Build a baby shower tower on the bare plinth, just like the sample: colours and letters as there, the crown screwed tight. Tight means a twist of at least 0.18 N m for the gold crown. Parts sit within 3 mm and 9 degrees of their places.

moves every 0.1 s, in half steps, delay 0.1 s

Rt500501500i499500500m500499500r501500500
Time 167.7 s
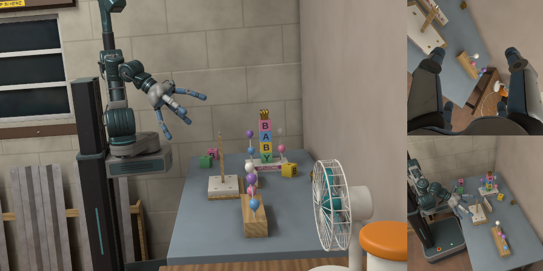C513 R478572644571565473498463407160t500407658i593500658m500593658r407500658e402522723

R509504510506504506500t500512500i488500500m500488500r512500500
R524512524516508516500
R544520545526514528500t500511499i489500499m500489499r511500499
R557528566531520538500t500511499i490500499m500490499r510500499
R562532587532522540500t500512500i489500500m500489500r511500500
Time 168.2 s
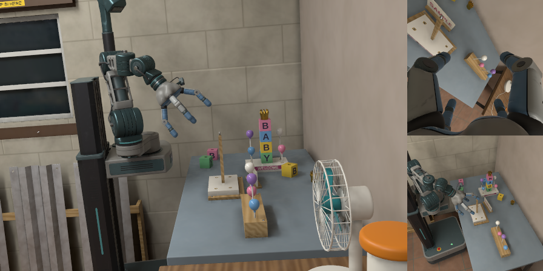C513 R484576651559578477495476403140t500421657i580500658m500580658r420500658e403524722

R559534601529522537500t500512500i488500500m500488500r512500500
R551534606524520534500t500513500i488500500m500488500r512500500
R545536609518516530500t500512500i488500500m500488500r512500500
R540536611514514525500t500512500i488500500m500488500r512500500
R536532612511512522500t500512500i488500500m500488500r512500500e536508476
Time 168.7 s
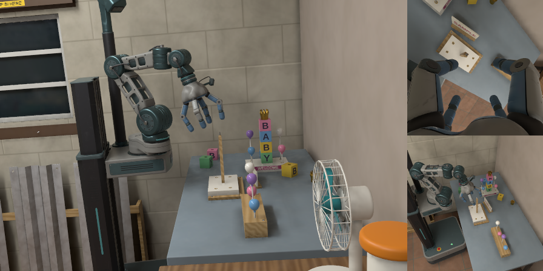C513 R497585678529595489482494402102t500441657i562500658m500562658r438500658e411528715

R530534614510510518500t500512500i488500500m500488500r512500500e538504475
R526536615509508516500t500505500i488500500m500488500r512500500e540500481
R519538613507506515500t500505500i495500500m500494500r506500500e542498487
R513542613506506513500i495500500m500495500r505500500e542496495
R507544607506506511500i495500499m500495499r505500499e539494502
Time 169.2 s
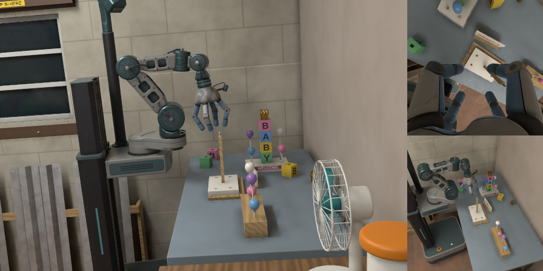C513 R503595709513599494474498404074t500454657i548500658m500547658r453500658e422529710

R501542596505504509500t500509498i485500497m500485497r515500497e533494506
R498540587506504506500t500504499i495500499m500495499r505500499e541486478
R494540580506502504500t500499501i502500501m500502501r498500501e553474449
R489540571506502504500t500496501e560468451
R485542572506502504500e563470474
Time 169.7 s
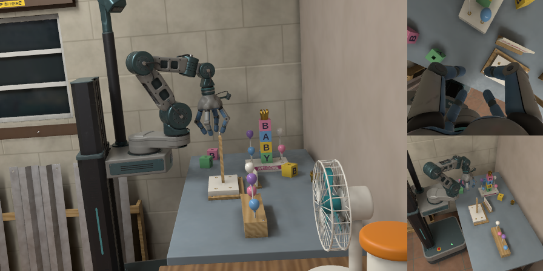C513 R502607733506600496470498405063t500458657i541500657m500541657r459500657e434526705

R479550584506502504500e572472496
R474558596e580472521
R471562600505502503500e584474545
R471562600506502504500e578480565
R472562589e565492578
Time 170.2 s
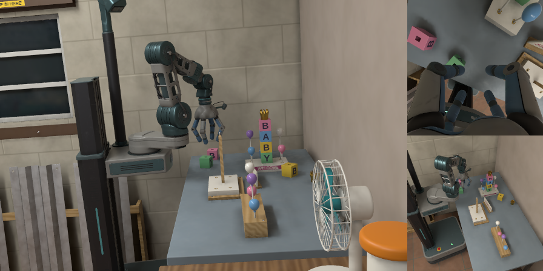C513 R495621756502600498467498406067t500457657i543500658m500543658r457500658e455518708

R476560577505500503500e550504577
R484554549e533508559
R491542524e519510534
R496522508e507506515
R499506503503500501500e502502499
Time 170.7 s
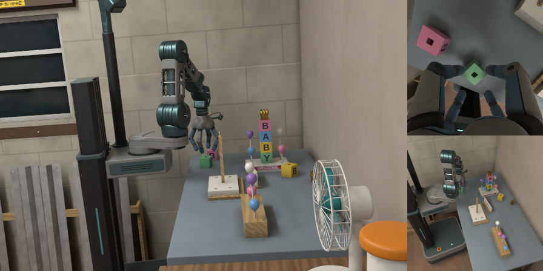C513 R491635770500600499467499406067t500457657i543500658m500543658r457500658e467518725

hold
hold
hold
hold
hold
R502522499t500501500i499500500m500499500r501500500
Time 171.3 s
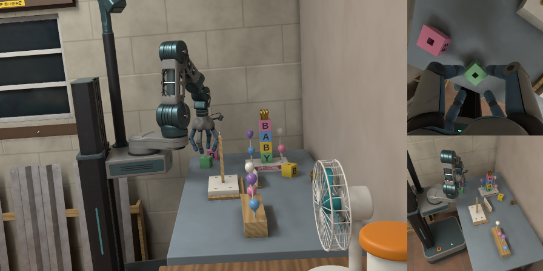C513 R491635770500600500467500406067t500457657i543500658m500543658r457500658e467518726

R502542499500502500500t500503500i494500499m500494499r506500499
R502550499t500504500i496500500m500496500r504500500
R500546500i495500499m500495499r505500499
R500540500t500504500i496500500m500496500r504500500
R500532500t500507500i496500500m500496500r504500500
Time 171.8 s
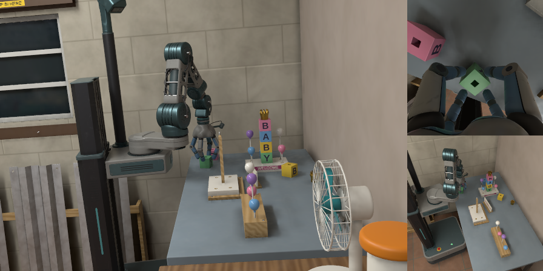C513 R491646770500600500466499406058t500461657i538500657m500538657r462500657e471520734

R500518500t500505500i496500500m500496500r504500500
Rt500505500i496500500m500496500r504500500
R500500500t500504500i496500500m500496500r504500500
Rt500500501i496500500m500501500r504500500
Rt500502499i497500499m500496499r503500499
Rt500504498i495500498m500494498r505500498
R500496500
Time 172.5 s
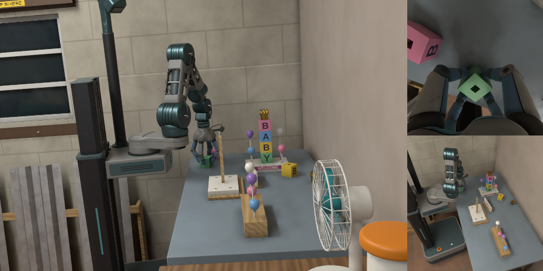C513 R491649770500600500466500406048t500467658i533500657m500534657r467500658e473522737

R501478497r505500498
R504454492
R511432475500498500500
R519420460500496500500
R528414443500494500500e448492403
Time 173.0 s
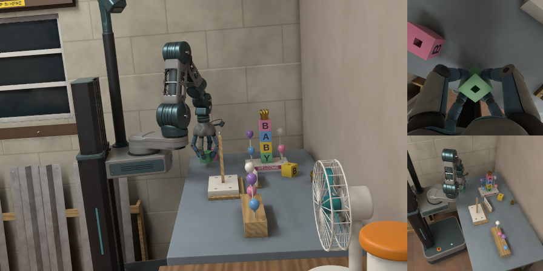C513 R492640768500600500466500406046t500468657i533500657m500533657r467500657e469519728

R533414431500492500500
R532414423498492501500
R531416421498492501500
R528420416498492501500
R522420411498492501500
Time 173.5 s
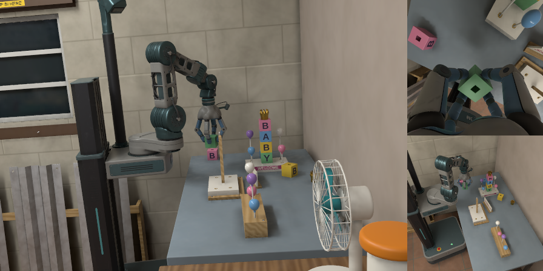C513 R499620752501600501472501404046t500468657i533500657m500533657r467500657e454518706

R517422409498492501500e449496466
R514426407498494501500e454496475
R509428405498494501500e457500482
R509430405498494501500e461502489
R507430403498492501500e469500495
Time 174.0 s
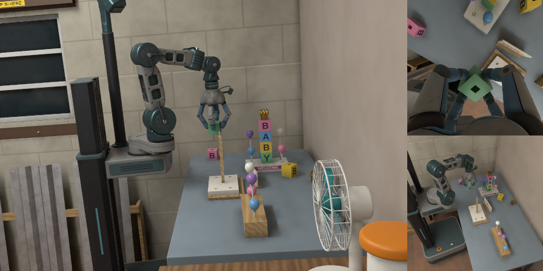C513 R505597726500600500479501402046t500468657i533500657m500533657r467500657e440518697

R506432400498492501500e477500499
R505440398498492501500
R506450395499490503500
R508480401501486502500
R511514415500484500500
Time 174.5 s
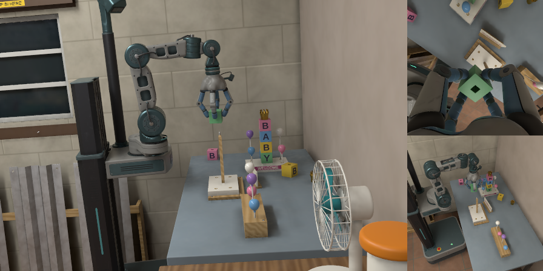C513 R506580699500600500487500401046t500468657i533500657m500533657r467500657e434518696

R507534443497488499500
R504536473498494501500
R501522491
R501508497
hold
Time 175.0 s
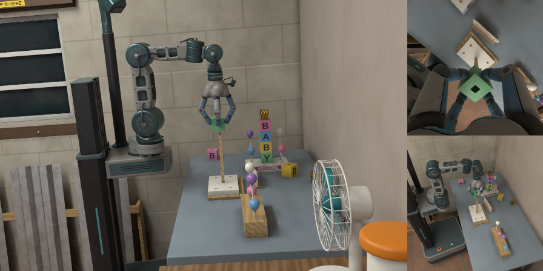C513 R508586686499600501496501400046t500468657i533500657m500533657r467500657e437517696

hold
hold
hold
hold
R504510501497498499500
R506520500495498497500
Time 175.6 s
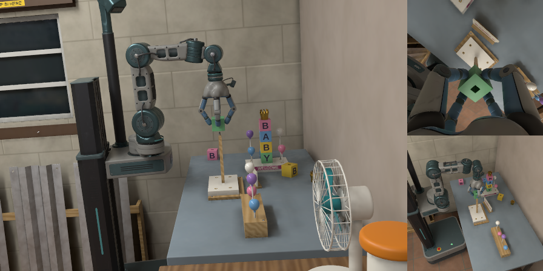C513 R508586686500600500496500400046t500468657i533500657m500533657r467500657e437517696

R504526501
R500528500
R498534501
R500540500
R500558500
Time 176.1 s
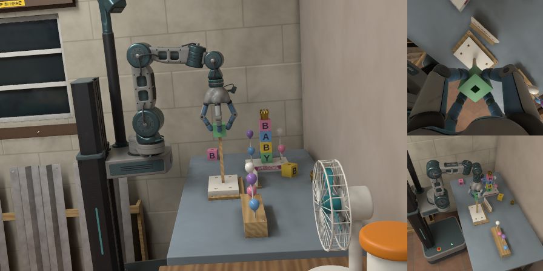C513 R508593686501600498497498400046t500468657i533500657m500533657r467500657e437517696

R500572500
R498574501494500496500
R499564503488500489500
R497538505482500483500
R497516505476500478500
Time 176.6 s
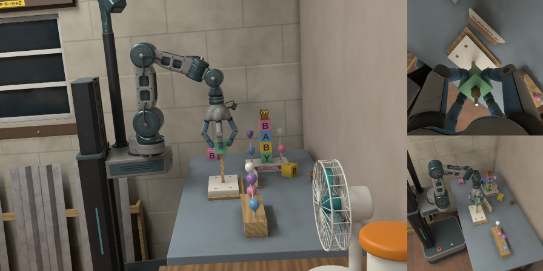C513 R508611686503600494496494400046t500468657i532500657m500533657r467500657e440517695

R496506506473500475500
R496504506473500473500t500502500i496501499m499493498r505501499
R497504503471500476500
R497506503471500476500e498498488
R497512503474500477500
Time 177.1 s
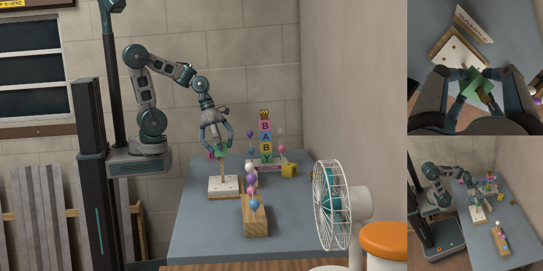C513 R508613687525593472493473404048t500467657i534500657m500534658r467500657e432518694

R495522504476498478500
R499544504483498487500i493501498r505501499
R501564502
R498572501i493501498r506501499e547512550
R500574500i492501497r506501498e544522547
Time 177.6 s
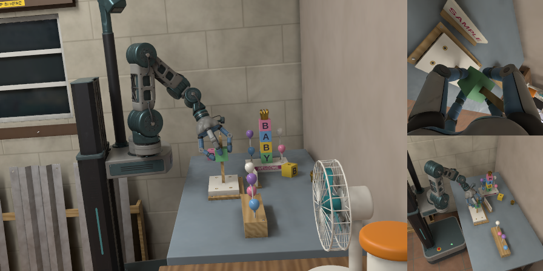C513 R508621687538582458488459410051t500467658i535500658m500536658r466500657e439518698

R497572499499500498500i493501497r506501498e545530542
R497568499i493501497r506501498e541534537
R498558501i493501498r506501499e534532529
R498546501t500503499i494501498m500493498r504501499e529526520
Rt500501500i498500500m500498500r501500500
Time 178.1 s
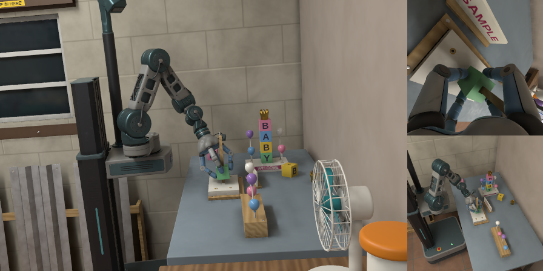C513 R508640687538582457488459410051t500467658i535500658m500536658r466500657e450525709

R500506500t500499500i501500500m500501500r499500500
R500498500t500496500i503500500m500503500r497500500
Rt500495500i504500499m500504499r495500500
Rt500491500i507500499m500507499r491500500
Rt500494500i504500500m500504499r495500500
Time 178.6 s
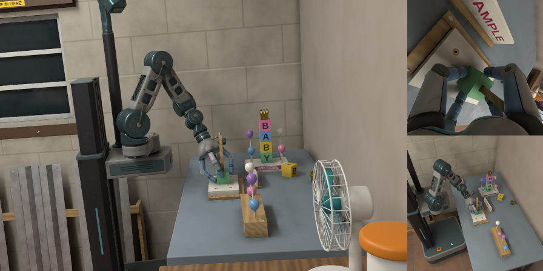C513 R508642687538582457488459410058t500463658i539500658m500540658r463500657e452527710

Ri502500500m500501500
R499490503t500496500i501500500m500501500r498500500
R494468506t500496500m500500499
R486448515t500498500m500500499r499500500
R474436529t500501500
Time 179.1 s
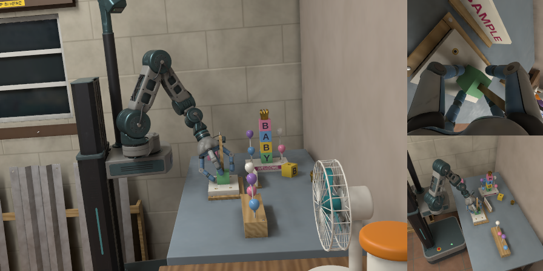C513 R507639688539582457488459410069t500456657i543500658m500544658r457500658e449525709

R468434544504504501500
R468434557513512502500
R489440564525524507500m500500501
R531444572539538511500e508492479
R571450572544546513500e552498492
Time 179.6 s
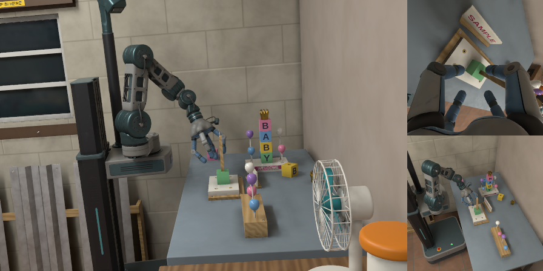C513 R500622700534586463481468407068t500457657i543500657m500543657r457500658e433519702

R598460565540544514500
R610478549533538512500
R619498529525530511500
R624514515520524508500
R626524506517520507500
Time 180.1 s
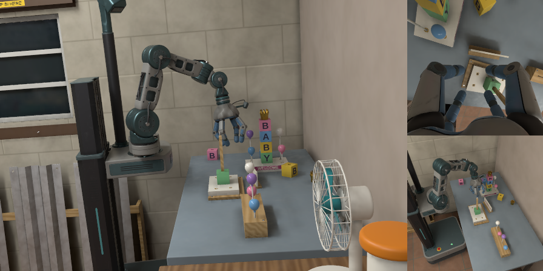C513 R524615715513598484450493414068t500457657i543500657m500543658r457500658e454522704

R622530501513516506500
R620534495510514505500
R622538495509512503500
R622538493509512503500e614570503
R615540493508512504500e609574505
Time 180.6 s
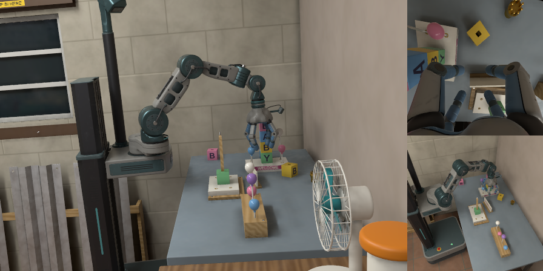C513 R556622716504600494438498422068t500457657i543500657m500543658r457500658e487534708

R607542493507512502500e600572506
R587542495506508500500e581564504
R552542498504504499500e549548501
R523534499501502497500
R508518499
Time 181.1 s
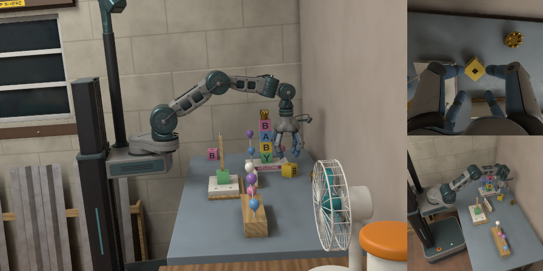C513 R579632715499600500432499427068t500457657i543500657m500543658r457500658e510552709

hold
hold
hold
hold
hold
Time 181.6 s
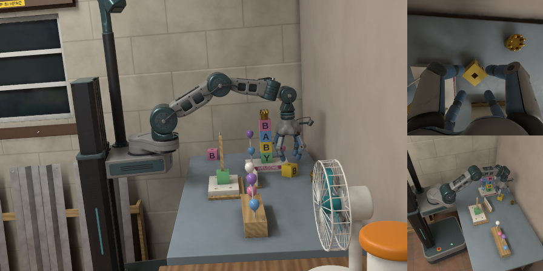C513 R581635715500600500431500428068t500457657i543500657m500543658r457500658e511553709

hold
R501520502501502502500t500501500i498500500m500497500r502500500
R501542502t500504499i493500498m500492498r507500498
R503552501t500501500i498500500m500497500r502500500
R499548498t500504499i495500499m500495498r505500499
R500538500t500509501i492500501m500496501r508500501
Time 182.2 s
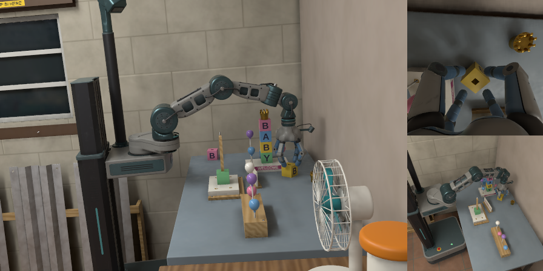C513 R581643715499600500430500428061t500459657i540500657m500539657r460500657e513556709

R500530500t500511501i491500501r509500501
R498518501t500504501i497500501m500497501r503500501
Rt500501500m500495500
R500500500t500503498i495500498m500496498r505500498
Rt500506498i491500497m500494498r508500497
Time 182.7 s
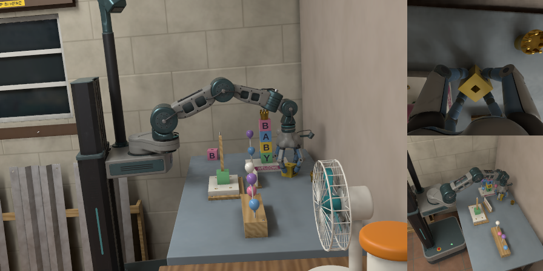C513 R581649715499600500430500428048t500467658i534500658m500534658r466500658e514559709

hold
Ri493500498
R500496500r506500498
R497474499
R492450496499498498500
R478424490499492498500
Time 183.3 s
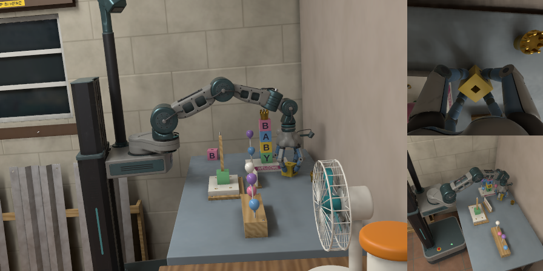C513 R581647715499600500430500428046t500469657i533500657m500534657r467500657e514558709

R462410481500486500500e454450481
R447402473501480502500e440442475
R435400468501476502500e430440472
R425402467501476502500
R418406465501478502500
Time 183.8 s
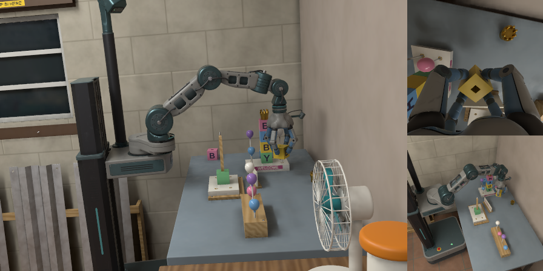C513 R571624710501600500441500419046t500469657i533500657m500534657r467500657e500543704

R415412464501480502500
R413416465501480502500
R409420466499480503500
R405422465499482503500
R403424466501484502500
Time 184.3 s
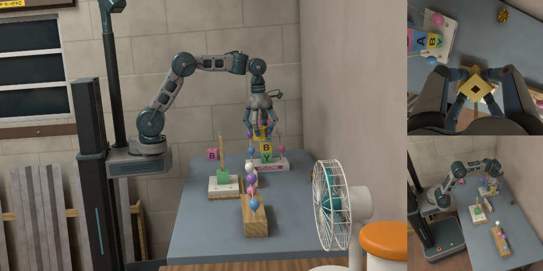C513 R548601700501600500458500409046t500469657i533500657m500534657r467500657e476528698

R402426464501482504500
R401430465501480504500
R399440465501476502500
R399466467499468503500
R409496470499462503500
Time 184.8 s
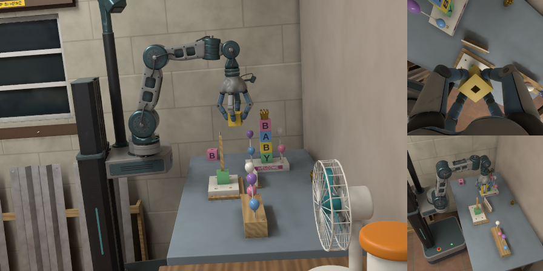C513 R522582691501600500474500403046t500469657i533500657m500534657r467500657e450520693

R440522482501470502500
R469534489501482502500
R491524497
R498508501501498502500
R498500501
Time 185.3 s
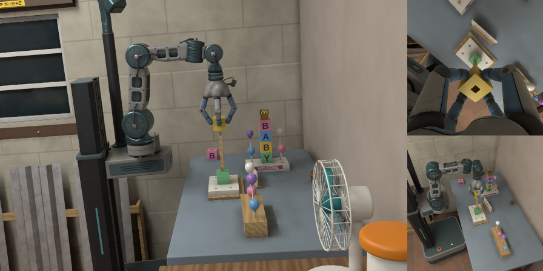C513 R509586686500600500496500400046t500469657i533500657m500534657r467500657e437518693

hold
hold
hold
hold
R502510499498500501500
R502522499496502501500
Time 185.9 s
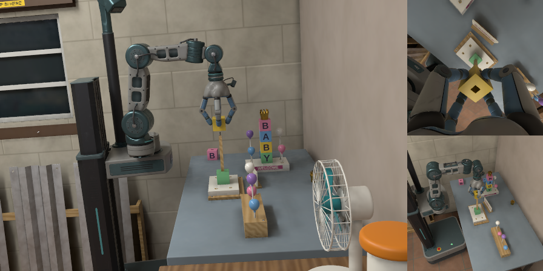C513 R508586686500600500496500400046t500469657i533500657m500534657r467500657e437518693

R503528501i492499497m501494498r505499499
R500530500
R499534498
R500544500
R500562500
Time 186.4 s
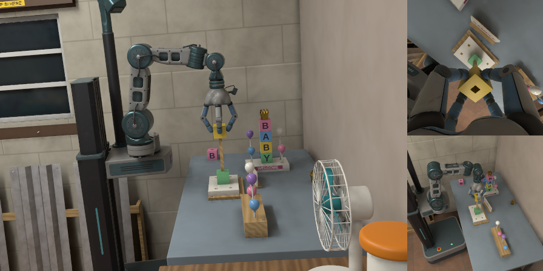C513 R509595686499600499495498400046t500468657i532500657m500534657r467500658e438518693

R498576501499500498500e511510496
R499574503494500494500e503508501
R497558503486500488500e488504510
R497534505479500479500e471496515
R495514504473500475500
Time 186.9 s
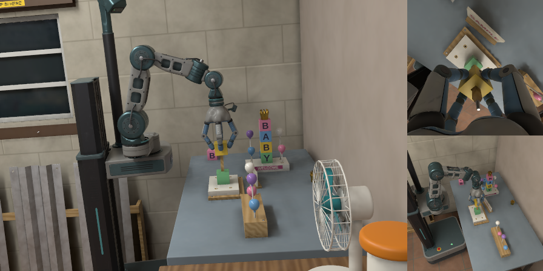C513 R509612686505600492495492400046t500469657i532500657m500534657r467500658e440520693

R495504504473500473500
R497504503471500474500
R495504504471500474500
R495508504471500476500
R497520503474500479500
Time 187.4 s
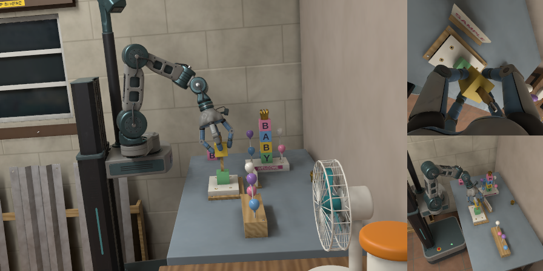C513 R508614687528591468490470405048t500468657i533500658m500535658r466500658e431518697

R499536503479500481500
R498558501488500489500
R499570498
R499566498
R499550498t500503499i493500498m501493498r506500498
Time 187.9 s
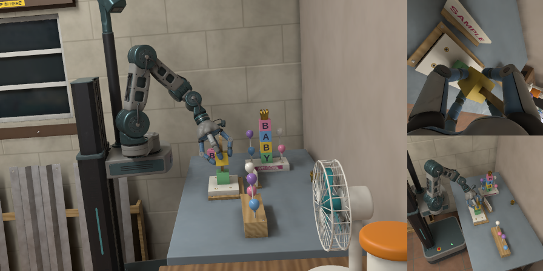C513 R508626687537583458487460409050t500468657i534500658m500537658r465500658e437520702

R498526501t500501499i498500499m500498499r502500499
R498506501t500499500i501500500m500501500r499500500
Rt500497500i503500500m500503500r497500500
R500498500t500495500i505500500m500505500r495500500
Rt500490500i508500500m500508500r492500500
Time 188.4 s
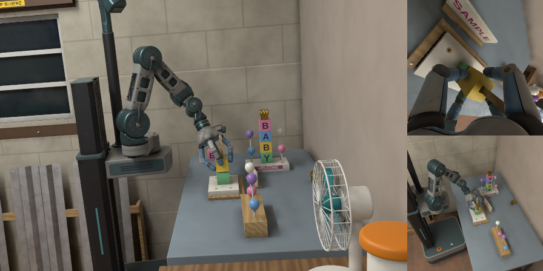C513 R508630687537583458487460409055t500465657i537500658m500539658r463500658e442521704

Rt500493500i505500499m500504499r495500499
R500500500m500500499
R499488503t500499500i501500500m500499500r499500500
R494466506t500499500r499500500
R484446516
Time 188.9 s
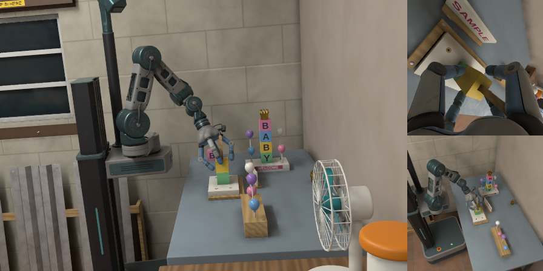C513 R508628687537583458487460409067t500457657i543500657m500544658r457500658e441521704

R472436530
R467434546501500502500m500500499
R467436561506502506500
R485444578514504510500
R513458594519506515500e539500492
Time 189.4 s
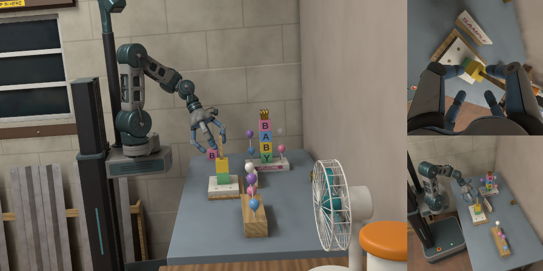C513 R500611698536585461487463408068t500457657i543500658m500543657r456500657e428517698

R540470607518504515500e582502505
R561480611514504512500e600502529
R567486611511504509500e597504555
R570490608509502508500
R573492605508502506500
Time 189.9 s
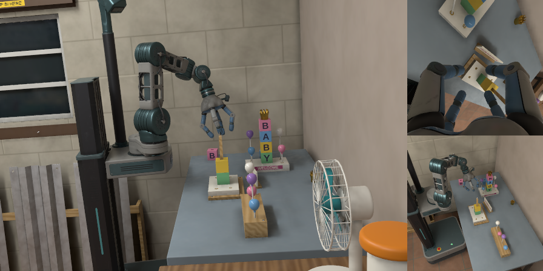C513 R512605727525593472487474404068t500457657i543500658m500544657r456500657e446518702

R575492602508500506500
R575494602508500504500
R577498602508502504500
R578502601508502504500
R580508598510502505500
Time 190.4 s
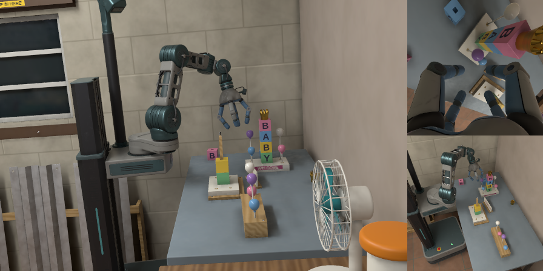C513 R532604755518596478487480403068t500457657i543500658m500544657r456500657e468522723

R580518594513502506500
R581530590513502506500
R581548577515502508500
R576572560518502511500
R568590537519504513500e573578504
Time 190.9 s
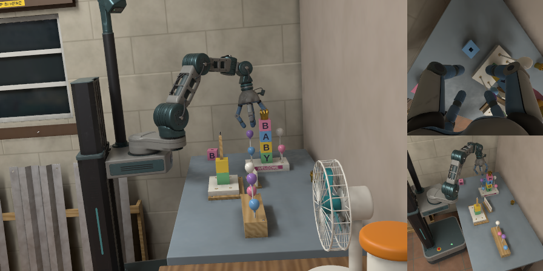C513 R552612779509599488486489402068t500456657i543500658m500544657r456500657e489534743

R559598521519504513500e571578492
R543590511518504509500e556566484
R525570505512502505500
R508544499507500502500
R502518499
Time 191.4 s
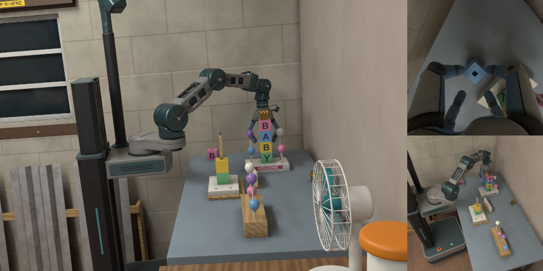C513 R563634784500600498483498401068t500456657i543500658m500544657r456500657e506551745

hold
hold
R500500500
hold
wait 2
R500520500t500501500i497500500m500499500r502500500
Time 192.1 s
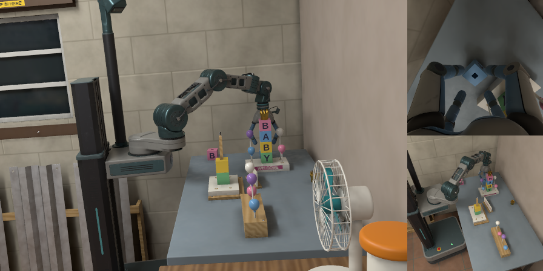C513 R563635784500600500484500401068t500456657i543500658m500544657r456500657e506552744

R500542500502498499500t500504499i493500498m500494499r507500498
R500552500t500501500i498500500m500499500r502500500
R500548500t500504499i495500499m500495499r505500499
R500540500t500509501i491500501m500492501r508500501
R500532500t500511501m500490501r510500501
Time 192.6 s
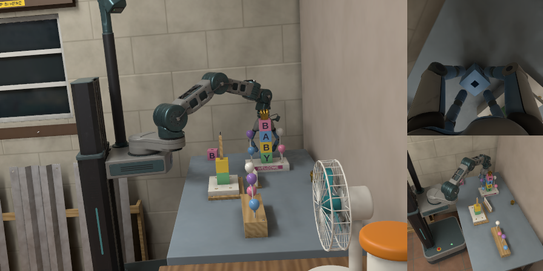C513 R563646784500600500484500401060t500460657i538500657m500539657r461500657e508556745

R500516500t500501500i497500500m500497500r503500500
Rt500503498i494500498m500494498r506500498
Rm500495498
Rt500505499i492500498m500493498r508500498
Ri492500498
hold
R499496498
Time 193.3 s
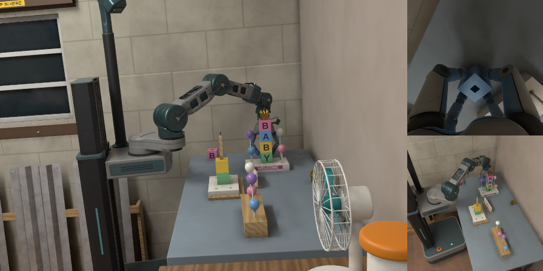C513 R563649784500600500485500401046t500468657i532500657m500533657r467500657e508557745

R497476499
R494448500e489482493
R484420501498498501500e475468489
R471400501
R458390501500498500500
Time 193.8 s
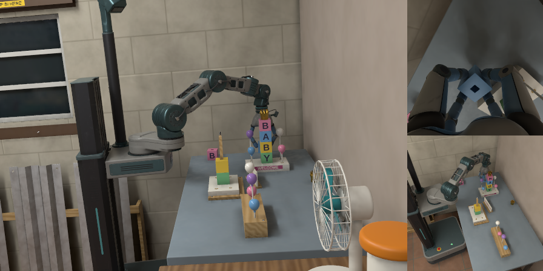C513 R561636784500600500485500401046t500468657i532500658m500533657r467500657e506553744

R451386497500498500500
R446390475498496501500
R444398455499496503500
R442412430
R443422413499498503500
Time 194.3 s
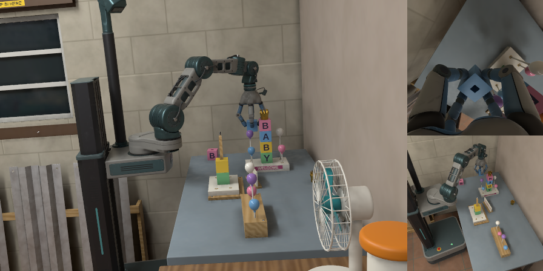C513 R548608778501600500488500401046t500468657i532500658m500533657r467500657e492537735

R446432404e433462429
R449440399501498502500e432468425
R451448392501498502500
R451452387499498503500
R451456387499498503500
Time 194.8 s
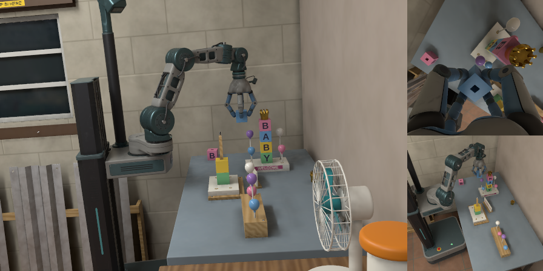C513 R534592751501600501490501401046t500468657i532500658m500533657r467500657e474526716

R453460387
R453462385499498503500
R455462384
R455464384498498501500
R452468383
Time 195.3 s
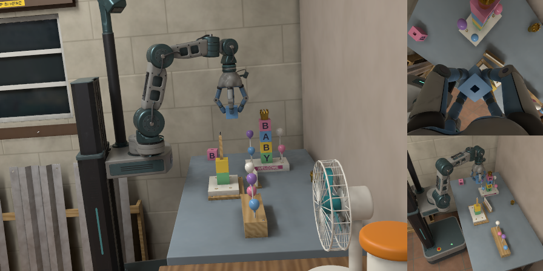C513 R522581721500600500491500400046t500468657i532500658m500533657r467500657e455520701

R452474383501498502500
R455484384501496502500
R458512394501496502500
R463536411498496501500
R477544442498496501500
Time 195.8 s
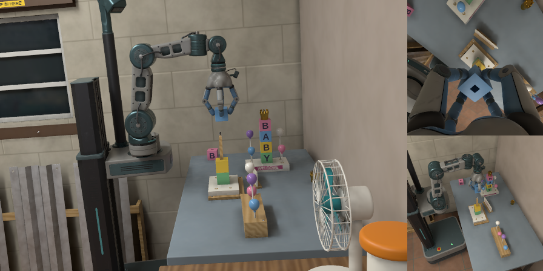C513 R511579692500600501494501400046t500468657i532500658m500533657r467500657e440518694

R489540472
R497526490
hold
hold
hold
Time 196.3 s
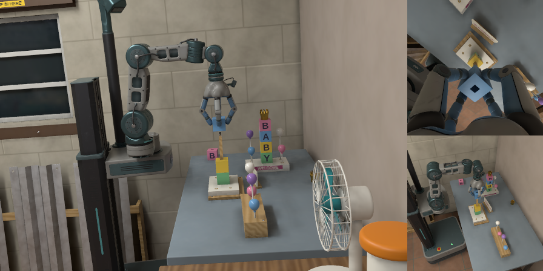C513 R508586686500600500496500400046t500468657i532500658m500533657r467500657e437518693

hold
hold
R500500500
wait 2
R502510499500498500500
R502520499503498501500
R502526499
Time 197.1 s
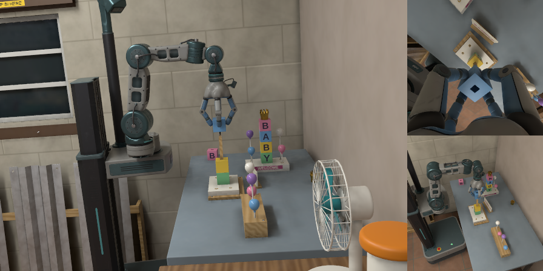C513 R509588686500600500497500400046t500468657i532500658m500533657r467500657e437518693

R499528498500500500500
R498534501
R500540500
R500554500
R500566500
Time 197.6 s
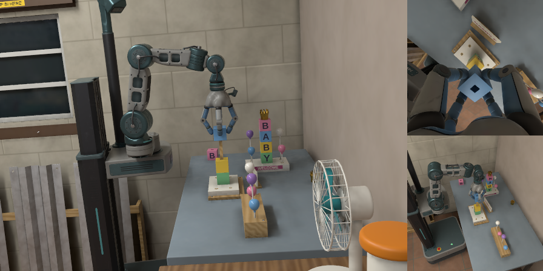C513 R509597685499600500497500400046t500468657i532500658m500533657r467500657e439519692

R500572500e513512496
R500570500
R498560501i492501498m500494499r508501498
R501546502t500503499i494501498m500495499r506501498
Rt500501500i498500500m500498500r502500500
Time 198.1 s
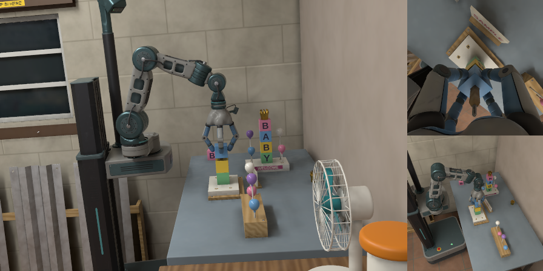C513 R509615686499600500497500400046t500468657i532500658m500533657r467500658e443521692

R500502500t500499500i501500500m500501500r499500500
Rt500497500i503500500m500503500r497500500
R500498500t500495500i505500500m500505500r495500500
Rt500492500i509500499m500508499r492500499
Ri507500500m500505500r494500500
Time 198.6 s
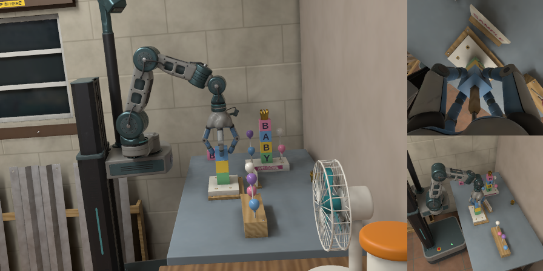C513 R509616686499600500497500400055t500463657i536500658m500537658r463500658e444521691

Rt500497500m500503500r497500500
R500492500t500497500i503500500m500503500r497500500
R500470500t500498500
R500446500499500498500
R501426502
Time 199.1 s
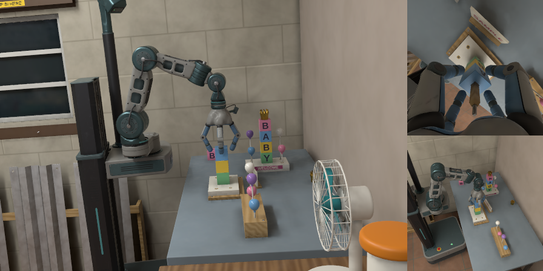C513 R509612686500600500497500400067t500457657i543500658m500543657r457500658e443521692

R499412504
R501404510501502502500
R499414530501504502500
R495444569499506503500
R492476601
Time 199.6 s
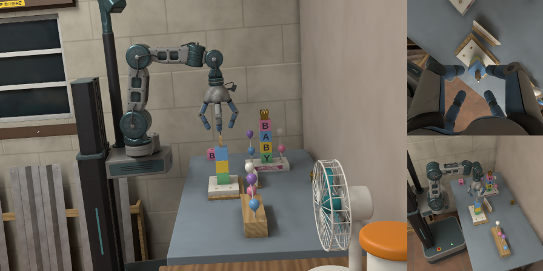C513 R508590690501600500495500400068t500457657i543500658m500543657r456500658e437518693

R491502616500504500500
R492518618
R491526616
R492530618501502502500e528504521
R491532616
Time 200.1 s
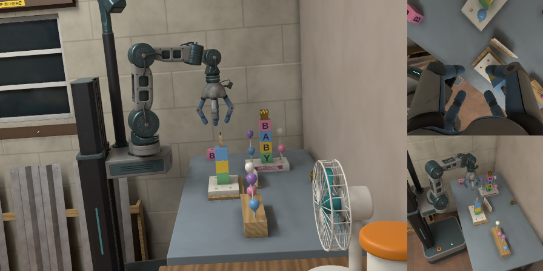C513 R506592721500600499492499400068t500456657i543500658m500543657r456500658e438518696

R488534615
R491536616
R491536616502502499500
R491536616
R492540614502502499500
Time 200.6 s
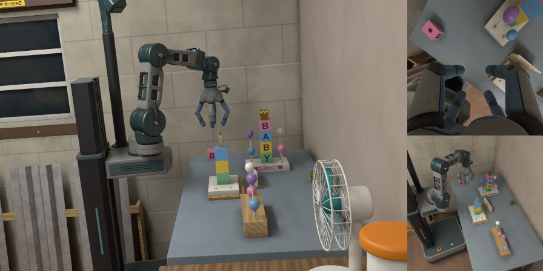C513 R503600748500600499491499400068t500456657i543500658m500543657r456500658e448519705

R492542614e545520563
R492544612e543526570
R494546611502502499500e543528575
R497552608
R497562604502504499500
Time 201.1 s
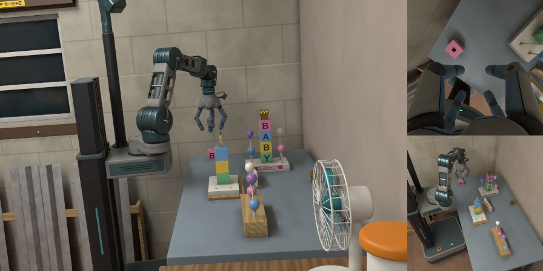C513 R500611778500600499489499401068t500456657i543500658m500543657r456500658e461525723

R498572593
R502578577502504499500
R501574556
R502560531
R502540512
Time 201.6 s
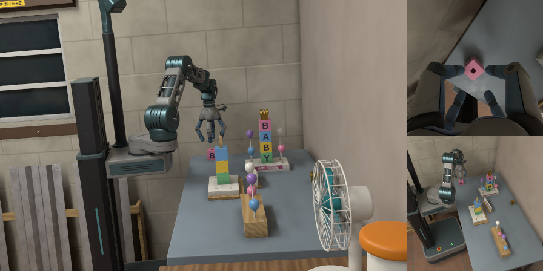C513 R499631801500600499486499401068t500456657i543500658m500543657r456500658e470535743

R503520501
hold
R502500499502500499500
hold
hold
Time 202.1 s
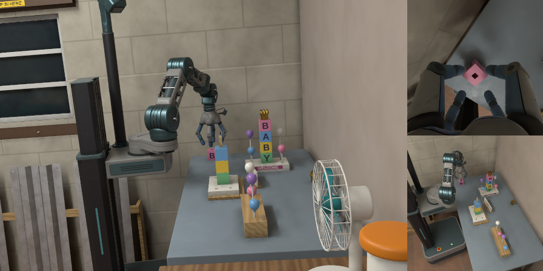C513 R499635802500600500486500401068t500456657i543500658m500543657r456500658e472537745

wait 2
R500520500500502500500t500501500i498500500m500499500r502500500
R500540500t500504499i493500498m500494499r507500498
R501550502t500504500i496500500m500496500r504500500e504526513
R500546500i496500499m500497499r504500499
R500538500t500503501i497500501m500497501r503500501
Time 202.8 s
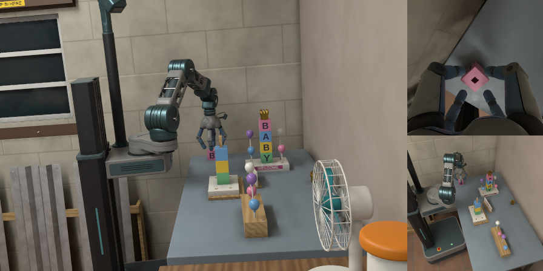C513 R500642802500600500485500401061t500460657i539500657m500540657r461500657e472540747

R500530500t500510501i496500501m500491501r509500501
R500518500t500505500i496500501r503500501
Rt500506500i495500500m500495500r505500500
Rt500502499i498500499r502500499
Rt500506498i494500498m500494498r507500498
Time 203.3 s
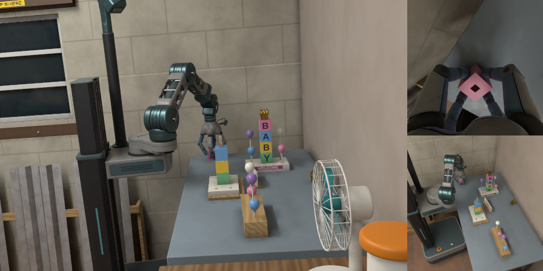C513 R499649802500600500485500401047t500467658i534500658m500533658r467500658e473543749

Rm500493497
hold
R502496499
R501476496
R501454489500496500500
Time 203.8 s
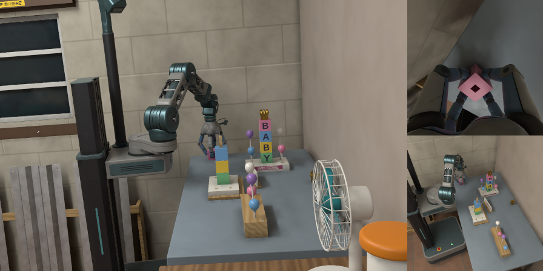C513 R500648802500600500485500401046t500468657i533500657m500533657r468500657e473543749

R502434472500486500500
R503424451500476500500
R507420429500466500500
R506420414498460501500
R508424407498458501500
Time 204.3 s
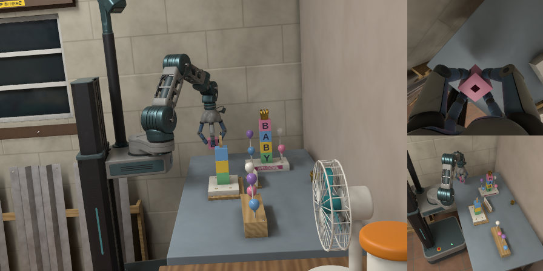C513 R501632792501600501502501400046t500468657i533500657m500533657r468500657e469533737

R507428403499458503500
R508432401499462503500
R508434399498464501500
R508436399498466501500
R507438397498468501500
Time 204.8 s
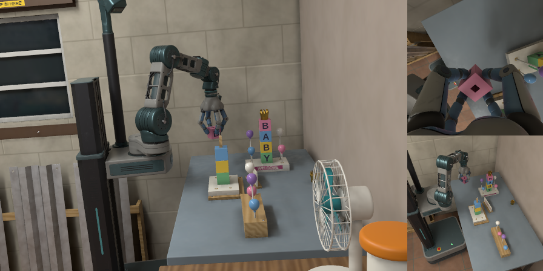C513 R503611764500600501540501408046t500468657i533500657m500533657r468500657e458522716

R508440394498468501500
R506440395498470501500
R506440395498470501500
R508442394498470501500
R508444394498470501500
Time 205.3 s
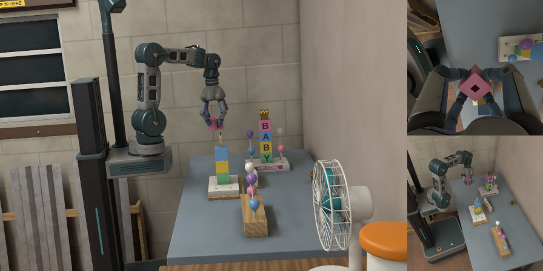C513 R505596739501600501562500422046t500468657i533500657m500533657r468500657e445518700

R508446393498470501500
R507448391498468501500
R507450391498464501500
R508458388498458501500
R508470388498450501500
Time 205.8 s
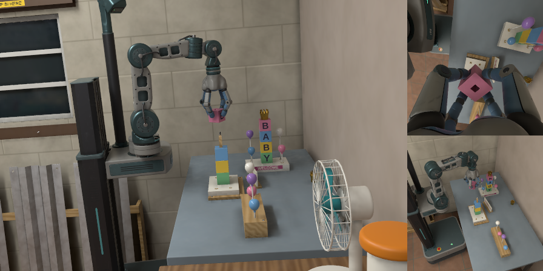C513 R507582711501600501583500444046t500468657i533500657m500533657r468500657e436518695

R506498395498438501500
R505526410498432501500
R503538442498450501500
R501536470498472501500
R503522491497488499500
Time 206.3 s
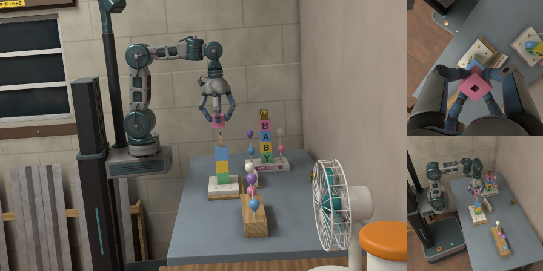C513 R508584686500600501600500493046t500468657i533500657m500533657r468500657e437518693

R501510497
hold
hold
hold
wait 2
R502510499
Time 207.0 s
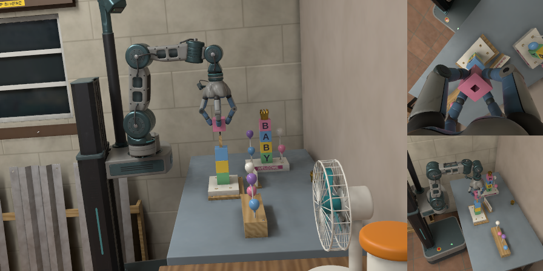C513 R508586685500600500600500496046t500468657i533500657m500533657r468500657e436518693

R502522499499498503500
R502528499
R503532501500500500500
R500542500
R498550501
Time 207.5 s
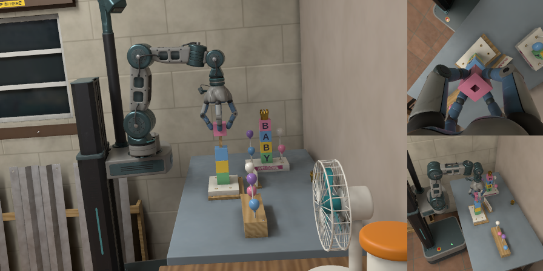C513 R509591685499600499600501497046t500468657i533500657m500533657r468500657e438518693

R500552500
R500546500t500503499i497500499m501495498r505500498
R500524500t500501500i499500500m500498500r502500500
Rt500499500i501500500m500501500r499500500
R500496500t500497500i503500500m500503500r497500500
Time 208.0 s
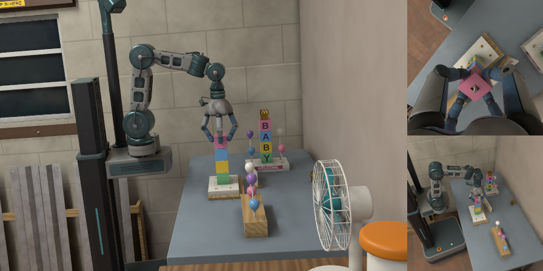C513 R509603685499600500600501496046t500468657i533500657m500533657r468500657e440519692

Rt500495500i505500500m500505500r495500500
Rt500492500i508500500m500508500r492500500
Rt500494500i505500500m500506500
Ri503500500r496500500
R501492502t500502499i497500499m500497499r503500499
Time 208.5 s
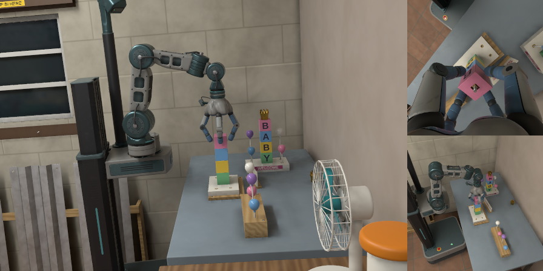C513 R509603685500600500600500496062t500459658i541500658m500541658r460500658e440519692

R501468502500498500500t500506499i492500498m500491498r509500498
R508442504501494497500t500501500i499500500m500499500r501500500
R520422508500484494500t500503499i496500499m500496499r504500499
R542426512499474492500t500500501i501500500m500501500r500500501
R580462514499468490500t500503499i496500499m500495499r505500499
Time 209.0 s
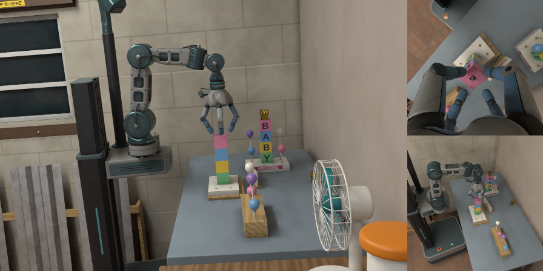C513 R511592686502600500600498502056t500462657i537500657m500537657r463500657e438518693

R609502511499466490500t500503499i496500499m500495499r505500499
R620530508499470492500t500501500i501500501m500501501r501500500
R617540505499474492500t500503500i497500500m500498500r503500499
R616548503499476490500t500499501i502500501m500503501r496500501
R616552503497478490500i502500501
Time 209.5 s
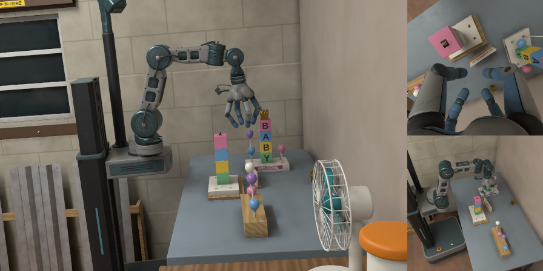C513 R537592689509600501595491529050t500465657i535500656m500534657r467500656e459521693

R614554501497480490500m500503501e594544499
R614556501497480490500
R611558500497478490500t500499500
R612558502496478489500
R611562500494478489500
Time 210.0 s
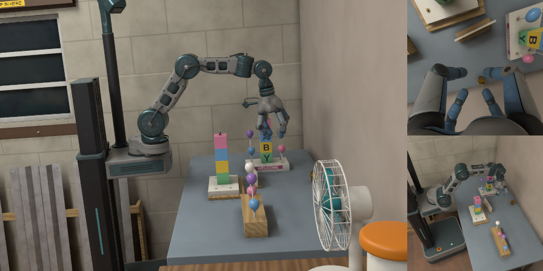C513 R567606690515599502587485547053t500464657i536500657m500536657r464500657e485533694

R607566499494476489500
R603574501494472487500
R592580498493470485500
R574586495491470486500e552572500
R553584496492474488500
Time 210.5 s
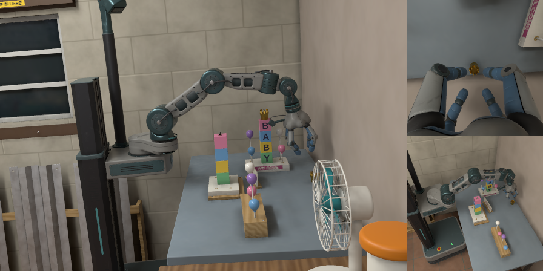C513 R594623690523597503571481567054t500463657i536500657m500536657r464500657e508550696

R530568497495482491500
R515544500
R504522501499498496500
hold
hold
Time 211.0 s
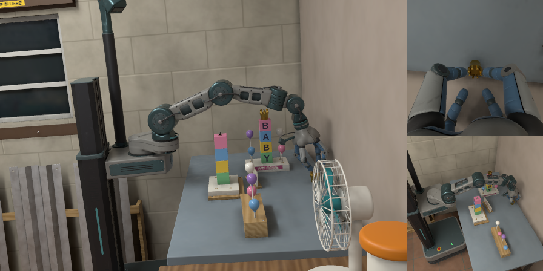C513 R602638690529596503560480577054t500463657i536500657m500536657r464500657e513560695

hold
hold
hold
hold
R500520500t500501500i498500500m500498500r501500500
R501540502t500504499i493500498m500493498r506500498
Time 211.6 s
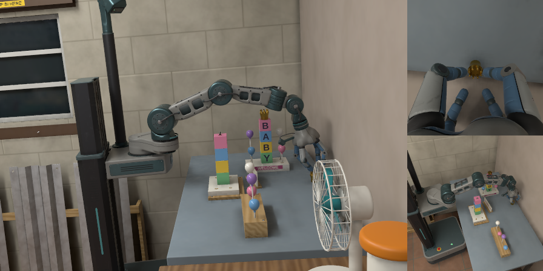C513 R602639690529596503560479577054t500463657i536500657m500536657r464500657e513560695

R501550502t500501499i497500499m500497499r502500499
R501548502t500505499i493500498m500493498r507500498
R500540500t500509501i492500501m500492501r507500501
R500532500t500509501i491500501m500491501r508500501
R500518500t500506501i496500502m500496502r505500502
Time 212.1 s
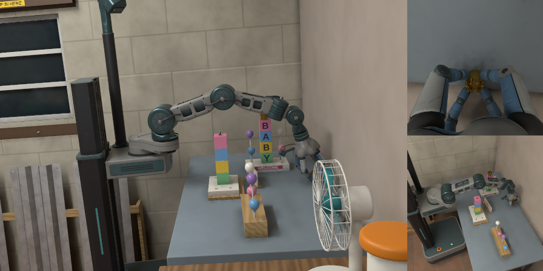C513 R602650690529596503560479577038t500471657i527500657m500528657r471500656e515565695

Rt500499498i498500498m500496497r503500498
Rt500502497i493500495m500491494r508500495
Ri494500496m500492495
Rt500502499m500494497r506500497
Rt500503499i494500497m500494497r507500497
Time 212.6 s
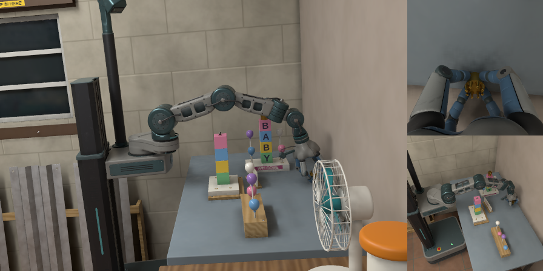C513 R602652690529596503560479577033t500473656i525500656m500525656r473500656e515566695

R500494500t500504498i491500496m500491496r509500496
R496474499t500505498m500490496r510500496
R489452499i491500496e482476495
R470430499500504500500
R451416497500508500500
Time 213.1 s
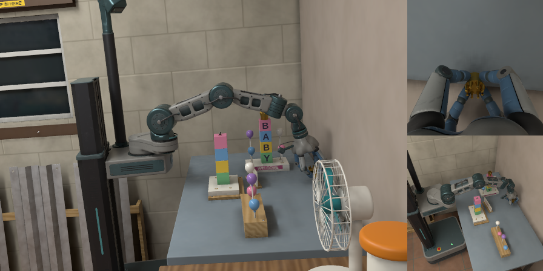C513 R600645690529596503560479577033t500474655i525500656m500525655r473500655e514563695

R430410499500512500500
R418412499501514502500
R411414497501514502500t500504499
R409414498501514502500
R407416498501516502500
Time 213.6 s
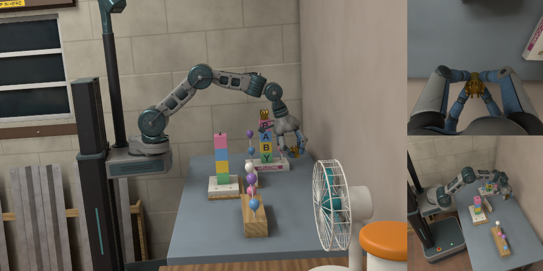C513 R581622689530595499569479570032t500474656i525500656m500525655r473500655e494542694

R407418498501516502500r510500496
R405422497501518502500
R401424498501518502500e404458501
R397430499501520504500
R394434498501522504500
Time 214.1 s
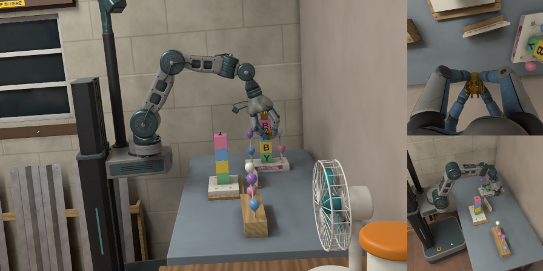C513 R555601688530595495579479558032t500474656i525500656m500525655r474500655e468526694

R392440499501522502500
R390444497501524502500
R386450497501528502500m499491497
R386458497501532502500
R392480497499540504500
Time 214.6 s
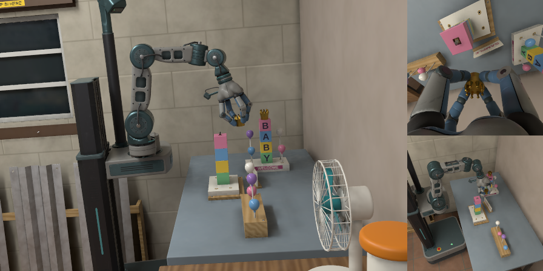C513 R526586687528595489590478538032t500474656i525500656m500525656r474500655e439518694

R405502497499546504500
R439524499501538502500
R468532498501524502500
R489524499m499491496
R498510501m499491496
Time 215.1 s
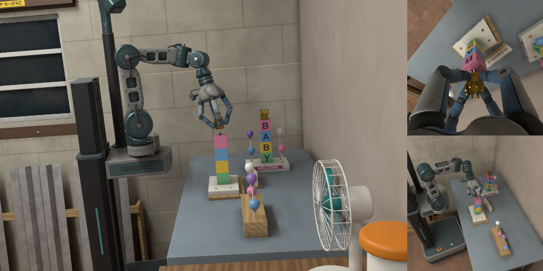C513 R508589686523595481597479510032t500474656i525500656m500525656r474500655e424518693

Rm499491496
Rm499491496
Rm499491496
Rm499491496
Rm499491496
Rm499491496
Rm499491496
hold
Ri490499496
hold
R500500500501500502500m499492496r511499495
R501504497504500507500m499492496r511499495
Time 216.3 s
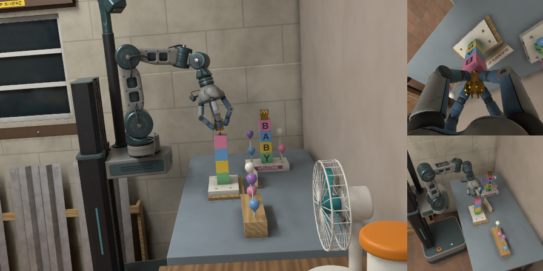C513 R508590686522596481597479510032t500474656i525500656m500525655r474500655e424518693

R503508497508500512500i491499496m499491497
R503510497507500510500i490499496m499491497r510499496
R502510499i490499496m499491497r510499496
R498510501i490499496m499491497r510499496
R498510501i490499496r510499496
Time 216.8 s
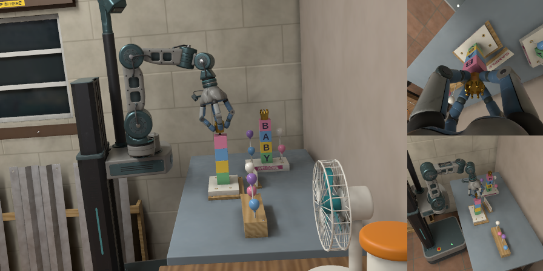C513 R509592686516598485599486509032t500474656i525500656m500525656r474500655e428518694

R500510500i490499495m499491496
R500508500i490499496m499491496r510499496
R500504500i490499496m499491496r510499496
Ri490499496m499491496r510499496
Ri490499495m499491496r510499495
Ri490499495m499491496r510499495
Rt500503499i492499497m499493497r508499497
Rt500501500i497500499m500497499r503500499
Rt500499500i501500500m500501500r499500500
R500502500t500497500i503500500m500503500r497500500
hold
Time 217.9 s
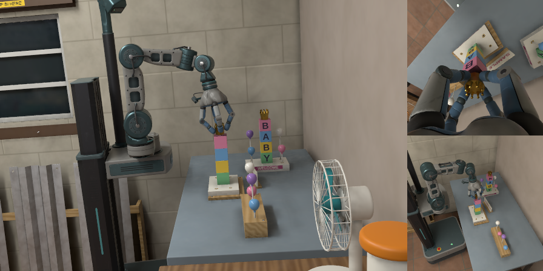C513 R509594686516598485598485509034t500473656i526500656m500526656r473500655e428518694

hold
Rt500498501i503500501m500503501r499500501
R502500499509500508500t500497501i504500501m500504501r498500501
R501498497516498518500t500497501i504500501m500504501r497500501
R503500495518482524500i503500501m500503501r497500501
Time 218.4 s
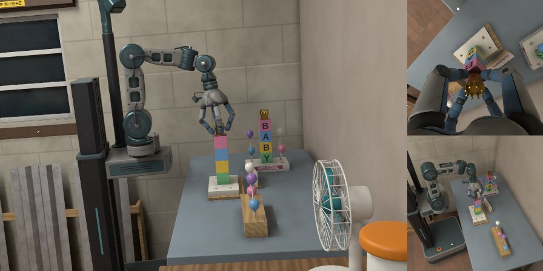C513 R509594686512599489599489509043t500469657i530500656m500530657r469500656e430518694

R503500495517460522500i502500501m500502501
R501500497511434513500i502500501
R499502498504414505500t500499500m500501500
R498502501501406502500
R500500500500406500500
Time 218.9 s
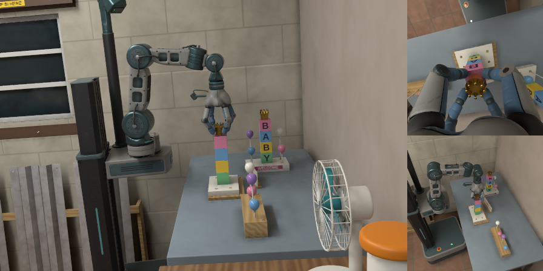C513 R509595685500600500581500558047t500467657i533500658m500533657r467500657e438518693

R502500499500406500500
R500500500500406500500t500504500i495500500m500496500r503500501
R500502500500408500500
R500502500500414500500t500504500i494500500m500496500r504500500
R501500502500430500500t500504500i495500500m500495500r505500500
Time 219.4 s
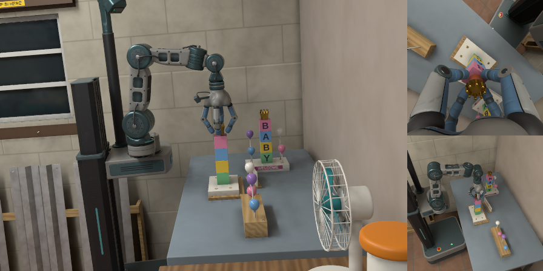C513 R509595685500600500517500599042t500470657i530500658m500531657r469500658e438518692

R501500502500452500500t500504500i495500500r505500500
R500500500499474498500t500504500i495500500m500495500r505500500
Rt500504500i499500500m500495500r505500500
Rt500504500m500501500r505500500
R500500500t500501500i495500498m500497499r503500499
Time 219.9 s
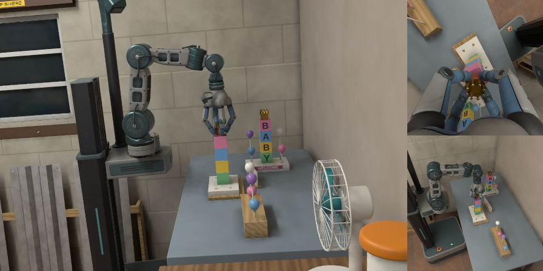C513 R509595685500600500478500598032t500475657i525500658m500526658r475500658e438518693

R500500500501506502500t500504498i488500495m500490496r508500496
R500502500501542502500t500506497i486500494m500487494r511500494
R500502500500584500500m500488495e499506496
R500502500498608501500i487500494m500488495r511500495
R498500501500612500500t500506497i485500494m500487495r512500495
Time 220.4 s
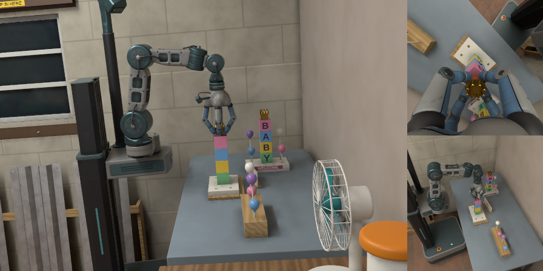C513 R509595685500600500509500600029t500477657i524500658m500525657r477500657e438519692

R502502499500614500500t500508496i484500493m500485493r514500493
R502500499499614498500r515500493
R502500499500614500500
R502500499500612500500
R502500499500612500500
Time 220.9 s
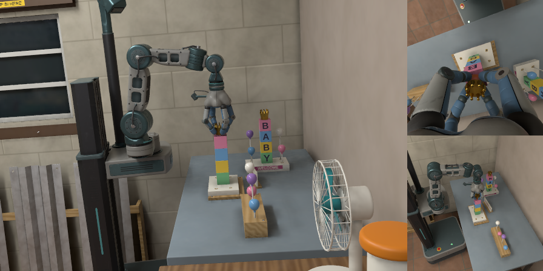C513 R508595685500600500594500533028t500477656i524500657m500524657r477500657e438519692

R500500500500614500500
R502500499500612500500
R502500499500612500500
R502500499500614500500
R499500498500614500500e499504496
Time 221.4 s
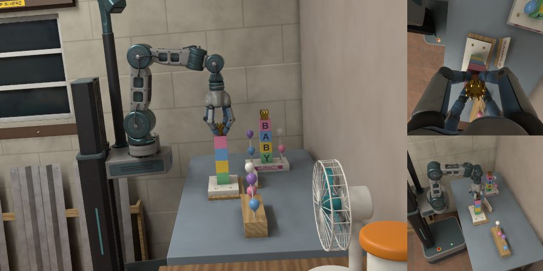C513 R509595685500600500577500436028t500477656i524500657m500524657r477500657e438518693

R501500497500612500500
R499502498500612500500
R502502499500614500500
R502500499500614500500
R501500497500614500500
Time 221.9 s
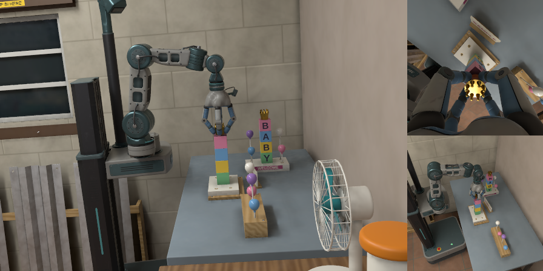C513 R508595686500600500484500401028t500477656i523500657m500524657r477500657e438518693

R501500497500612500500
R499500498498612501500
R499500498498608501500t500506497i487500494m501488495r512500495
R499500498500568500500t500502499i495500498m500496498r504500498
R499498498500518500500t500499500i501500500m500501500r499500500
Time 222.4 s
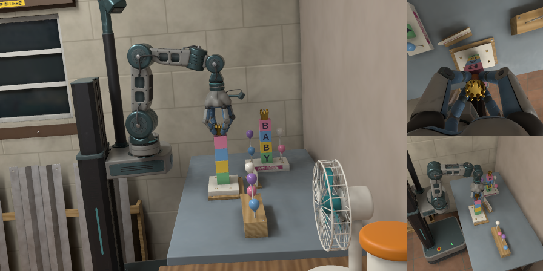C513 R509596686500600500409500459029t500476656i524500657m500524657r476500657e438518693

R499498498500460500500t500497500i503500500m500503500r497500500e498504492
R500498500500416500500t500495500i505500500m500504500r496500500
R497498499500396500500t500495501i507500500m500505500r495500500
R503500501500392500500t500496501i505500500
R502500499500394500500
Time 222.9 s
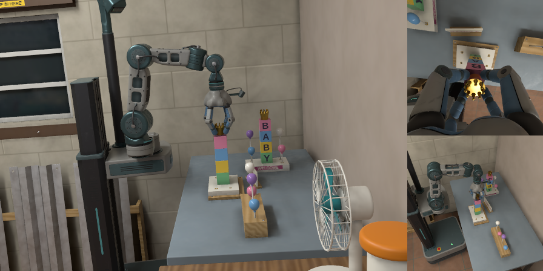C513 R508595685500600500436500423039t500471657i529500658m500529657r471500657e438519692

R497498499502394499500
R500500500502394499500
R501500502500394500500
R501500502500394500500
R500500500500394500500
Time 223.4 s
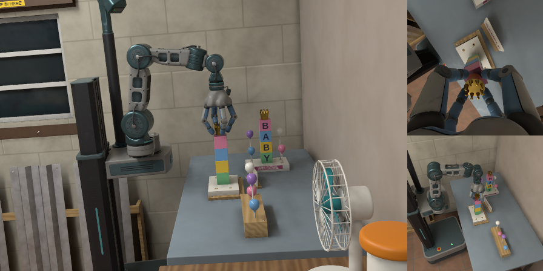C513 R509595685500600500537500407043t500469657i531500658m500531657r469500658e438518692

R500500500500394500500
R500500500500394500500
R500500500500394500500
R500500500500394500500
R500500500498394501500
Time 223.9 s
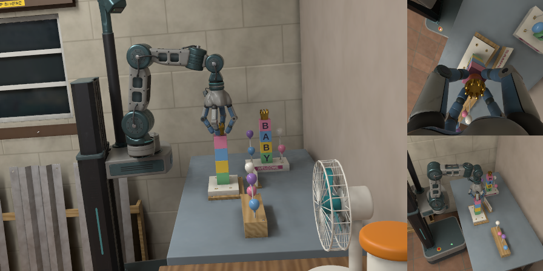C513 R509595685500600500598500479043t500469657i531500658m500531657r469500658e438518692

R500500500498392501500
R500500500500392500500
R500500500500394500500
R500500500500396500500
R501500502500394500500
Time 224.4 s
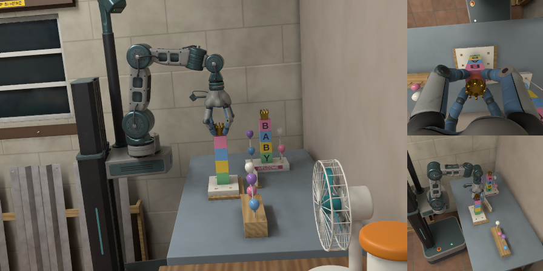C513 R509595685500600500571500570043t500469657i531500658m500531657r469500658e438518693

R500500500500394500500
R500500500500394500500
R500500500498394501500
R500500500498394501500
R501500502500394500500e497506497
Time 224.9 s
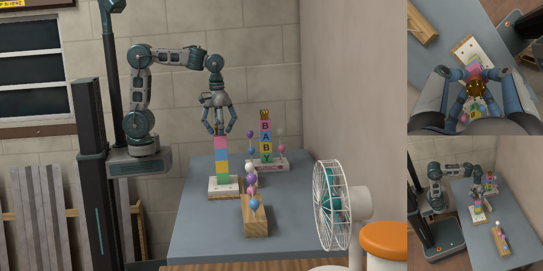C513 R509595685500600500482500598043t500469657i531500658m500531657r469500658e438518693

R500500500500392500500t500504500i495500500m500496500r505500500
R497500499500394500500m500495500
R503500501502398499500t500505500i495500500r505500500
R503500501502432499500t500505500i495500500m500495500r505500500
R500498500499474498500t500505500i495500500m500495500r505500500
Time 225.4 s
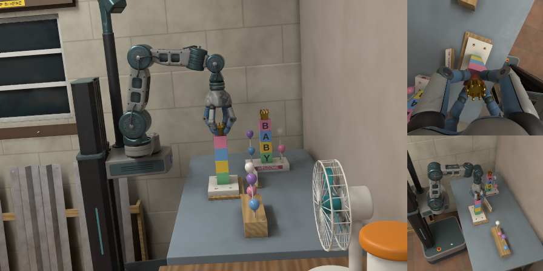C513 R509595685499600500410499543034t500474657i526500658m500527657r474500658e438519692

Rt500505500i495500500m500499500r501500500
R500500500t500502499i496500498m500496498r504500498
R500500500500506500500t500505497i490500495m500490495r510500495
R498502501500542500500t500508496i485500493m500484493r516500493
R500502500500584500500t500509496i485500493m500484493r516500493
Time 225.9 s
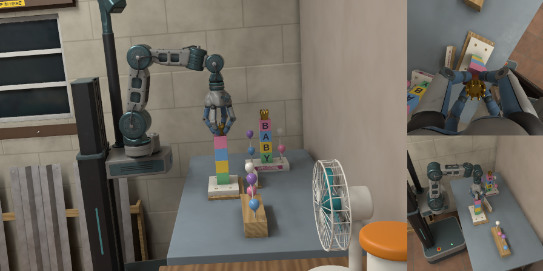C513 R509595685500600500410500543029t500477657i524500657m500525657r476500657e438519692

R500500500500608500500i485500493
R500500500500614500500
R500500500500614500500
R500500500500612500500
R500500500500612500500
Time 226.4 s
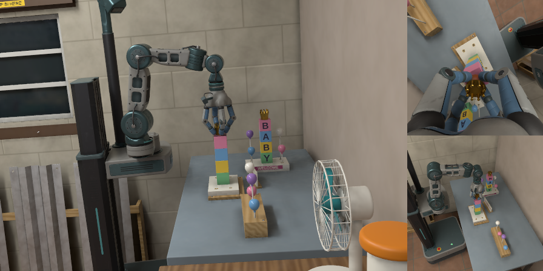C513 R508595685500600500486500599028t500477657i523500657m500525657r476500657e438518692

R502500499500612500500
R502500499500614500500e503506497
R503500501500614500500
R500502500500612500500
R502502499502612499500
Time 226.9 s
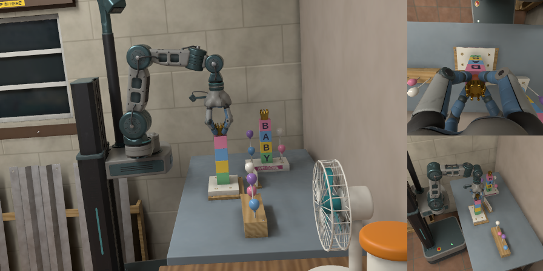C513 R508595685500600499578500562028t500477657i523500657m500525657r476500657e438519692

R502500499502614499500
R500500500500614500500
R502502499500614500500
R501502497500612500500
R501500497500612500500
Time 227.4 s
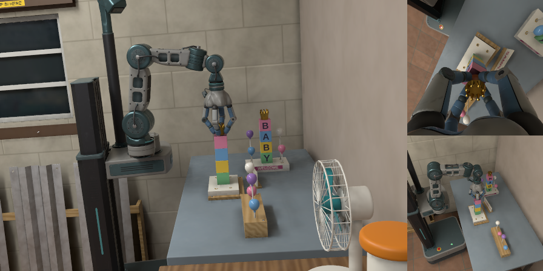C513 R508596686500600500597500474028t500477657i523500657m500525657r476500657e438518693

R501500497500614500500
R501502497500614500500
R501502497500614500500e498504494
R501500497500612500500
R497502497499612498500
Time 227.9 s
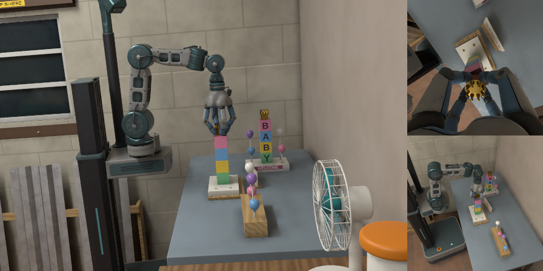C513 R509596686499600500517500401028t500477657i523500657m500524657r476500657e438519693

R501502497499614498500
R501500497500614500500
R501500497500614500500
R499502498500608500500t500507497i488500495m500488495r512500495
R499500498500568500500t500503499i495500498m500496498r505500498
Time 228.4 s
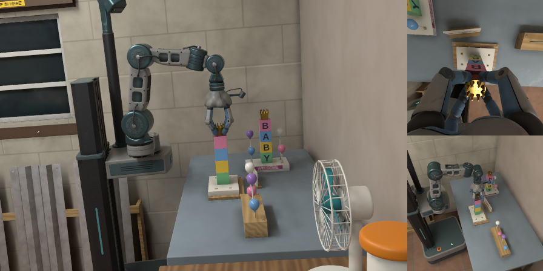C513 R509596686500600500424500436028t500477657i523500657m500525657r476500657e438518692

R499498498500516500500t500499500i501500500m500501500r499500500
R499498498500458500500t500497500i503500500m500503500r497500500
R499498498500414500500t500495500i505500500m500504500r496500500
R500498500500392500500t500493500i507500500m500506500r494500500
R500498500500388500500t500494500i505500500m500504500
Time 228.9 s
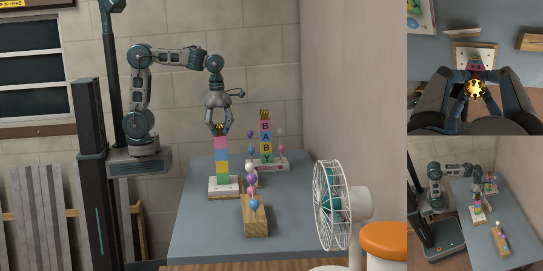C513 R509595685500600500439500420037t500473657i527500657m500528657r472500658e438518693

R500500500500388500500t500497500r497500500
R500500500500386500500
R501500502500386500500
R500500500500388500500
R500500500500388500500
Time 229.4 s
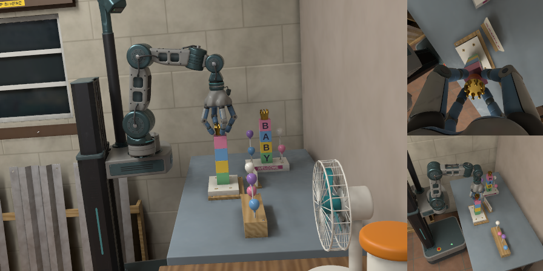C513 R509595685500600500538500407044t500468657i531500657m500531657r468500658e438518693

R500500500500388500500
R500500500500388500500
R500500500500388500500
R500500500500388500500
R501500502498388501500
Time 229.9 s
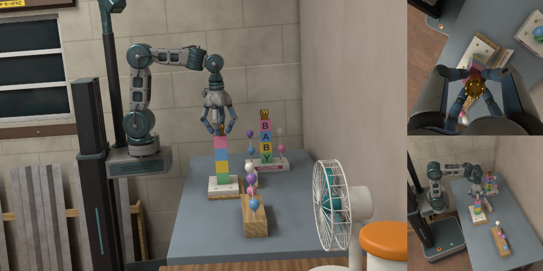C513 R509595685500600500597500475044t500468657i531500657m500531657r468500658e438518693

R501500502498388501500e501506497
R500500500500388500500
R497500499500390500500
R502500499500390500500
R501500502500388500500
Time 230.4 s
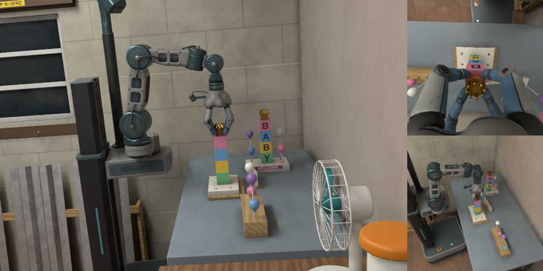C513 R509595685500600500564500577044t500468657i531500657m500531657r468500658e438519692

R500500500500388500500
R500500500500388500500
R500500500498388501500
R500500500500388500500
R500500500500388500500t500504500i495500500m500496500r505500500
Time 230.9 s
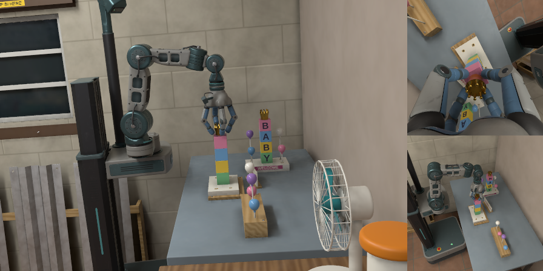C513 R509595685500600500467500594044t500468657i531500657m500531657r468500658e438519692

R500500500500388500500
R500500500499392498500t500504500i495500500m500496500r505500500
R500500500499430498500t500504500i495500500m500496500r506500500
R500500500500472500500t500504500i495500500m500496500r505500500
Rt500504500i495500500m500495500r501500500
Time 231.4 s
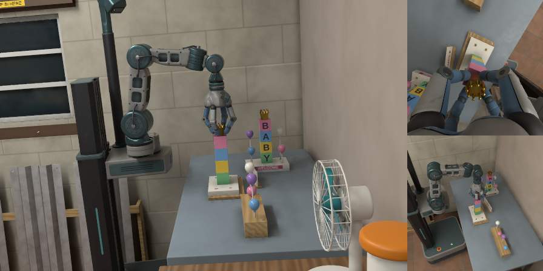C513 R509595685500600500408500539034t500474657i525500658m500527657r474500658e438519692

Rt500504500i500500499m500501500
R500500500500506500500t500501499i496500498m500497498r505500498
R500502500500542500500t500504498i490500496m500490496r512500495
R500502500500586500500t500508496i484500493m500484493r517500492
R500502500500608500500t500509496i483500492m500484493r517500492
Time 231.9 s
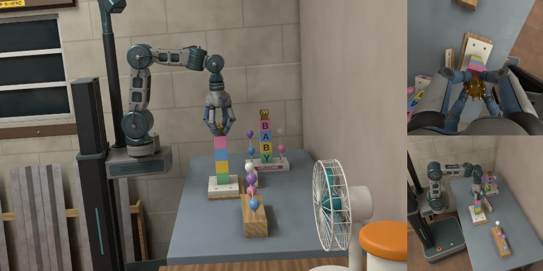C513 R509596685500600500418500557029t500477657i524500657m500525657r476500658e438519692

R500500500500612500500i484500493e499506496
R500500500500614500500
R498500501500614500500r516500493
R503500501500612500500
R503500501500612500500
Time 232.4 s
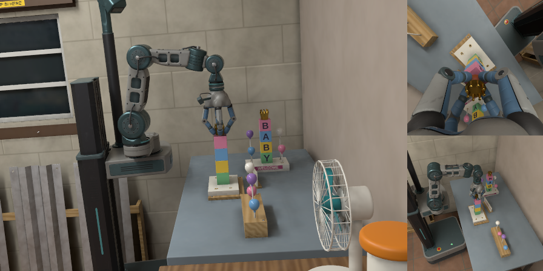C513 R508596685500600500507500600028t500477656i523500657m500525657r477500657e438519692

R500500500500614500500
R500500500500614500500
R502500499500612500500
R502500499500612500500
R502500499500614500500
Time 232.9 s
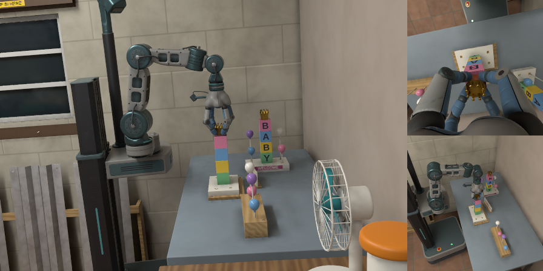C513 R509596685500600500589500545028t500477656i523500657m500525657r477500657e438519692

R501500497500614500500
R502500499500612500500
R501500497500612500500
R501500497500614500500e499506496
R501500497500614500500
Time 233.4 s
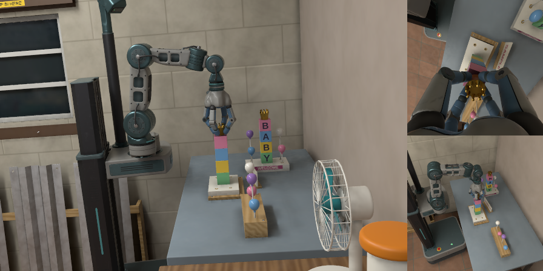C513 R509596686500600500590500455028t500477656i523500657m500525657r477500657e438518693

R497502499500614500500
R501502497500614500500
R501500497500612500500
R501500497500612500500
R501500497500614500500
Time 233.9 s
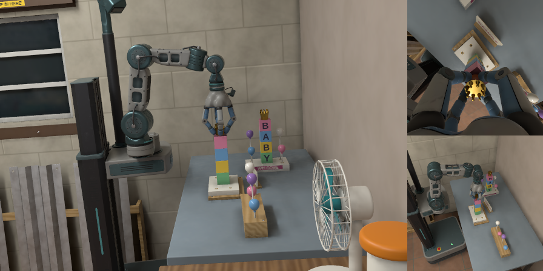C513 R509596686500600500497500400028t500477656i523500657m500524657r476500657e438519692

R499500498499614498500
R499500498499614498500
R499500498500608500500t500506497i487500494m500488495r513500494
R499500498501568502500t500502499i495500498m500496498r505500498
R499498498500516500500t500499500i501500500m500501500r499500500
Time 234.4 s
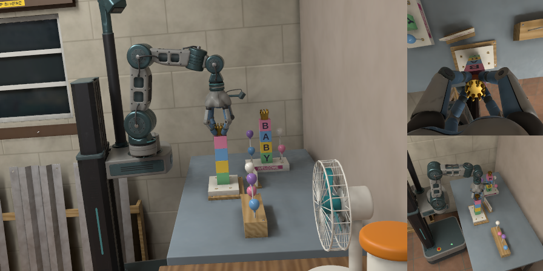C513 R509596685500600500414500448029t500477656i523500657m500525657r476500657e438518693

R499498498500458500500t500497500i503500500m500503500r497500500
R497498499500414500500t500495500i505500500m500505500r496500500
R500498500500392500500t500494500i507500499m500506500r494500499
R500498500500386500500t500494501i505500500m500503501
R500500500500386500500t500497501i503500500r497500500
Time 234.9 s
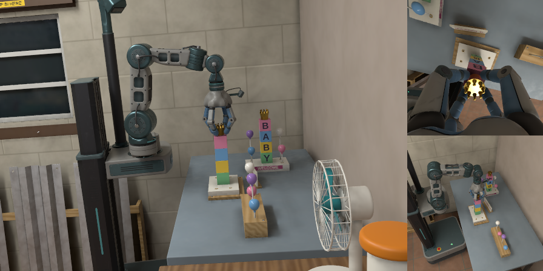C513 R509595685500600500457500410041t500470657i529500657m500531657r470500657e438518693

R500500500500388500500
R500500500500388500500m500501500
R500500500500388500500
R500500500500388500500e500506494
R501500502500388500500
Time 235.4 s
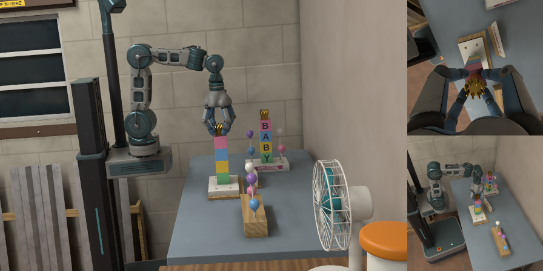C513 R509595685500600500556500417044t500468658i531500657m500532658r468500657e438518693

R498500501500388500500
R503500501500388500500
R500500500500390500500
R497500499500390500500
R500500500500388500500
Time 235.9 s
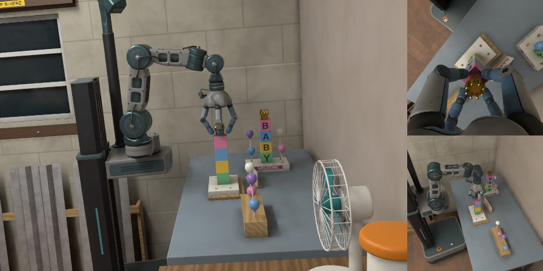C513 R508595685500600500600500505045t500468658i531500657m500532658r468500657e438519692

R503500501500388500500
R501500502498388501500
R500500500498388501500
R500500500500388500500
R500500500500388500500
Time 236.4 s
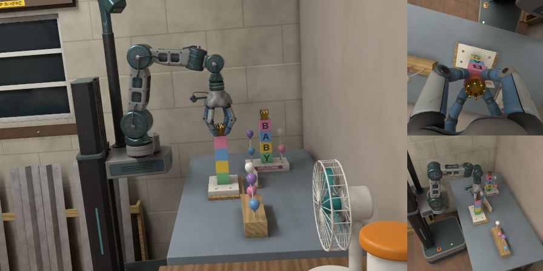C513 R509595685500600500547500588045t500468658i531500657m500532658r468500657e438519692

R500500500500388500500
R500500500500388500500
R500500500500388500500
R498500501500388500500t500505500i496500500m500495500r505500500
R499500503500388500500
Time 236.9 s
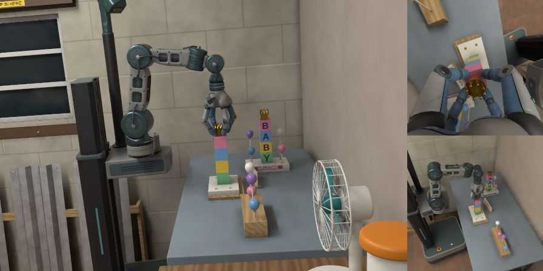C513 R509595685500600500448500586044t500468658i531500657m500532658r468500657e438519692

R500500500500394500500t500505500i496500500m500494500r505500500
R500500500499430498500t500505500i496500500m500494500r505500500
R500500500499472498500t500505500i496500500m500494500r505500500
R500498500t500506500i496500500m500499500r505500500
Rt500500499i495500500r500500499
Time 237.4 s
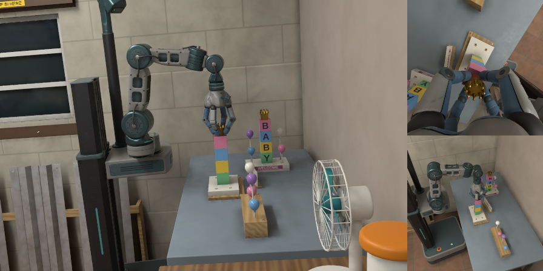C513 R509596685500600500408500539030t500476658i525500657m500525658r475500658e438518692

R500500500500506500500t500505498i495500498m500492497r506500497
R500502500500542500500t500508496i490500495m500485494r512500494
R500502500500586500500r513500495e501504497
R500502500500608500500t500509496i490500495
R500500500500612500500t500509496i488500494m500485493r513500494
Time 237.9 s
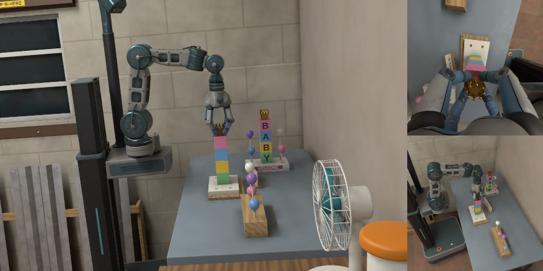C513 R509596685500600500431500573028t500477657i524500657m500524658r476500657e438519692

R502500499500614500500t500510495i487500494m500484492r515500493
R500500500500614500500i486500494m500483492r515500493
R500500500500614500500t500510496
R502500499500612500500
R502500499500612500500
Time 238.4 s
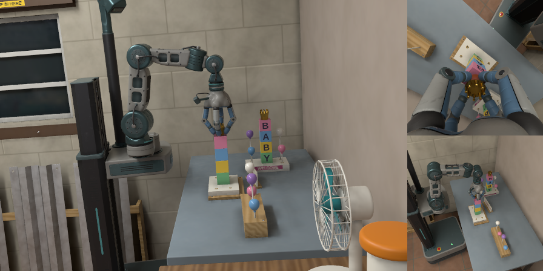C513 R508596685500600500528500596028t500477657i523500657m500524658r476500657e438518692

R502500499500612500500
R502500499500614500500e501506496
R502500499500614500500
R497502499500614500500
R502500499500612500500
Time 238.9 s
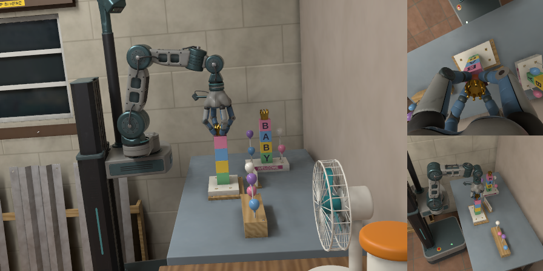C513 R508596685500600499597500525028t500477657i523500657m500524658r476500657e438519692

R501500497500612500500
R499500498502612499500
R501500497500614500500
R501500497500614500500
R499500498500614500500
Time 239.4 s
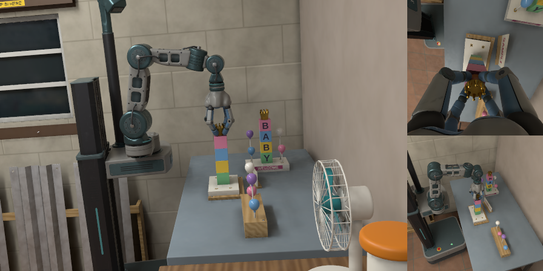C513 R509596685499600500571500429028t500477657i523500657m500523658r476500657e438519692

R499500498499612498500
R499500498500612500500
R499500498500614500500
R499500498500614500500
R499500498500614500500
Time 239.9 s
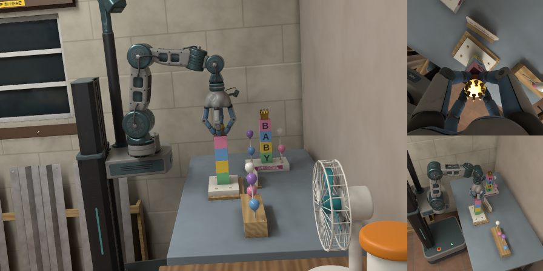C513 R509596685500600500475500403028t500477657i523500657m500523658r476500657e438518693

R499502498500612500500e499506496
R500500500498608501500t500508496i489500495m500487494r512500495
R500500500500568500500t500503499i496500498m500495498r505500498
R502500499500516500500t500499500i501500500m500501500r499500500
R499498498500458500500t500497500i503500500m500503500r497500500
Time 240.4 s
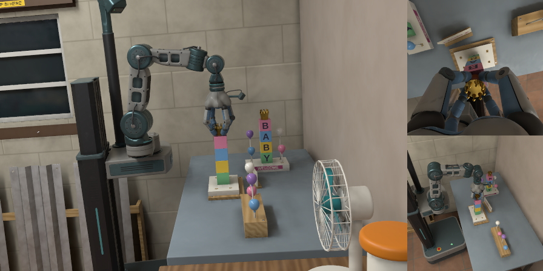C513 R509596685500600500412500452029t500476657i524500657m500524658r476500657e438519692

R500498500500414500500t500495500i505500500m500505500r496500500
R500498500500392500500t500493500i507500500m500507500r493500500
R500498500500388500500i505500501m500505500
R500500500500388500500t500497500r497500500
R500500500500388500500i501500500
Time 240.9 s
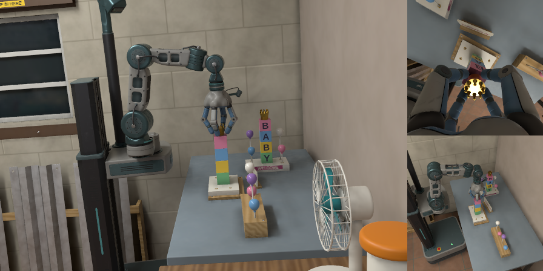C513 R509596685500600500476500403044t500468658i531500657m500531658r468500657e438519692

R500500500500386500500r501500500
R500500500500386500500t500501500
R500500500500388500500
R500500500500388500500
R501500502500388500500
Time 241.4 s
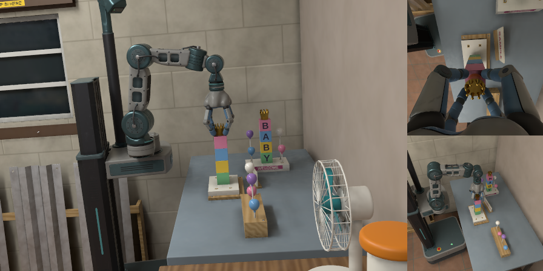C513 R509596685500600500571500430044t500469658i531500657m500532658r469500657e438518692

R501500502500388500500
R500500500500388500500
R499500498500390500500
R500500500498390501500
R501500502498388501500
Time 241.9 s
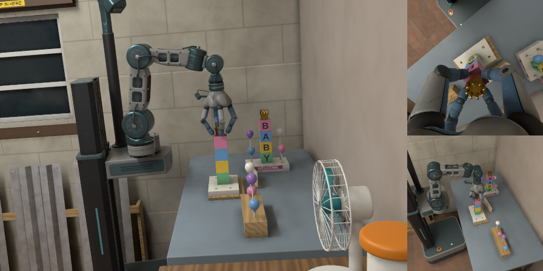C513 R509596685500600500597499525044t500469658i531500657m500532658r469500657e438518692

R501500502500388500500
R500500500500388500500
R499500498500388500500
R500500500498388501500
R500500500498388501500e497508497
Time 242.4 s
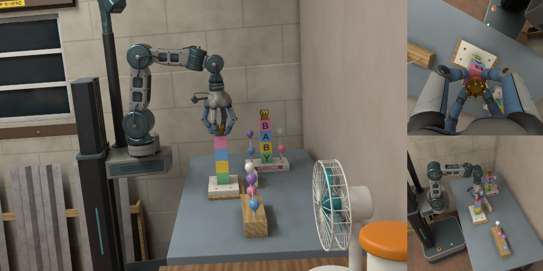C513 R509596685500600500528500596044t500469658i531500657m500532658r469500657e438518692

R501500502500388500500
R498498501500388500500
R502500499500388500500t500505500i496500500m500494500r505500500
R500500500500388500500
R498500501500394500500t500505500i496500500m500494500r505500500
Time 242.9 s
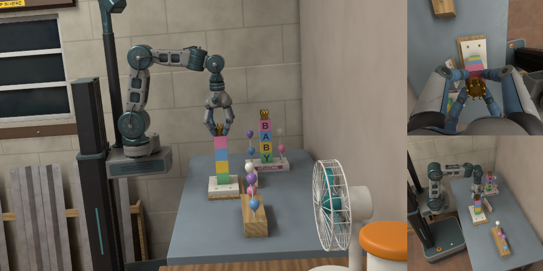C513 R509596685500600500432500573039t500472658i530500657m500529658r471500657e438519692

R500500500500430500500t500505500i496500500m500494500r505500500
R502500499500472500500t500505500i496500500m500494500r505500500
Rt500501500i496500500m500499499r501500500
Rt500500499i495500500
R500500500500506500500t500505497i495500498m500491496r507500497
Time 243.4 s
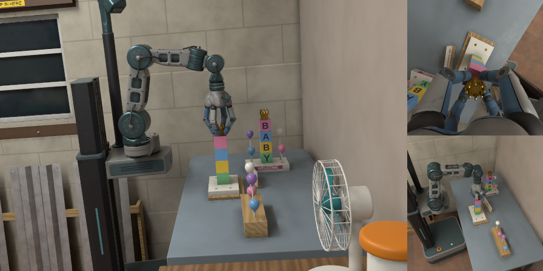C513 R509596685500600500408500539032t500475658i525500658m500526659r474500658e438519692

R500502500500542500500t500509497i491500496m500485495r513500495
R500502500500584500500t500509497i491500495m500485495r513500495
R500502500500608500500t500509497i490500495m500485494r513500494
R500502500500612500500t500510496i488500495m500484493r514500494
R500502500500614500500i487500494m500482492r516500493
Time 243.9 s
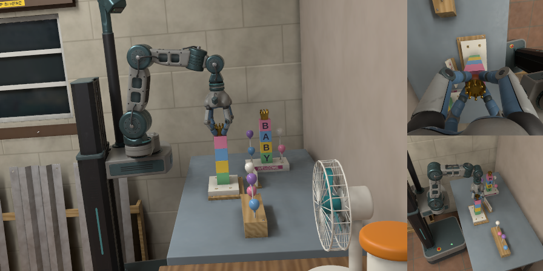C513 R509596685500600500439500579028t500477657i524500657m500524658r476500658e438519692

R500502500500614500500t500511496i486500494
R500502500500612500500
R500502500500612500500
R502502499500612500500t500511495
R502502499501614502500e503504497
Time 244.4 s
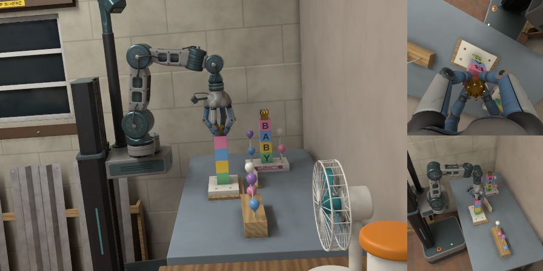C513 R508596685501600500547500589028t500477658i524500657m500524658r476500657e438518692

R502502499501614502500
R500502500500612500500
R502502499500612500500
R502502499500614500500
R502502499500614500500
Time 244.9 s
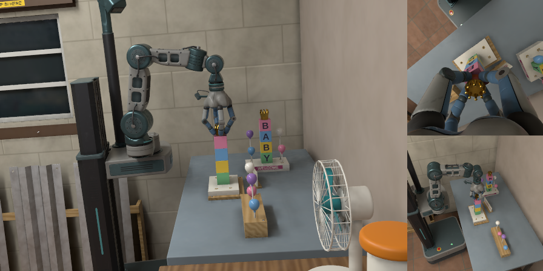C513 R508596685500600500600500505028t500477657i524500657m500524658r476500657e438519692

R502502499500612500500
R501502497500612500500
R501502497500614500500e501506496
R501502497500614500500
R499502498500608500500t500509496i489500495m500486494r513500494
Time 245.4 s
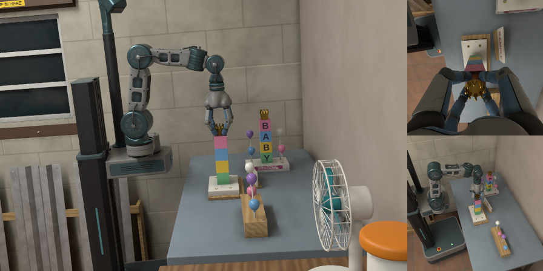C513 R509596686500600500555500416028t500477658i524500657m500524658r476500657e438519692

R502502499500568500500t500503499i496500498m500494498r505500498
R499500498500518500500t500499500i501500500m500501500r499500500
R499500498500460500500t500497500i503500500m500503500r497500500
R501500497500418500500t500495500i505500500m500505500r495500500
R500498500500398500500t500493499i508500500m500507499r493500499
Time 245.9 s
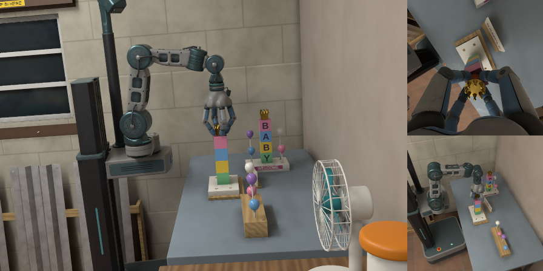C513 R509596685500600500537500407033t500474658i526500657m500526658r474500658e438519692

R500498500500394500500i505500500m500505499r495500499
R500500500500392500500t500497500i502500500r498500500
R500500500500392500500
R501500502500394500500
R501500502500394500500t500501500
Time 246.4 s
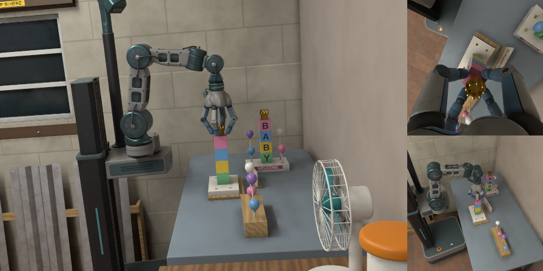C513 R509596685500600500598500479045t500468657i532500657m500532657r468500657e438519692

R500500500501394502500
R499500498500394500500t500505500i496500500m500496500r505500500
R500500500500394500500t500505500m500495500
R500500500498400501500t500505500i496500500r505500500
R501500502498434501500t500505500i496500500m500495500r505500500
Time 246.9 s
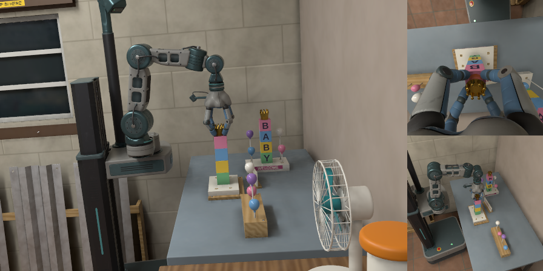C513 R509596685500600500579500562038t500472657i529500657m500529657r472500657e438518692

R501500502500474500500t500505500i496500500m500495500r505500500
Rt500502500i496500500m500495500r505500500
Ri499500500m500499500r502500500
R500500500500506500500t500505498i494500498m500493497r507500497
R500502500500540500500t500509496i488500495m500488494r513500494
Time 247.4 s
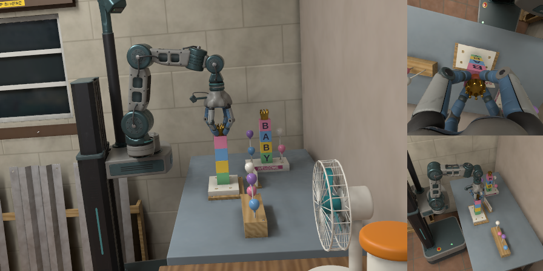C513 R509596685500600500557500582031t500475658i526500658m500525658r476500658e438518692

R500504500500580500500t500511495i484500493m500484493r516500492
R500502500500602500500m500485493
R500502500500608500500i486500494e499506496
R500502500500608500500
R500502500500608500500
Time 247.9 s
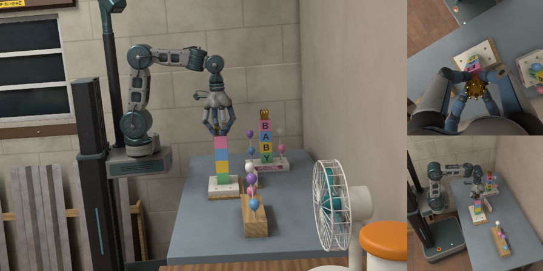C513 R508596685500600500598500518028t500477657i524500657m500524657r477500657e438519692

R502502499500608500500
R502502499500608500500
R500502500500608500500
R502502499500608500500
R502502499500608500500
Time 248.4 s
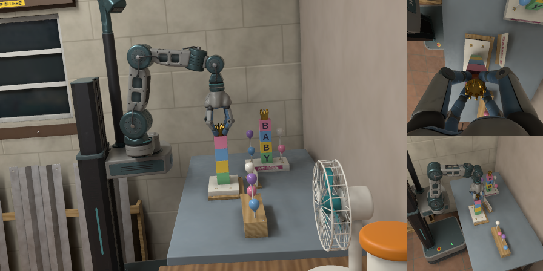C513 R509596685500600500569500428028t500477657i524500657m500524657r477500657e438519692

R501502497500606500500
R502502499500596500500
R500498500499582498500
R499498498497562499500
R499498498500546500500
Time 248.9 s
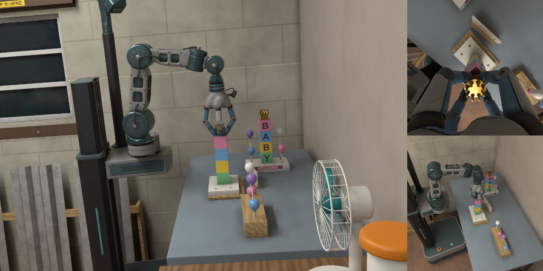C513 R508597685500600500492500400027t500477657i524500657m500523657r478500657e438518693

R501498497500528500500
R500500500500498500500
R500500500
hold
hold
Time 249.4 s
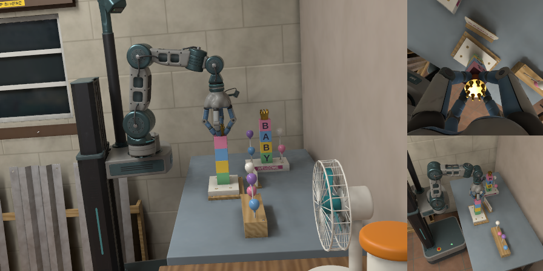C513 R508597686500600500482500402027t500477657i524500657m500523657r478500657e438518693

hold
Rt500508496i488499494m500488494r512499494
R500498500t500504499i494500498m500495498r506500498
Rt500499500i501500500m500501500r499500500
Rt500497500i503500500m500503500r497500500
Rt500496500i504500500m500504500r496500500
R500498500t500490500i510500500m500510500r490500500
Ri508500500m500508500
hold
R500498500i503500500m500503500r496500500
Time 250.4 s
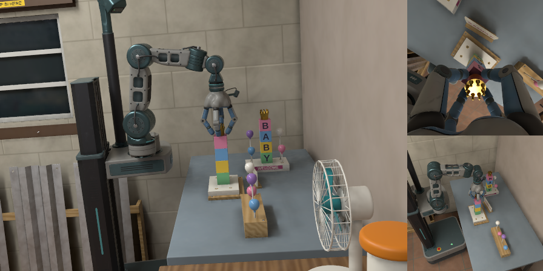C513 R508596685500600500482500402046t500467657i533500657m500532657r468500657e438518693

R500486500t500499500
R500468500
R500452500
R500442500
R500446500
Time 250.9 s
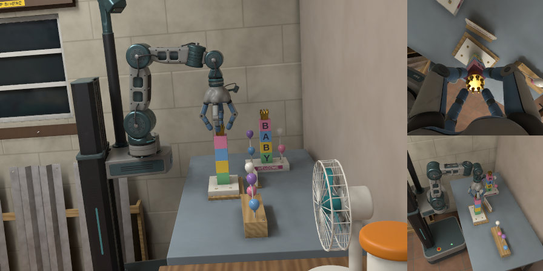C513 R508590685500600500482500402051t500465657i536500657m500535657r465500657e437518693

R500460500
R500478500
hold
hold
hold
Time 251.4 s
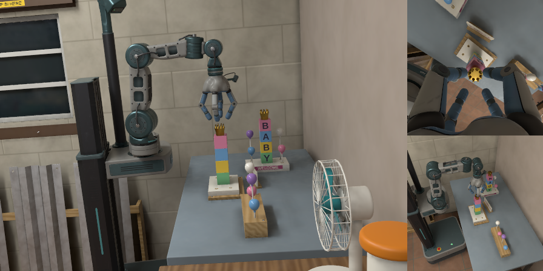C513 R508581685500600500482500402052t500465657i536500657m500535657r464500657e437518693

B498500499
B490500494
B477500486
B463501478
B453501472
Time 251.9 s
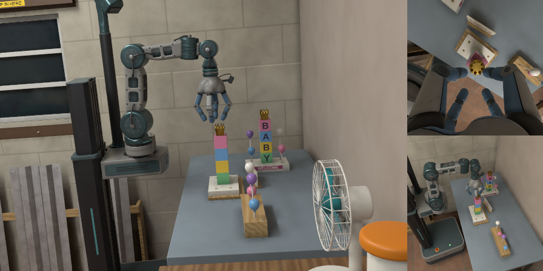C513 R501581682500600500480500402052t500465657i536500657m500535657r464500657e431518692

B445502468
B441502466
B440502466
B442502468
B447502470
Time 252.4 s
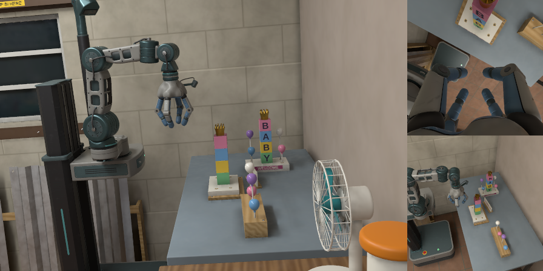C513 R462581670500600500467500405052t500465657i536500657m500535657r464500657e397518689

B456501476
B468501483
B481500490
hold
hold
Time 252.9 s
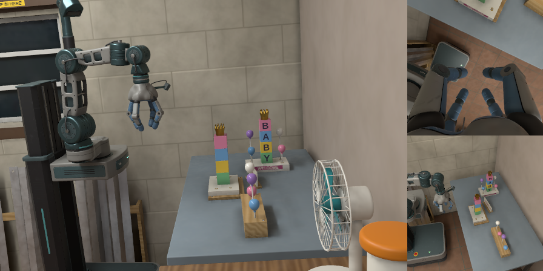C513 R439581666500600500461500408052t500465657i536500657m500535657r464500657e372518689

hold
hold
R515506487496502495500t500501500i499500500m500499500r501500500
R537512471493506490500t500503499i495500499m500496499r505500499
R557520455486510483500t500501500i499500500m500501500r501500500
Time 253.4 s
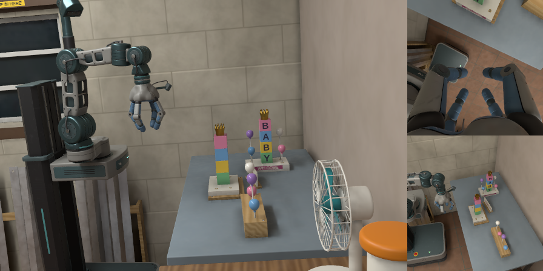C513 R442582664502600499460500408051t500465657i535500657m500535657r465500657e372518689

R570524444483512478500m500500501
R580526435480514477500m500501501
R587528430479514473500
R589530430480514471500
R587528430480514471500
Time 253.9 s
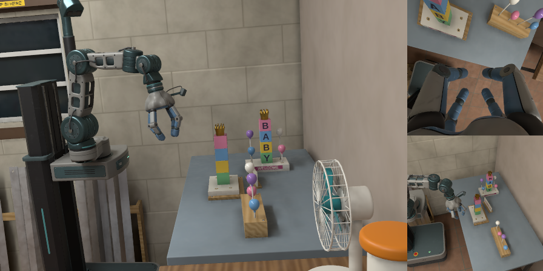C513 R463589648521596483449496414050t500466657i534500657m500535658r466500657e382519687

R587528430480514471500
R587530430482514470500
R587530430481514468500
R589530430483514468500e550530473
R589530430483512468500
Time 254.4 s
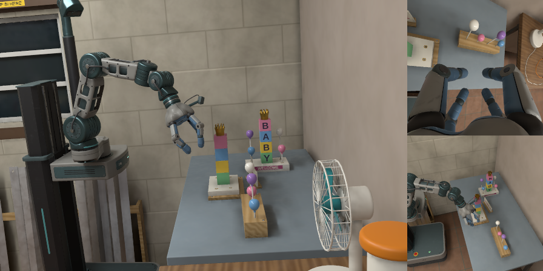C513 R487597629540585465437498422050t500466657i534500657m500535658r466500657e396523682

R587530430483510468500
R589530430483510466500
R588530432485510467500
R580530435488510470500
R572528441490506474500
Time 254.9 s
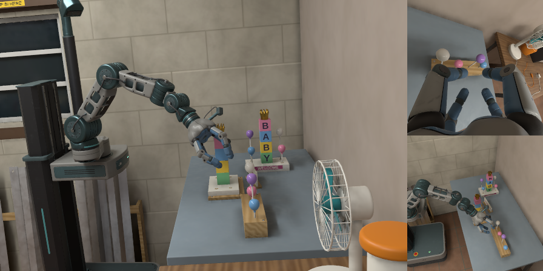C513 R510604611557566451430507429050t500466657i534500657m500535658r466500657e412534674

R553526456492504482500
R532520469
R517510486
hold
hold
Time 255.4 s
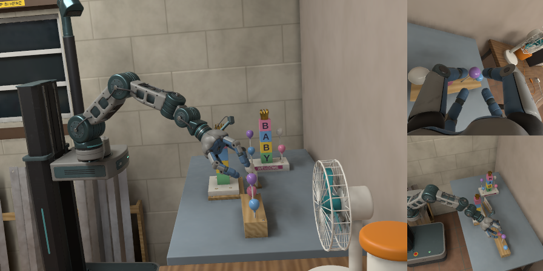C513 R521609602562558447429512430050t500466657i534500657m500535658r466500657e423543669

R500500500499500498500
hold
R500500500
hold
R501500502
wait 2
R513510489m500498500r501500500
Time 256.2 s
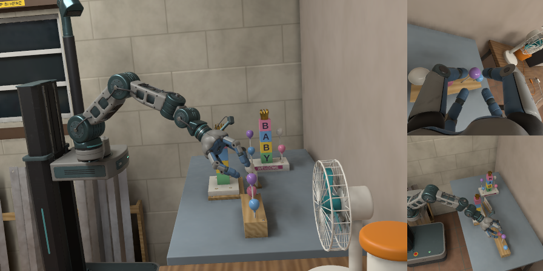C513 R521609602562557447429512430050t500466657i534500657m500535658r466500657e423543669

R527522479498500501500t500504499i495500499m500493498r505500499
R532530475t500503500i497500500m500497500r503500500
R527524479t500503500i495500499m500495499r504500499
R521518481t500503501i497500501m500497501r503500501
R515516482t500504500i491500500m500496500r509500500
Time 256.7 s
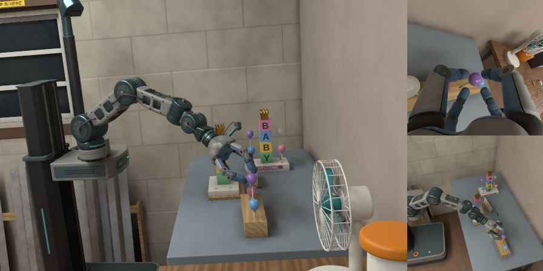C513 R527614598562557446429511430042t500469657i531500657m500530657r469500657e429549666

R509510489t500505500i497500500m500496500r504500500
Rt500505500i495500500m500495500r505500500
Rt500502500i501500500r499500500
Rt500502499i496500499m500497499r505500499
R500500500t500506497i490500496m500493496r511500495
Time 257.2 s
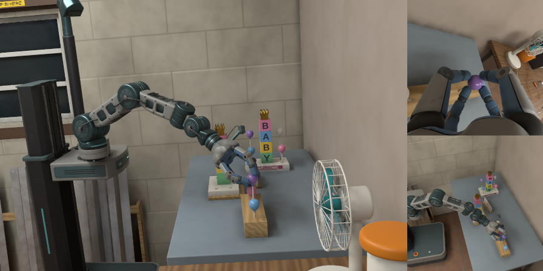C513 R529617596562557446429511430032t500474658i526500658m500524657r474500658e432552665

Rt500507497i488500495m500492496r512500495
hold
Ri490500496
hold
R501498502
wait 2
R503500501
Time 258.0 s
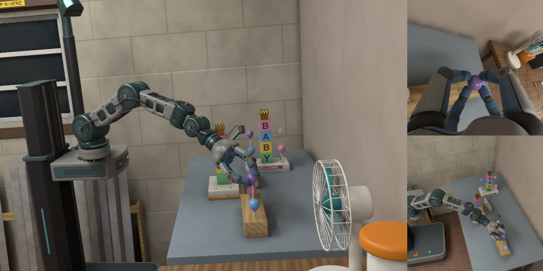C513 R529616596562557446429511430029t500475657i525500657m500523656r475500657e431552665

hold
R501488502e494500502
R500464500e490492503
R500442500
R500428500t500507497i488500495m500491496r513500494
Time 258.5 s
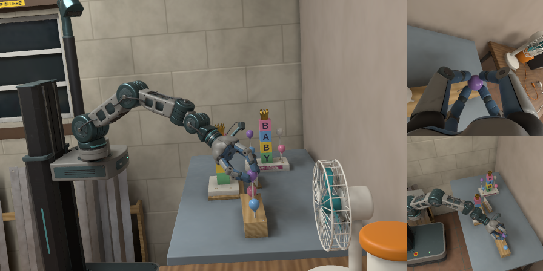C513 R529611596562557446429511430029t500475657i525500657m500523656r475500657e431552665

R500424506t500506497i490500495m500494497r511500495
R497422516i489500495m500493497
R494416535501504502500i490500496
R493408557501506502500
R493404571500506500500i489500496m500492497r512500495
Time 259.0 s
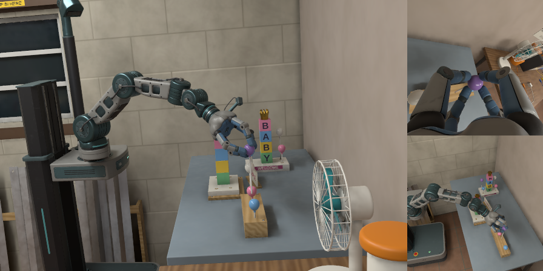C513 R528591601561557445428511431029t500475657i525500657m500523656r475500657e427543670

R491406576500506500500t500507497i487500494m500490496r514500494
R489418585500508500500t500508497i485500494m500489495r515500493
R492436601501508502500e487470557
R492458614501508502500e489478558
R494476619500508500500
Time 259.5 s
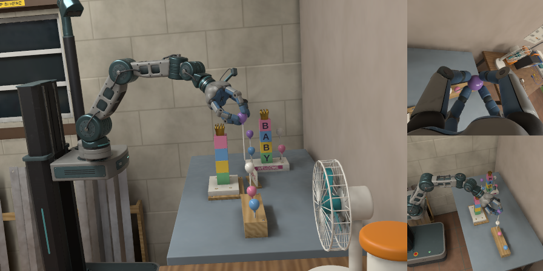C513 R526569624558557442425511435029t500475657i525500657m500523656r476500657e422531684

R495492623500508500500
R496504625501506502500
R496514625501506502500
R497520623501506502500
R500526624498506501500
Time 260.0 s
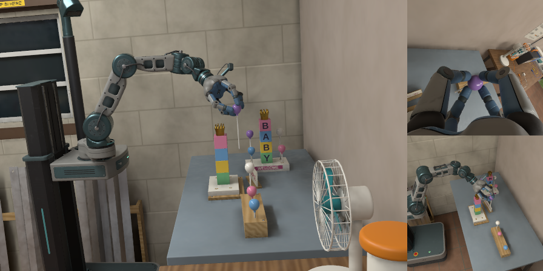C513 R523569656556557440421512439029t500475657i525500657m500523656r476500657e420526699

R497530623498506501500
R497534621501508502500
R496538619501508502500
R494544619500508500500
R491554616498508501500e534530573
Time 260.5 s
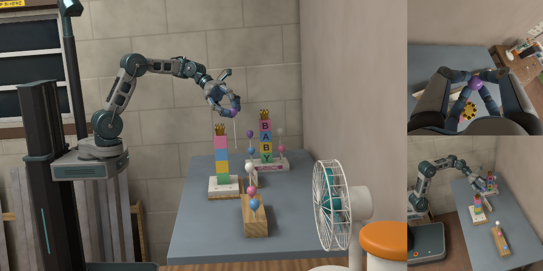C513 R522576684552557437419512443029t500475657i525500657m500523656r476500657e426528714

R486568593498510501500
R480588555501512502500
R478596522501510502500
R481590500500508500500
R487574494
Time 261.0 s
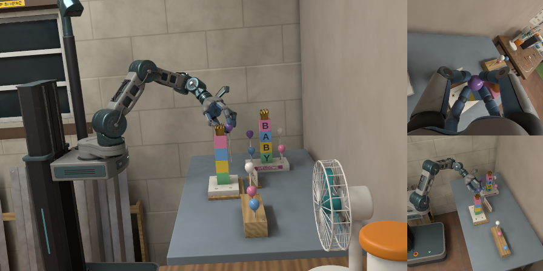C513 R517598704546557432414512451029t500475657i525500657m500523656r476500657e433536729

R494558496
R497536499t500506497i487499494m500492496r513499494
R500516500t500505498i490499495m499494497r511499495
Ri490499495
R501500502i490499496r511499496
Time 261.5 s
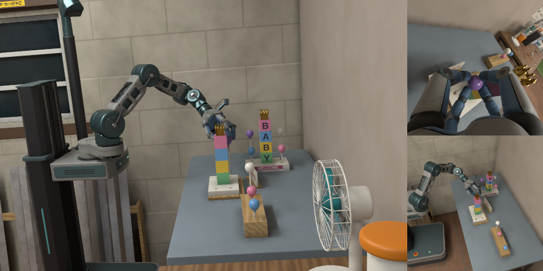C513 R516609703546557432413512452029t500475656i525500657m500523656r476500657e435540730

Ri489499496r511499496
hold
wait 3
R499498498500502500500
hold
R500500500
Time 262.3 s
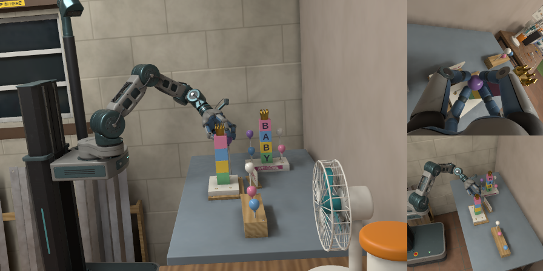C513 R516609703545557432413512452029t500475657i525500657m500523656r475500657e435540730

hold
hold
R499500498
Ri489499495m499494498r511499495
hold
hold
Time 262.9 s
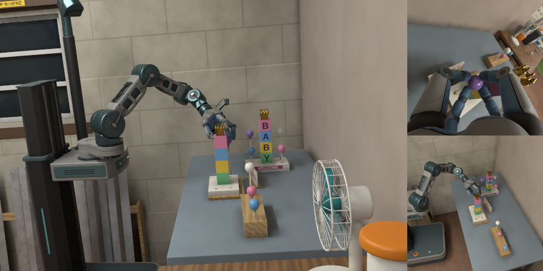C513 R516609703545557431413512453029t500475656i525500657m500523656r476500657e435540730

R499502503498500501500
R497506505495500504500
R498508507
R499510504
R498510501
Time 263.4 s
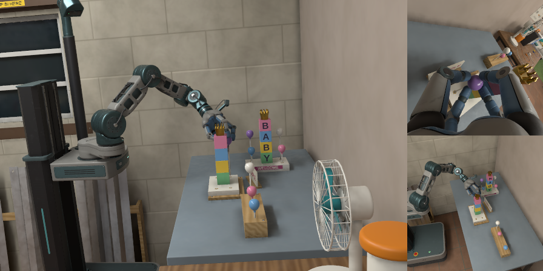C513 R515610704544556430413509452029t500475656i525500657m500523657r476500657e436541732

R499508498
R500508500
R500508500
R500508500
R500508500
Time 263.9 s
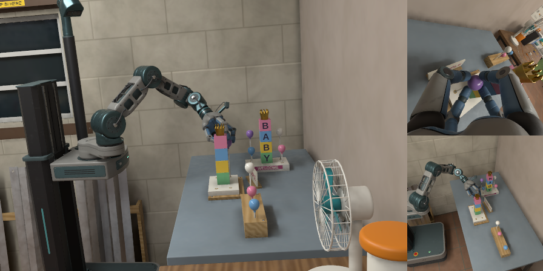C513 R515612704544556430413509452029t500475656i525500657m500523657r476500657e436542732

R501508502
R501508504501500497500
R504510505503500497500
R503510503503500497500
R503510501i488499495m499493497r513499494
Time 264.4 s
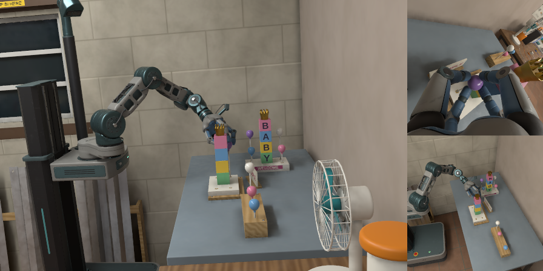C513 R516615704545557431413511453029t500475657i525500657m500523656r475500657e437543733

R501512502t500507497i487499494m499492496r515499493
R501512502t500508497i485499493m499490495r516499492
R501508502i485499493m499490496r516499492
R500504500i485499493m499491496r516499492
Ri485499493m499491496r516499492
Ri485499493m499491496r516499492
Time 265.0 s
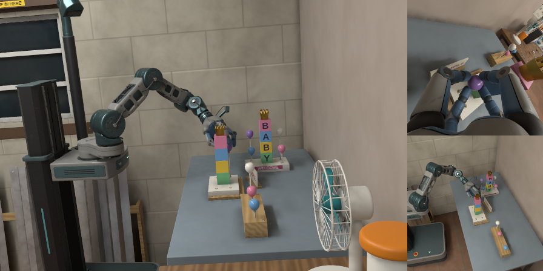C513 R516617705545556431413512453029t500475657i525500656m500523656r476500657e437544733

Ri485499493m499491496r516499492
R500502500i485499494m499491497r516499493
R500500500
hold
Ri485499493m499491496r516499492
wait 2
Rt500505498i490499496m499494497r511499495
R502500499t500501499i498500499m500499499r502500499
Rt500498500i502500500m500502500r498500500
Rt500496500i504500500m500504500r497500500
Rt500494500i506500500m500507500r493500500
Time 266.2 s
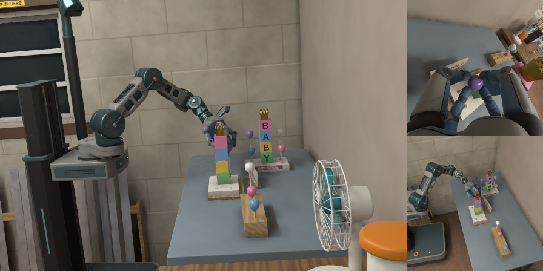C513 R516617705545557431413511453031t500473657i526500657m500524656r475500657e437544733

Ri506500500m500507501
hold
Rt500499501i502500501m500503501
hold
hold
Rm500501500
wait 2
R492492509t500498500i501500500m500502500r498500500
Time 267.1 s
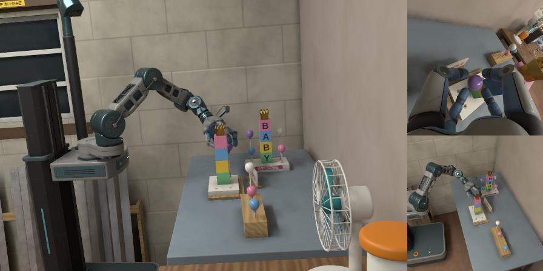C513 R516617704545557431413512453046t500467658i533500658m500533657r468500657e437544733

R487484519
R482476529
R477470533i501500500
R467454527501498497500
R458436513503494495500
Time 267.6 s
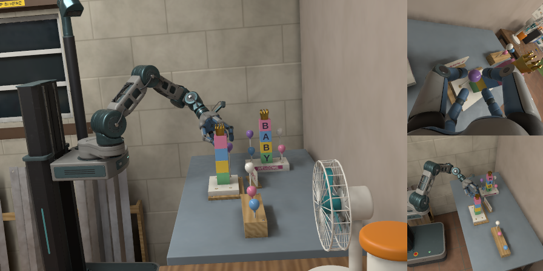C513 R511611711546557431413512452050t500465658i534500658m500534657r466500657e434541735

R448420477508492491500
R447414446511490488500
R450414423512488486500
R456422413512486486500
R466440400514486485500
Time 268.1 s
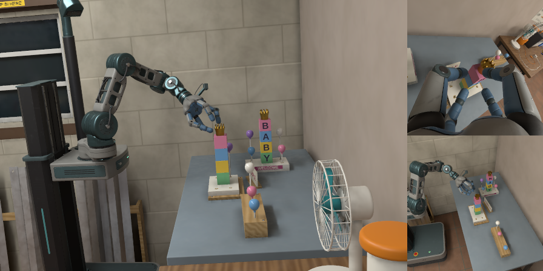C513 R499590700558556441420525445050t500465658i535500658m500534657r466500657e413526718

R479458387517484486500
R495480380519484486500
R507500378519484488500
R520522380517484488500
R531536385516486491500
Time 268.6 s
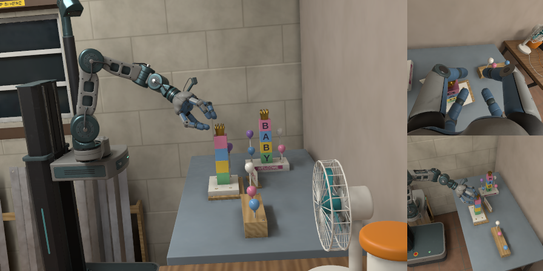C513 R497584670571556458432542440050t500465658i535500658m500535657r466500657e388519695

R539548391517486493500
R544556396515488493500e543536444
R546562395513490494500e555546434
R546564399513490494500
R549564409511490494500
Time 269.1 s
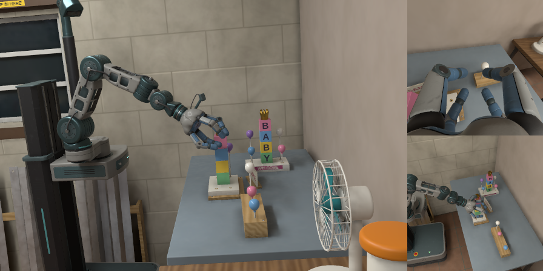C513 R507596646578556472440553440050t500465658i535500658m500535657r466500657e396525683

R548560420509492495500
R541546445507494496500
R535534470
R522518489
hold
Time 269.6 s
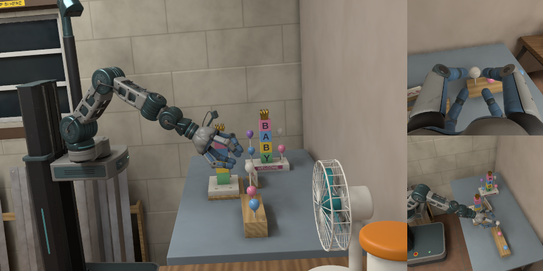C513 R519609628581556481445559441050t500465658i535500658m500535657r466500657e409537668

R502502499
hold
hold
hold
hold
R516512497t500502499i496500499m500497499r502500499
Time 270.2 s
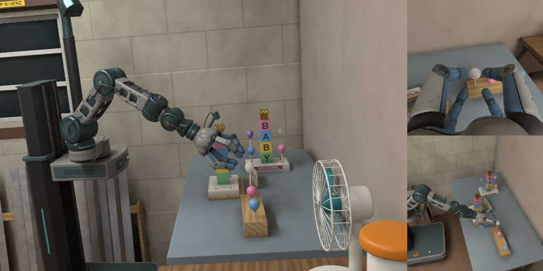C513 R520609628581555481445559441050t500465658i535500658m500535657r466500657e410538668

R532524494501500502500t500506498i492500497m500493498r507500498
R539528492t500502500i497500499m500498500r501500500
R535524491t500504499i494500498m500495499r505500499
R529520493t500508501i493500501m500493501r507500501
R523518495t500501500i500500501m500499500r501500500
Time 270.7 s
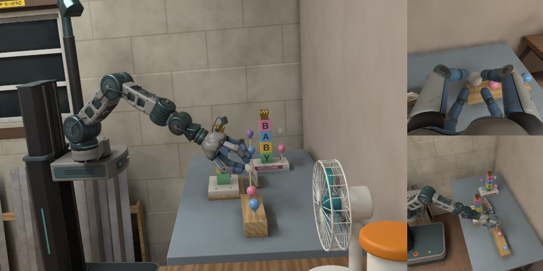C513 R527614627580556481445559441042t500469657i529500656m500530656r469500656e417543666

R513510496t500504499i495500499m500493498r506500498
Rt500499500i502500501m500497501r503500501
Rt500498501i502500501r501500502
Rt500500501i499500500m500501501r498500501
Rt500504498i493500497m500496497r504500497
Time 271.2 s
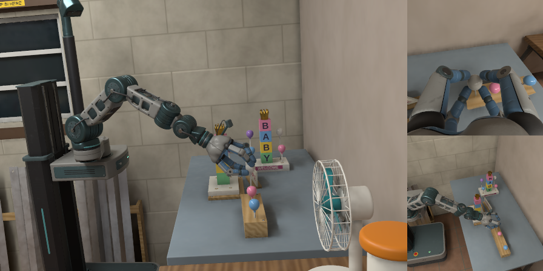C513 R530617626580556481445559441033t500472657i527500657m500524657r475500657e421545665

Rt500505498i492500497m500495497r505500497
R500496500
R500476500t500504498i493500497m500494497r505500497
R501454502t500505498i492500497r506500497
R501434502m500493497r507500497
R499426503500496500500i492500497
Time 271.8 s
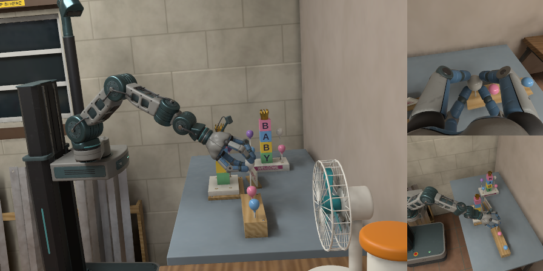C513 R530612626581556481445559441031t500474656i525500656m500523656r475500656e419543666

R490426514500486500500t500505498
R483432533500474500500i491500496m500493497
R473444561500454500500t500506498i490500496m500492497r508500497e461492483
R465460582500438500500t500507497i489500495m500490495r510500496e466506471
R458484598500430500500i488500495
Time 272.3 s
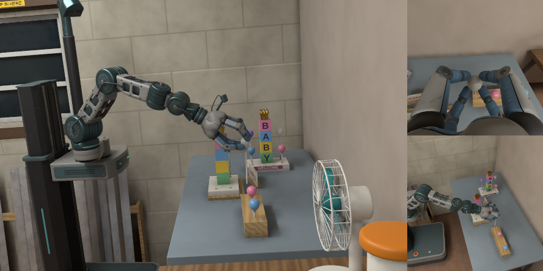C513 R528595631582556492454559434030t500474656i525500656m500523656r476500656e412537666

R460508605502428499500
R464528604502428499500m500490496
R467542594502430499500
R475554573502440499500
R485562551502452499500
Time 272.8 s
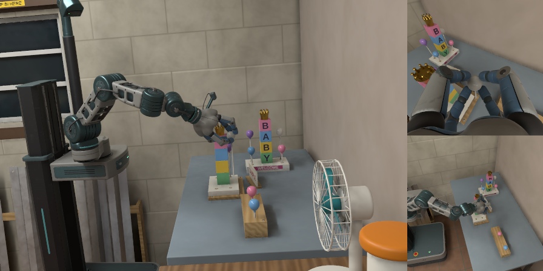C513 R516596660570556544505558419030t500474656i524500656m500523656r476500655e413544658

R492560528503470501500
R497548509e519542486
R497526503
R498510501
hold
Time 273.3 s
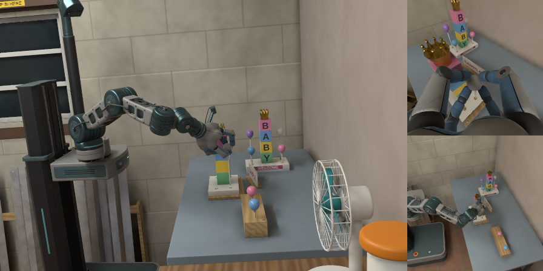C513 R514609667558556559523558422030t500474656i524500656m500523656r476500655e421555652

hold
hold
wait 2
R501498502
hold
hold
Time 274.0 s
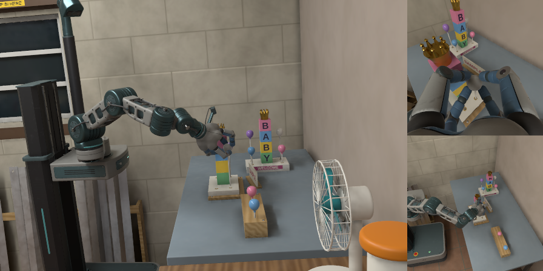C513 R514609668558556560523559422030t500474656i524500656m500523656r476500655e421556652

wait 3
R499502498502500499500
R501508497
R500510494504500501500
R501510496504500501500
R501510496
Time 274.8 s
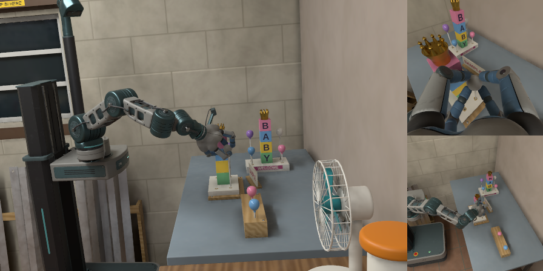C513 R514610667558555561523560424030t500474656i524500656m500523656r476500655e422557652

R501508502
R500506500
R500506500
R500508500
R500510500
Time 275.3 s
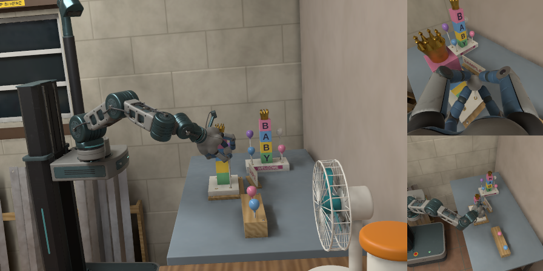C513 R514612667558554561523561424030t500474656i524500656m500523656r476500655e422558651

R501510497497500499500i487501495m499491496r510501496
R503510495497500497500
R503510497497500497500
R501510497
R502510499
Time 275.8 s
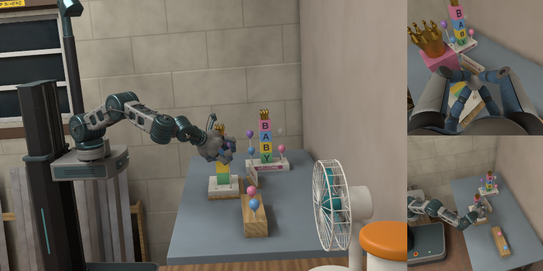C513 R514615666558554560524559423030t500474656i524500656m500523656r476500656e422560651

R500512500
R500510500
Ri487501494m499491496r510501496
hold
Ri487501494m499491496r510501496
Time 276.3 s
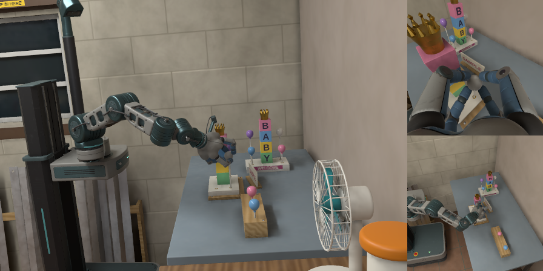C513 R514617666559554560525559423030t500474656i524500656m500523656r476500656e423560651

Ri487501494m499491496r510501496
R501502497i487501493m499491496r510501496
R501500497i487501493m499491496r510501496
Ri487501494m499491496r510501496
R500500500i487501494m499491496r510501496
Ri487501494m499491496r510501496
Ri487501494m498491496r510501496
Rt500507498i487501494m498491496r510501496
Ri487501494m498491496r510501496
Ri487501494m498491496r510501496
Rt500505499i490501496m498495498r507501498
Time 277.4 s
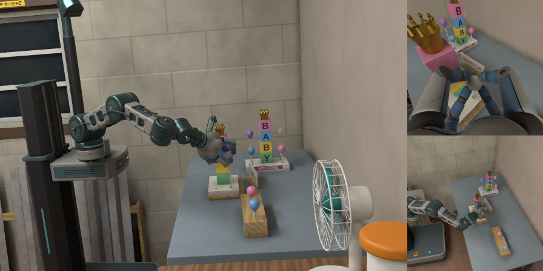C513 R514617666558554560524559423030t500474656i524500656m500523656r476500656e423560651

Rt500503499i493501497m499498499r504501498
Rt500501499i497501498m499499499r502501499
Rt500500499i500500499m500499500r500500499
Rt500498500i502500500m500502500r498500500
Rt500496500i504500500m500504500r496500500
Ri503500500
R501500502i503500500m500504500
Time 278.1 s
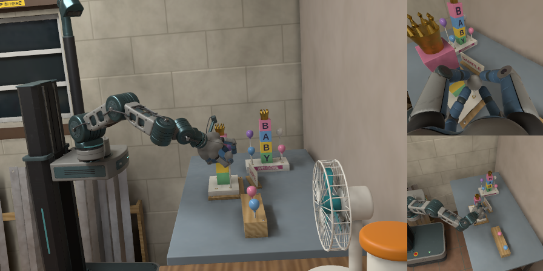C513 R514617666558554560524559423034t500472656i527500656m500525656r474500656e423560651

Rt500499501i503500501m500504501r497500501
Rt500498501i503500501m500504501r497500501
Ri503500501m500504501r497500501
hold
Rr498500501
hold
Rt500498500i502500500m500502500r498500500
R496494495r498500500
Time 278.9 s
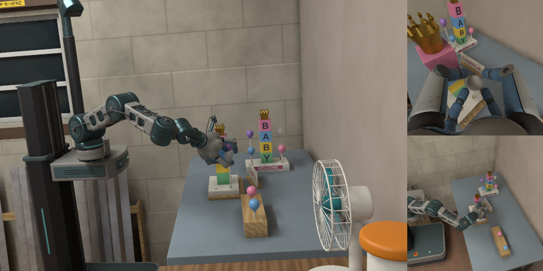C513 R514617666559554560524559423046t500467657i532500657m500533657r467500657e423560651

R488488487
R478480476
R469474470
R465470457497506497500
R462468439494516494500
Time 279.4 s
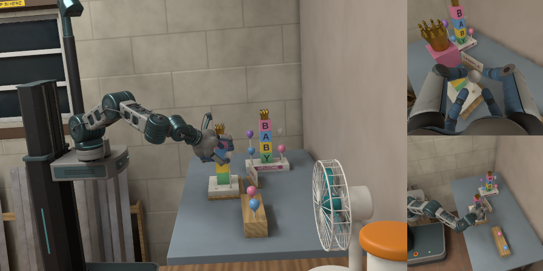C513 R509612660559554560524559423050t500466657i534500657m500534657r466500657e420558649

R469472415487530492500e427462502
R481488395479546488500e419460515
R495504386473554488500
R505516385468558493500
R516524386466560498500
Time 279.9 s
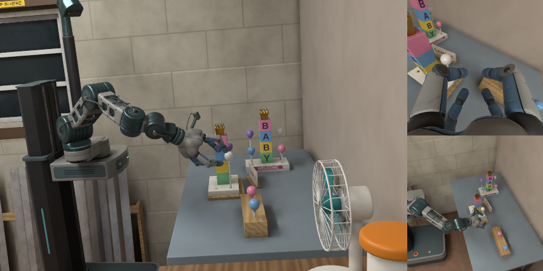C513 R505609637578555531503546411050t500466657i534500657m500534657r466500657e402549650

R522528386467560502500
R529532386466562507500e539500536
R536536390468562510500
R544538400471558514500
R549542409475552514500
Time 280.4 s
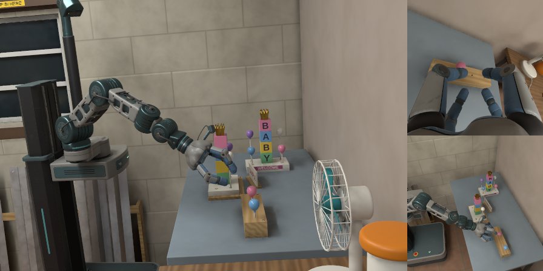C513 R512617603575557467450517415050t500466657i534500657m500534657r466500657e408547659

R545540429481540512500
R535532453488524508500
R521518474494512502500
hold
R503502501498502501500
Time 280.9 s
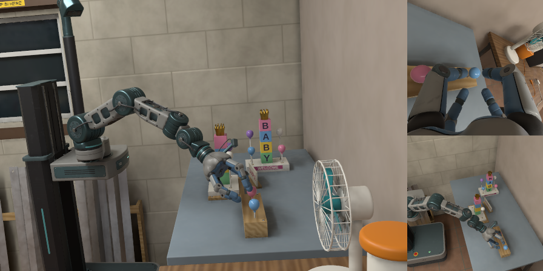C513 R521625588560557444430504429050t500466657i534500657m500534657r466500657e427557660

hold
R503502501
hold
hold
R503500503
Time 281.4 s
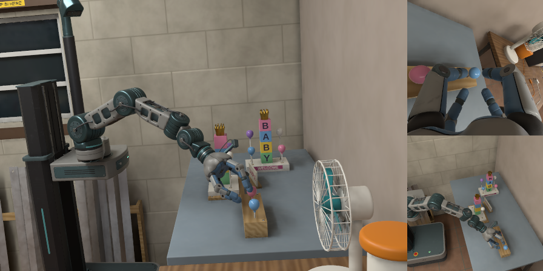C513 R521625588559557443429503429050t500466657i534500657m500534657r466500657e428557661

hold
hold
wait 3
R499498498
hold
hold
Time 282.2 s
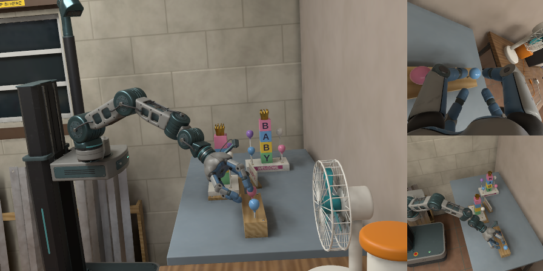C513 R521625588559557443429503429050t500466657i534500657m500534657r466500657e428557661

R501502496r501500500
R510512486t500502499i497500499m500498499r503500499
R520522477t500505499i493500498m500493498r508500498
R528528474t500501500i499500500m500499500r501500500
R526524477t500503500i495500499m500495499r505500499
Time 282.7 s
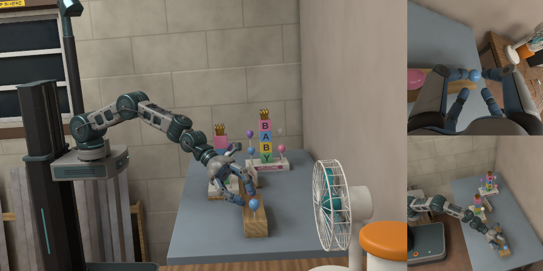C513 R524628585559557443429503429043t500469656i530500656m500531656r470500656e430561659

R521520481t500508501i493500501m500493501r507500501
R515516482t500501500i499500500m500499500r501500500
R510510491t500504498i493500498m500493498r507500498
Rt500500501i497500501m500497501r499500501
Rt500498501i498500501m500499501r498500501
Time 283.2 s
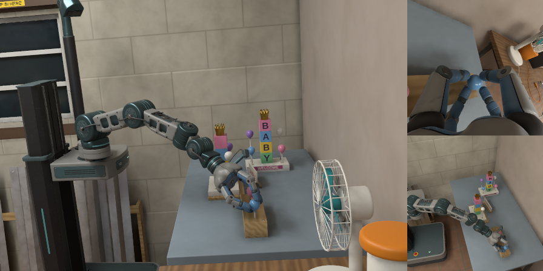C513 R528633581559557443429503429033t500473656i525500656m500525656r474500656e436569657

Ri504500501m500499502
Rt500502499i499500499m500499500r502500499
Rt500507498i493500497m500494497r508500497
Rt500510497i486500495m500489495r514500495
Rt500508497
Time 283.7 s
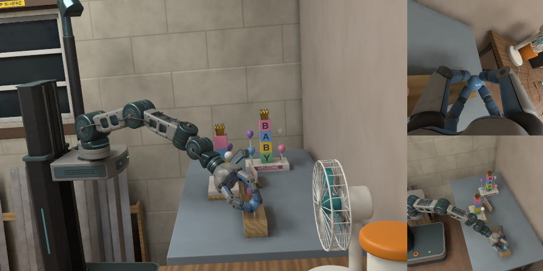C513 R528633581559557443429503429030t500474657i524500656m500523656r474500657e436569657

hold
R503500503r512500495
Rt500508497i488500495
hold
Ri487500494m500489495r513500494
Rr514500494
R500486500i486500494
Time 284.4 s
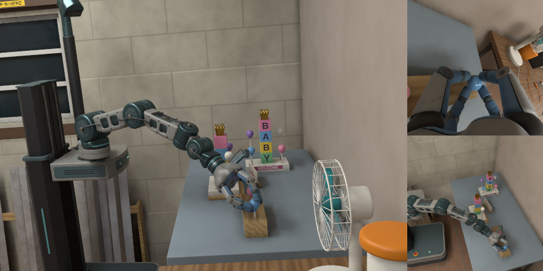C513 R529633581559557443429503429029t500474657i524500656m500522656r475500657e436569657

R500462500t500509496
R501438502
R501426502e489468506
R490426514e476458512
R474432536500498500500
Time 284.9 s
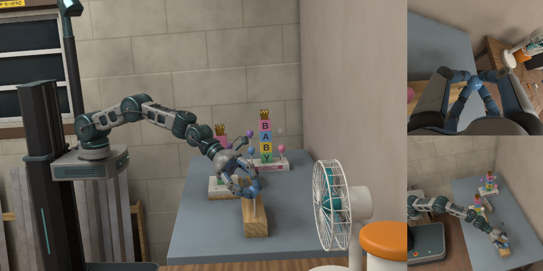C513 R529620581559557443430503429029t500474657i524500656m500522656r475500657e434563658

R456442560
R440454580
R431462593
R429462600503498501500
R432464604
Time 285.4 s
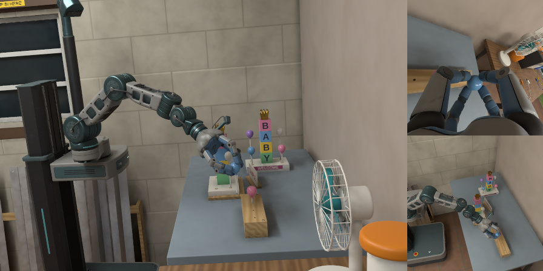C513 R515606601561556444431503428028t500474657i524500656m500522656r475500657e419544668

R435470607
R443476611501498502500
R449480615
R454486618e448470554
R461490620501500502500e458478553
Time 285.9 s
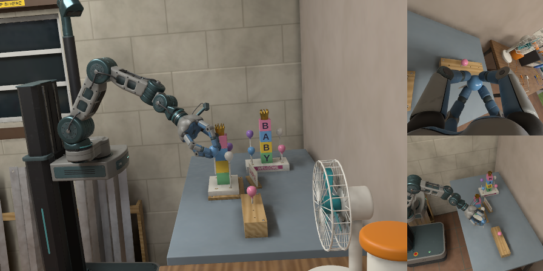C513 R499599630562557445432503427028t500474657i524500656m500522656r475500657e401528683

R466496622e466482551
R471500625501498502500
R476504627
R482506628
R486512628
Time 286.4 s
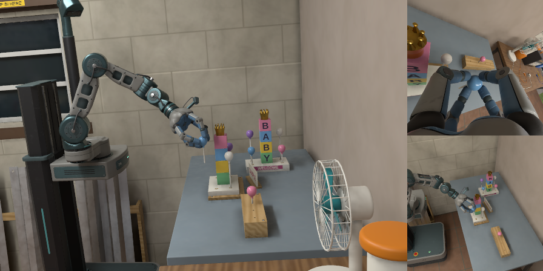C513 R490598662562557447433504426028t500474657i524500656m500522656r475500657e392524696

R489514630498498501500
R495520628
R502528625501498502500
R524544608501496502500
R550564577500496500500
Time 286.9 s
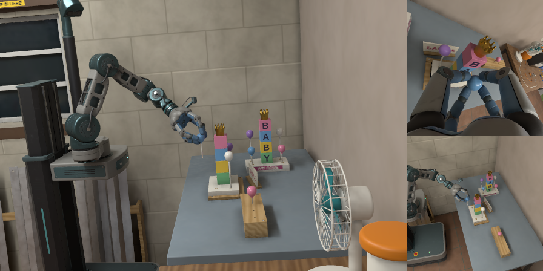C513 R488603695563557448435503424028t500474657i524500656m500522656r475500657e397525709

R561576541500496500500
R558578517500496500500
R539568502
R520556498
R506538498t500508497i486501494m500490496r514501494
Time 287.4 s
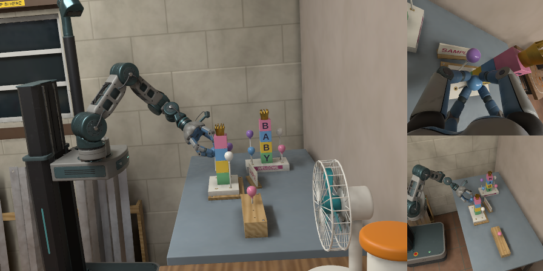C513 R500620703564557449436503423028t500474657i524500656m500522656r475500657e414536721

Ri486501494r514501494
R500504500i486501494r514501494
R500500500500498500500i486501494r514501494
Ri486501494r514501494
Ri486501494r514501494
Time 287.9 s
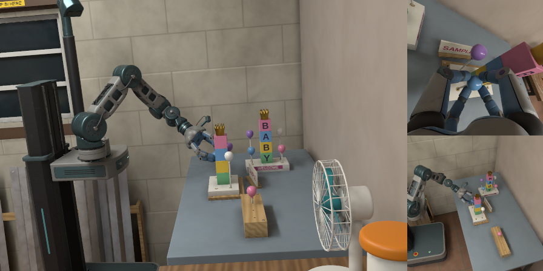C513 R501625703565557450437503422029t500474657i524500656m500522656r475500657e417539722

R501500502i486501494r514501494
Ri486501494r514501494
Ri486501494r514501494
Ri486501494r514502494
Ri486502494r514502494
Ri486502494r514502494
Ri486502494r514502494
Ri486502494r514502494
Ri486502494r514502494
R499500496i486502494r514502494
Ri486502494r514502494
Ri486502494r514502494
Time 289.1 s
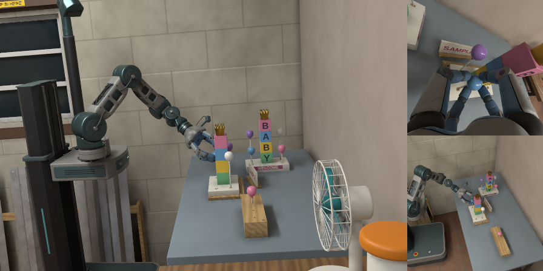C513 R501625703565557450437503422029t500474657i524500656m500522656r475500657e416539722

Ri486502494r514502494
Ri486502494r514502494
Ri485502494r514502494
R498504501i485502494r514502494
R497510503496500499500i486502493r514502494
R497512503i486502493r514502494
R499510503i485502493r514502494
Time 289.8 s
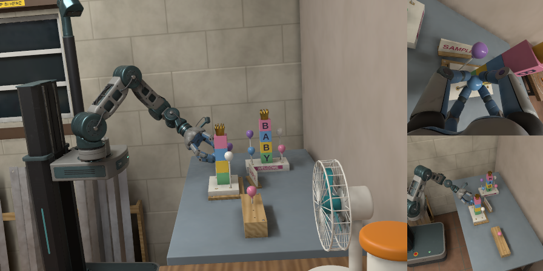C513 R501626703565556449437502422029t500474657i524500657m500522656r475500657e417540723

R500506500i486502493r514502494
R500506500i486502493r514502494
R500508500i486502493r514502494
R500508500i486502494m500491496r514502494
R500510500i486502494r514502494
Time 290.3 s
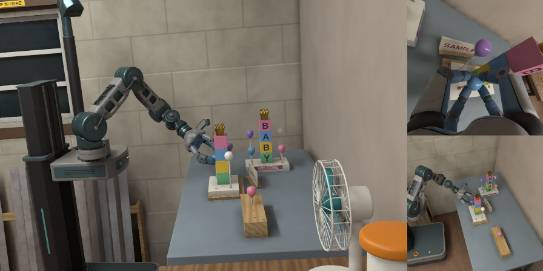C513 R501628703565556449437502422029t500474657i524500656m500522656r475500657e418541724

R500510500498500501500i486502494r514502494
R497510499i485502493r514502494
R497510497498500501500i485502493r514502494
R497512497499500503500i485502493r514502494
R499512498i485502493r514502494
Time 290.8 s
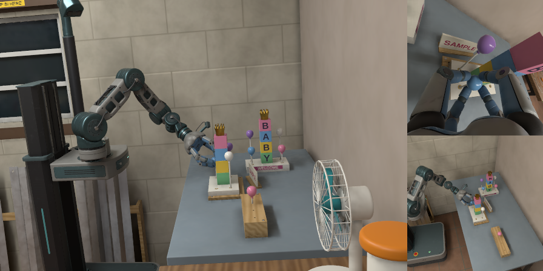C513 R500631703565556448437501422029t500474657i524500656m500522656r475500657e419543725

R499512498i485502494r514502494
R497510499i485502494r514502494
Ri485502493r514502494
Ri485502493r514502494
Ri485502493r514502494
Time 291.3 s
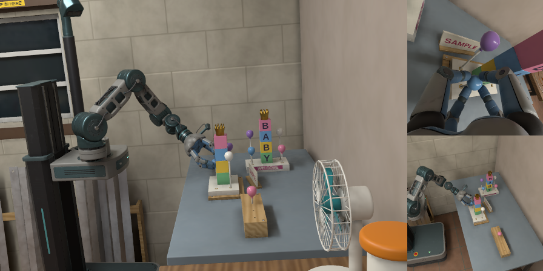C513 R500633703565556448437501422029t500474657i524500657m500522656r475500657e420544726

Ri485502493r514502494
R500500500500500500500i485502493r514502494
Ri485502493r514502494
Ri485502493r514503494
Ri485503493r514503494
Rt500506498i489502495m500493497r510502496
Rt500502499i497501499m500498499r503501499
R497502499t500499500i501500500m500501500r499500500
R497502499499500503500t500497500i503500500m500503500r497500500
Rt500495500i506500500m500507500r495500500
R503500501t500494500i507500500m500508500r494500500
Rt500496500i506500500
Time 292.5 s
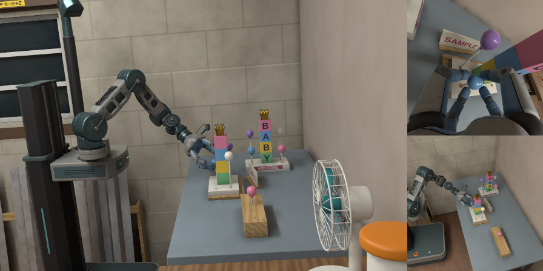C513 R500633703564556448437500422038t500470657i529500657m500527657r471500657e420544726

Rm500504501
Ri501500501
Rt500500501
Rm500501500
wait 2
R492492507t500499499i501500499m500502500r498500500
R481484514
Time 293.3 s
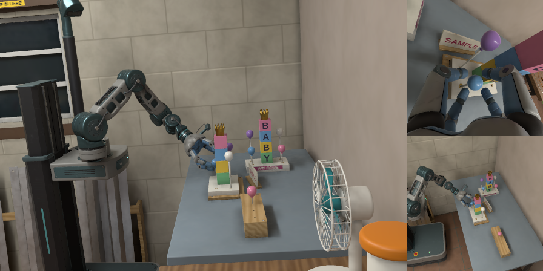C513 R500633703564556448437500422047t500467658i533500658m500533657r467500657e420544726

R475478521t500499500
R471474520i501500500
R463464508501500497500
R457456482501502497500
R463456443503502497500
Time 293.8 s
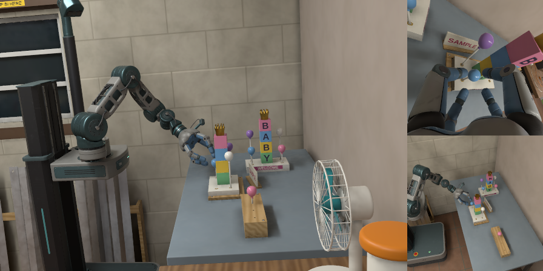C513 R493627707565556448438501422050t500466658i534500657m500535657r466500657e413539726

R475462407506502494500
R482466386508502493500
R486468383508500493500
R494474382510500491500
R502480382513502488500
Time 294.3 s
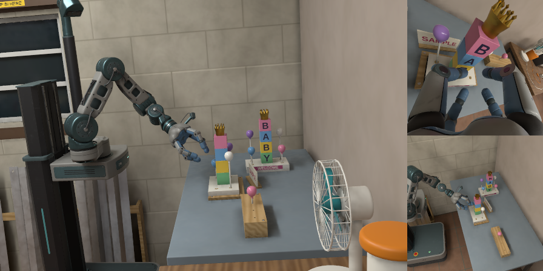C513 R487617684567555451437508423050t500466658i534500657m500535657r466500657e401529709

R512490381517502486500
R523498381518502484500
R532506385522500483500
R542512388524500482500
R548516388526500481500e518536419
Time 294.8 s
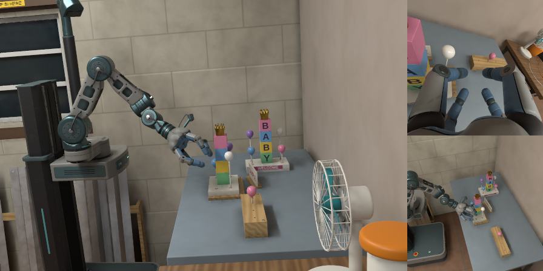C513 R492615653573553458438527427050t500466658i534500657m500535657r466500657e398527690

R551522391526500481500e523550415
R557524396526500483500
R561528403526500483500
R567534415525498486500
R563534427521498487500
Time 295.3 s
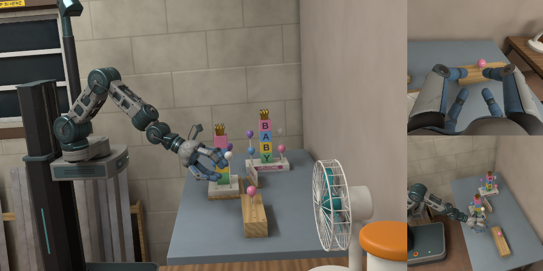C513 R506620625581550468443552437050t500466658i534500657m500535657r466500657e406539669

R552528452512498492500
R540524475505500496500
R523512495502500499500
R509506501
hold
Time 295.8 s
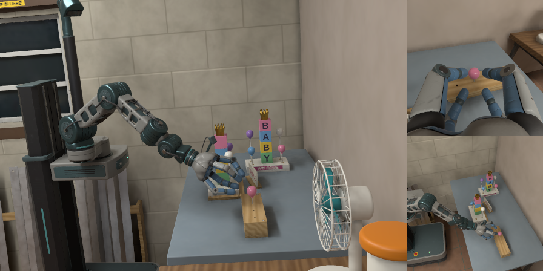C513 R518626614584548474446562443050t500466658i534500657m500535657r466500657e415551659

hold
hold
hold
hold
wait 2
R518510496t500502499i498500499m500497499r502500499
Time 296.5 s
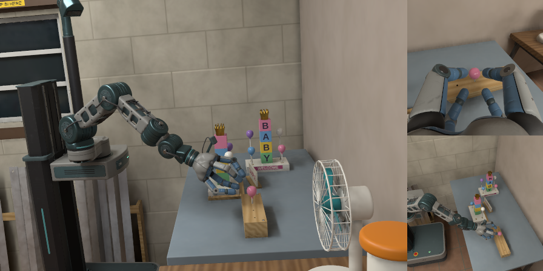C513 R518627614584548474446562443050t500466658i534500657m500535657r466500657e415551659

R535520491502498499500t500505498i493500498m500492498r507500498
R543524490t500501500i499500500m500498500r501500500
R536520488500500500500t500503499i495500499m500495499r504500499
R529516491t500508501i493500501m500493501r506500501
R525516492t500509501i491500501m500492501r509500501
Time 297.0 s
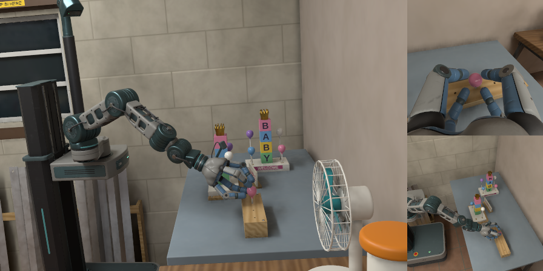C513 R527631612584549475447562443040t500470656i530500656m500529656r470500656e421557657

R515508495t500499500i499500500m500499500r501500500
Rt500503498i493500497m500492497r506500498
R503502501t500507496i488500494m500487494r511500495
Rt500506498i491500497m500490496r509500497
Ri491500496m500490496
Ri492500497m500491497
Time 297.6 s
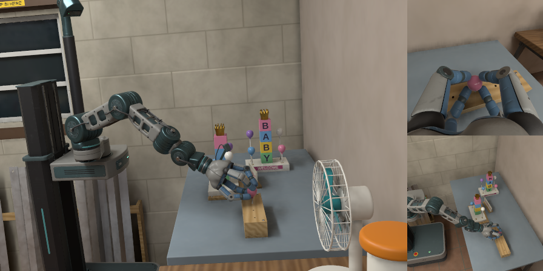C513 R529633611584548475447562443030t500475656i524500656m500524657r475500656e424560656

R501496502i491500496m500490496
R501476502i492500497m500491497
R502450499m500491496e487480506
R500430500r509500496
R497424505500498500500r508500497
R486424521500490500500
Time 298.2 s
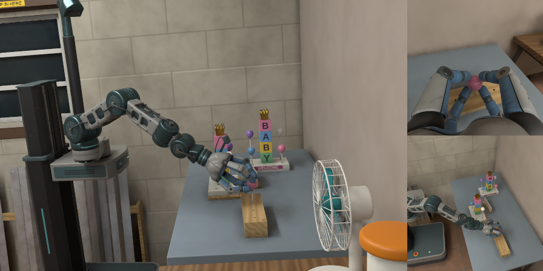C513 R530626611584548475447562443030t500475656i524500656m500524657r475500656e422555658

R471432541500482500500
R454448567500476500500i491500496r509500496
R443466592500472500500t500506498i490500496m500489495r510500496
R440486607500472500500t500507497i488500495m500487494r512500495
R441498611500476500500m500486494r513500494e445472530
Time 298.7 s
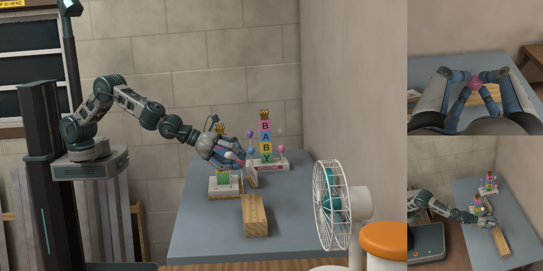C513 R521609625587548488457562434030t500475656i524500656m500524657r475500656e409542662

R442508613501478502500
R442512613503476501500
R445522612502474499500
R450534606500472500500
R464550583500472500500
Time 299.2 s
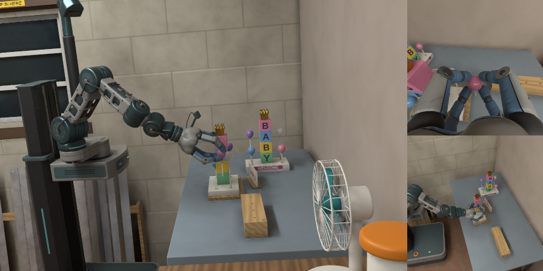C513 R505610655588548507472562427029t500475656i524500656m500524657r475500656e397535670

R478562555503476501500
R490564528503484501500
R497552511
R499528503t500505498i490501496m500489495r510501496
R500510500t500504499i493501497m500491496r508501497
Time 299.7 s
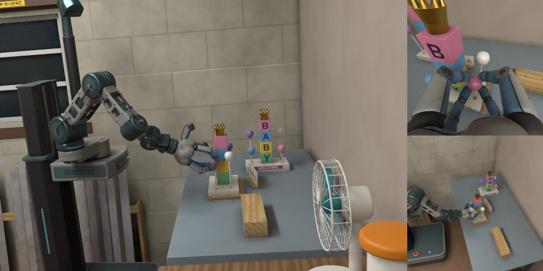C513 R499623668585548521484562423029t500475656i524500656m500524657r475500656e400541667

hold
hold
Ri492501497
hold
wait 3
R500502500502500499500
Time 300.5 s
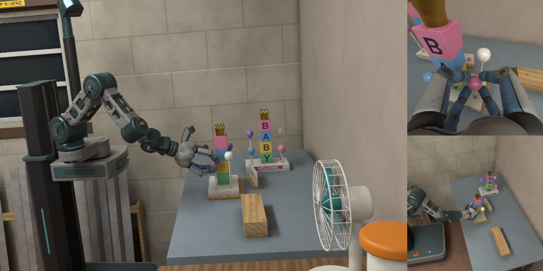C513 R499625668585548521484562423030t500475657i524500656m500524657r475500656e401542666

R499508498504500499500
R499510498505500496500
R499510498e498516494
R500508500
R498508501
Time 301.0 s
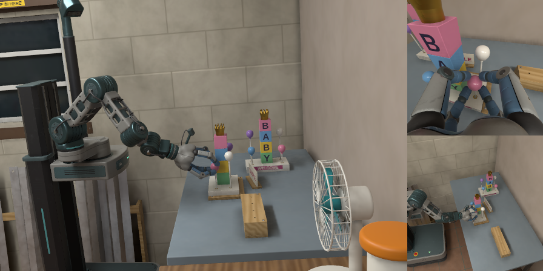C513 R499627668586546522485564425030t500475657i524500656m500524657r475500656e401544665

R500508500
R500508500
R500508500
R499510503503500501500
R497510503
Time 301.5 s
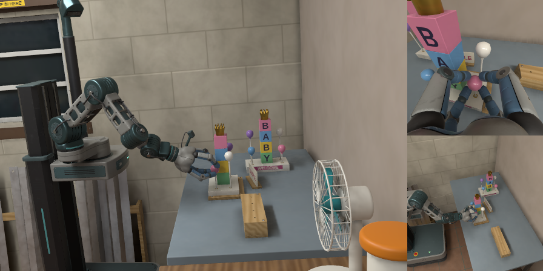C513 R499629668586546523485565425030t500475657i524500656m500524657r475500656e402546664

R497510503501500502500
R499512503501500502500
R501512502t500505497i491501496m500490495r510501495
R500512500t500506498i489501496m500488495r512501495
R498510501t500507497i488501495m500487494r513501494
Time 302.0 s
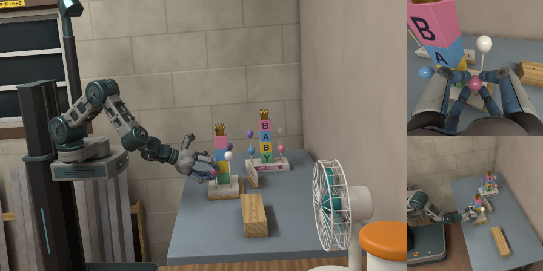C513 R499632669585547523484565426030t500475656i524500656m500524657r475500656e403547664

Ri488501495r513501494
Ri488501495r513501494
Ri488501495r513501494
Ri489501495r512501494
R501502502t500503499i494500498m500494498r506500498
Rt500499500i501500500m500501500r499500500
Rt500498500i502500500m500502500r498500500
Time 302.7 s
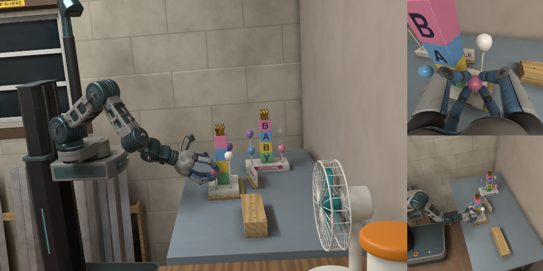C513 R499633668586546523485565426030t500475656i524500656m500524657r475500656e403548663

R498500501t500496500i504500500m500504500r496500500
Rt500496500i504500500m500504500r496500500
R500500500
Rt500498500i504500500m500504500r497500500
Rt500498501m500504501r497500501
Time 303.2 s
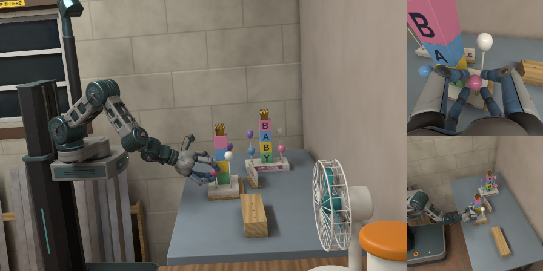C513 R499633669585547523484565426040t500470657i529500657m500529657r470500656e403548663

Rt500498501i503500501
Rr498500501
Rt500499500
Rm500501500
Rt500499500i501500500r499500500
R493496498t500498500i502500500m500502500r498500500
R482490495
R468482491i501500500
R461476489t500499500i501500500m500501500r499500500
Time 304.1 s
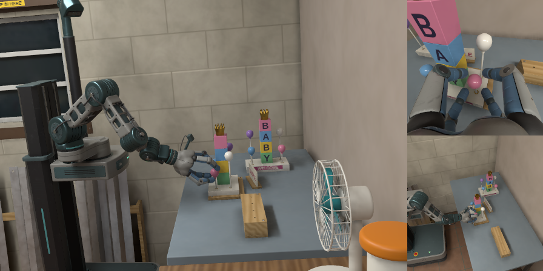C513 R497632668585547523484565426049t500466657i534500658m500534658r466500658e402547663

R449466493t500495500i505500500m500506500r495500500
R441452498m500505500r495500500
R442436514498502501500
R450424533e427438555
R458420547497502503500
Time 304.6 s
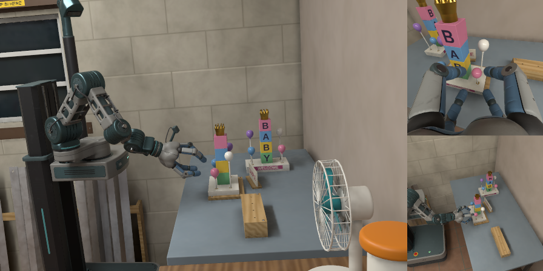C513 R483621667586547522483565426059t500461657i539500658m500539658r461500658e388537667

R461418548497502503500
R463420550497502503500
R465420549496502501500
R469430541498502501500
R478448530499502503500
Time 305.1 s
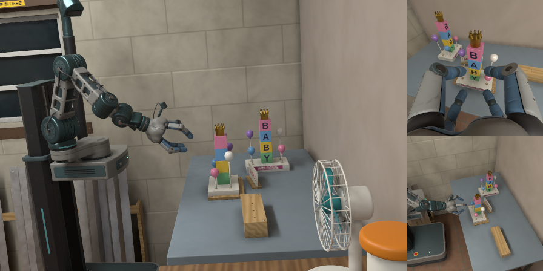C513 R473600680585549518481562424059t500461657i539500658m500539658r461500658e368522684

R488470516
R494488508500500500500
hold
hold
hold
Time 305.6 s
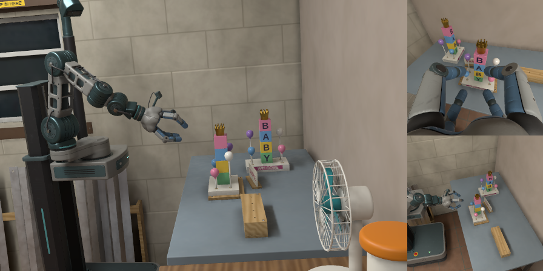C513 R469593684585550517479561424059t500461657i539500658m500539658r461500658e360519690

hold
R525498507496506501500t500502500i498500500m500499500r502500500
R553498515490512501500t500504499i494500498m500494498r506500498
R583502530484522503500t500504500i495500500m500496500r504500500
R596504545478530503500t500503500i495500499m500494499r505500499e562506524
R588506564473536507500i499500501m500499501r501500501
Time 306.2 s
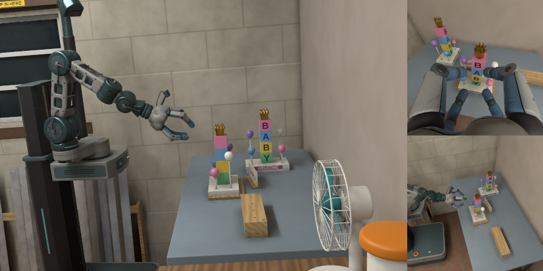C513 R479593686585551507472556422052t500464657i535500657m500535657r465500657e365519691

R572508580471540507500t500503499i495500499m500495499r505500499
R562514589470544510500t500500501i501500500m500501500r499500500
R558524595467548515500t500499500e663546610
R556534591469552520500r498500501e675564629
R562548568472552524500e673586636
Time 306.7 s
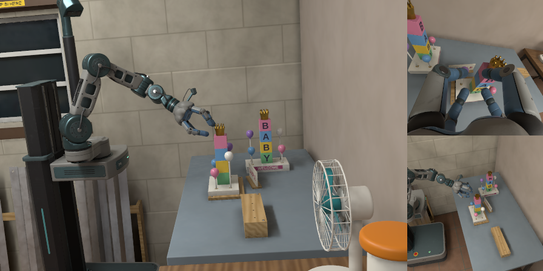C513 R497597705575556464441532426049t500466657i533500657m500533657r467500657e395525708

R552554538479542521500e647584613
R540546508487526512500
R524530490
R510514491498504501500
hold
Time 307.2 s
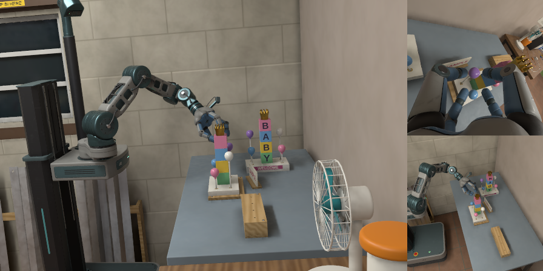C513 R509608713551557436418512444050t500465657i535500657m500534657r466500658e425541731

hold
hold
hold
hold
hold
R504504494t500499500
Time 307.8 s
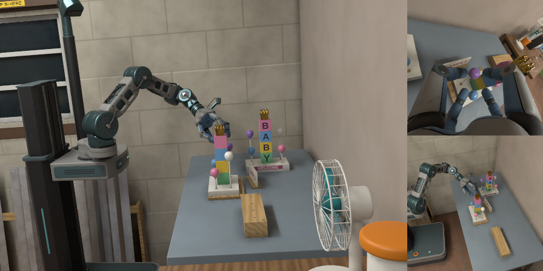C513 R509609712551557436418512445050t500465657i535500657m500534657r466500658e426542731

R507508489t500502499i496500499m500496499r506500498
R509510489t500499500i501500500m500501500r501500499
R509510489t500503500i496500499m500496499r505500499
R509510489t500506498i491500497m500491497r509500497
R509510489t500509497i487500495m500486495r513500495
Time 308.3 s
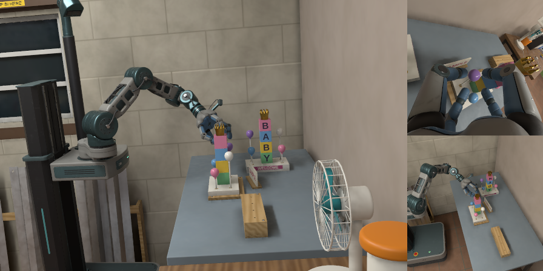C513 R511611710551557436417512445049t500465657i533500657m500533657r469500656e427543730

R509510489t500498502i504500502m500504502r494500502
R510510491t500495502
R509510489t500495502
R507510489m500504501
R507510489
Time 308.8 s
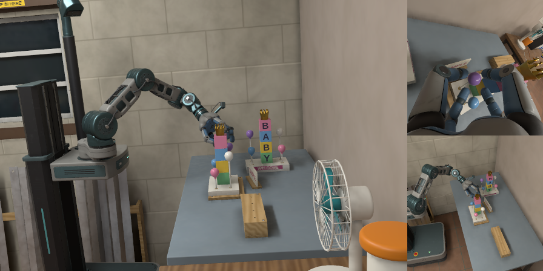C513 R513613708551557436417512445045t500467657i532500657m500532657r469500657e429544729

R510510491
R510510491
R509510489
hold
hold
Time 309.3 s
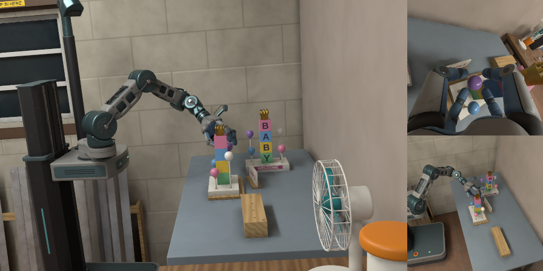C513 R516616704551557436417512445048t500466657i534500658m500534658r466500658e431546728

hold
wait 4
Rt500502500i496500499m500496499r504500499
R500502500t500505498i491500497m500492497r509500497
Rt500505500i495500500m500495500r505500500
Ri497500501m500497501r503500501
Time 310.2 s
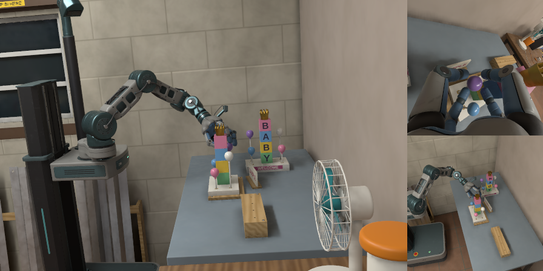C513 R516617704551557436418512445040t500470656i529500656m500529656r471500656e431546728

Rt500502501i498500501m500498501r502500501
Rt500504500i496500500m500496500r504500500
Rt500505500i495500500m500496500r505500500
Rt500505500i499500500m500496500r505500500
Rt500499500i501500500m500496500r499500500
Rt500503499i494500498m500496499r505500498
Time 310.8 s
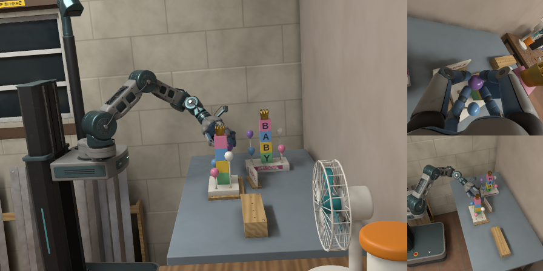C513 R516617704551557436418512445031t500475658i526500658m500525658r475500658e431546728

Rt500507497i488500495m500492496r511500495
Rt500508497i487500495m500491496r512500495
Rm500491495r512500495
Rt500507497m500491496
Ri488500495m500490496
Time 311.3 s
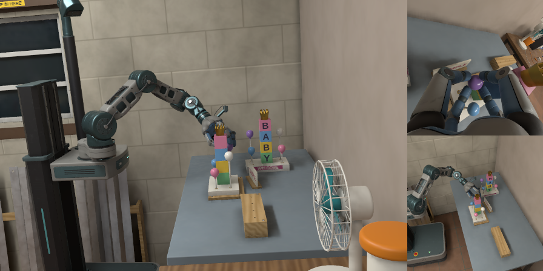C513 R516617704551557436418512445029t500475657i525500657m500523657r475500657e431546728

Rr512500495
Rt500508497i487500495r513500495
R500494500m500489495r513500494
R498490501i487500494
R496490499501500497500t500508496i486500494
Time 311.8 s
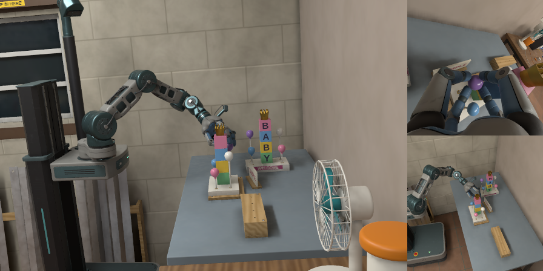C513 R516616704551557436418512445029t500476657i525500657m500523657r476500657e431546728

R491494499504500494500m500488495r514500494
R496496499506500494500
R501498504506500494500t500509496m500488494
R504504505i485500493m500487494r515500493
R503508501
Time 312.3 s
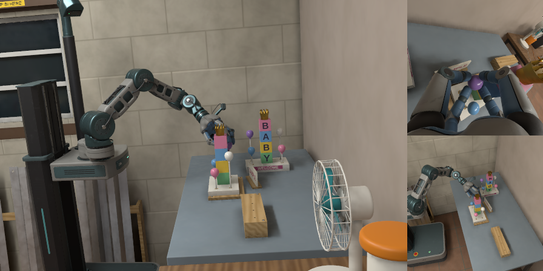C513 R515615705554557438418517445028t500476657i524500657m500523657r476500657e429544727

R500512500
R500512500
hold
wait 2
R501500502
hold
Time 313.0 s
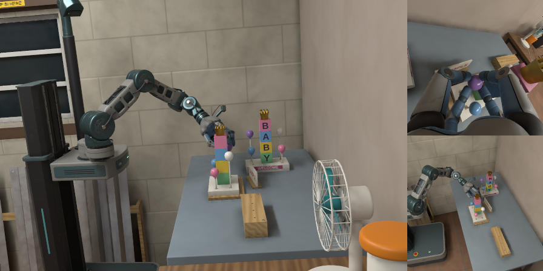C513 R515617705554557438418518445028t500476657i524500657m500523657r476500657e429545727

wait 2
Rt500505498i492500497m500493497r508500497
Rt500500501i501500500m500499500r501500500
Rt500498500i502500500m500502500r498500500
Rm500502500
Rt500499499
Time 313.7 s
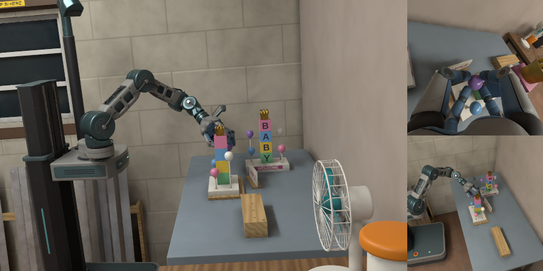C513 R515617705554557438418517445030t500475658i526500657m500524657r475500658e429545727

hold
Rt500494500i506500500m500506500r493500500
Ri508500500m500507501
Ri506500500
Ri502500500r498500500
Rt500499501m500502500
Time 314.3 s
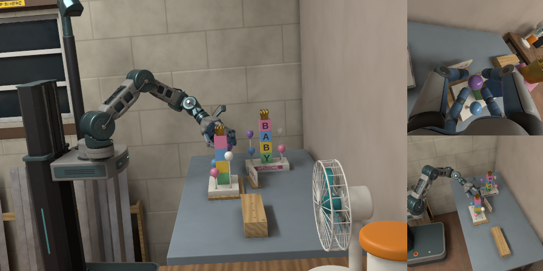C513 R515617705554558438418518445044t500468657i533500657m500531658r468500658e429545727

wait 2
R492492507t500498500i501500500m500502500r498500500
R485484518
R479476526t500499500
R474470531501500497500t500495500i506500500m500505500r495500500
R467460540509510489500m500505500r495500500
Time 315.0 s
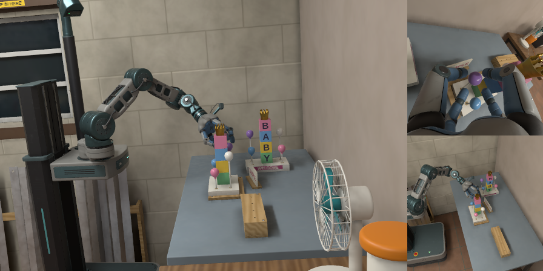C513 R513614707554558438418518445050t500465658i534500657m500534658r466500658e427543728

R458448547519520479500i504500500
R456442554526530471500
R457444549531534465500
R465456543528530468500
R474466529519524475500
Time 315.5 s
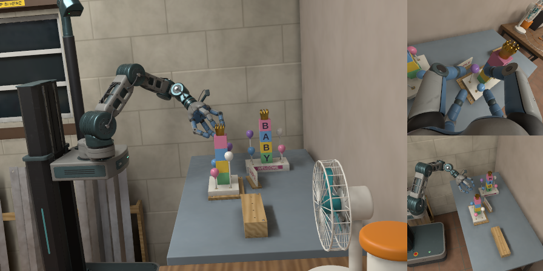C513 R502601720554558439416543466060t500461658i539500657m500539658r461500658e418538731

R487482517508514487500
hold
hold
R501500497500500500500
hold
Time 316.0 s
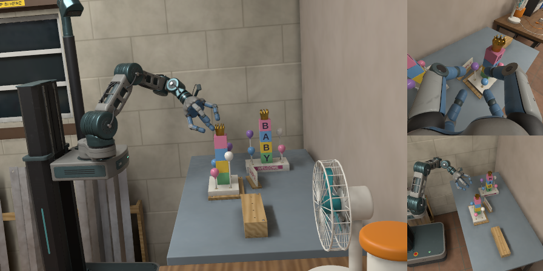C513 R499596724554557438419555480060t500461658i539500657m500539658r461500658e417538733

hold
hold
hold
hold
hold
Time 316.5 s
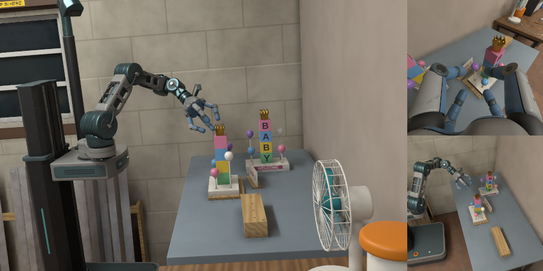C513 R499596724554557438419555480060t500461658i539500657m500539658r461500658e417538733

hold
hold
hold
hold
hold
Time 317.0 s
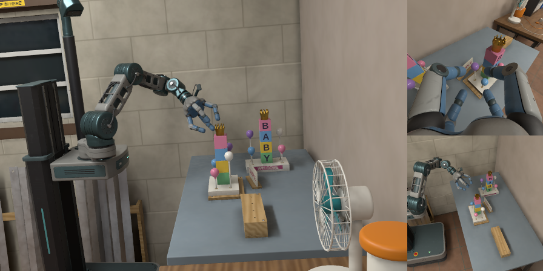C513 R499596724554557438419555480060t500461658i539500657m500539658r461500658e417538733

done
